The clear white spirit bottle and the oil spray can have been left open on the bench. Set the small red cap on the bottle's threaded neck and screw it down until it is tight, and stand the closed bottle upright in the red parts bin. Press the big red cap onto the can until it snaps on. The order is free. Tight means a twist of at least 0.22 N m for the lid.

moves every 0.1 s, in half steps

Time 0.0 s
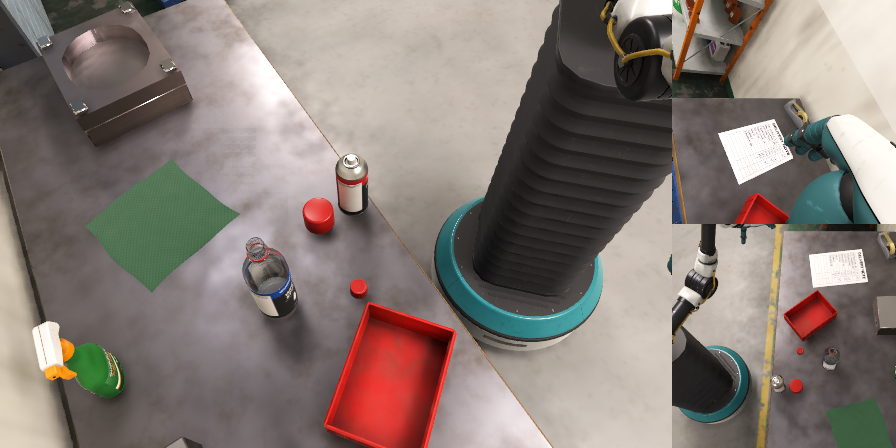C559 R571593296500600500474500404096t515488623i521606624m504606625r487607622l472604602e592609362

R504496502t500501500i500499500m500499500r500499500l500499500
R491510505499504498500t500512501i500488501m500488500r500488500l500491505
R474534510498510497500t500511501i500487501l500492504
R452562516497516495500t500515501i500487501m500488500r500489500
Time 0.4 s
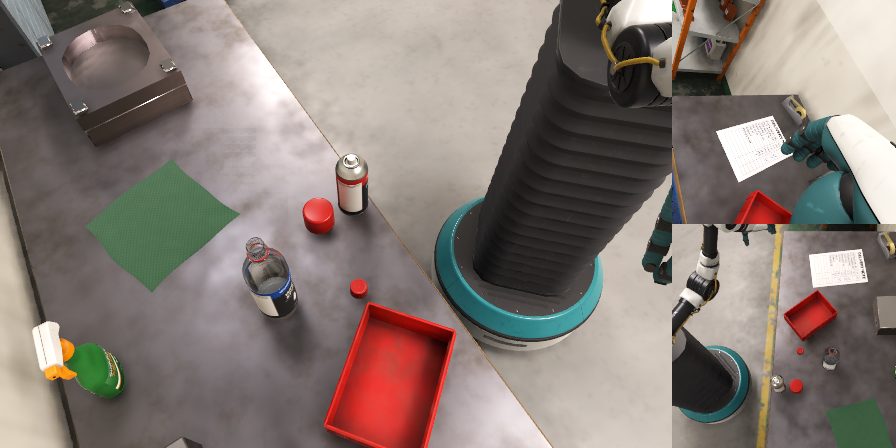C559 R568598297501600499470499405081t515498624i521594625m504596625r488596622l472596607e591612362

R436578525499522494500t500513500i500489500m500488500r500489500l501490504
R425590531498526492500t500506501i500498500m500499500r500493500l500495502
R423594535498526492500t501520499i500489500m500494500r500493500l500494501
R423596535497526490500t500505500i500498500m500499500r500496500
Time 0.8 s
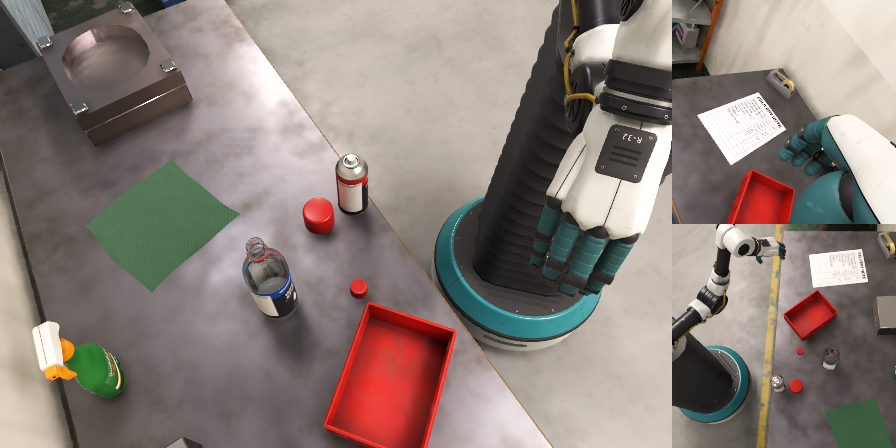C559 R553616302507600496454500411057t515514625i521584626m504589625r488587622l473587610e584629365

R423596535495528491500t501521497i500489499m500492499
R422598533495528491500t499493500i500502500m500496500
R423598535494528494500i500502500
R425596538494526494500
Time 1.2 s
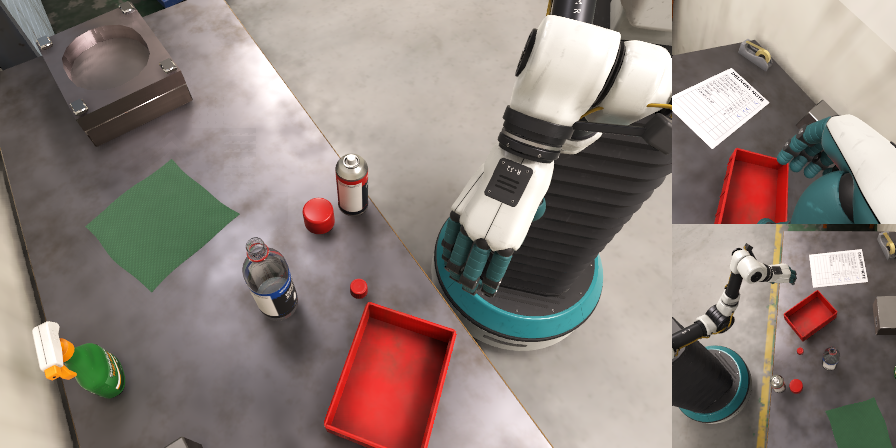C559 R537636309511599491438499422055t515513625i521583626m504584625r488585622l473586609e574647374

R429596545493526495500
R433596552491526496500
R438594561491526496500
R441592566491526496500
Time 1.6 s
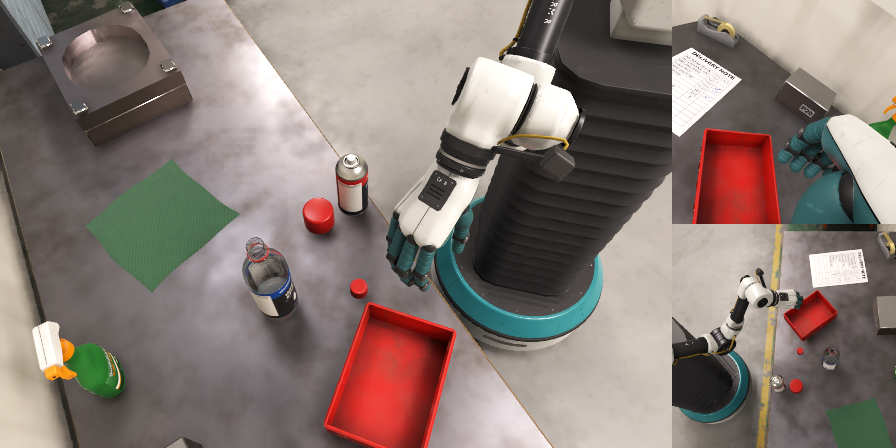C559 R524655319512598483425498434058t514510625i521584626m504584625r488584622l473586609e564664391

R444592571491526496500
R446592572492526498500
R446592572492526498500
R446592572490526499500
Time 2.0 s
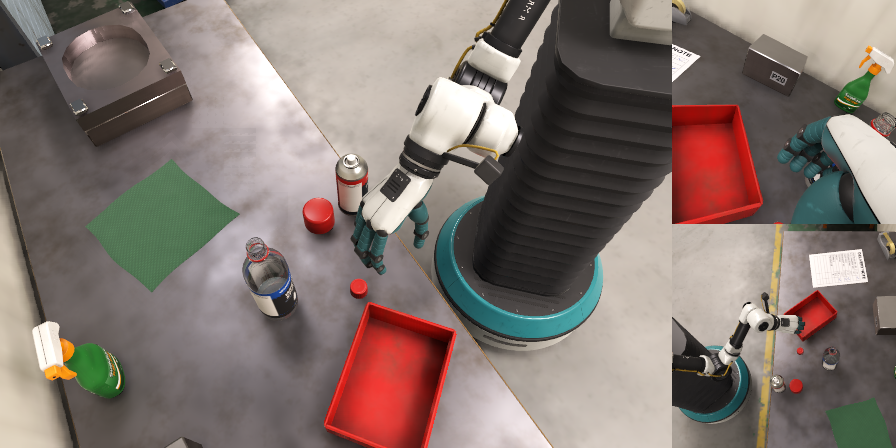C559 R512674333510596475414496448058t514510625i521584626m504584625r488584622l473586609e554675415

R446592572490526499500
R449592568490524499500
R452592562492522498500
R461590550495518498500
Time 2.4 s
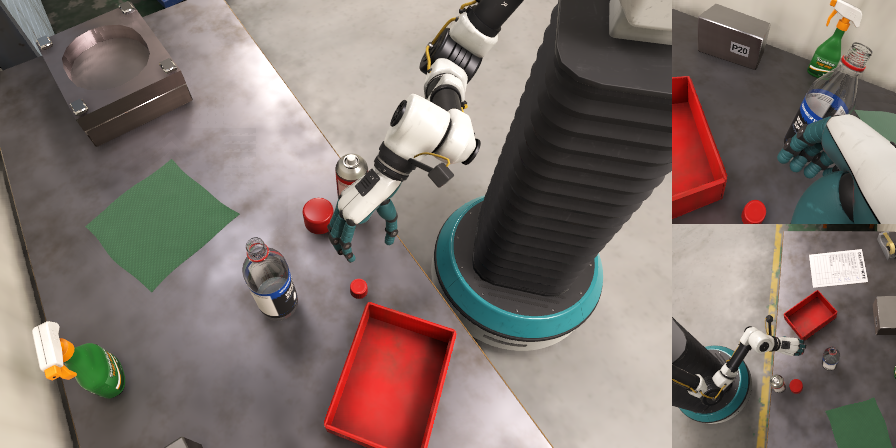C559 R502693345507594468407494463058t514510625i521584626m504584625r488584622l473586609e547677440

R474588531496514500500
R486576512497508499500
R498566497
R502542492500502500500
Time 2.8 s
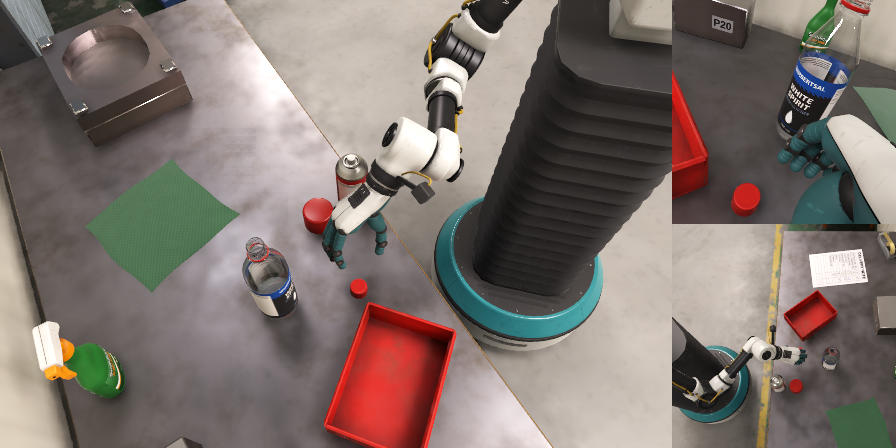C559 R499708347506594466406494467058t514510625i521584626m504584625r488584622l473586609e550679446

hold
hold
hold
hold
hold
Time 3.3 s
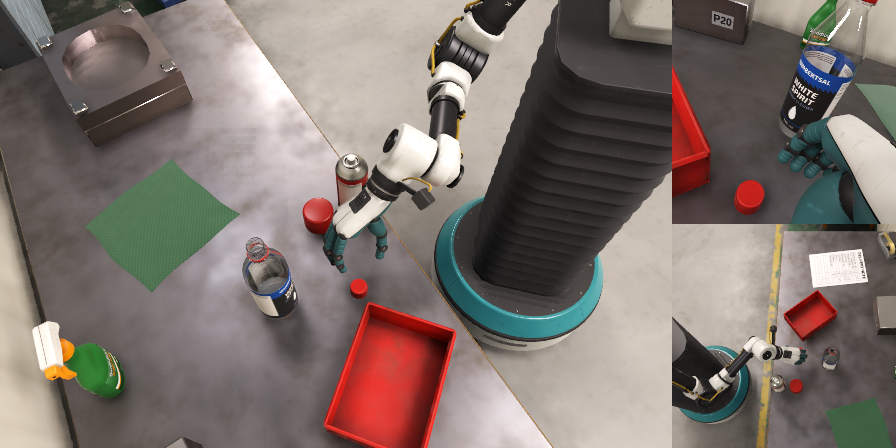C559 R499709347506594466405494468058t514510625i521584626m504584625r488584622l473586609e552680445

hold
R504494500
hold
hold
hold
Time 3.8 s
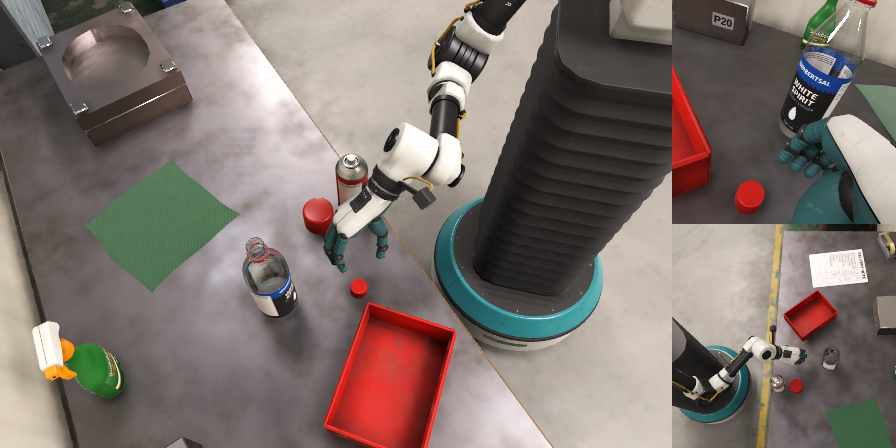C559 R499709347506594466405494468058t514510625i521584626m504584625r488584622l473586609e552680445

R500522488t501505500i500495500m500495500r500495500l500494500
R499546478
R500560472m500495500r500495500
R502554476t500503500m500499500
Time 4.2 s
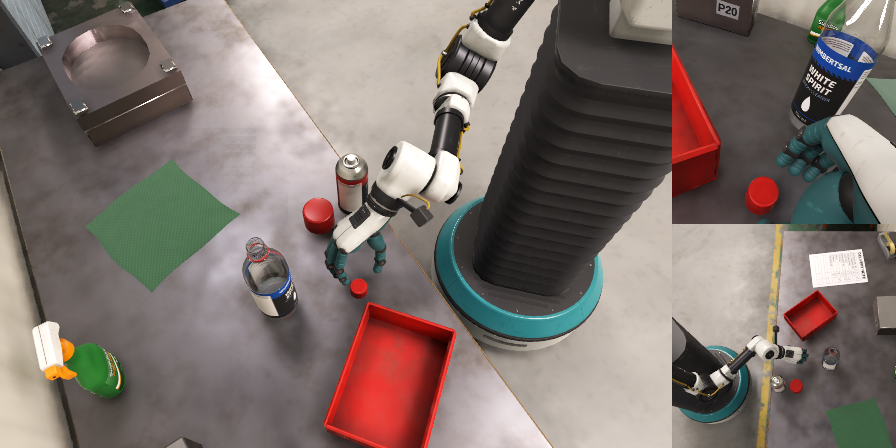C559 R499718343506594466405494468049t515515625i521579626m504579625r488579622l473580609e555682441

R504542482t500507499i500496499m500498499
R505530488t500502500i500498500m500499500
R504516495t500499500i500499500
R503504498i500501500
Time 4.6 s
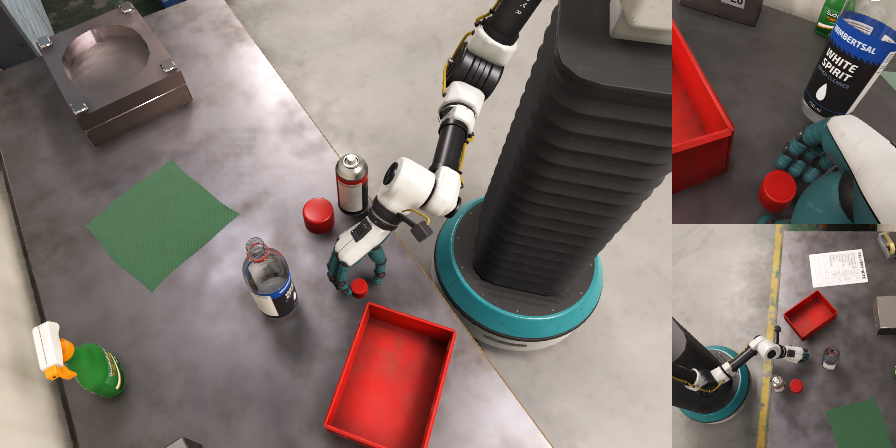C559 R499724341506594466405494468045t515517624i521577625m504578625r488579622l473580609e559683437

Ri500501500
Rt500506500i500494500m500494500r500494500l500494500
Rt500502500i500499500m500499500r500493500
Rt500506499i500497499m500498499l500494500
Rt500504500i500495500m500495500r500494500l500495500
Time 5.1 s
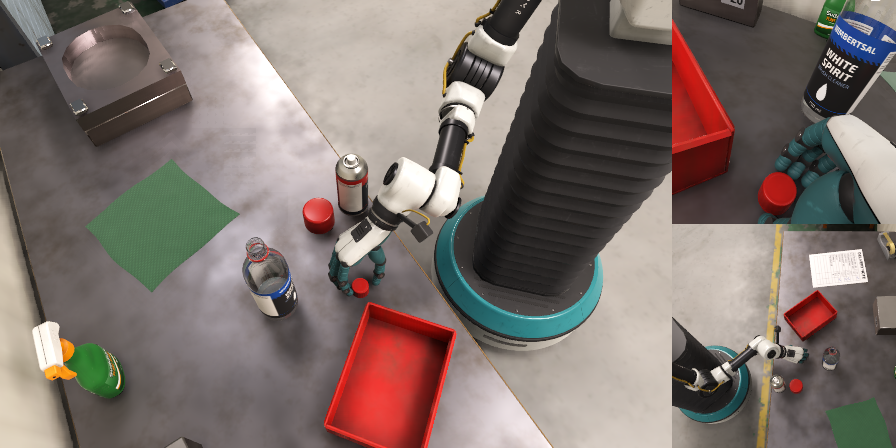C559 R500724341506594466405494468040t515520624i521575625m504575625r488573622l473575609e559683437

Ri500496500m500495500r500494500l500495500
Rt500503500i500497500m500496500l500496500
Rt500504500i500496500m500495500
Rt500504500
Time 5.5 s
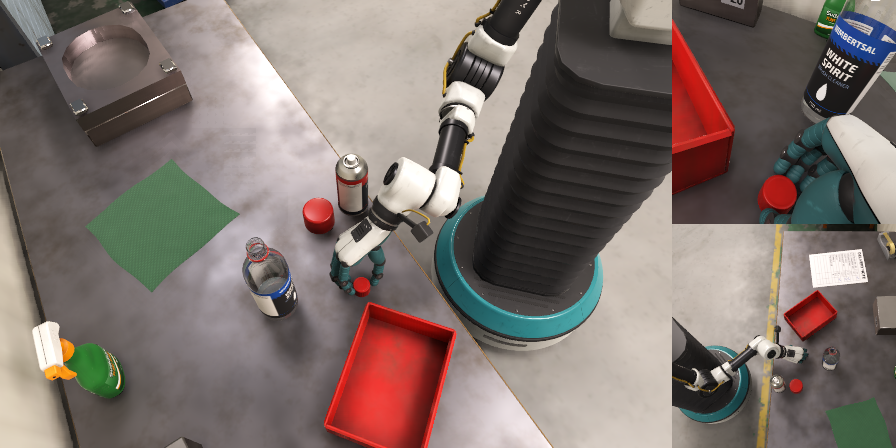C559 R500724341506594466405494468031t515524624i521570625m504570625r488567622l472570609e559683437

Rt500499500i500496500m500499500
Rt500504499i500500499r500498500l500497500
Rt500509498i500499499m500499499
Rt501513497i500497499m500498499
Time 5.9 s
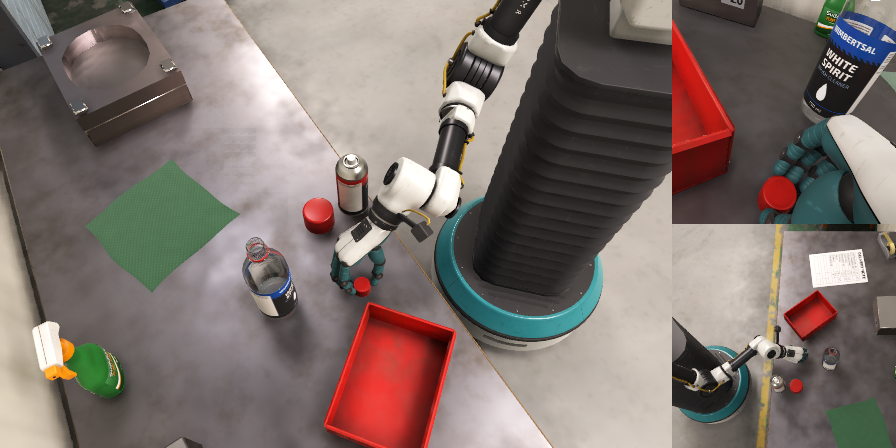C559 R500724341506594466405494468030t515524624i521570625m504569625r488565622l472567609e559683437

Rm500497499
Ri500494499m500495499r500499500
Rt500508498
hold
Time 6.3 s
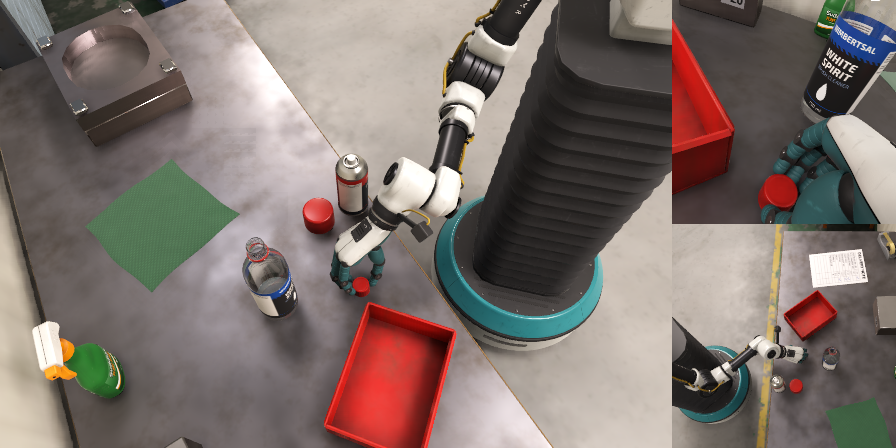C559 R500724341506594466405494468028t515526624i521570625m504569626r488564622l472567609e559683437

hold
R498466501500492500500
R494432501500484500500
R484396504498476501500
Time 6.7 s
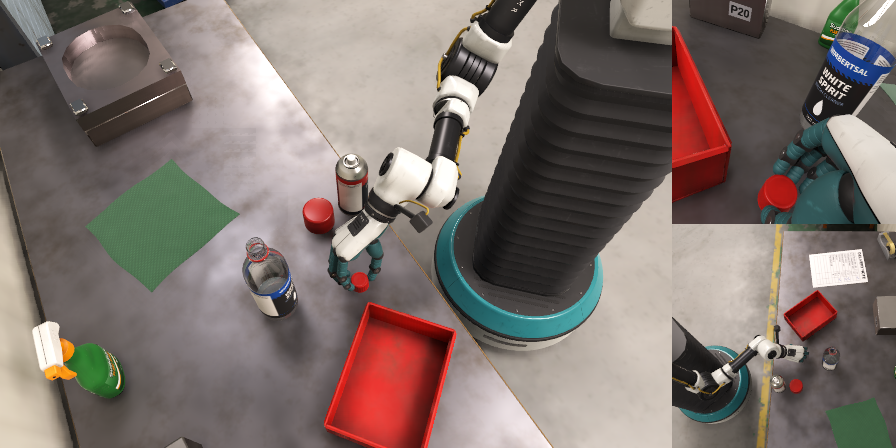C559 R499716341508594466408494462028t515526624i521569625m504569626r488564622l472567609e555682438

R478380506500472500500
R470366508500470500500
R465366508500470500500
R459366509500468500500
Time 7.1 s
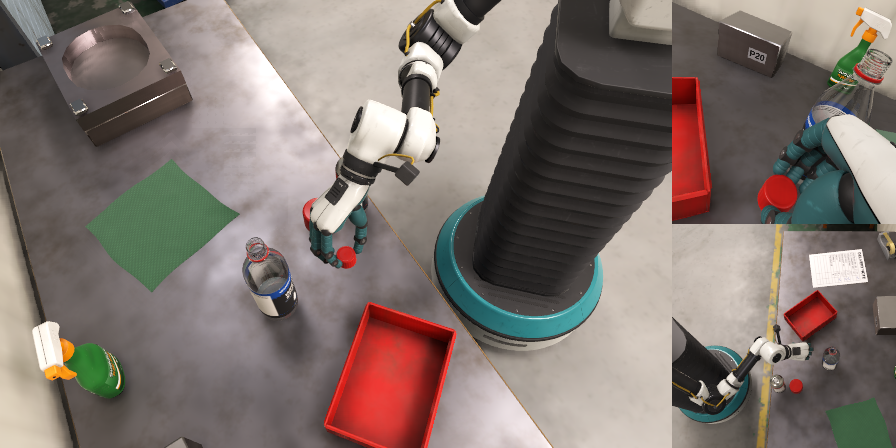C559 R492691343514594468417493444028t515526624i521569625m504569626r488564622l472567609e537670445

R453368511500464500500
R444372511500458500500
R433378512500454500500
R419402516500456500500
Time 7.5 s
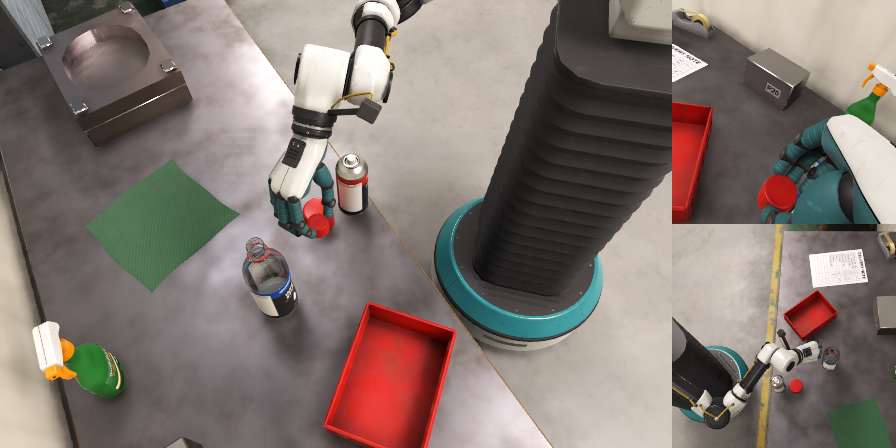C559 R481668345522594474436494423028t515526624i521569625m504569626r488564622l472567609e517645450

R407424518500458500500
R408450520499462498500
R415468516499468498500
R424482516498474501500
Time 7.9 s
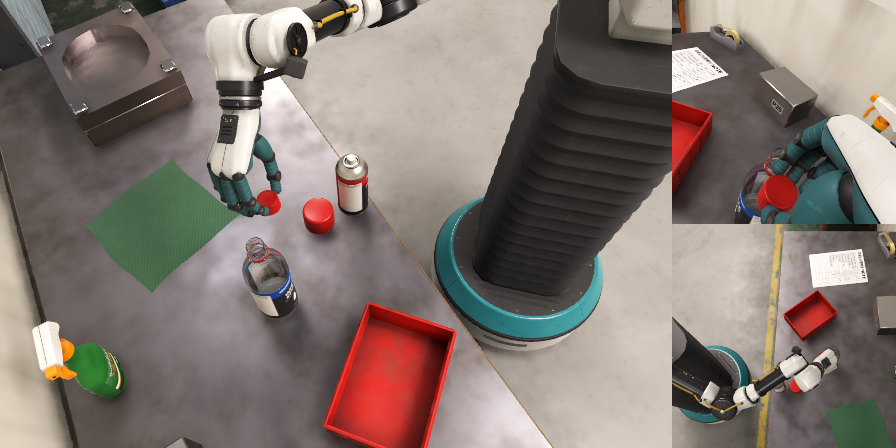C559 R463659349529593480457494410028t515526624i521569625m504569626r488564622l472567609e513637439

R436490513501480502500
R459492512501486502500
hold
R500496504
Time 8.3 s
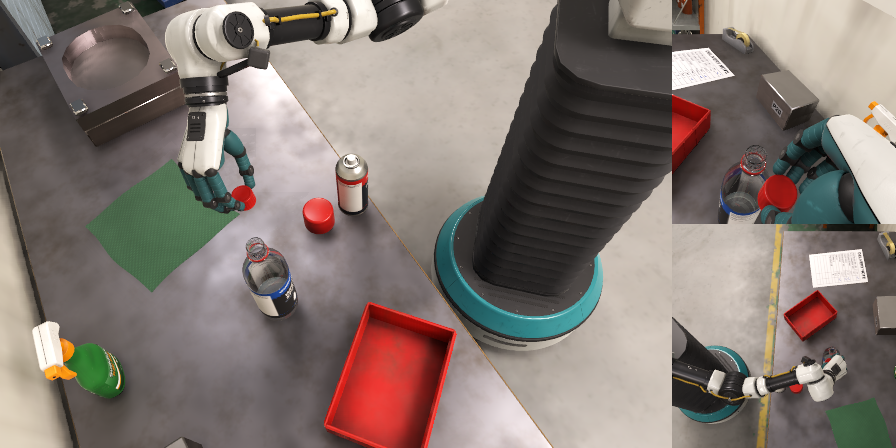C559 R455658351531594482464494407028t515526624i521569625m504569626r488564622l472567609e514632424

hold
R504498502501500502500
hold
hold
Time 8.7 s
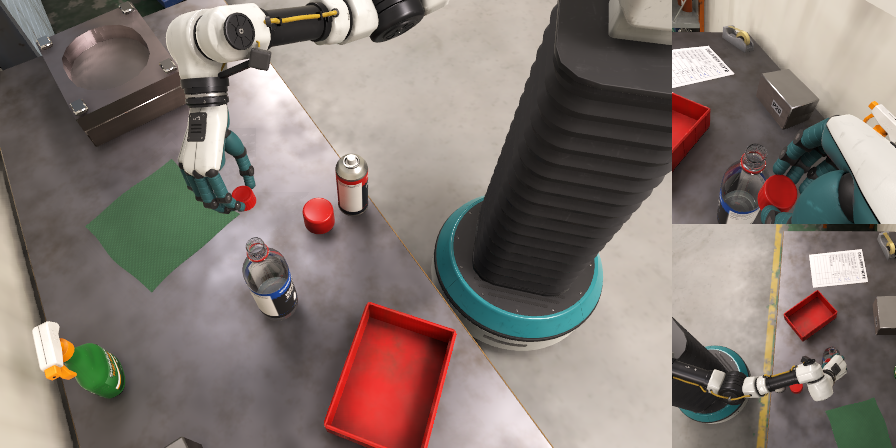C559 R455658351530594483465494407028t515526624i521569625m504569626r488564622l472567609e514632424

hold
hold
R506494506
R507494508
hold
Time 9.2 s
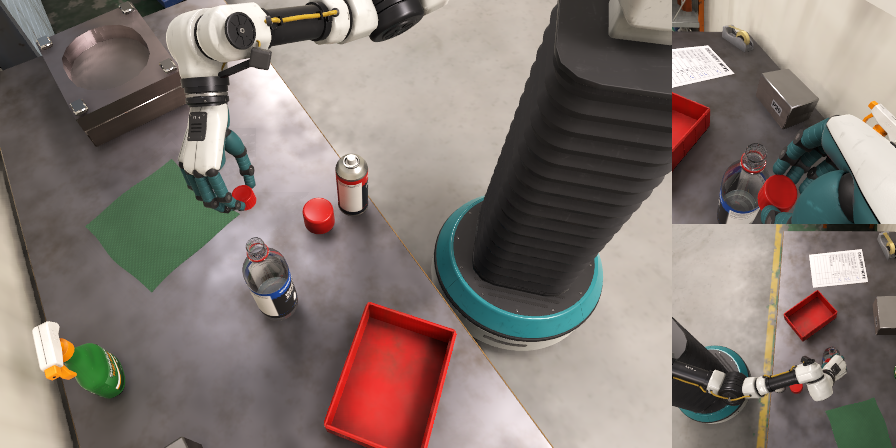C559 R455658351530594483464494407028t515526624i521569625m504569626r488564622l472567609e514632425

R506496503
hold
hold
R510496481
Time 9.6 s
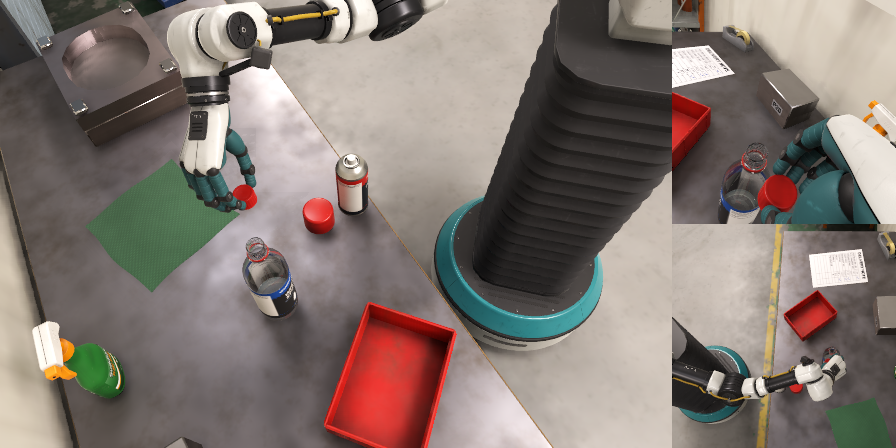C559 R455658351530594483464494407028t515526624i521569625m504569626r488564622l472567609e514632425

R514496460
R520498445
R518498446
R518502446
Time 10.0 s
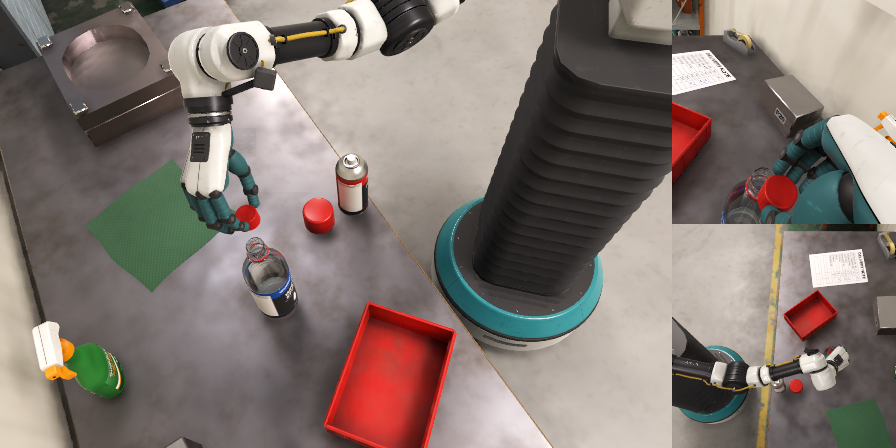C559 R457658341530594483464494407028t515526624i521569625m504569626r488564622l472567609e517631415

R518504451
R513514467t501509499i499494499m501495498
R508522486
R504524500
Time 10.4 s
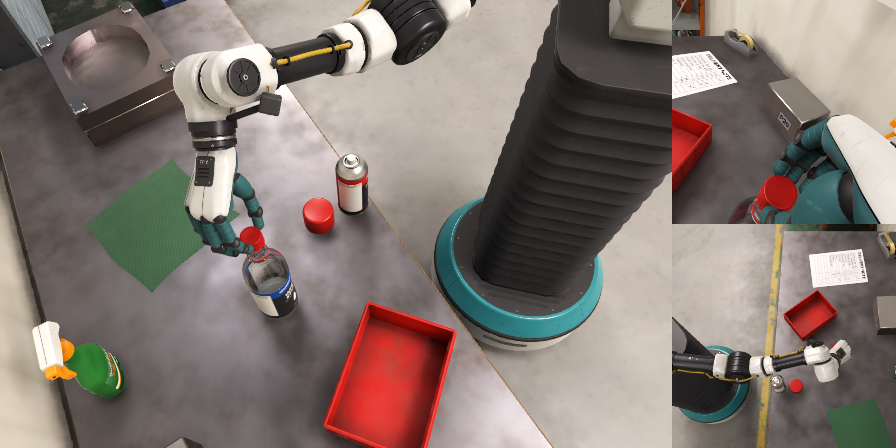C559 R459662334530594483465494407028t516525624i521569625m504568625r488564622l472567609e520628407

R506520503
R506516503
R506518503
R505514502
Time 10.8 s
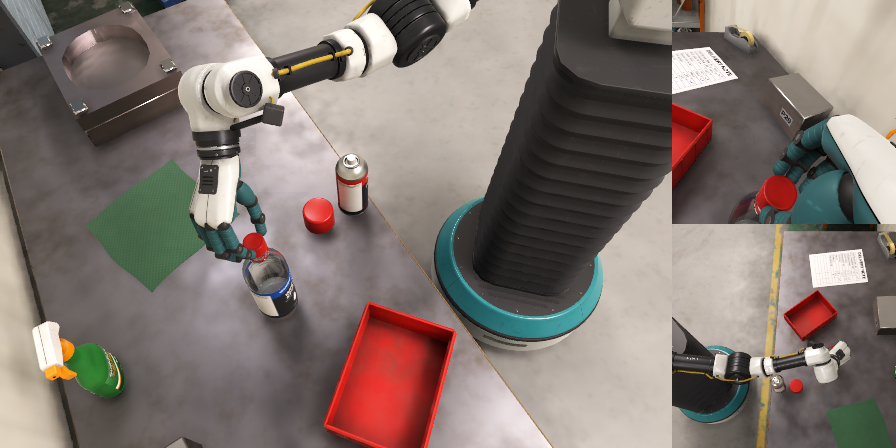C559 R459666334530594483465494407028t516525625i521569625m505568625r488564622l472567609e520629407

R505510504
R505504504
hold
hold
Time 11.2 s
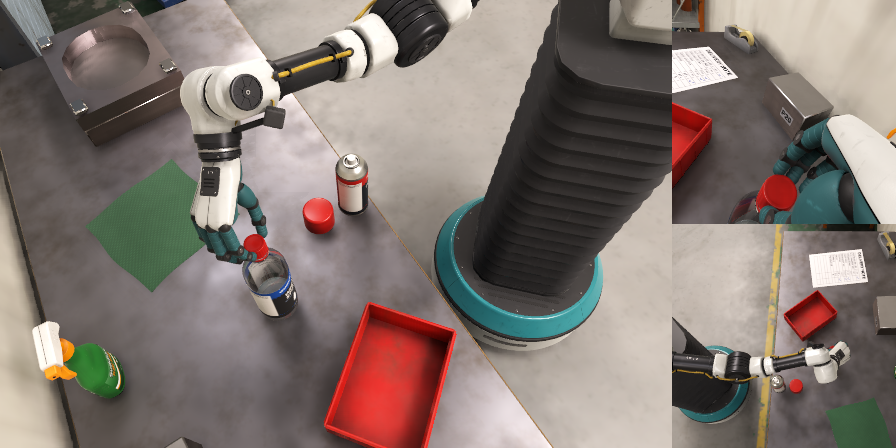C559 R459667334530594482465493407028t516525625i521569625m505568625r488564622l472567609e520629407

R506510506t500515496i500493498
R507516508500502500500t501528490i499486496m500492497
R505516509500516500500t504542480i499478492m500487495
R505514509502528499500i499477492
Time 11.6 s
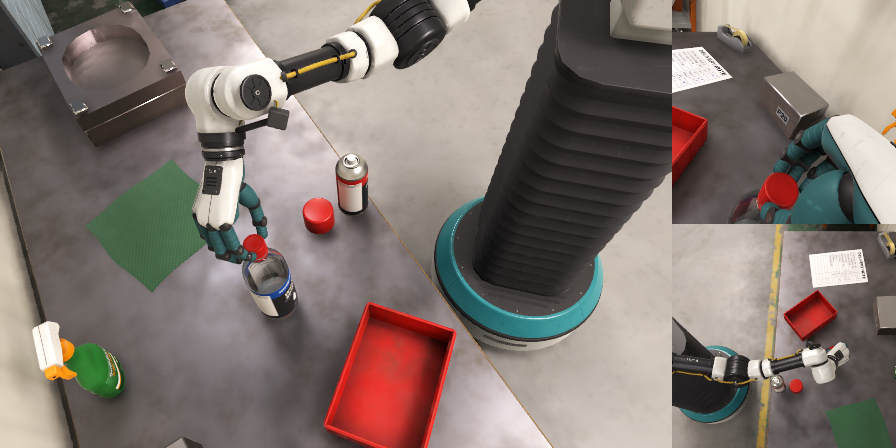C559 R459668335528594479459492409025t517529624i521569625m504569624r488564622l472567609e520633410

R507514508502536499500i499475491m500485495l500499500
R506514506503548498500t502538482m500484495
R509514504503562498500
R511514503501576497500
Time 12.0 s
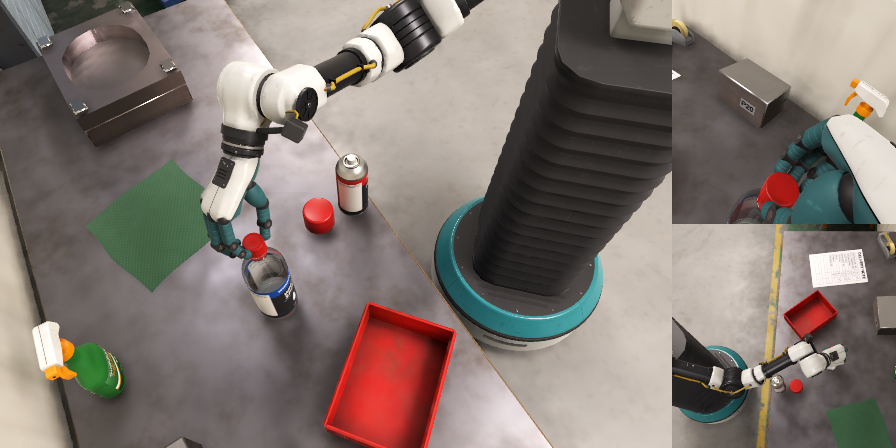C559 R459668335519594472430493429025t517529624i520569625m504569625r488564622l472566609e521645420

R514514504501586497500
R513516502501590497500
R512516500502592496500
R512516498502596496500
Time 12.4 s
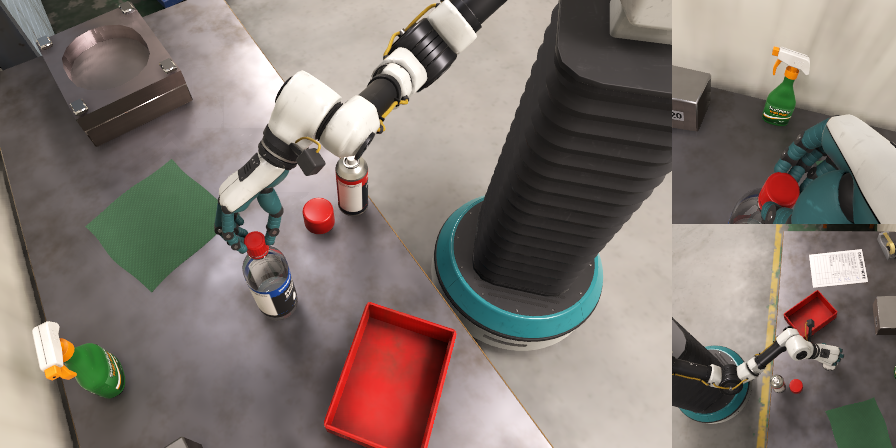C559 R460668335500593464402493481025t516529624i520569625m503569625r488564622l472566609e528655419

R511516496502596496500
R511516496503596498500
R510516497503596498500
R510516494502592496500
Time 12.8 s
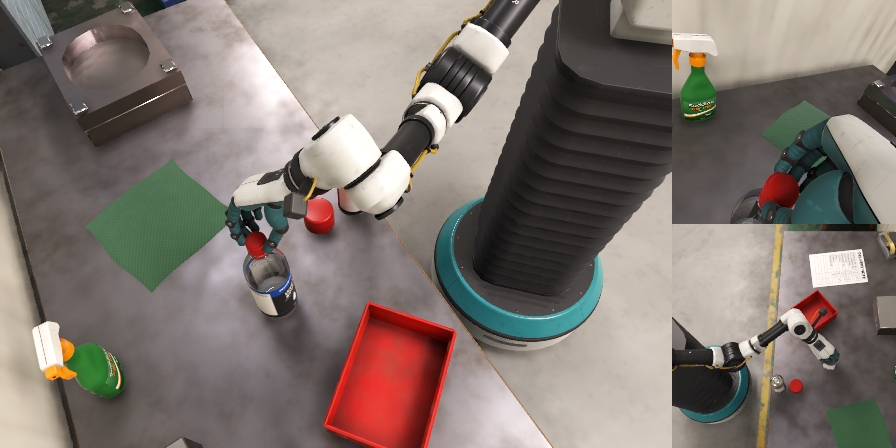C559 R460668335479593471410493543025t516529624i520569625m504569625r488564622l472566609e540654399

R510514494501578497500
R509514495501564497500
R507514501502540499500
Rt501538482
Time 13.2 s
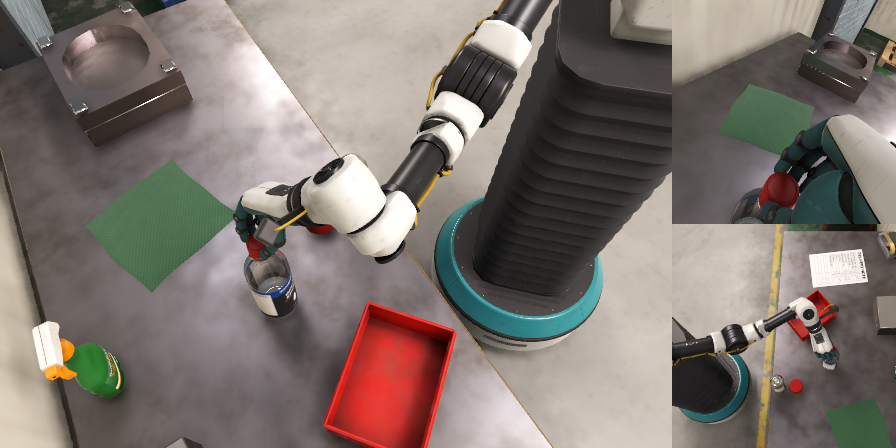C559 R460668334470593480432493573025t516529624i520569625m504569625r488564622l472566609e544641385

hold
R505514502
hold
hold
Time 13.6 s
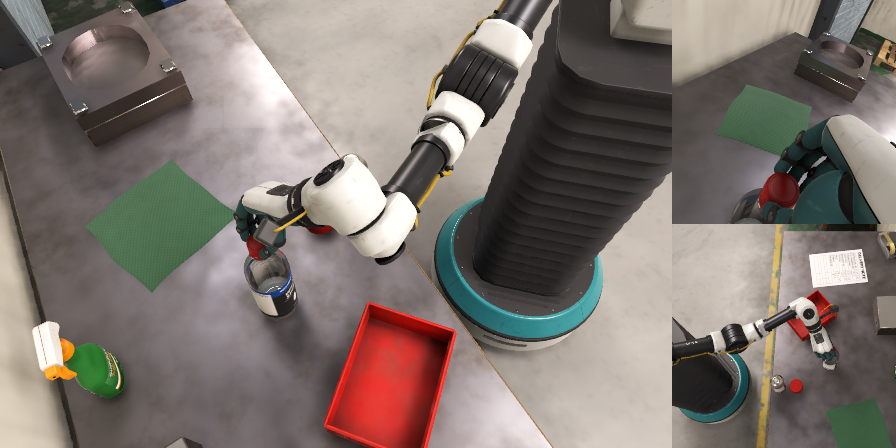C559 R460668334469593480432493573025t516529624i520569625m503569625r488564622l472566609e545641385

R505502502t500521493i500487497m501492498
R505494502t501500500i500499500m500499500
R504492502501500497500t500498500i500502500m500502500r500502500l500502500
Rt500497500i500504500m500504500r500505500l500505500
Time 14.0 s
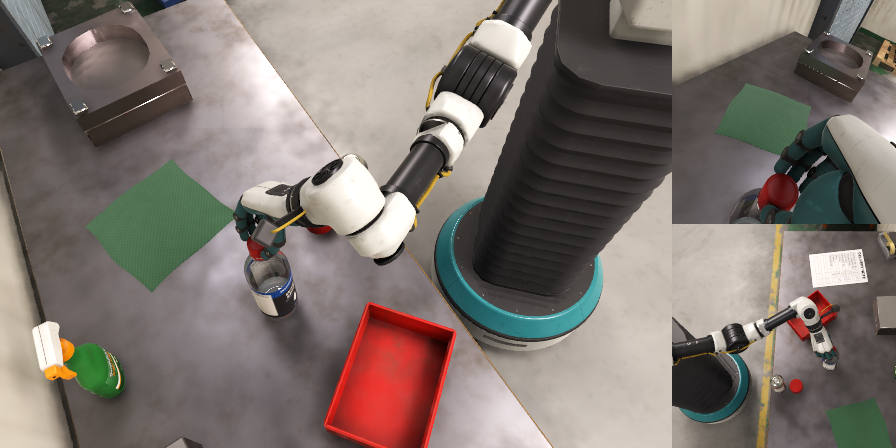C559 R460668334471594481432494573030t516526624i520571625m504571625r488565622l472567609e545640384

Rt500493500i500506500m500506500r500510500l500510500
Rt500492500i500506500m500506500l500509500
Rt500495500m500501500
R504494502498496501500t500496500i501503500m500501500r500505500l500505500
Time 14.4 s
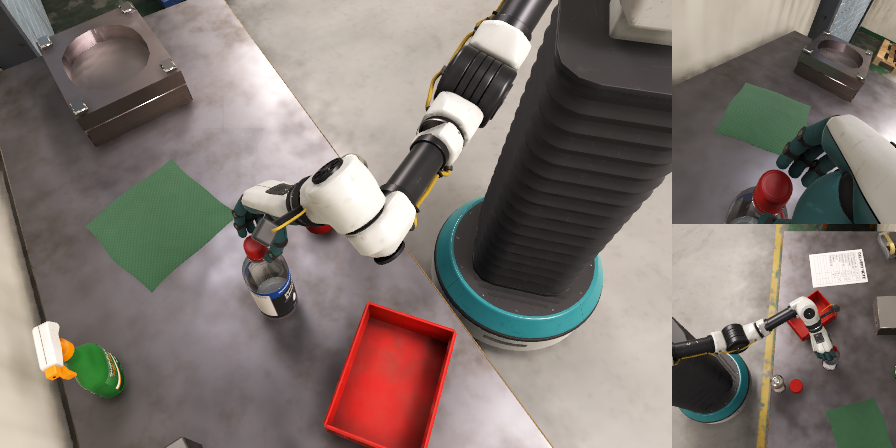C559 R461667334471594481432494573043t515519624i520578625m504576625r488574622l472576609e545640385

R502496503499478503500i501500500
R500496504498458505500
R498498508496440509500
R498496508493426511500i500499500
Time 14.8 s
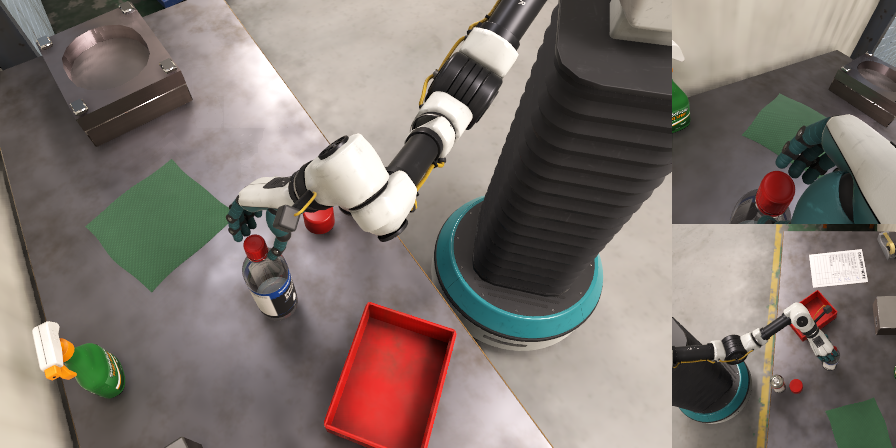C559 R460667334475592471413492549045t515517624i521577625m504577625r488577622l472579609e543651393

R498496508493416511500
R498494505491408512500
R498494504488404511500
R499494503486410508500
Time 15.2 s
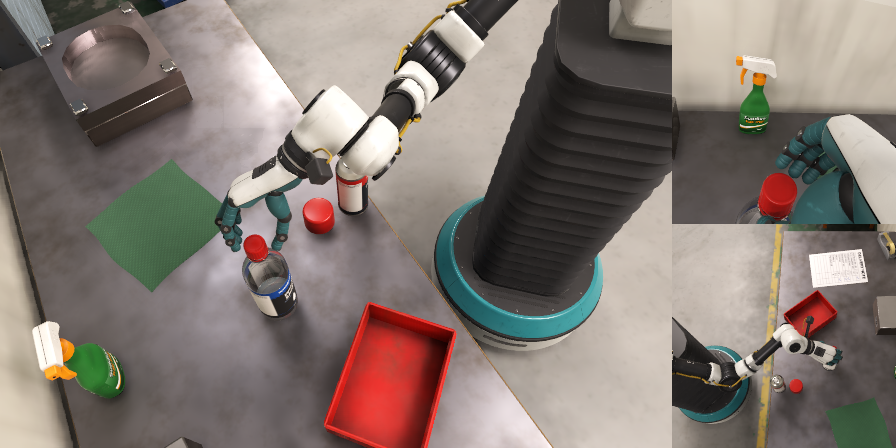C559 R460667334491588454402485490045t515517624i521577625m504577625r488577622l472579609e533660418

R499494503486416503500
R499494503488422502500
R498494504488430500500
R497494502490436499500
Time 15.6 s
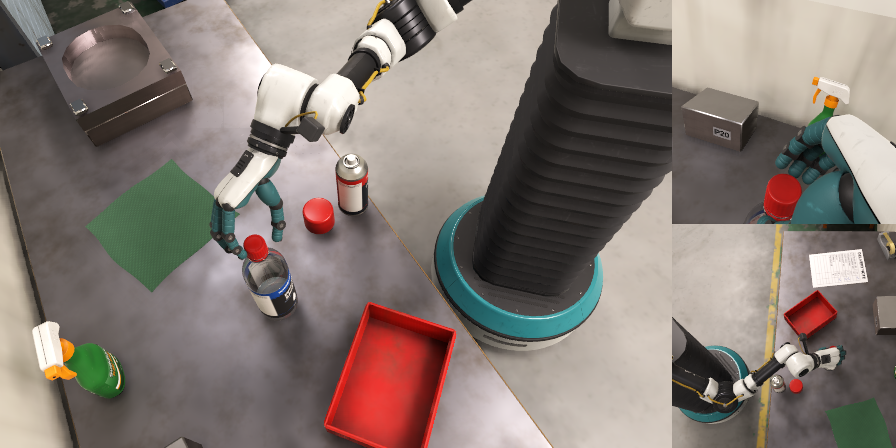C559 R461667334516585450419482444045t515517624i521577625m504577625r488577622l472579609e522652435

R494494501490440499500
R494492501490444499500
R494492501494450497500
R498494501496454498500
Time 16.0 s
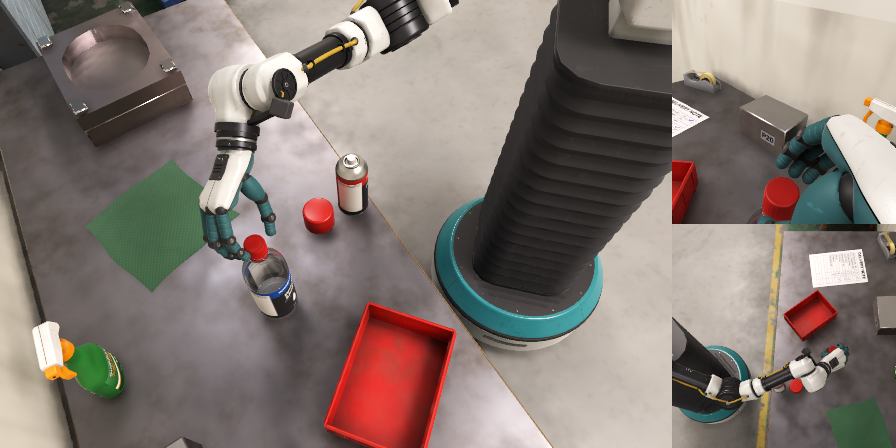C559 R460667335535582455444479420045t515517624i521577625m504577625r488577622l472579609e517643430

R504494500497468499500
R507494501498484501500
hold
hold
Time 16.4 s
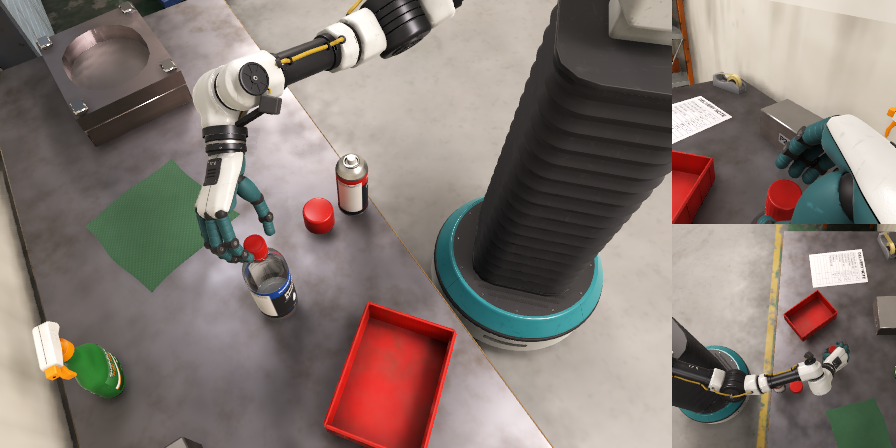C559 R460666334539582458453478414045t515517624i521577625m504577625r488577622l472579609e517639422

hold
R503498505t500501500r500496500l500496500
R503498505t500510499i500495500m501498500r500494500l500494500
Rt500504500i500496500m500496500r500495500l500496500
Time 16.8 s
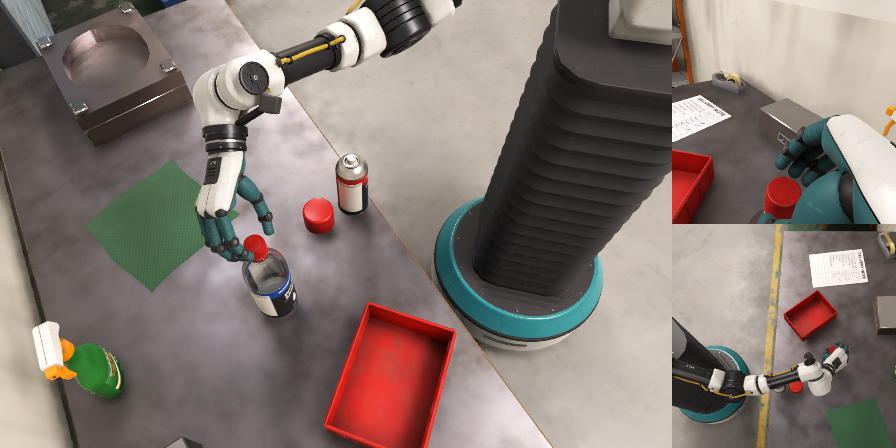C559 R460667335539582458453479414038t515521624i521575625m504576625r488573622l472575609e517639423

R505496504t499510500i500488500m500489500r500488500l500489500
Rt499508501i500489500m500489500r500495500l500495500
Rt500504500i500496500m500497500
Rt502518495i499494498m501497498r500500499l501500500
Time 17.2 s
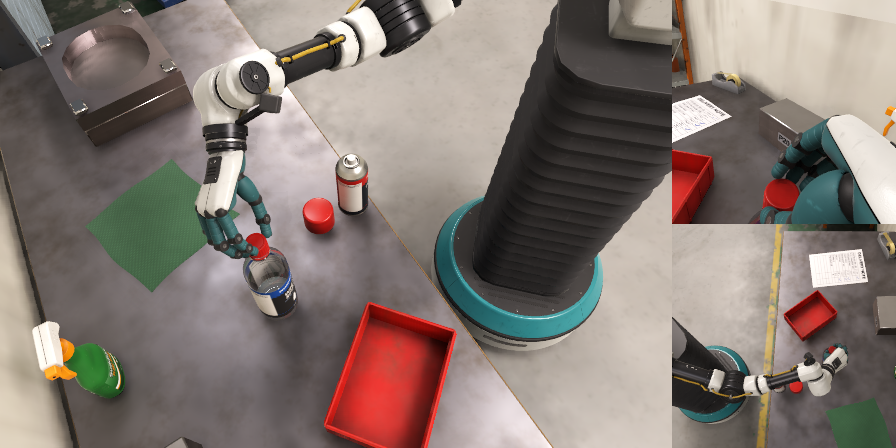C559 R460667335539582458453478414028t515525625i521566625m504570626r488567622l472569609e517639423

Rt504535485i499486494m501492496
Rt505540480i499481492m501487494l500499500
Rt503532485i500484494m500484494
R506500503t503533485i499479493m501479493r500497501l500496500
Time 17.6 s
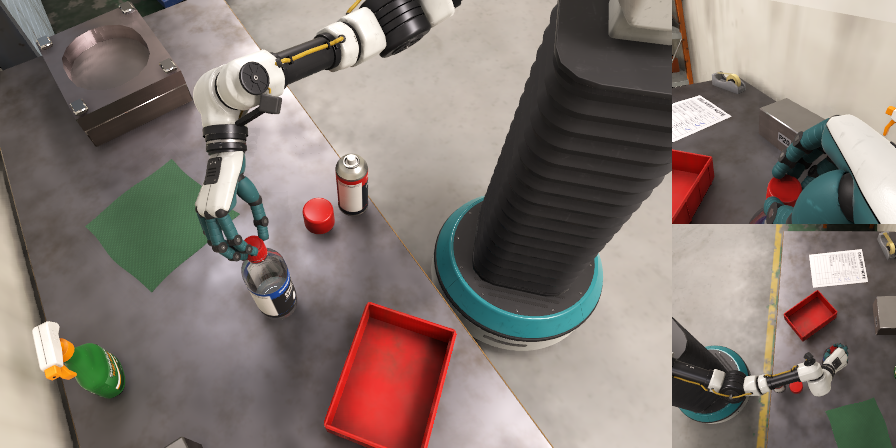C559 R460667335539582458453478414021t516533622i522565625m503574626r488566621l472568609e517639423

R506504506500504500500t503533484i499478492m501478493
R507508508502518499500t503535483i498477492m501477492r500496500l500496500
R507514508502534499500t503536482i499478491m501477492r500493498
R510516506503544501500
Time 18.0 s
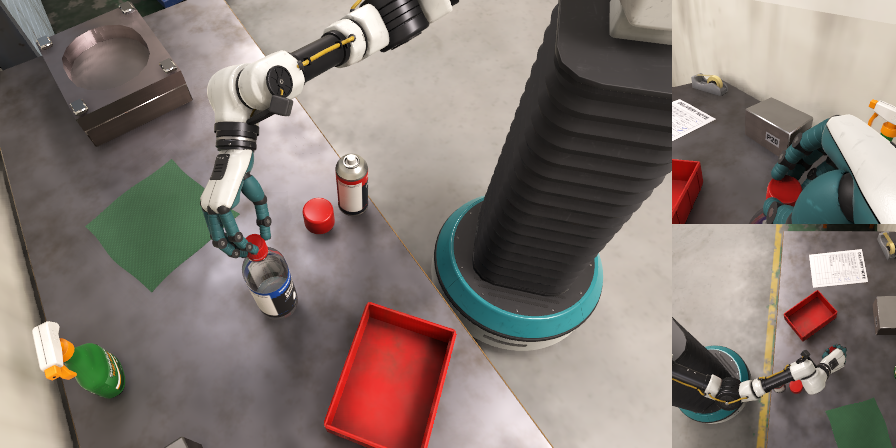C559 R460667335532581452441477422021t516532623i522564625m503573626r487562622l472564609e517643430

R509518504503552498500
R512516500503556498500
R512514498503558498500
R512514498503562498500
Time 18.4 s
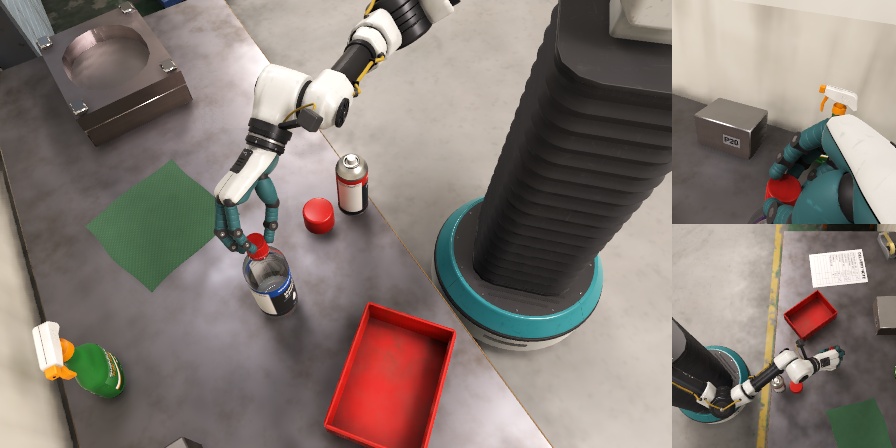C559 R461667335513582443417477449020t516532623i523563625m504573626r487562621l472564609e520651440

R511514496502564496500
R510514494502568496500
R509514492502574496500
R508514491502582496500
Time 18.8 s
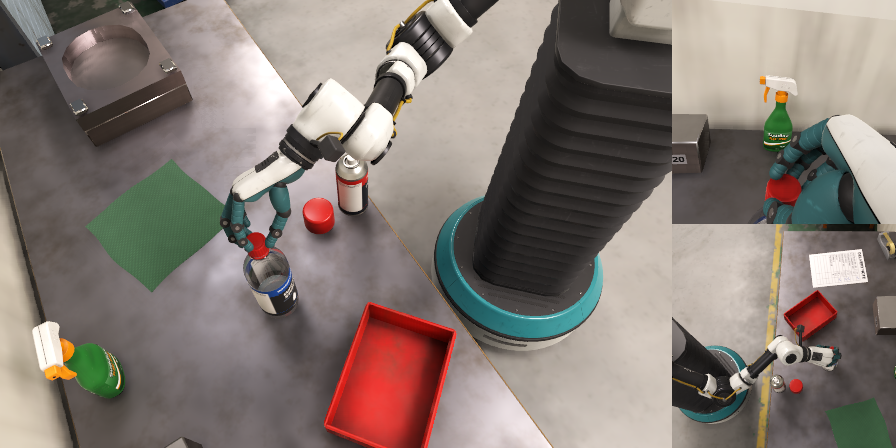C559 R461667335486581443403478492021t516532623i523563625m504573626r487561621l472564609e529661432

R507514489502590496500
R507514489502594496500
R509514488503590498500i497480492m500477491
R506514487503584498500
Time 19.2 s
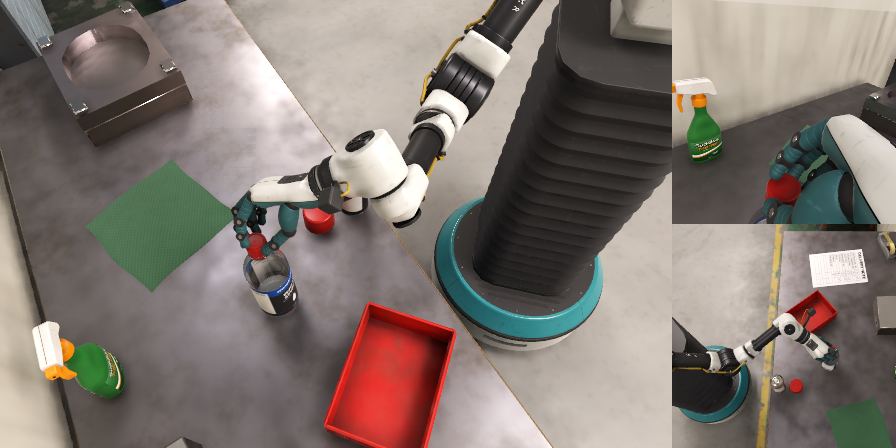C559 R461668334457581461415478548020t516532623i523563624m503572626r487561621l472564609e544663406

R506514490501574497500
R504514491501564497500
R503514494501552497500
R504512495500534496500t502536483r502495499
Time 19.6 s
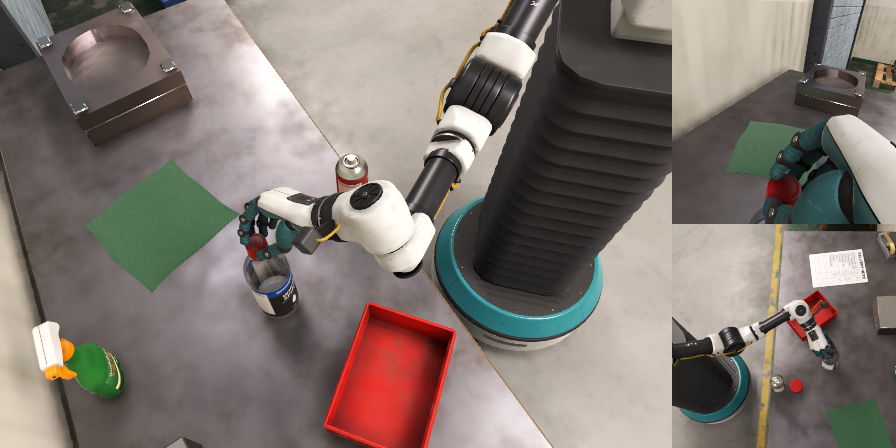C559 R460668333444581481441478578020t516532623i523563624m503572626r487561621l472564609e549650387

R505512497500516496500
hold
Rt502535483i497481492m502478491
Rt502534484i497481493
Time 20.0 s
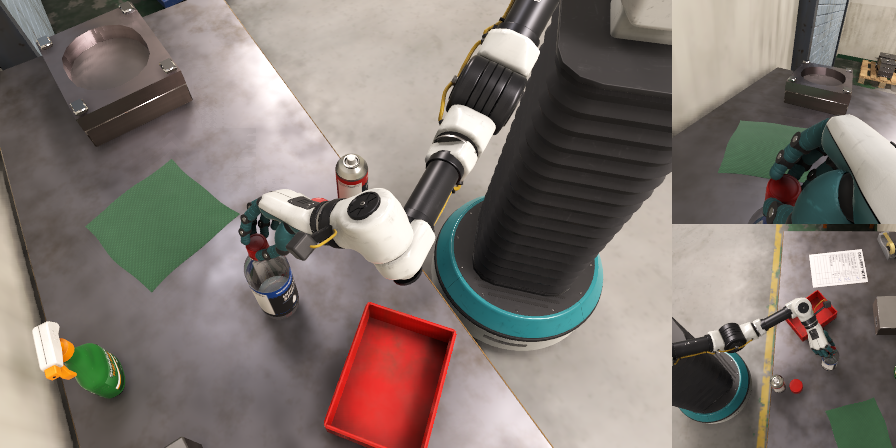C559 R460668333444581483444478580020t516532623i523563625m503572626r487562622l472564609e549645384

R503510501
R503506501
R501500502t501533485r501495498
R501494502
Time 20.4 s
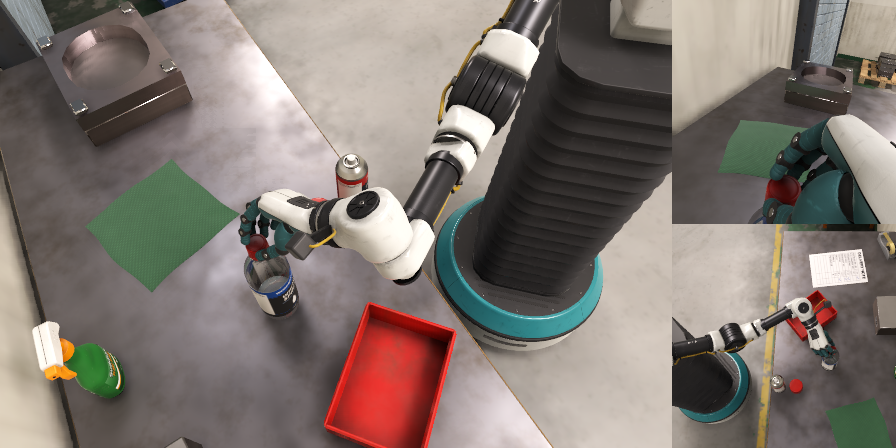C559 R460667333445582483443478580021t516531623i523563625m504572626r487561622l472564609e549645384

R502490503t500521492i498489496m501486495r501497499
Rt500504499i500499500m500498500r500499500
Rt500499500i501502500m500502500r500502500l500502500
Rt500497500i501505500m500504500r500505500l500504500
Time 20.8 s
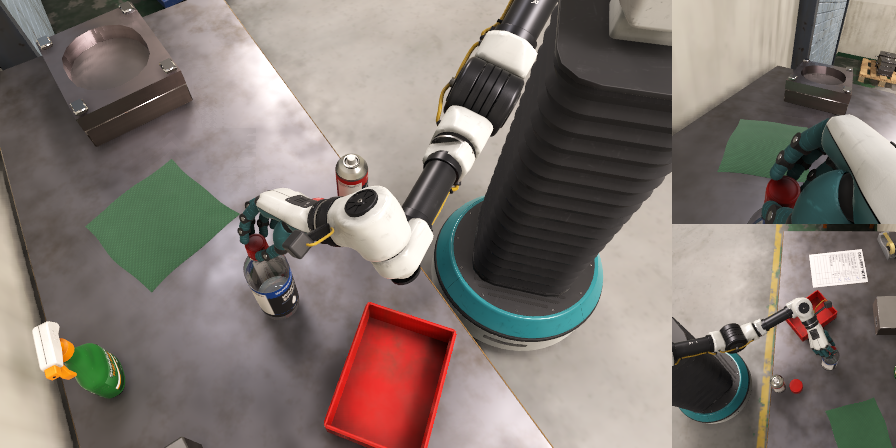C559 R460667333445582483443479580024t516529624i523564625m504574626r487562622l472564609e549646385

Rt500491500i500509500m500507499r500513500l500511500
Rt500489500i499510500m500507499l500511500
Rt499492500m500502499r500509500l500509500
Ri499503501m500496500
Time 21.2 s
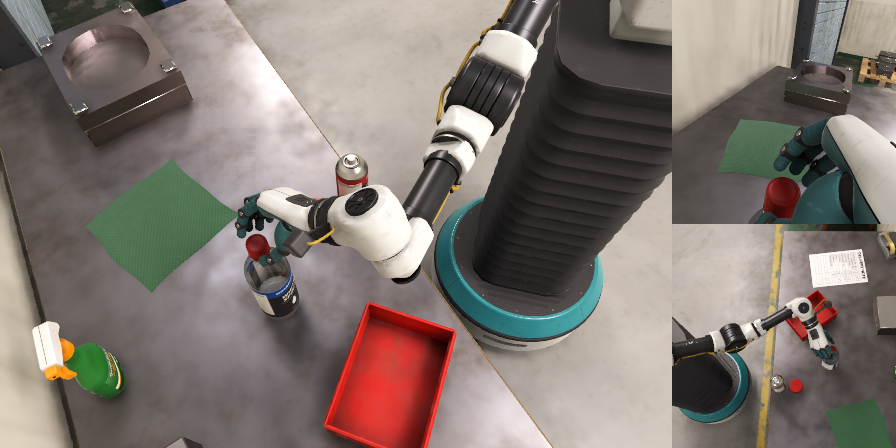C559 R460667333445582483443479580042t516519624i522574625m504580625r487575622l472576609e549646385

R503496501500494500500t499497501i499503501m500497500r500504500l500504500
R502496503500476500500
R502496508500458500500i499502500r500502500
R502496512500446500500
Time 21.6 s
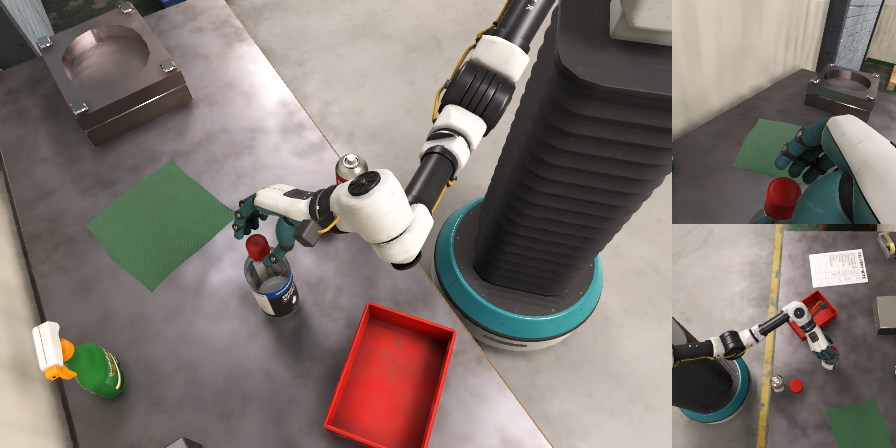C559 R460667333450582473429479568045t515517625i521576626m504577625r487578622l472579609e548653390

R500496512498434501500
R499496510498422501500
R498496508501414502500
R497494506500412500500
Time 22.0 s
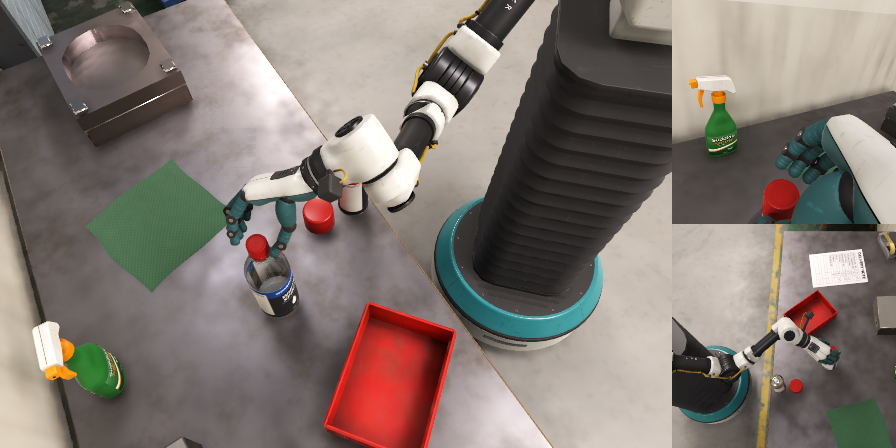C559 R460667334470582452405478523045t515517625i521577626m504577625r487578622l472579609e541664411

R496496505500414500500
R496496505500416500500
R498496504500422500500
R498492504497446499500
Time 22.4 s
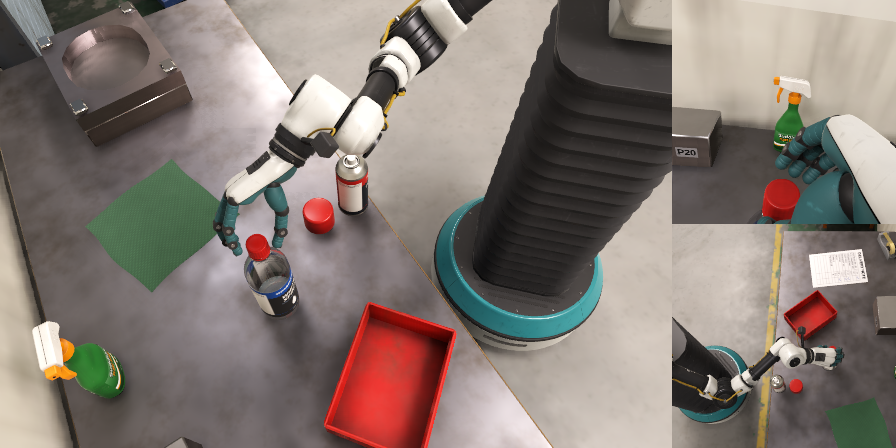C559 R460667334499582443407478470045t515517625i521577626m504577625r487578622l472579609e527659433

hold
R501496502499494498500
hold
hold
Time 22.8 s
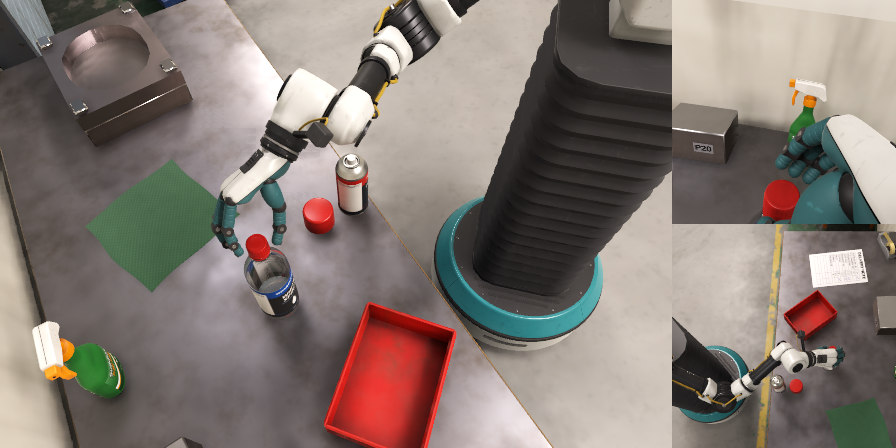C559 R460667334503582443409479464045t515517625i521577626m504577625r487578622l472579609e524656436

R505496504t500503500i500499500m500499500r500495500l500496500
R510498506t501512498i500494499m500497499r500493500l500494500
R510498506t500506500i500495500m500495500r500496500l500497500
Rt500511500i500488500m500488500r500489500l500489500
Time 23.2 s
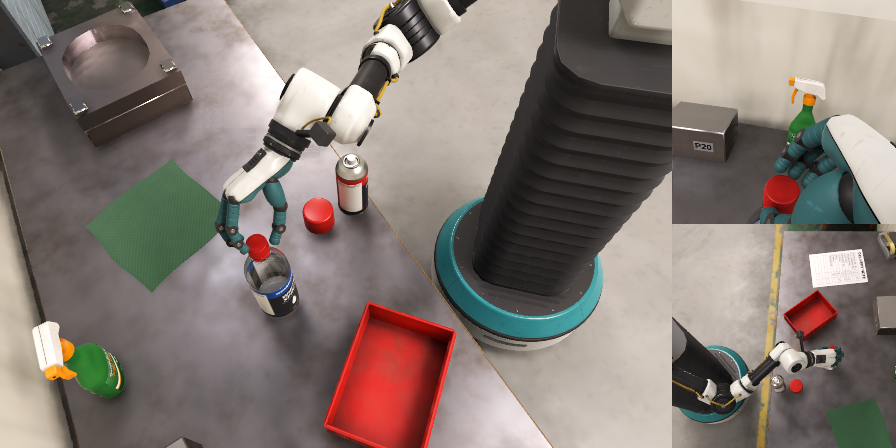C559 R461667335503582443409479465033t515524624i521572625m504574625r487572622l472575609e524656438

Ri500490500m500489500r500495500
Rt500503500i500494500m500493500r500494500l500495500
Rt500510498i500496499m501497499r500496500l501496500
Rt502527490i499489496m501493497
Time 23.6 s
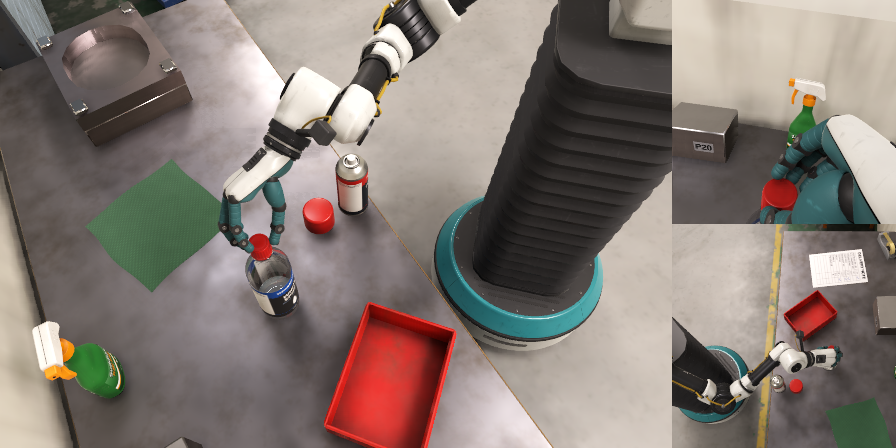C559 R461667335503582443409479465025t515527625i521564625m504570626r487564622l472566610e524656438

Rt505542480i499481492m501488494
Rt505542478i499479491m501483493
R505502502t505540480i499476491m501480493r500498500l500499500
R506508503t504537481i499475490m501478492
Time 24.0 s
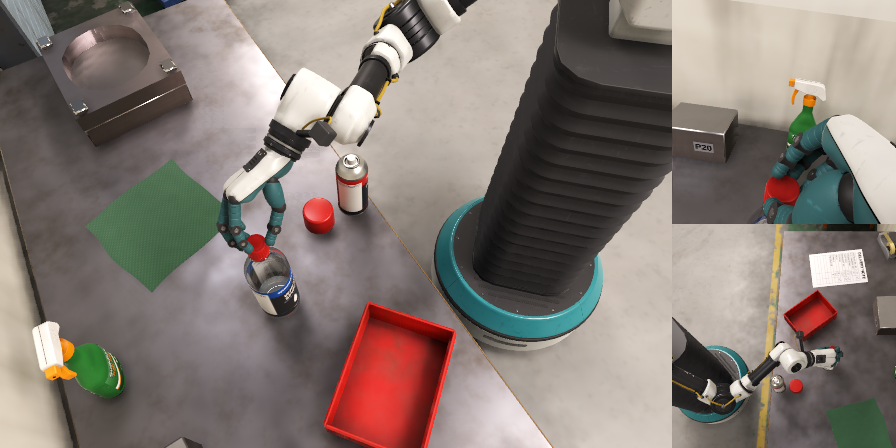C559 R461667335503582442409478465022t516532623i521566626m504573627r487562622l473563610e524656438

R506518503
R506530503t504536482
R505540502t504534483i499477491
R504550502t503533484m501479492
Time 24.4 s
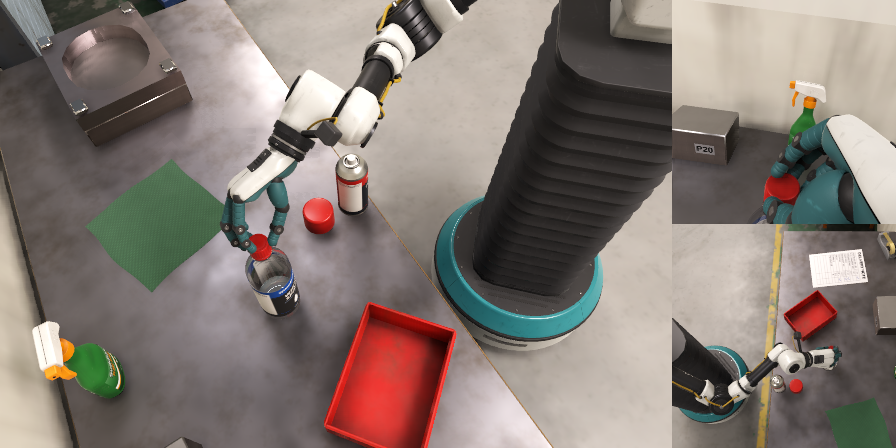C559 R462668335501580441410475465021t517533623i523566625m504573627r487561622l473563610e525657439

R503550501t503534484i498478492m501483495
hold
R502548499t502534482i497476491m500481494
hold
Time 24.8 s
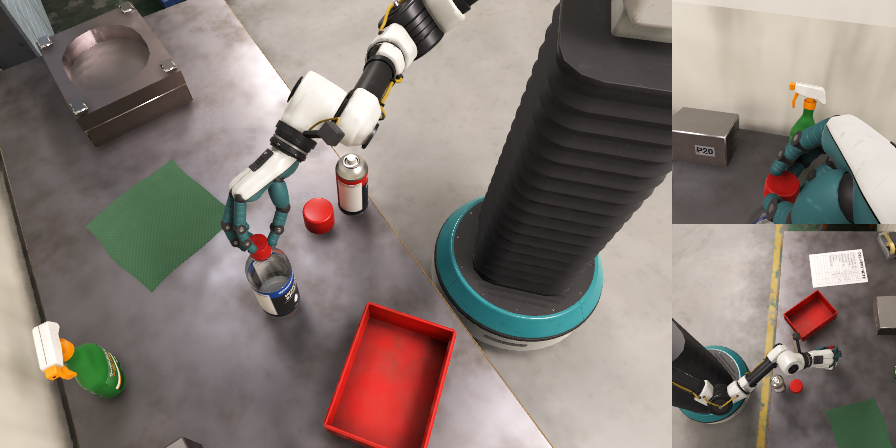C559 R462668336500580440410474465021t518535622i523567626m504575627r487561622l473563610e525658439

hold
R502552499508508491500t502534481i496474490m500479493
R500556500508514491500
R502558499508524491500t502535481
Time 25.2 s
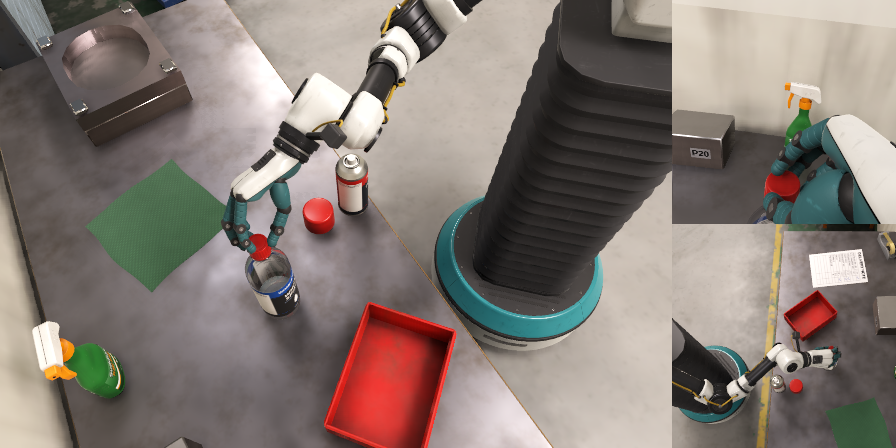C559 R462668336497579439408473470021t518536622i523568625m503575627r487561622l473563610e526659439

R502558499508532491500
R502558496509542488500
R502558496509548488500
R502558495508552486500
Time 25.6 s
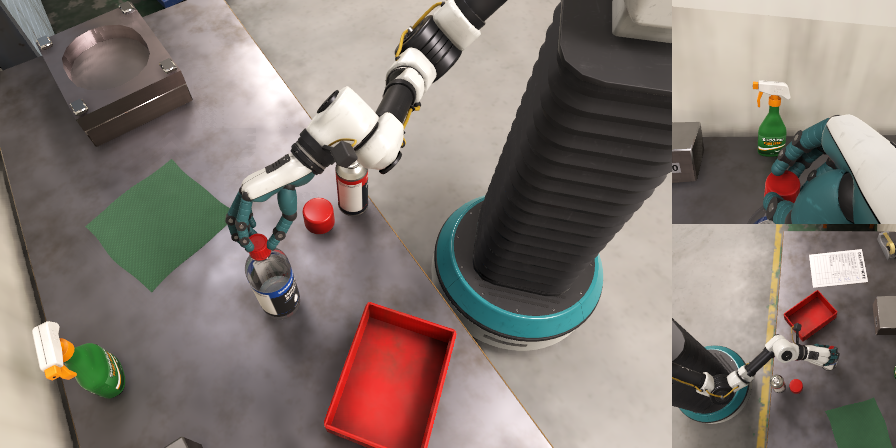C559 R463668335481579441404473495021t518536622i522568625m503575627r487561622l473563610e532664431

R502558495508552486500
R502558495508552486500
R502558495506552487500
R501558493505552485500
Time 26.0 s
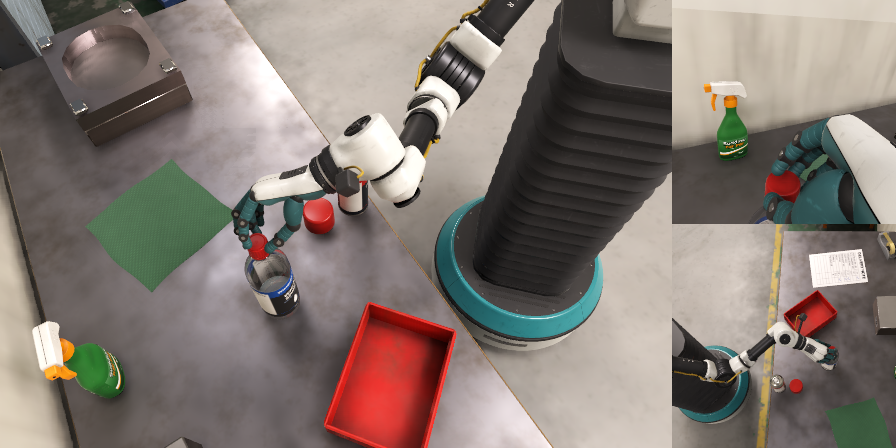C559 R462668334463578450408474528021t518536622i522568625m503576627r487561622l473563610e541667417

R501558493505548485500
R500558496505534485500
hold
Rr501493497
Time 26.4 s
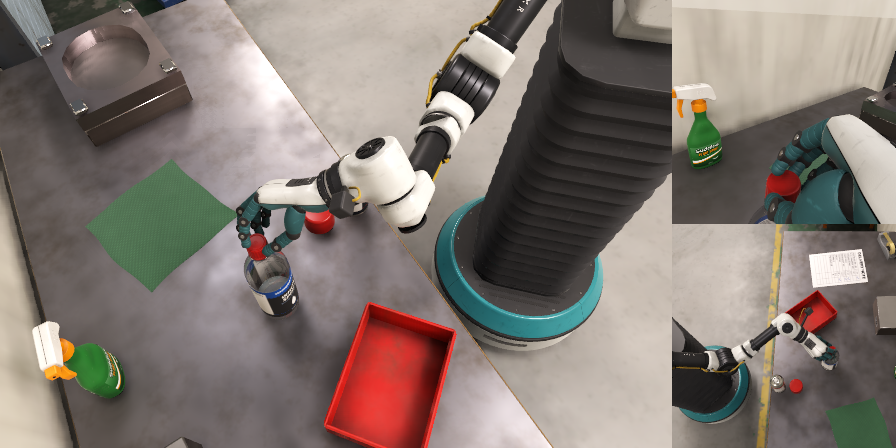C559 R462668334455578457414475544021t517536622i523568625m504576627r487562622l473563610e546665406

hold
hold
R503558494504512486500
R505558488504522486500
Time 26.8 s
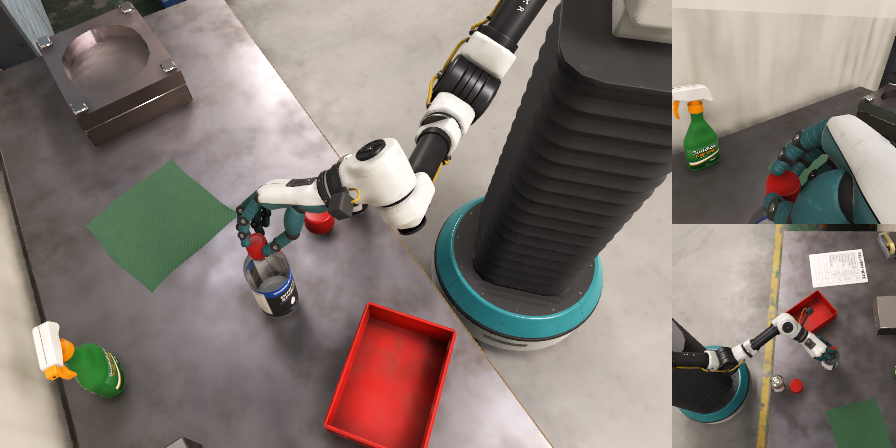C559 R462668334453578459416475547021t517536622i523568625m504576627r486562621l473563610e546665405

R505558485504530486500
R503558489504528486500
R505558493504520486500
hold
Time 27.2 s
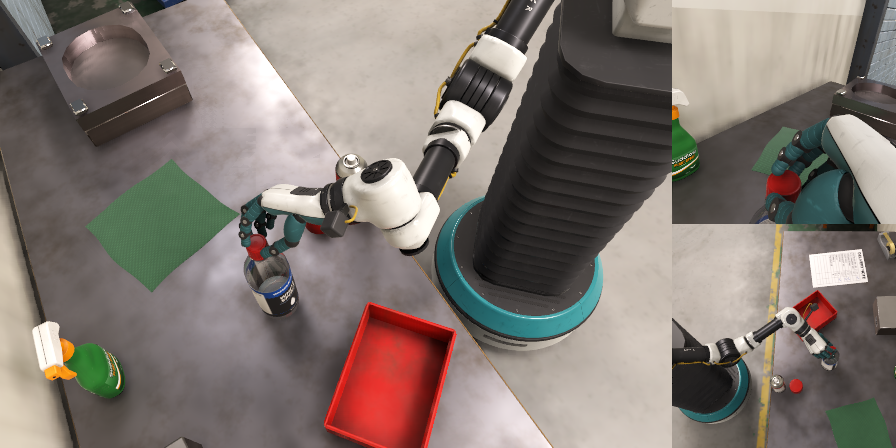C559 R462668333448578467424474559021t516537622i523568625m504577627r486563622l473563610e549660397

R502558496
hold
hold
R502542496t503528486i498476492m501480494r502495498
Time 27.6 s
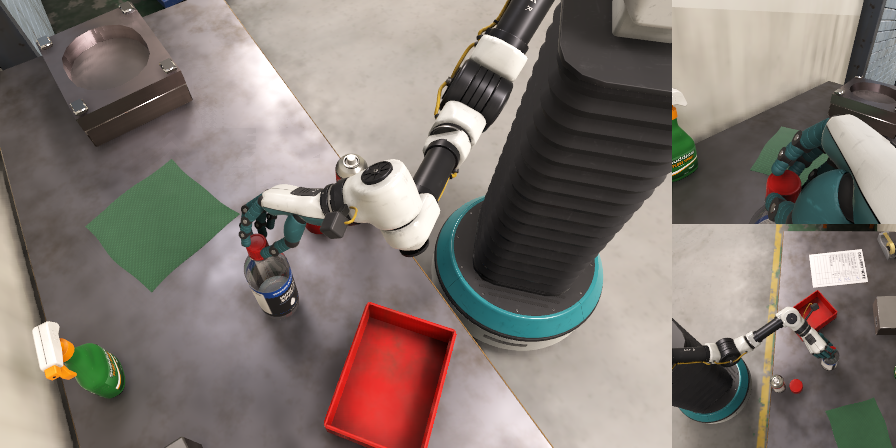C559 R462668333448579467424474560021t516536622i523568625m504577627r486563622l473563610e549660397

R501526497t502524489i498479494m501481495r502495499
R499510498t502521491i497481494m501482495r501496499
R499492498t500515495i497485496m500485496r501498499
R502464499t500514495i497486496r501498499
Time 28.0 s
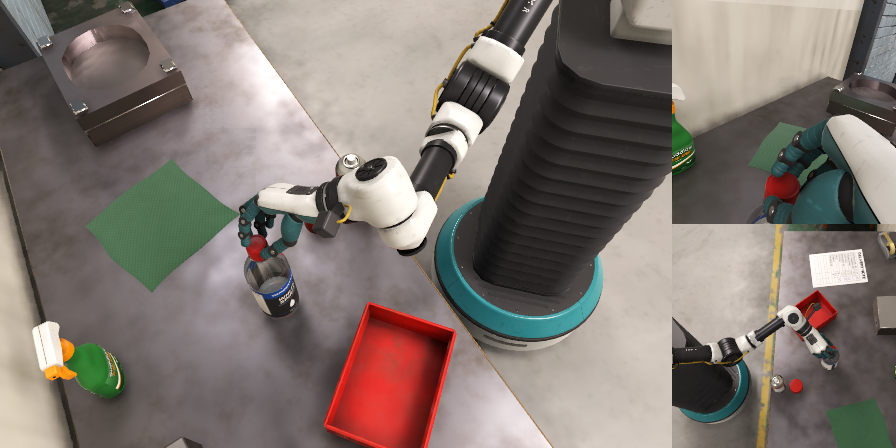C559 R461668333451581468423477559022t517533623i522566625m504574627r487560621l473563610e548659396

R504430500i498488497m500488497
R512398498t501518493r500501501
R524388493497500499500
R546402481
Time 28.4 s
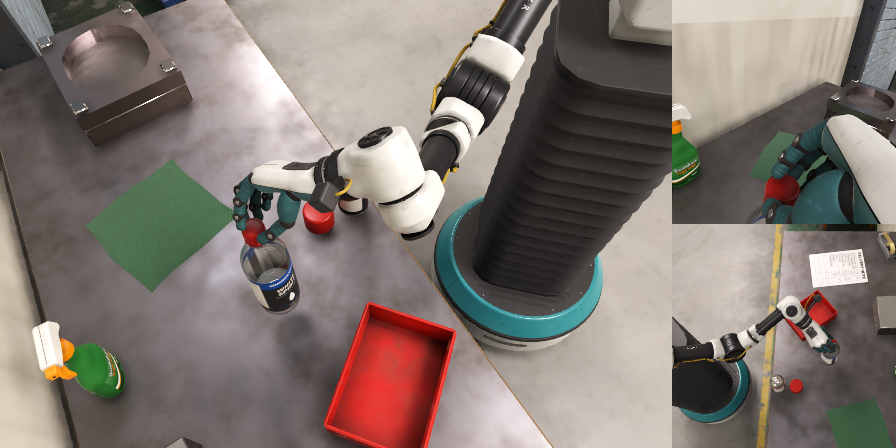C559 R464650331452582467423479560022t517532623i521566625m503573627r488561621l473563610e547654392

R566422467t501519493i499490497m501490497r500499500
R584456454
R594478447
R597494445498500501500
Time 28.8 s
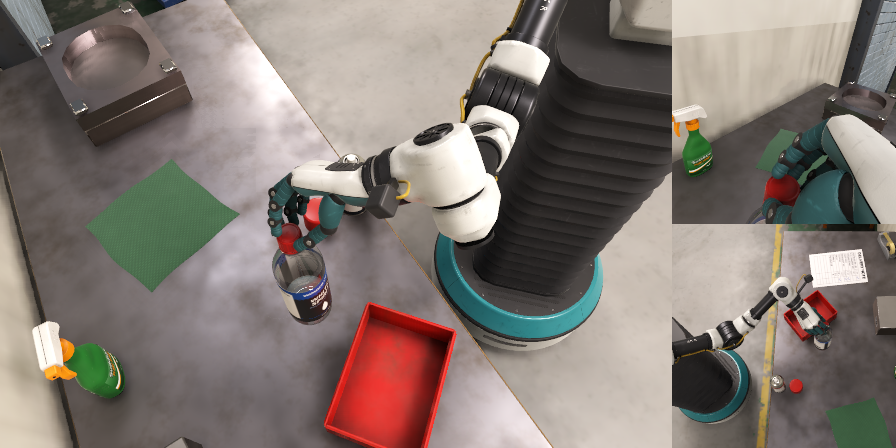C559 R480643322452582468423479560022t517532623i521566625m503573627r487561622l473563610e556650383

R598498446
R597500447
R597500447498500501500
R595500448
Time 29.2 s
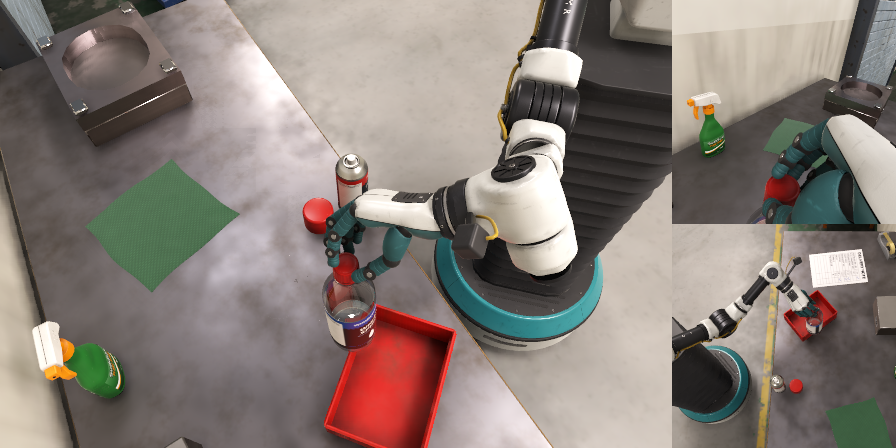C559 R498643311452581467423479560022t517532623i521566625m503573627r487561622l473563610e569648377

R590500451
R579500457498498501500
R567498464
R555500471
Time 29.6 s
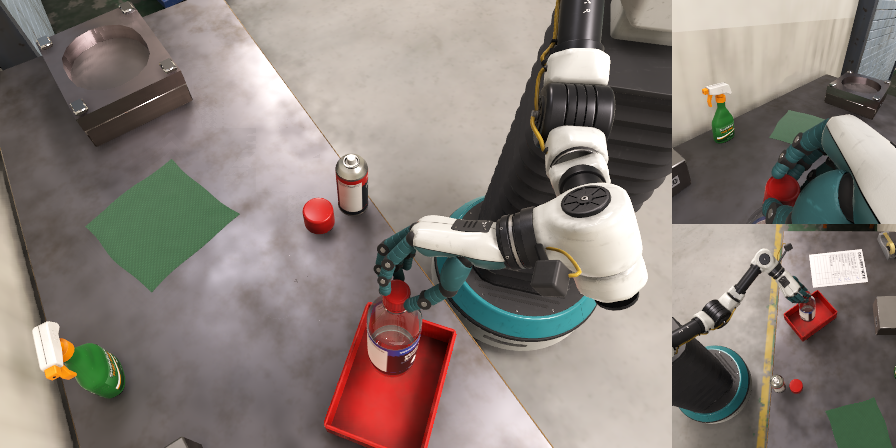C559 R513644302451580466423479560022t517532623i521566625m503573627r487561622l473563610e579645372

R543496478
R527498487
R512496498
hold
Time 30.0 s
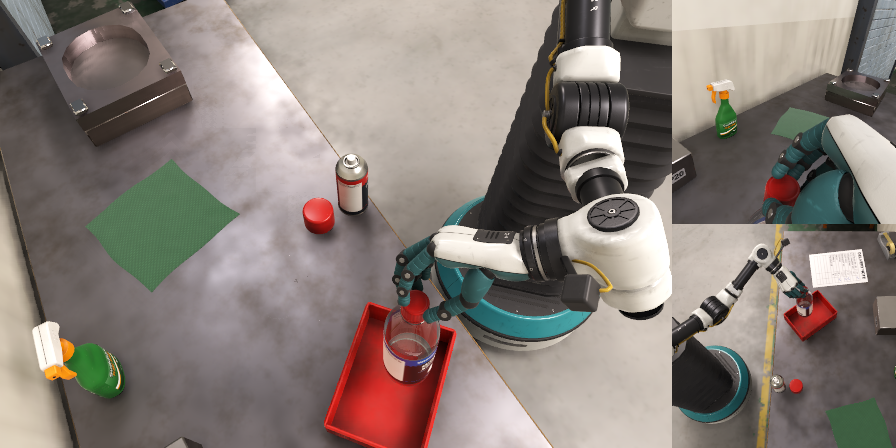C559 R517644300452581466423479560022t517532623i521566625m503573627r487561622l473563610e582643371

Rt500520493i500490498m501491498
hold
hold
hold
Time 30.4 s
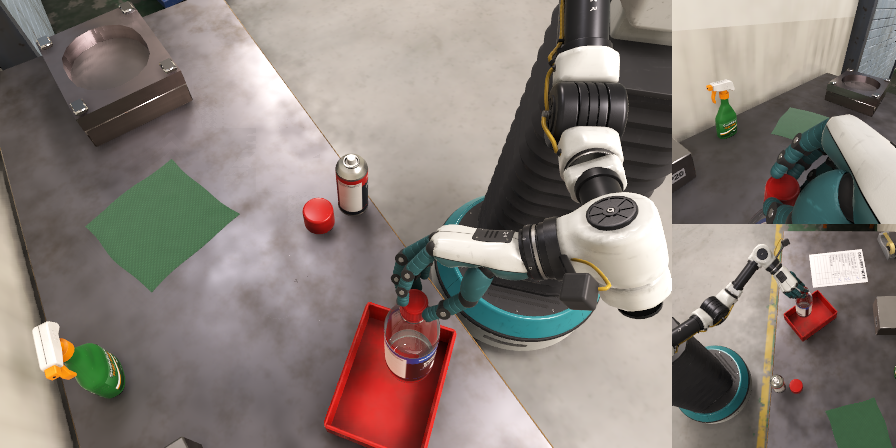C559 R517644300452581466423479560022t516532623i522565626m503574627r487561622l473563610e582643371

R503496501t500517494i499491497m501490497r500499500
hold
Rt500515494i499492497
Rt500516494
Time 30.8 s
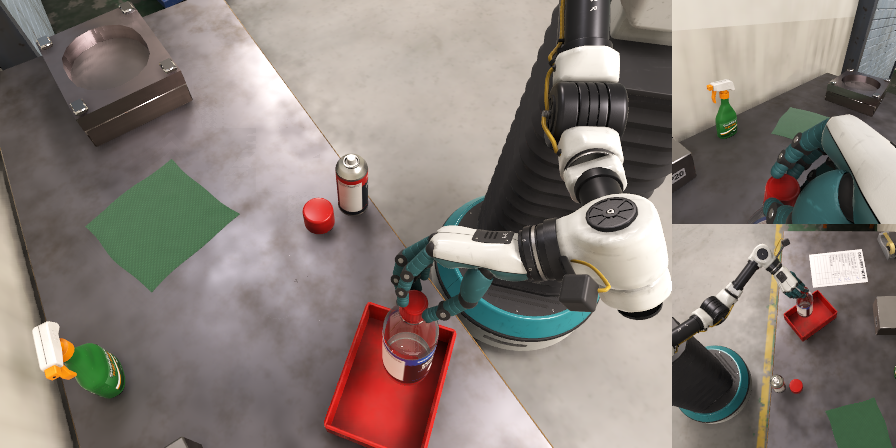C559 R517644300452581466423479560022t516532623i522566626m504574627r487561622l473563610e582643371

Rt500518493r499500500
Rt501519493i499491497
R501508502
R498534501t501519493i499490497m501489497r501499499
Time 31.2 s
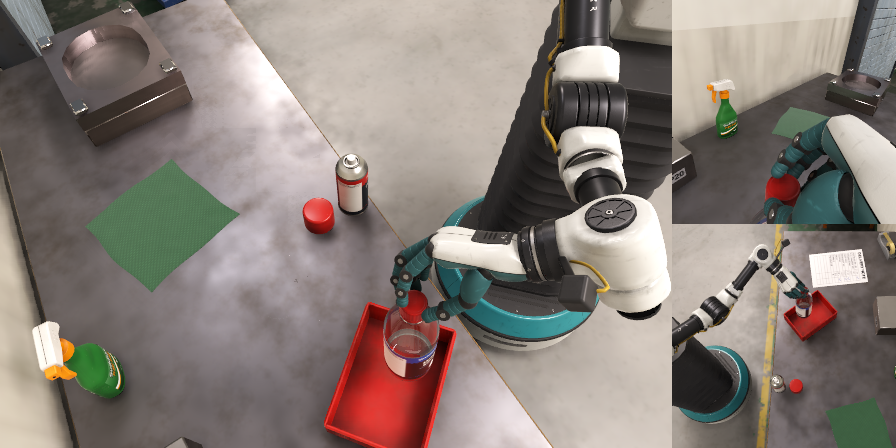C559 R517646299452580466423479560022t516533623i522566625m504574627r486561622l473563610e582643371

R496558498
R495568496r501498499
R495566496
R496560498
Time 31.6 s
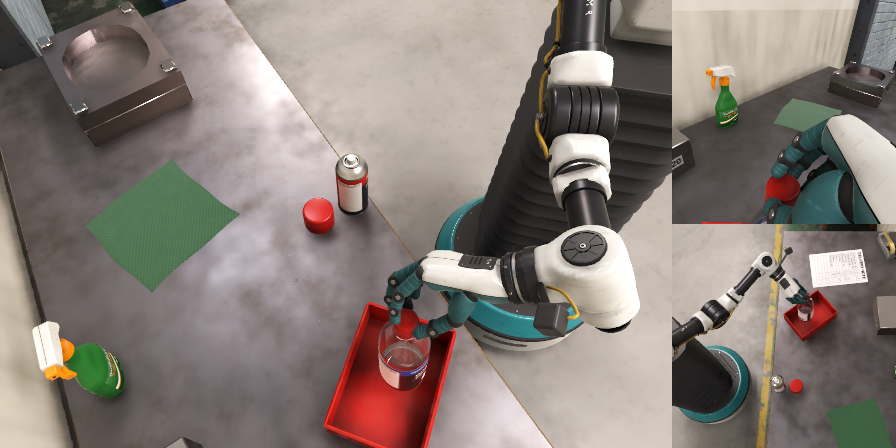C559 R515660298452581466423479560022t516532623i522566625m504574627r487561622l473563610e581647373

R499548498
R500532500
R501520502
hold
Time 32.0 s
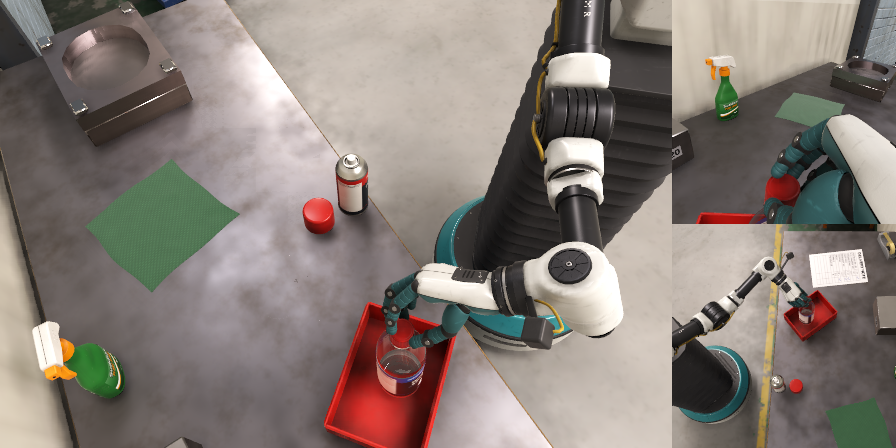C559 R514666298452580466423479560022t516532623i522566625m504574627r487561621l473563610e581649374

hold
hold
Rt501510497i500495499m500495499r500499500
Rt500499500i499500500m500499500r500499500
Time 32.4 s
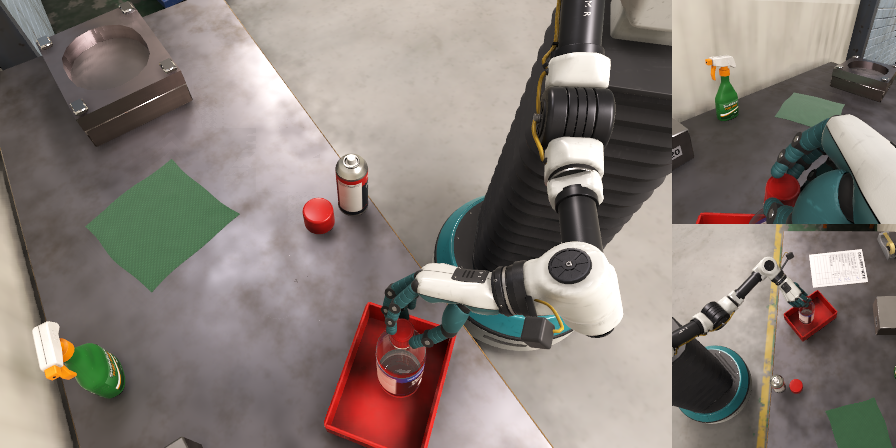C559 R514666298452580466423479560023t516532623i522566626m503574627r487561622l473563610e581649374

Rt500498500i500502500m500502500r500502500l500502500
Rt500496500i500504500m500504500r500505500l500505500
Rt499489501i500511500m500509499r500514500l500512500
Rt499488501i499512500m501507498r500514500l500512500
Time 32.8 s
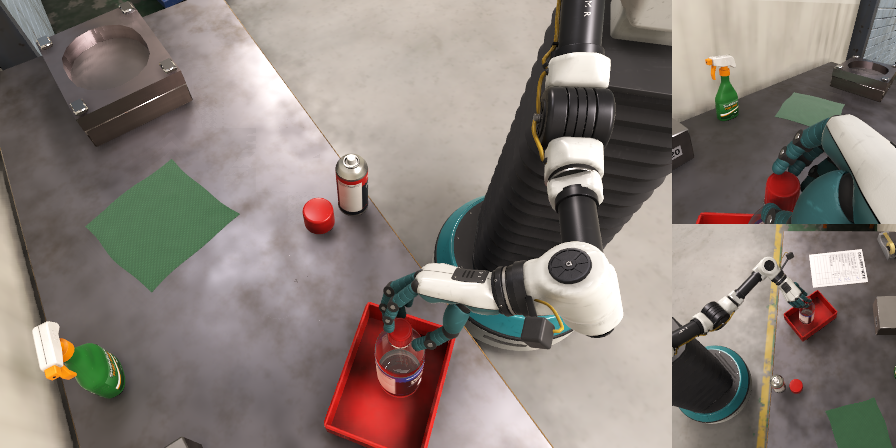C559 R514666298452581466423479560037t516525624i522573626m503581627r487570622l473571610e581649374

Ri499511499m501502498l500511500
Ri499503500m500496499
Rt500498500i500499500m500494500
Ri500497500
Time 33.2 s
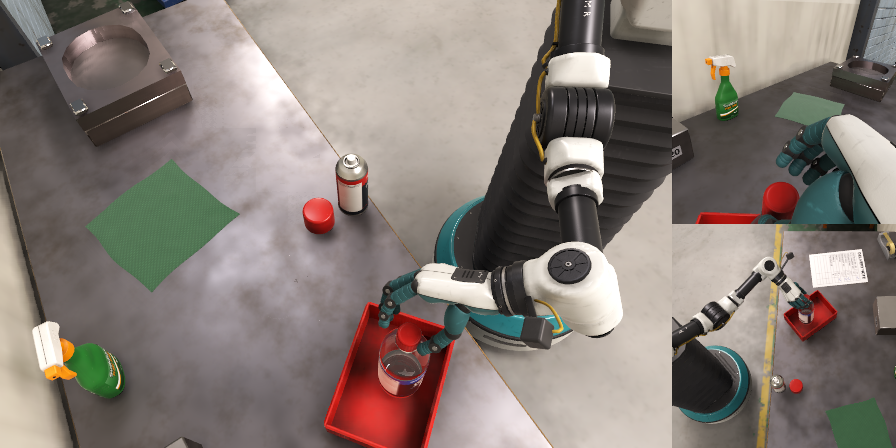C559 R514666298452581466423479560045t515518624i521578625m504578626r487577622l473579610e581649374

hold
hold
R507480505t500497500i500502500m500502499r501503500l500502499
R511466507t500493500i500506500m500506499r501507500l500506499
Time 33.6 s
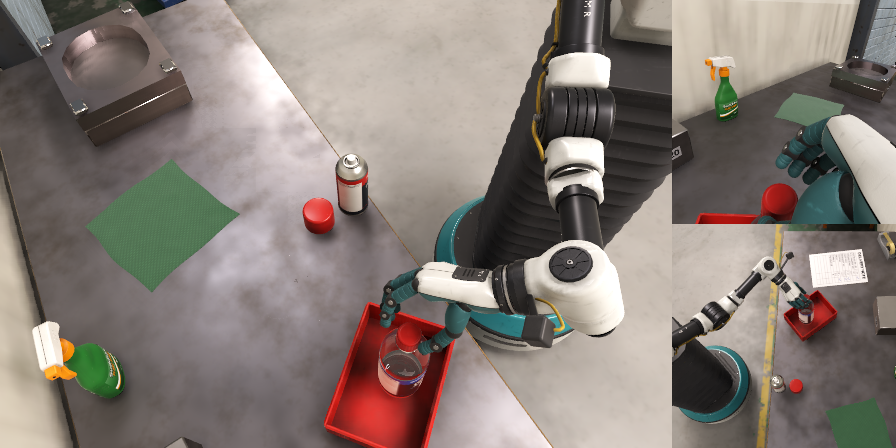C559 R515665298452581466423479560046t515516624i521578625m504578625r487578622l473580609e581649374

R515450510m500506500l500506500
R512448514502500499500t500495500i500505500m500505500r500505500l500505500
R494454526506492487500t500485500i500514500m500514500r500514500l500510498
R469468543512484472500t500483500i500515500m500517500r500515500l500512496
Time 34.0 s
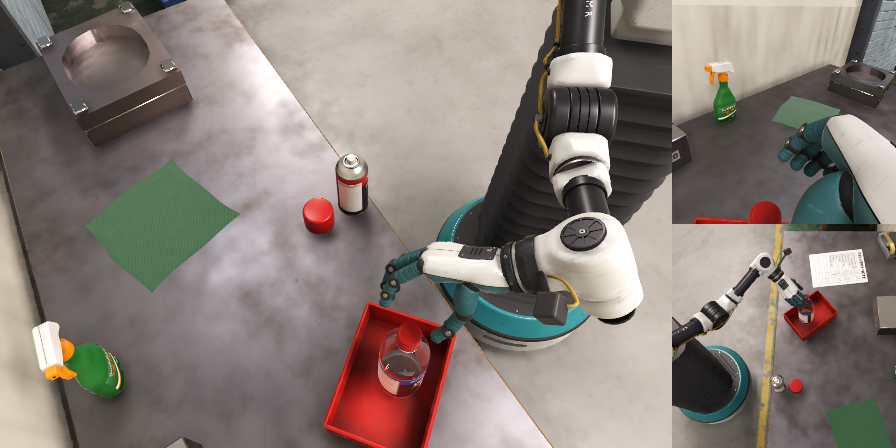C559 R515656302457584466420482557070t515504625i521590625m504589625r488590622l473590608e582649374

R443484553513472463500i500513500r500513500l500510497
R428496555511460459500i500507500r500507500
R413514554505448460500i500503500l500502499
R405526552500442463500r500501500l500502499
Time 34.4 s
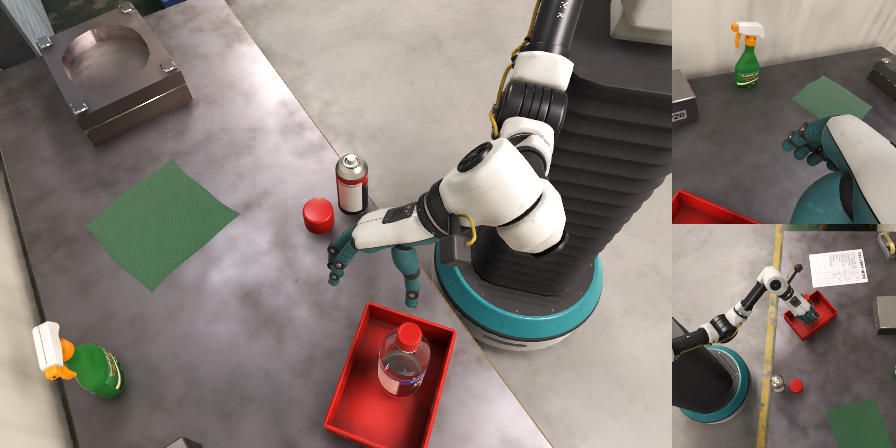C559 R501658312491593464405503531090t515494624i521600625m504600625r488600622l473597606e567653380

R407536551496442468500
R411538550494442473500
R419542555493442476500
R424544561492444477500
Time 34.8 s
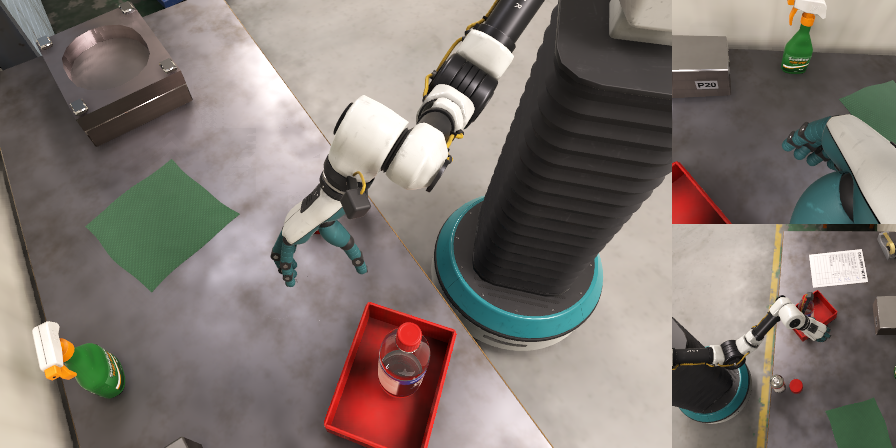C559 R485667322523590464403521491090t515494624i521600625m504600625r488600622l473599605e543656398

R431544573490446478500
R436546585489446476500
R438544597485448478500
R443544606481452479500
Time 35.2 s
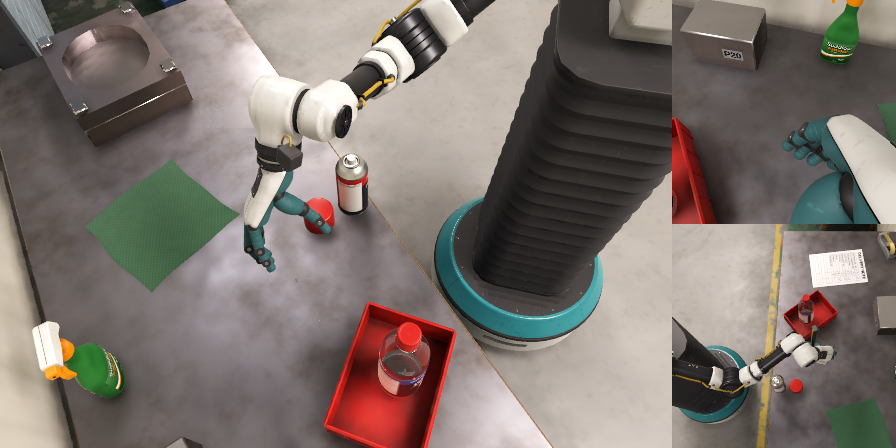C559 R473676339548582470417533455090t515494624i521600625m504600625r488600622l473599605e524651421

R448546615477458483500
R454548618474462487500
R465556621471464493500
R477562617467468498500
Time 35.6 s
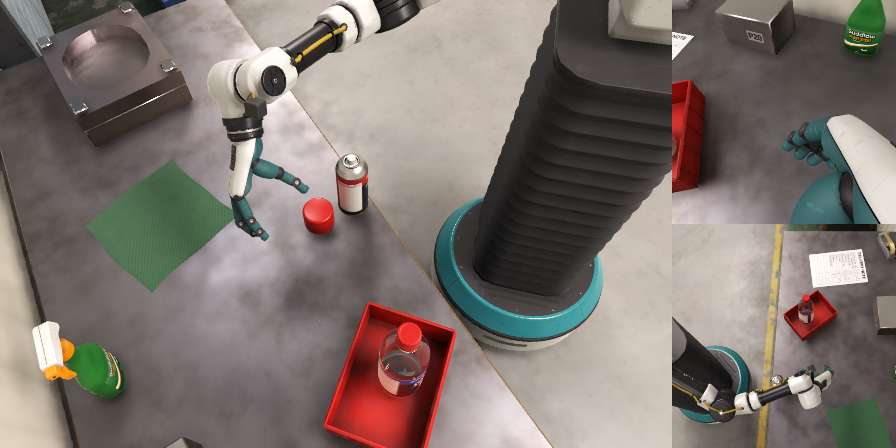C559 R465686362562573472435528429090t515494624i521600625m504600625r488600622l473599605e515642441

R493570610468472504500
R507570597470476508500
R520566580475478509500
R523556565477482508500
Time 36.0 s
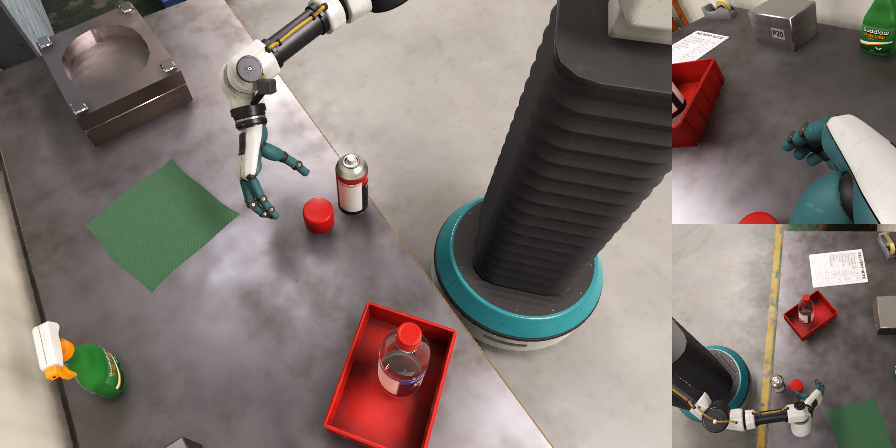C559 R466700380563571468447510416090t515494624i521600625m504600625r488600622l473599605e514639452

R525544552482488508500
R522534543484492509500
R515518526
R508504509497498502500
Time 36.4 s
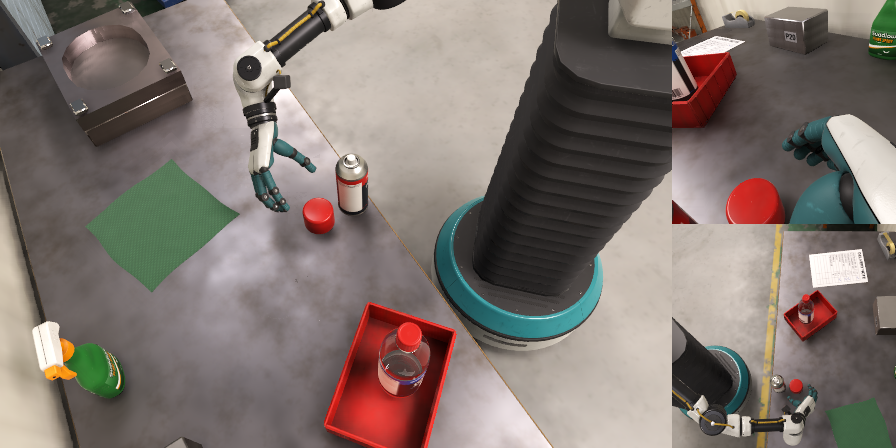C559 R468706387561571465451500413090t515494624i521600625m504600625r488600622l473599605e515640456

hold
hold
hold
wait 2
R507494501
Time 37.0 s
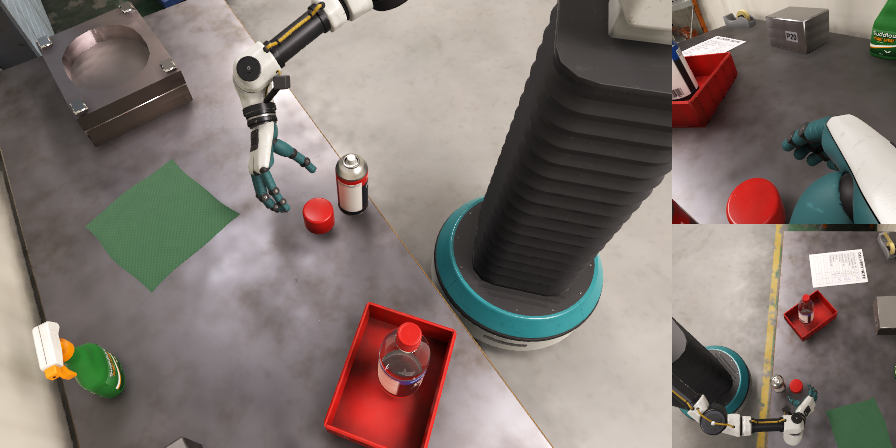C559 R468706386562571465451500413090t515494624i521600625m504600625r488600622l473599605e515640456

hold
R506494499
hold
hold
R517522490500496500500t500506500i500494500m500495500r500496500l500496502
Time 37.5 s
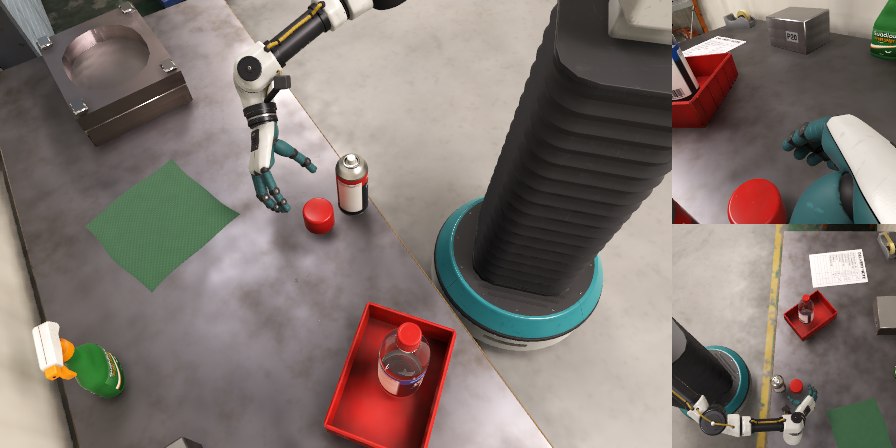C559 R469706386562571465451500413090t515494624i521600625m504600625r488600622l473599605e515640456

R530546480500494500500
R542560474499494498500t500503500i500497500m500499500r500495500
R540552477t500506500i500498500m500498500
R536540482500498500500t500501500i500499500
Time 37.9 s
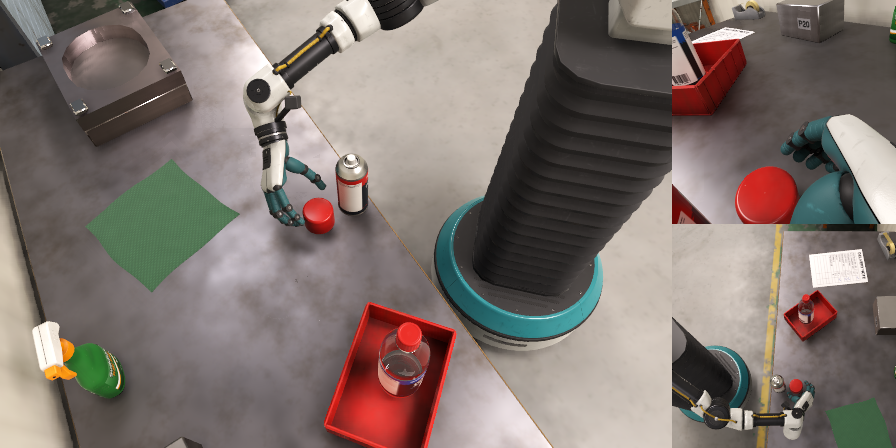C559 R474716382564570467454500411080t515500624i521595625m504596625r488595622l473595607e519648451

R528524489i500499500
R518508495t500498500
R509500500
hold
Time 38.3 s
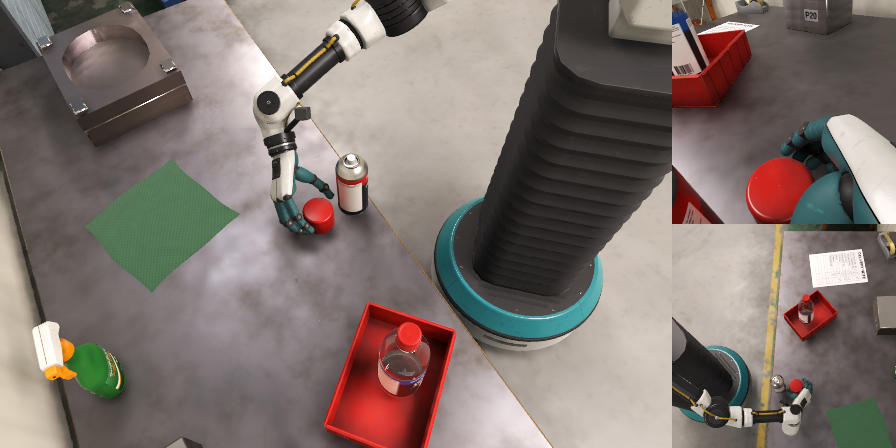C559 R478720381564570467455500411078t515500624i521593625m504594625r488595622l473595607e520650450

Rt500507500i500494500m500494500r500495500l500495502
Rt500513500i500488500m500488500r500489500l500489502
Ri500488500m500488500r500489500l500489502
Rt500503500i500499500m500499500l500495500
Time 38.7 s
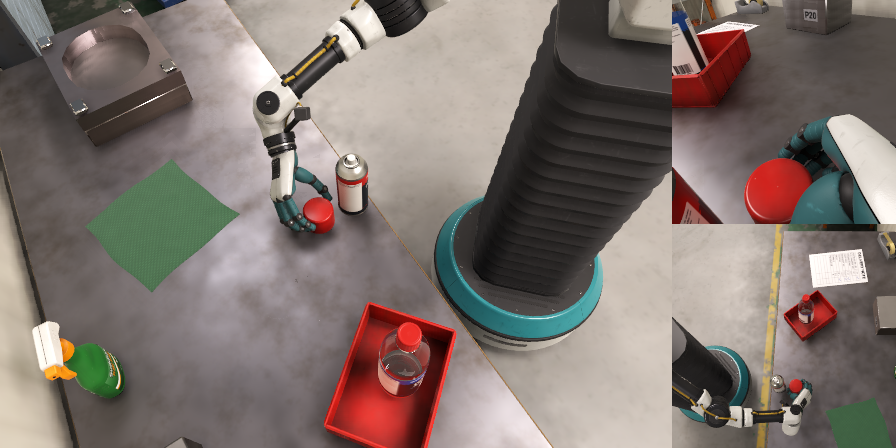C559 R477720381564570467455500411061t515508624i521585625m504585625r488585622l473585609e520650450

Rt500507500i500499500m500501500l500499500
Rt501512500i500497500m500500499
Rt501510500i500495500m500498500
Rt501510500i500492500m500495500r500497500l500498500
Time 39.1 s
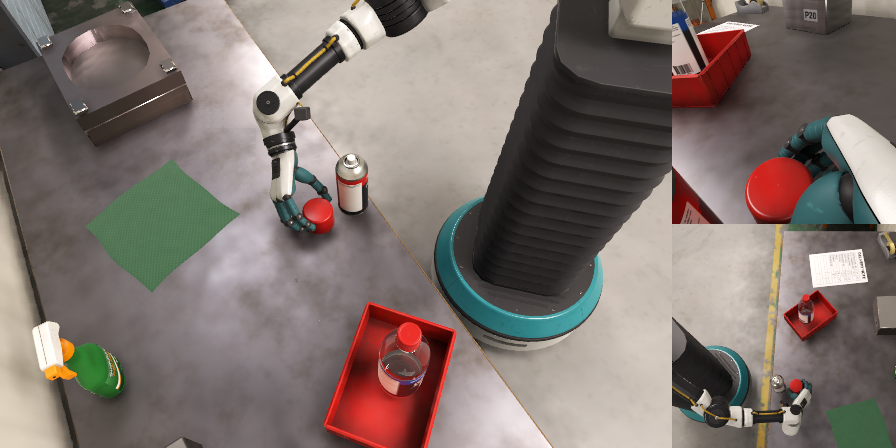C559 R477720381564570467455500411060t515511625i521586625m504587625r488583622l473584609e520650450

Rt500510499i500491500m500494500
Rl500498500
Rt500511499
hold
R501488493502504499500
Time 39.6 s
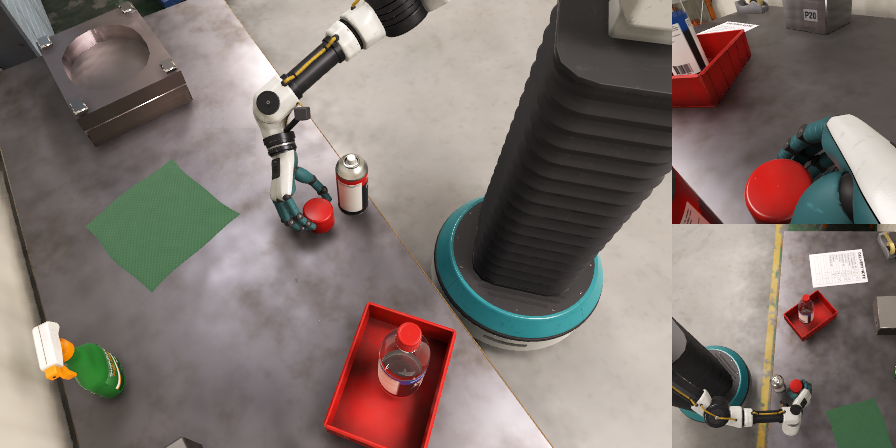C559 R477720381564570467455500411058t515511625i521584626m504585625r488581622l473582609e520650450

R494474478504510500500
R487458457506518499500
R485444437508524498500
R485440426508532498500t500512499i499493499m500495499r500498500l500498500
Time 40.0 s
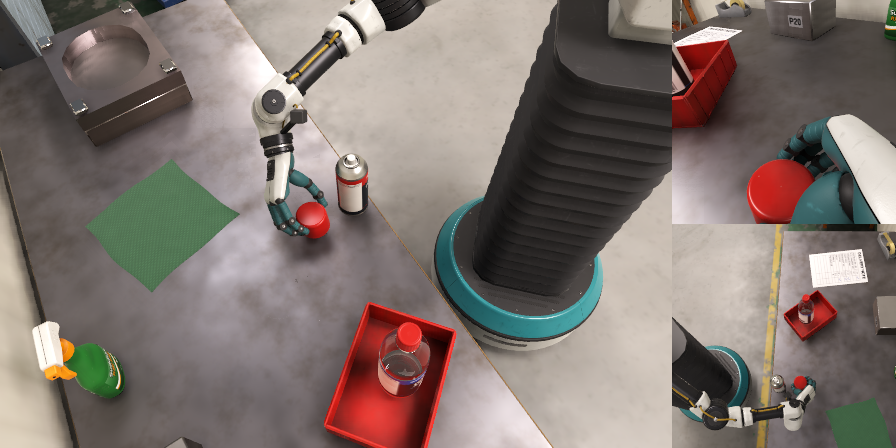C559 R475714373561571464446504416057t515511624i522583626m504584625r488581622l473582609e519648453

R490442418509536500500
R496448420505540502500
R500450424502540503500
R506452437500540504500
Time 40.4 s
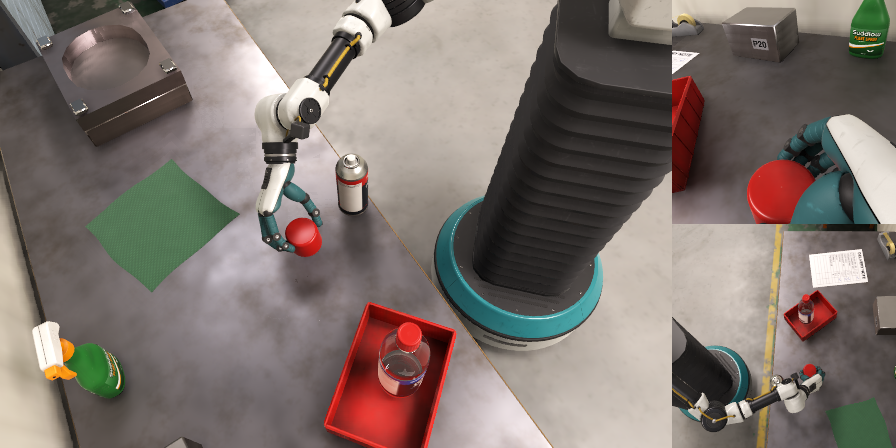C559 R472704357550573453426507433057t515511624i521582625m504584625r488580622l473580609e519648455

R512454447499538503500
R516454459498538501500
R522454469498538501500
R524456482501542502500
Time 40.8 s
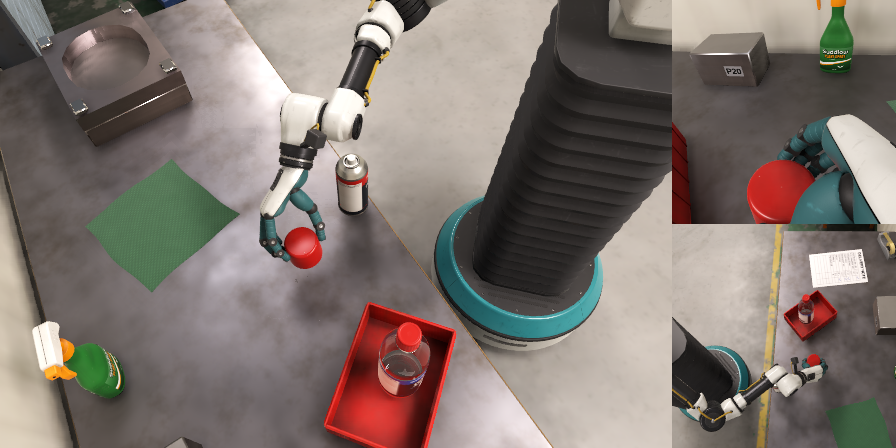C559 R474696348535573442412506454056t515511625i521582625m504584625r488580622l473580609e523653457

R529456490501546502500
R532456505502554503500
R539452517498560505500
R545446534498568508500
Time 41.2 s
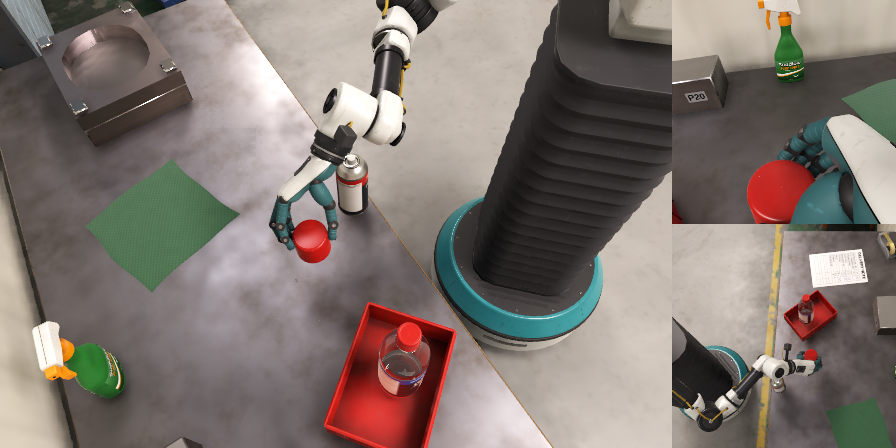C559 R479687348511574434401504487056t515511625i521582625m504584625r488580622l473580609e527658459

R550442552494570510500
R554442571493572508500
R556454590491574505500
R554468603494574501500
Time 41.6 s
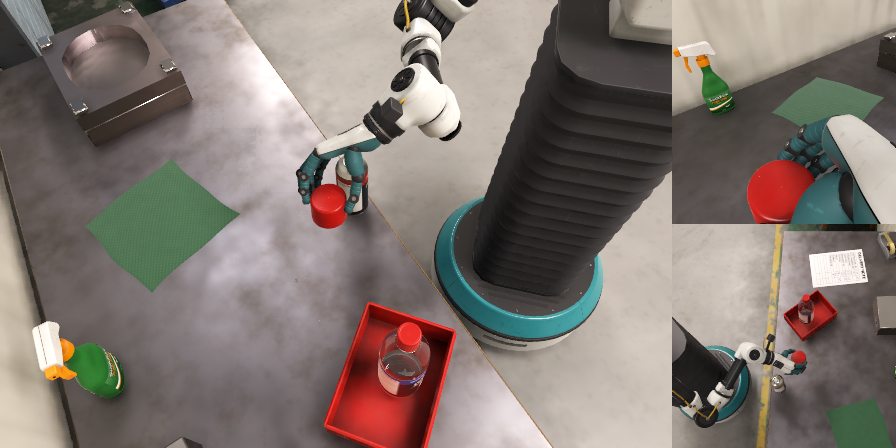C559 R488676361475571434406499535056t515511625i521582625m504584625r488580622l473580609e537668459

R545486608497568499500
R537498601499560498500
R529508592501552497500
R522510575503542498500
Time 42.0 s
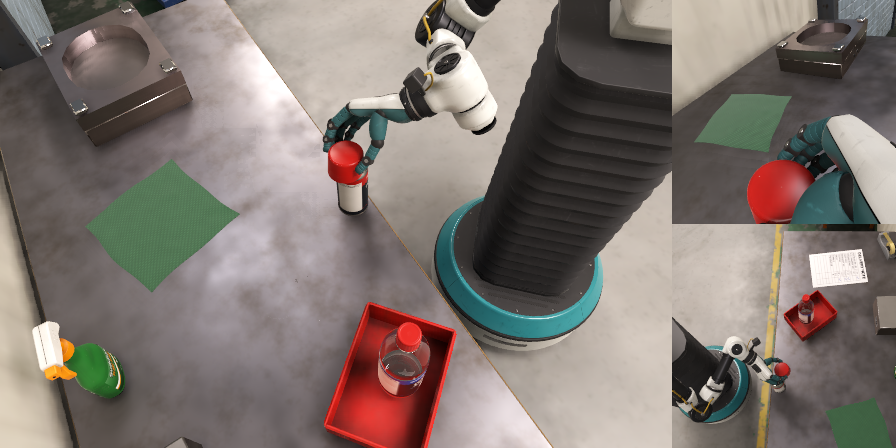C559 R494675382450569448429501570056t515511625i521582625m504584625r488580622l473580609e547676460

R517508559503532498500
R514506540503522501500
R509504520502512499500
hold
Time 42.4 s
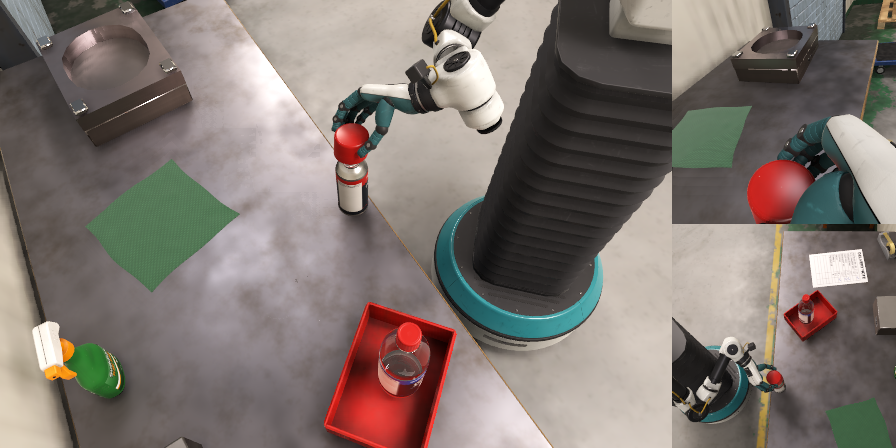C559 R496676392442570457441500581056t515511625i521582625m504584625r488580622l473580609e550677462

R502498499
hold
hold
R501504497502500499500
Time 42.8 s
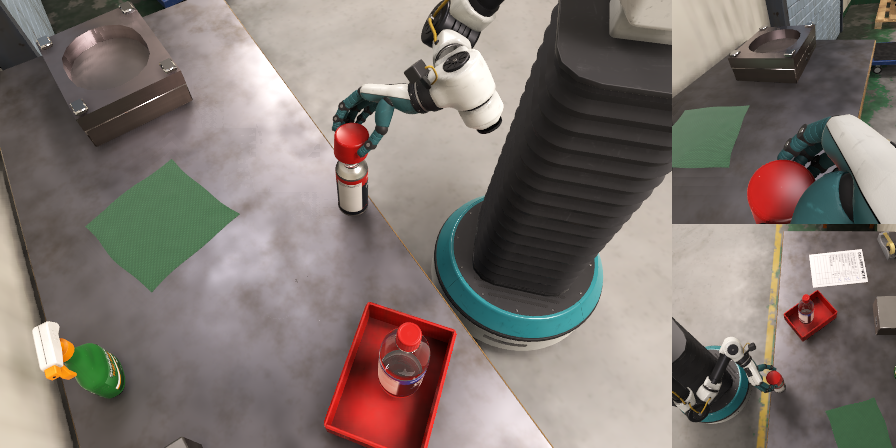C559 R496676392442570458441501581056t515511625i521582625m504584625r488580622l473580609e550677462

R502514496
R502522496503500498500
R502526496504500495500
R501524497
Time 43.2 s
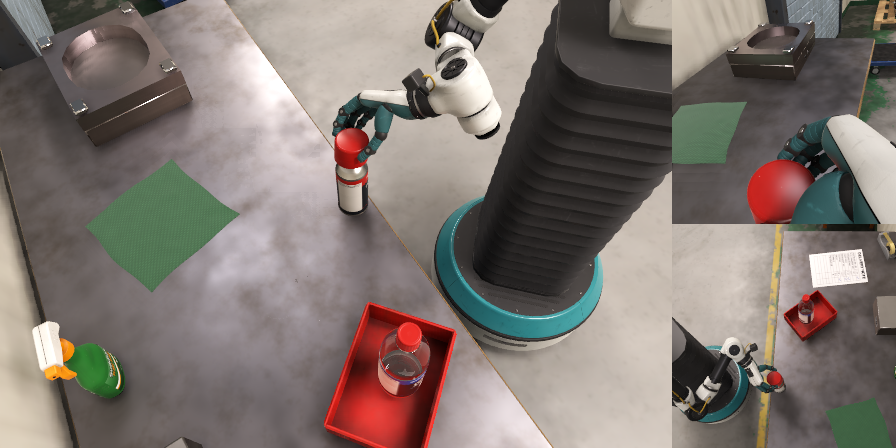C559 R496680391444572459441500581057t515511625i521583625m504584625r488580622l473580609e552678461

R501520497502500496500
R501512497
R502504496t499513499i500494500m501496500
hold
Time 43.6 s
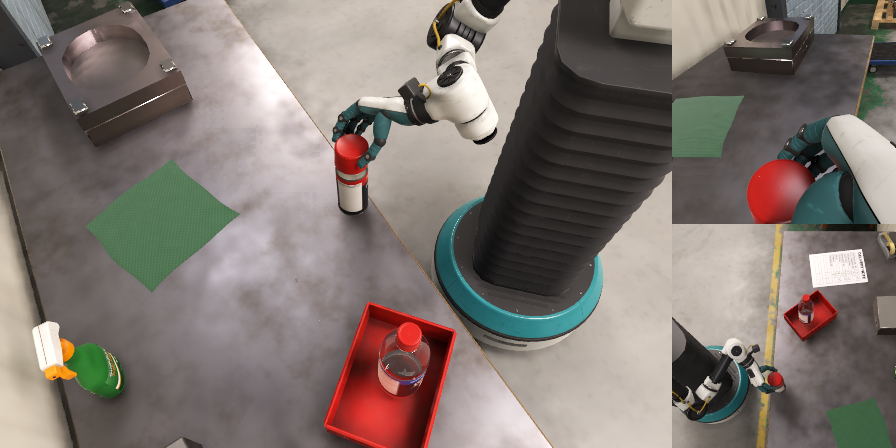C559 R496684391445573460441500581058t515510624i521583625m504584625r488580622l473580609e553679461

hold
hold
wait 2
R501498497
R498498497
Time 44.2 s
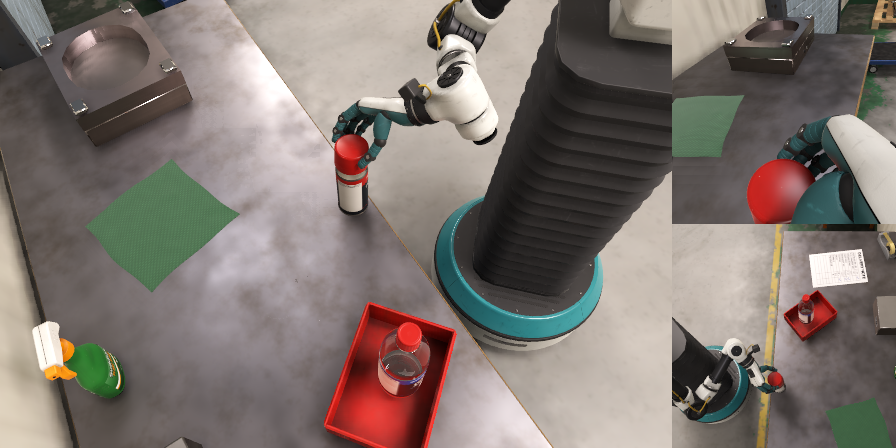C559 R496684391445573460441500581059t515510624i521584625m504585625r488581622l473580609e553679461

hold
hold
hold
R506504499502500499500
R507512501502500496500
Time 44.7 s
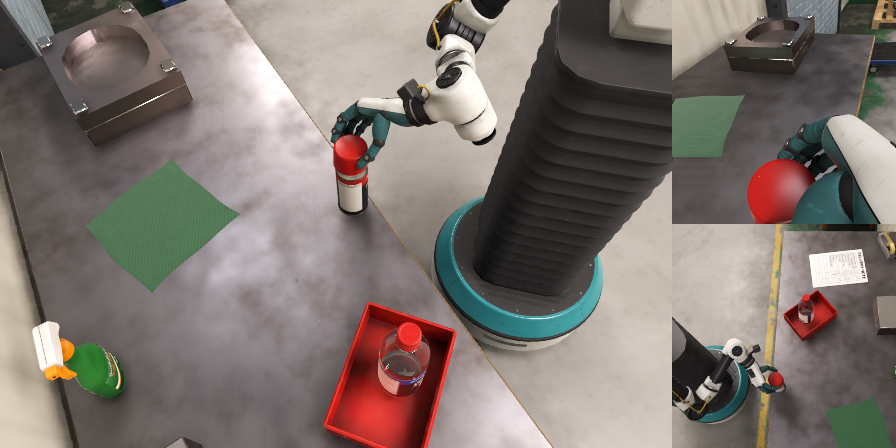C559 R496684391445573460441500581059t515510624i521584625m504585625r488581622l473580609e553679461

R506516499502500496500
R503514498
R503510498
R502506499
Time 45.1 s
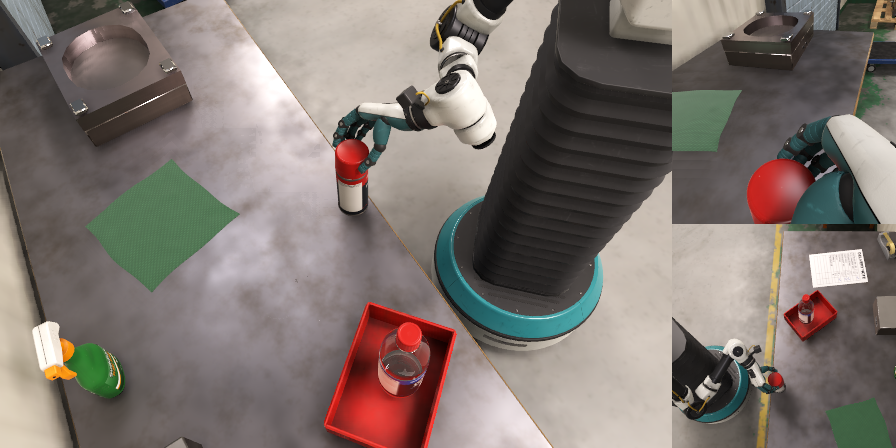C559 R496687391446575461441500581059t515510624i522584625m504585625r488581622l473580609e554680461

R502504499
hold
hold
R502504499t500521497i499489499m500493499r500498499
R501508497t501531494i499484498m500490498r500496499
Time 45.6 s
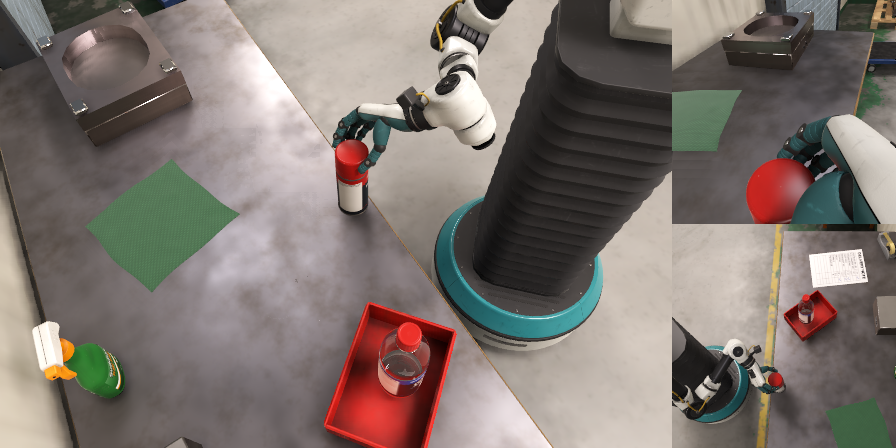C559 R496688391446575461441500581059t515510624i522584625m504585625r488580622l473580609e554680461

R501512497m500490499
R502514499t500531494i498483498r500497500
R502518499
R501520497t499531494
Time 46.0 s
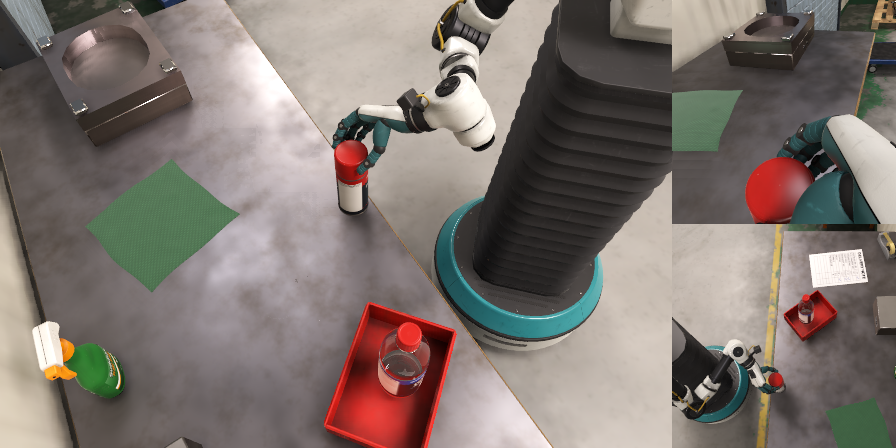C559 R496688391445574461441500581058t517511624i522583625m505585625r488580621l473580609e555680462

R501522497
R501524497t500531494i499484498r500496500
hold
hold
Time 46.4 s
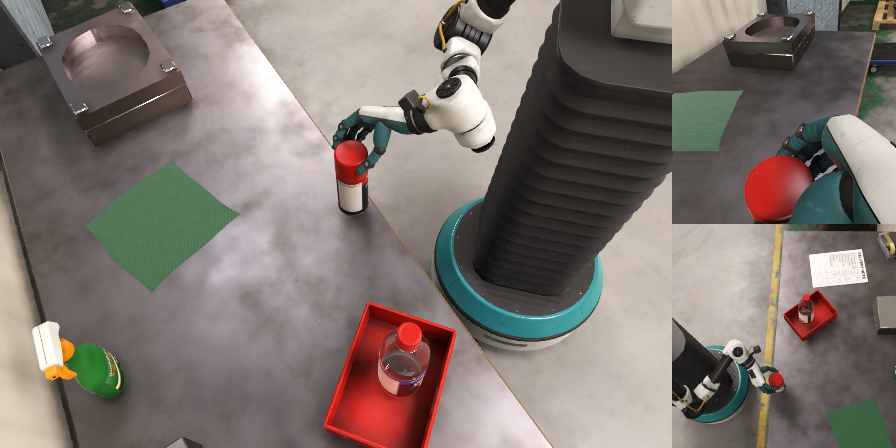C559 R496689391445573460441499581058t519511624i523584625m505585625r488580621l473580609e556680462

hold
R500506500t498523496i498488499m499493499r500497500
R502496499t499508500i499496500m500497500r500499500
R502494499t500499500i500501500m500501500r500501500l500501500
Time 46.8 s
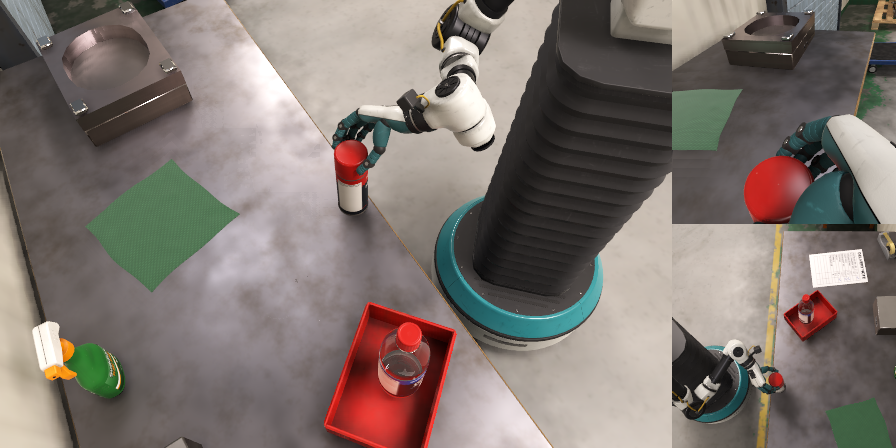C559 R496689391446575461441500581059t519510625i523584625m505585625r487580622l473580609e555680462

Rt500497500i500503500m500503500r500504500l500504500
Rt500496500i500505500m500505500r500506500
Rt498489500i499511500m500511500r500513500l500510499
Rt497490500i498507500m500506500l500509499
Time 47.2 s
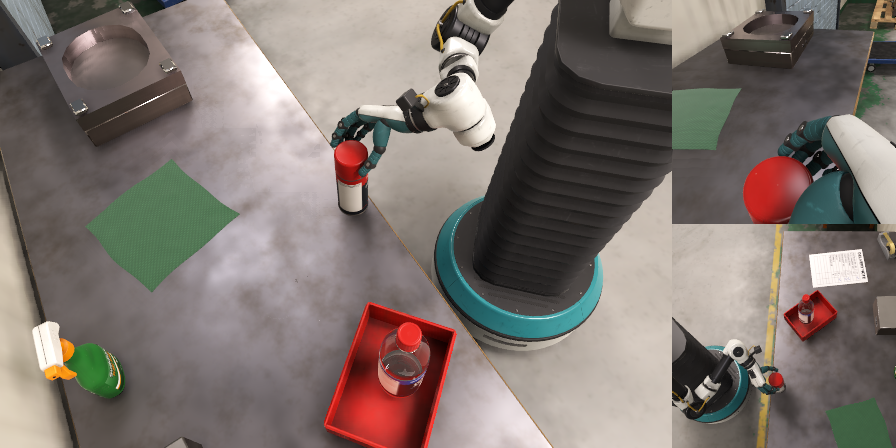C559 R496689391446575461441500581075t518502625i523592625m505593625r487590622l472588609e555680461

Rt497494500
Rt498500500m499499500l500504499
Rl500503499
hold
Rt499501500
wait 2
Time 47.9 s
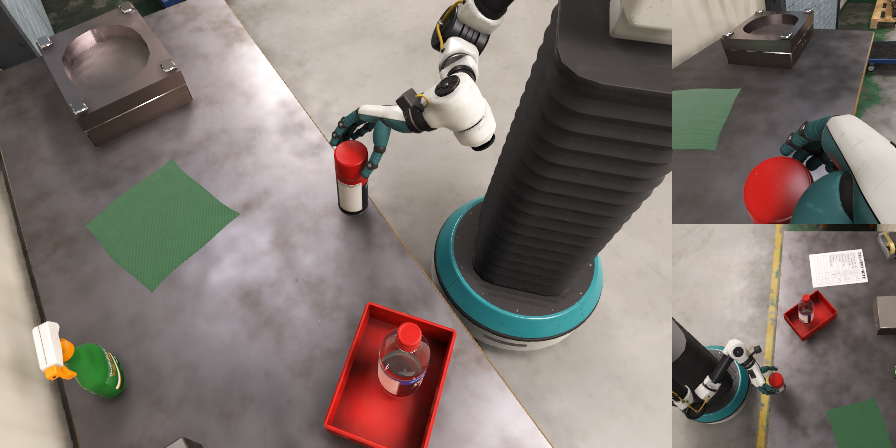C559 R496688391446575461441500581078t515500625i521593625m504593625r487594622l472595607e555680461

R508476502496500505500t500488498i500509500m500512500r500512500l500508496
R517452506493502511500i500510500m500513500
R528426509490504515500r500510500l500508496
R538414506489508518500i500504499
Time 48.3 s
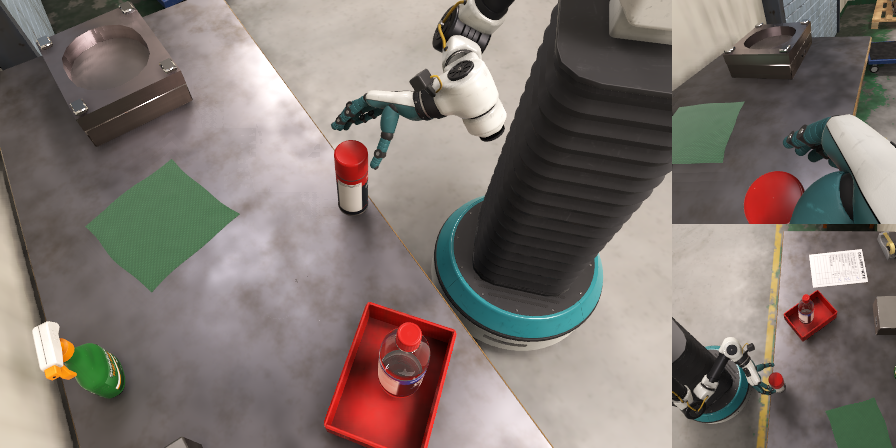C559 R499678393440569458443500582096t515489623i522604625m504606625r487606622l472602603e556680462

R541412504488510519500
R540420502488512516500t500499500l500501499
R535434501492510514500
R527448499494510510500
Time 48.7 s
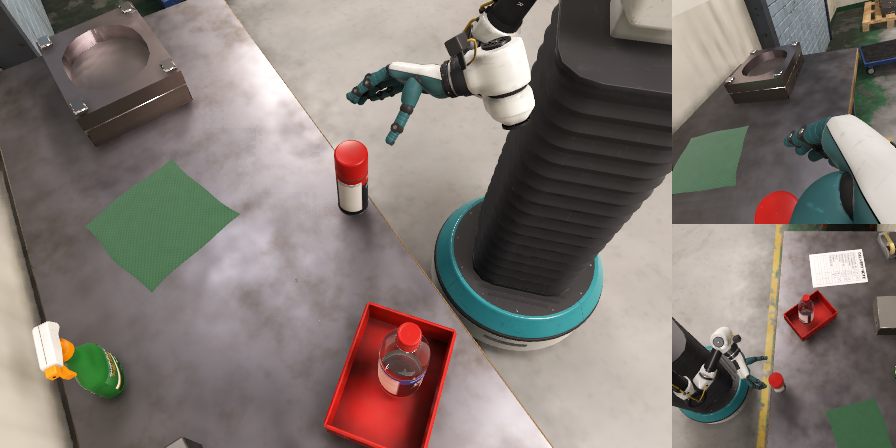C559 R506663393431559458449500586096t515488623i522605624m504606625r487606622l473601604e564685452

R515470498497506506500
hold
hold
hold
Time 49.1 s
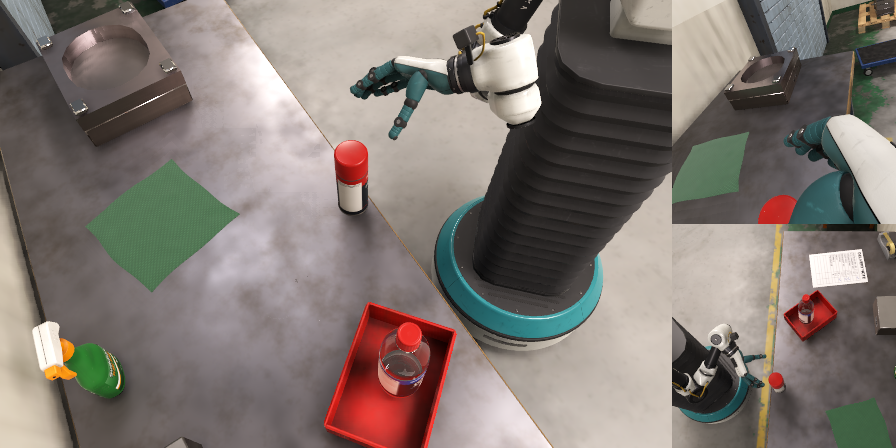C559 R507661393429557459450500587096t515488623i522605624m504606625r487606622l473601604e566686448

hold
hold
hold
R503498498
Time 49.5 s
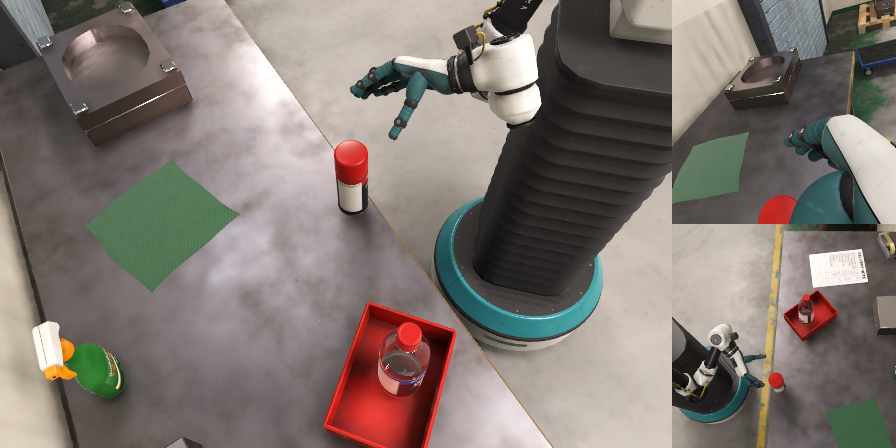C559 R507661393429557459450500587096t515488623i522605624m504606625r487606622l473601604e566686448

hold
hold
hold
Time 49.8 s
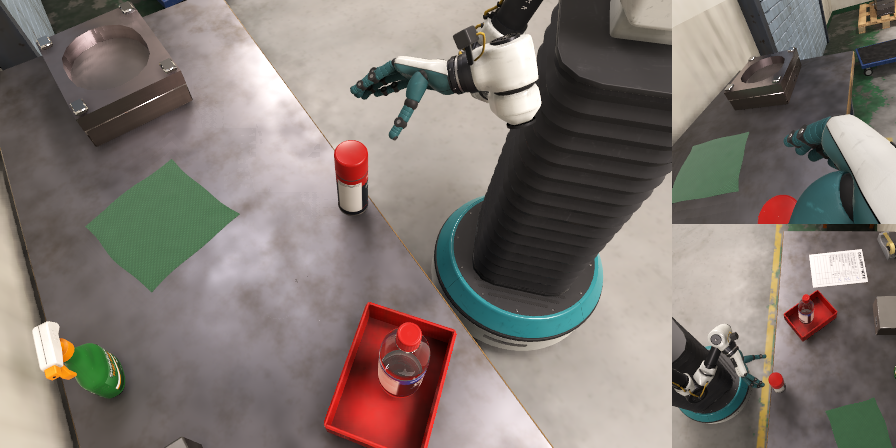C559 R507661393429557459450500587096t515488623i522605624m504606625r487606622l473601604e566686448

hold
hold
hold
hold
hold
hold
hold
hold
hold
hold
hold
hold
hold
hold
hold
hold
hold
hold
hold
hold
hold
hold
hold
hold
hold
hold
hold
hold
hold
hold
Rl499502499
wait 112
done
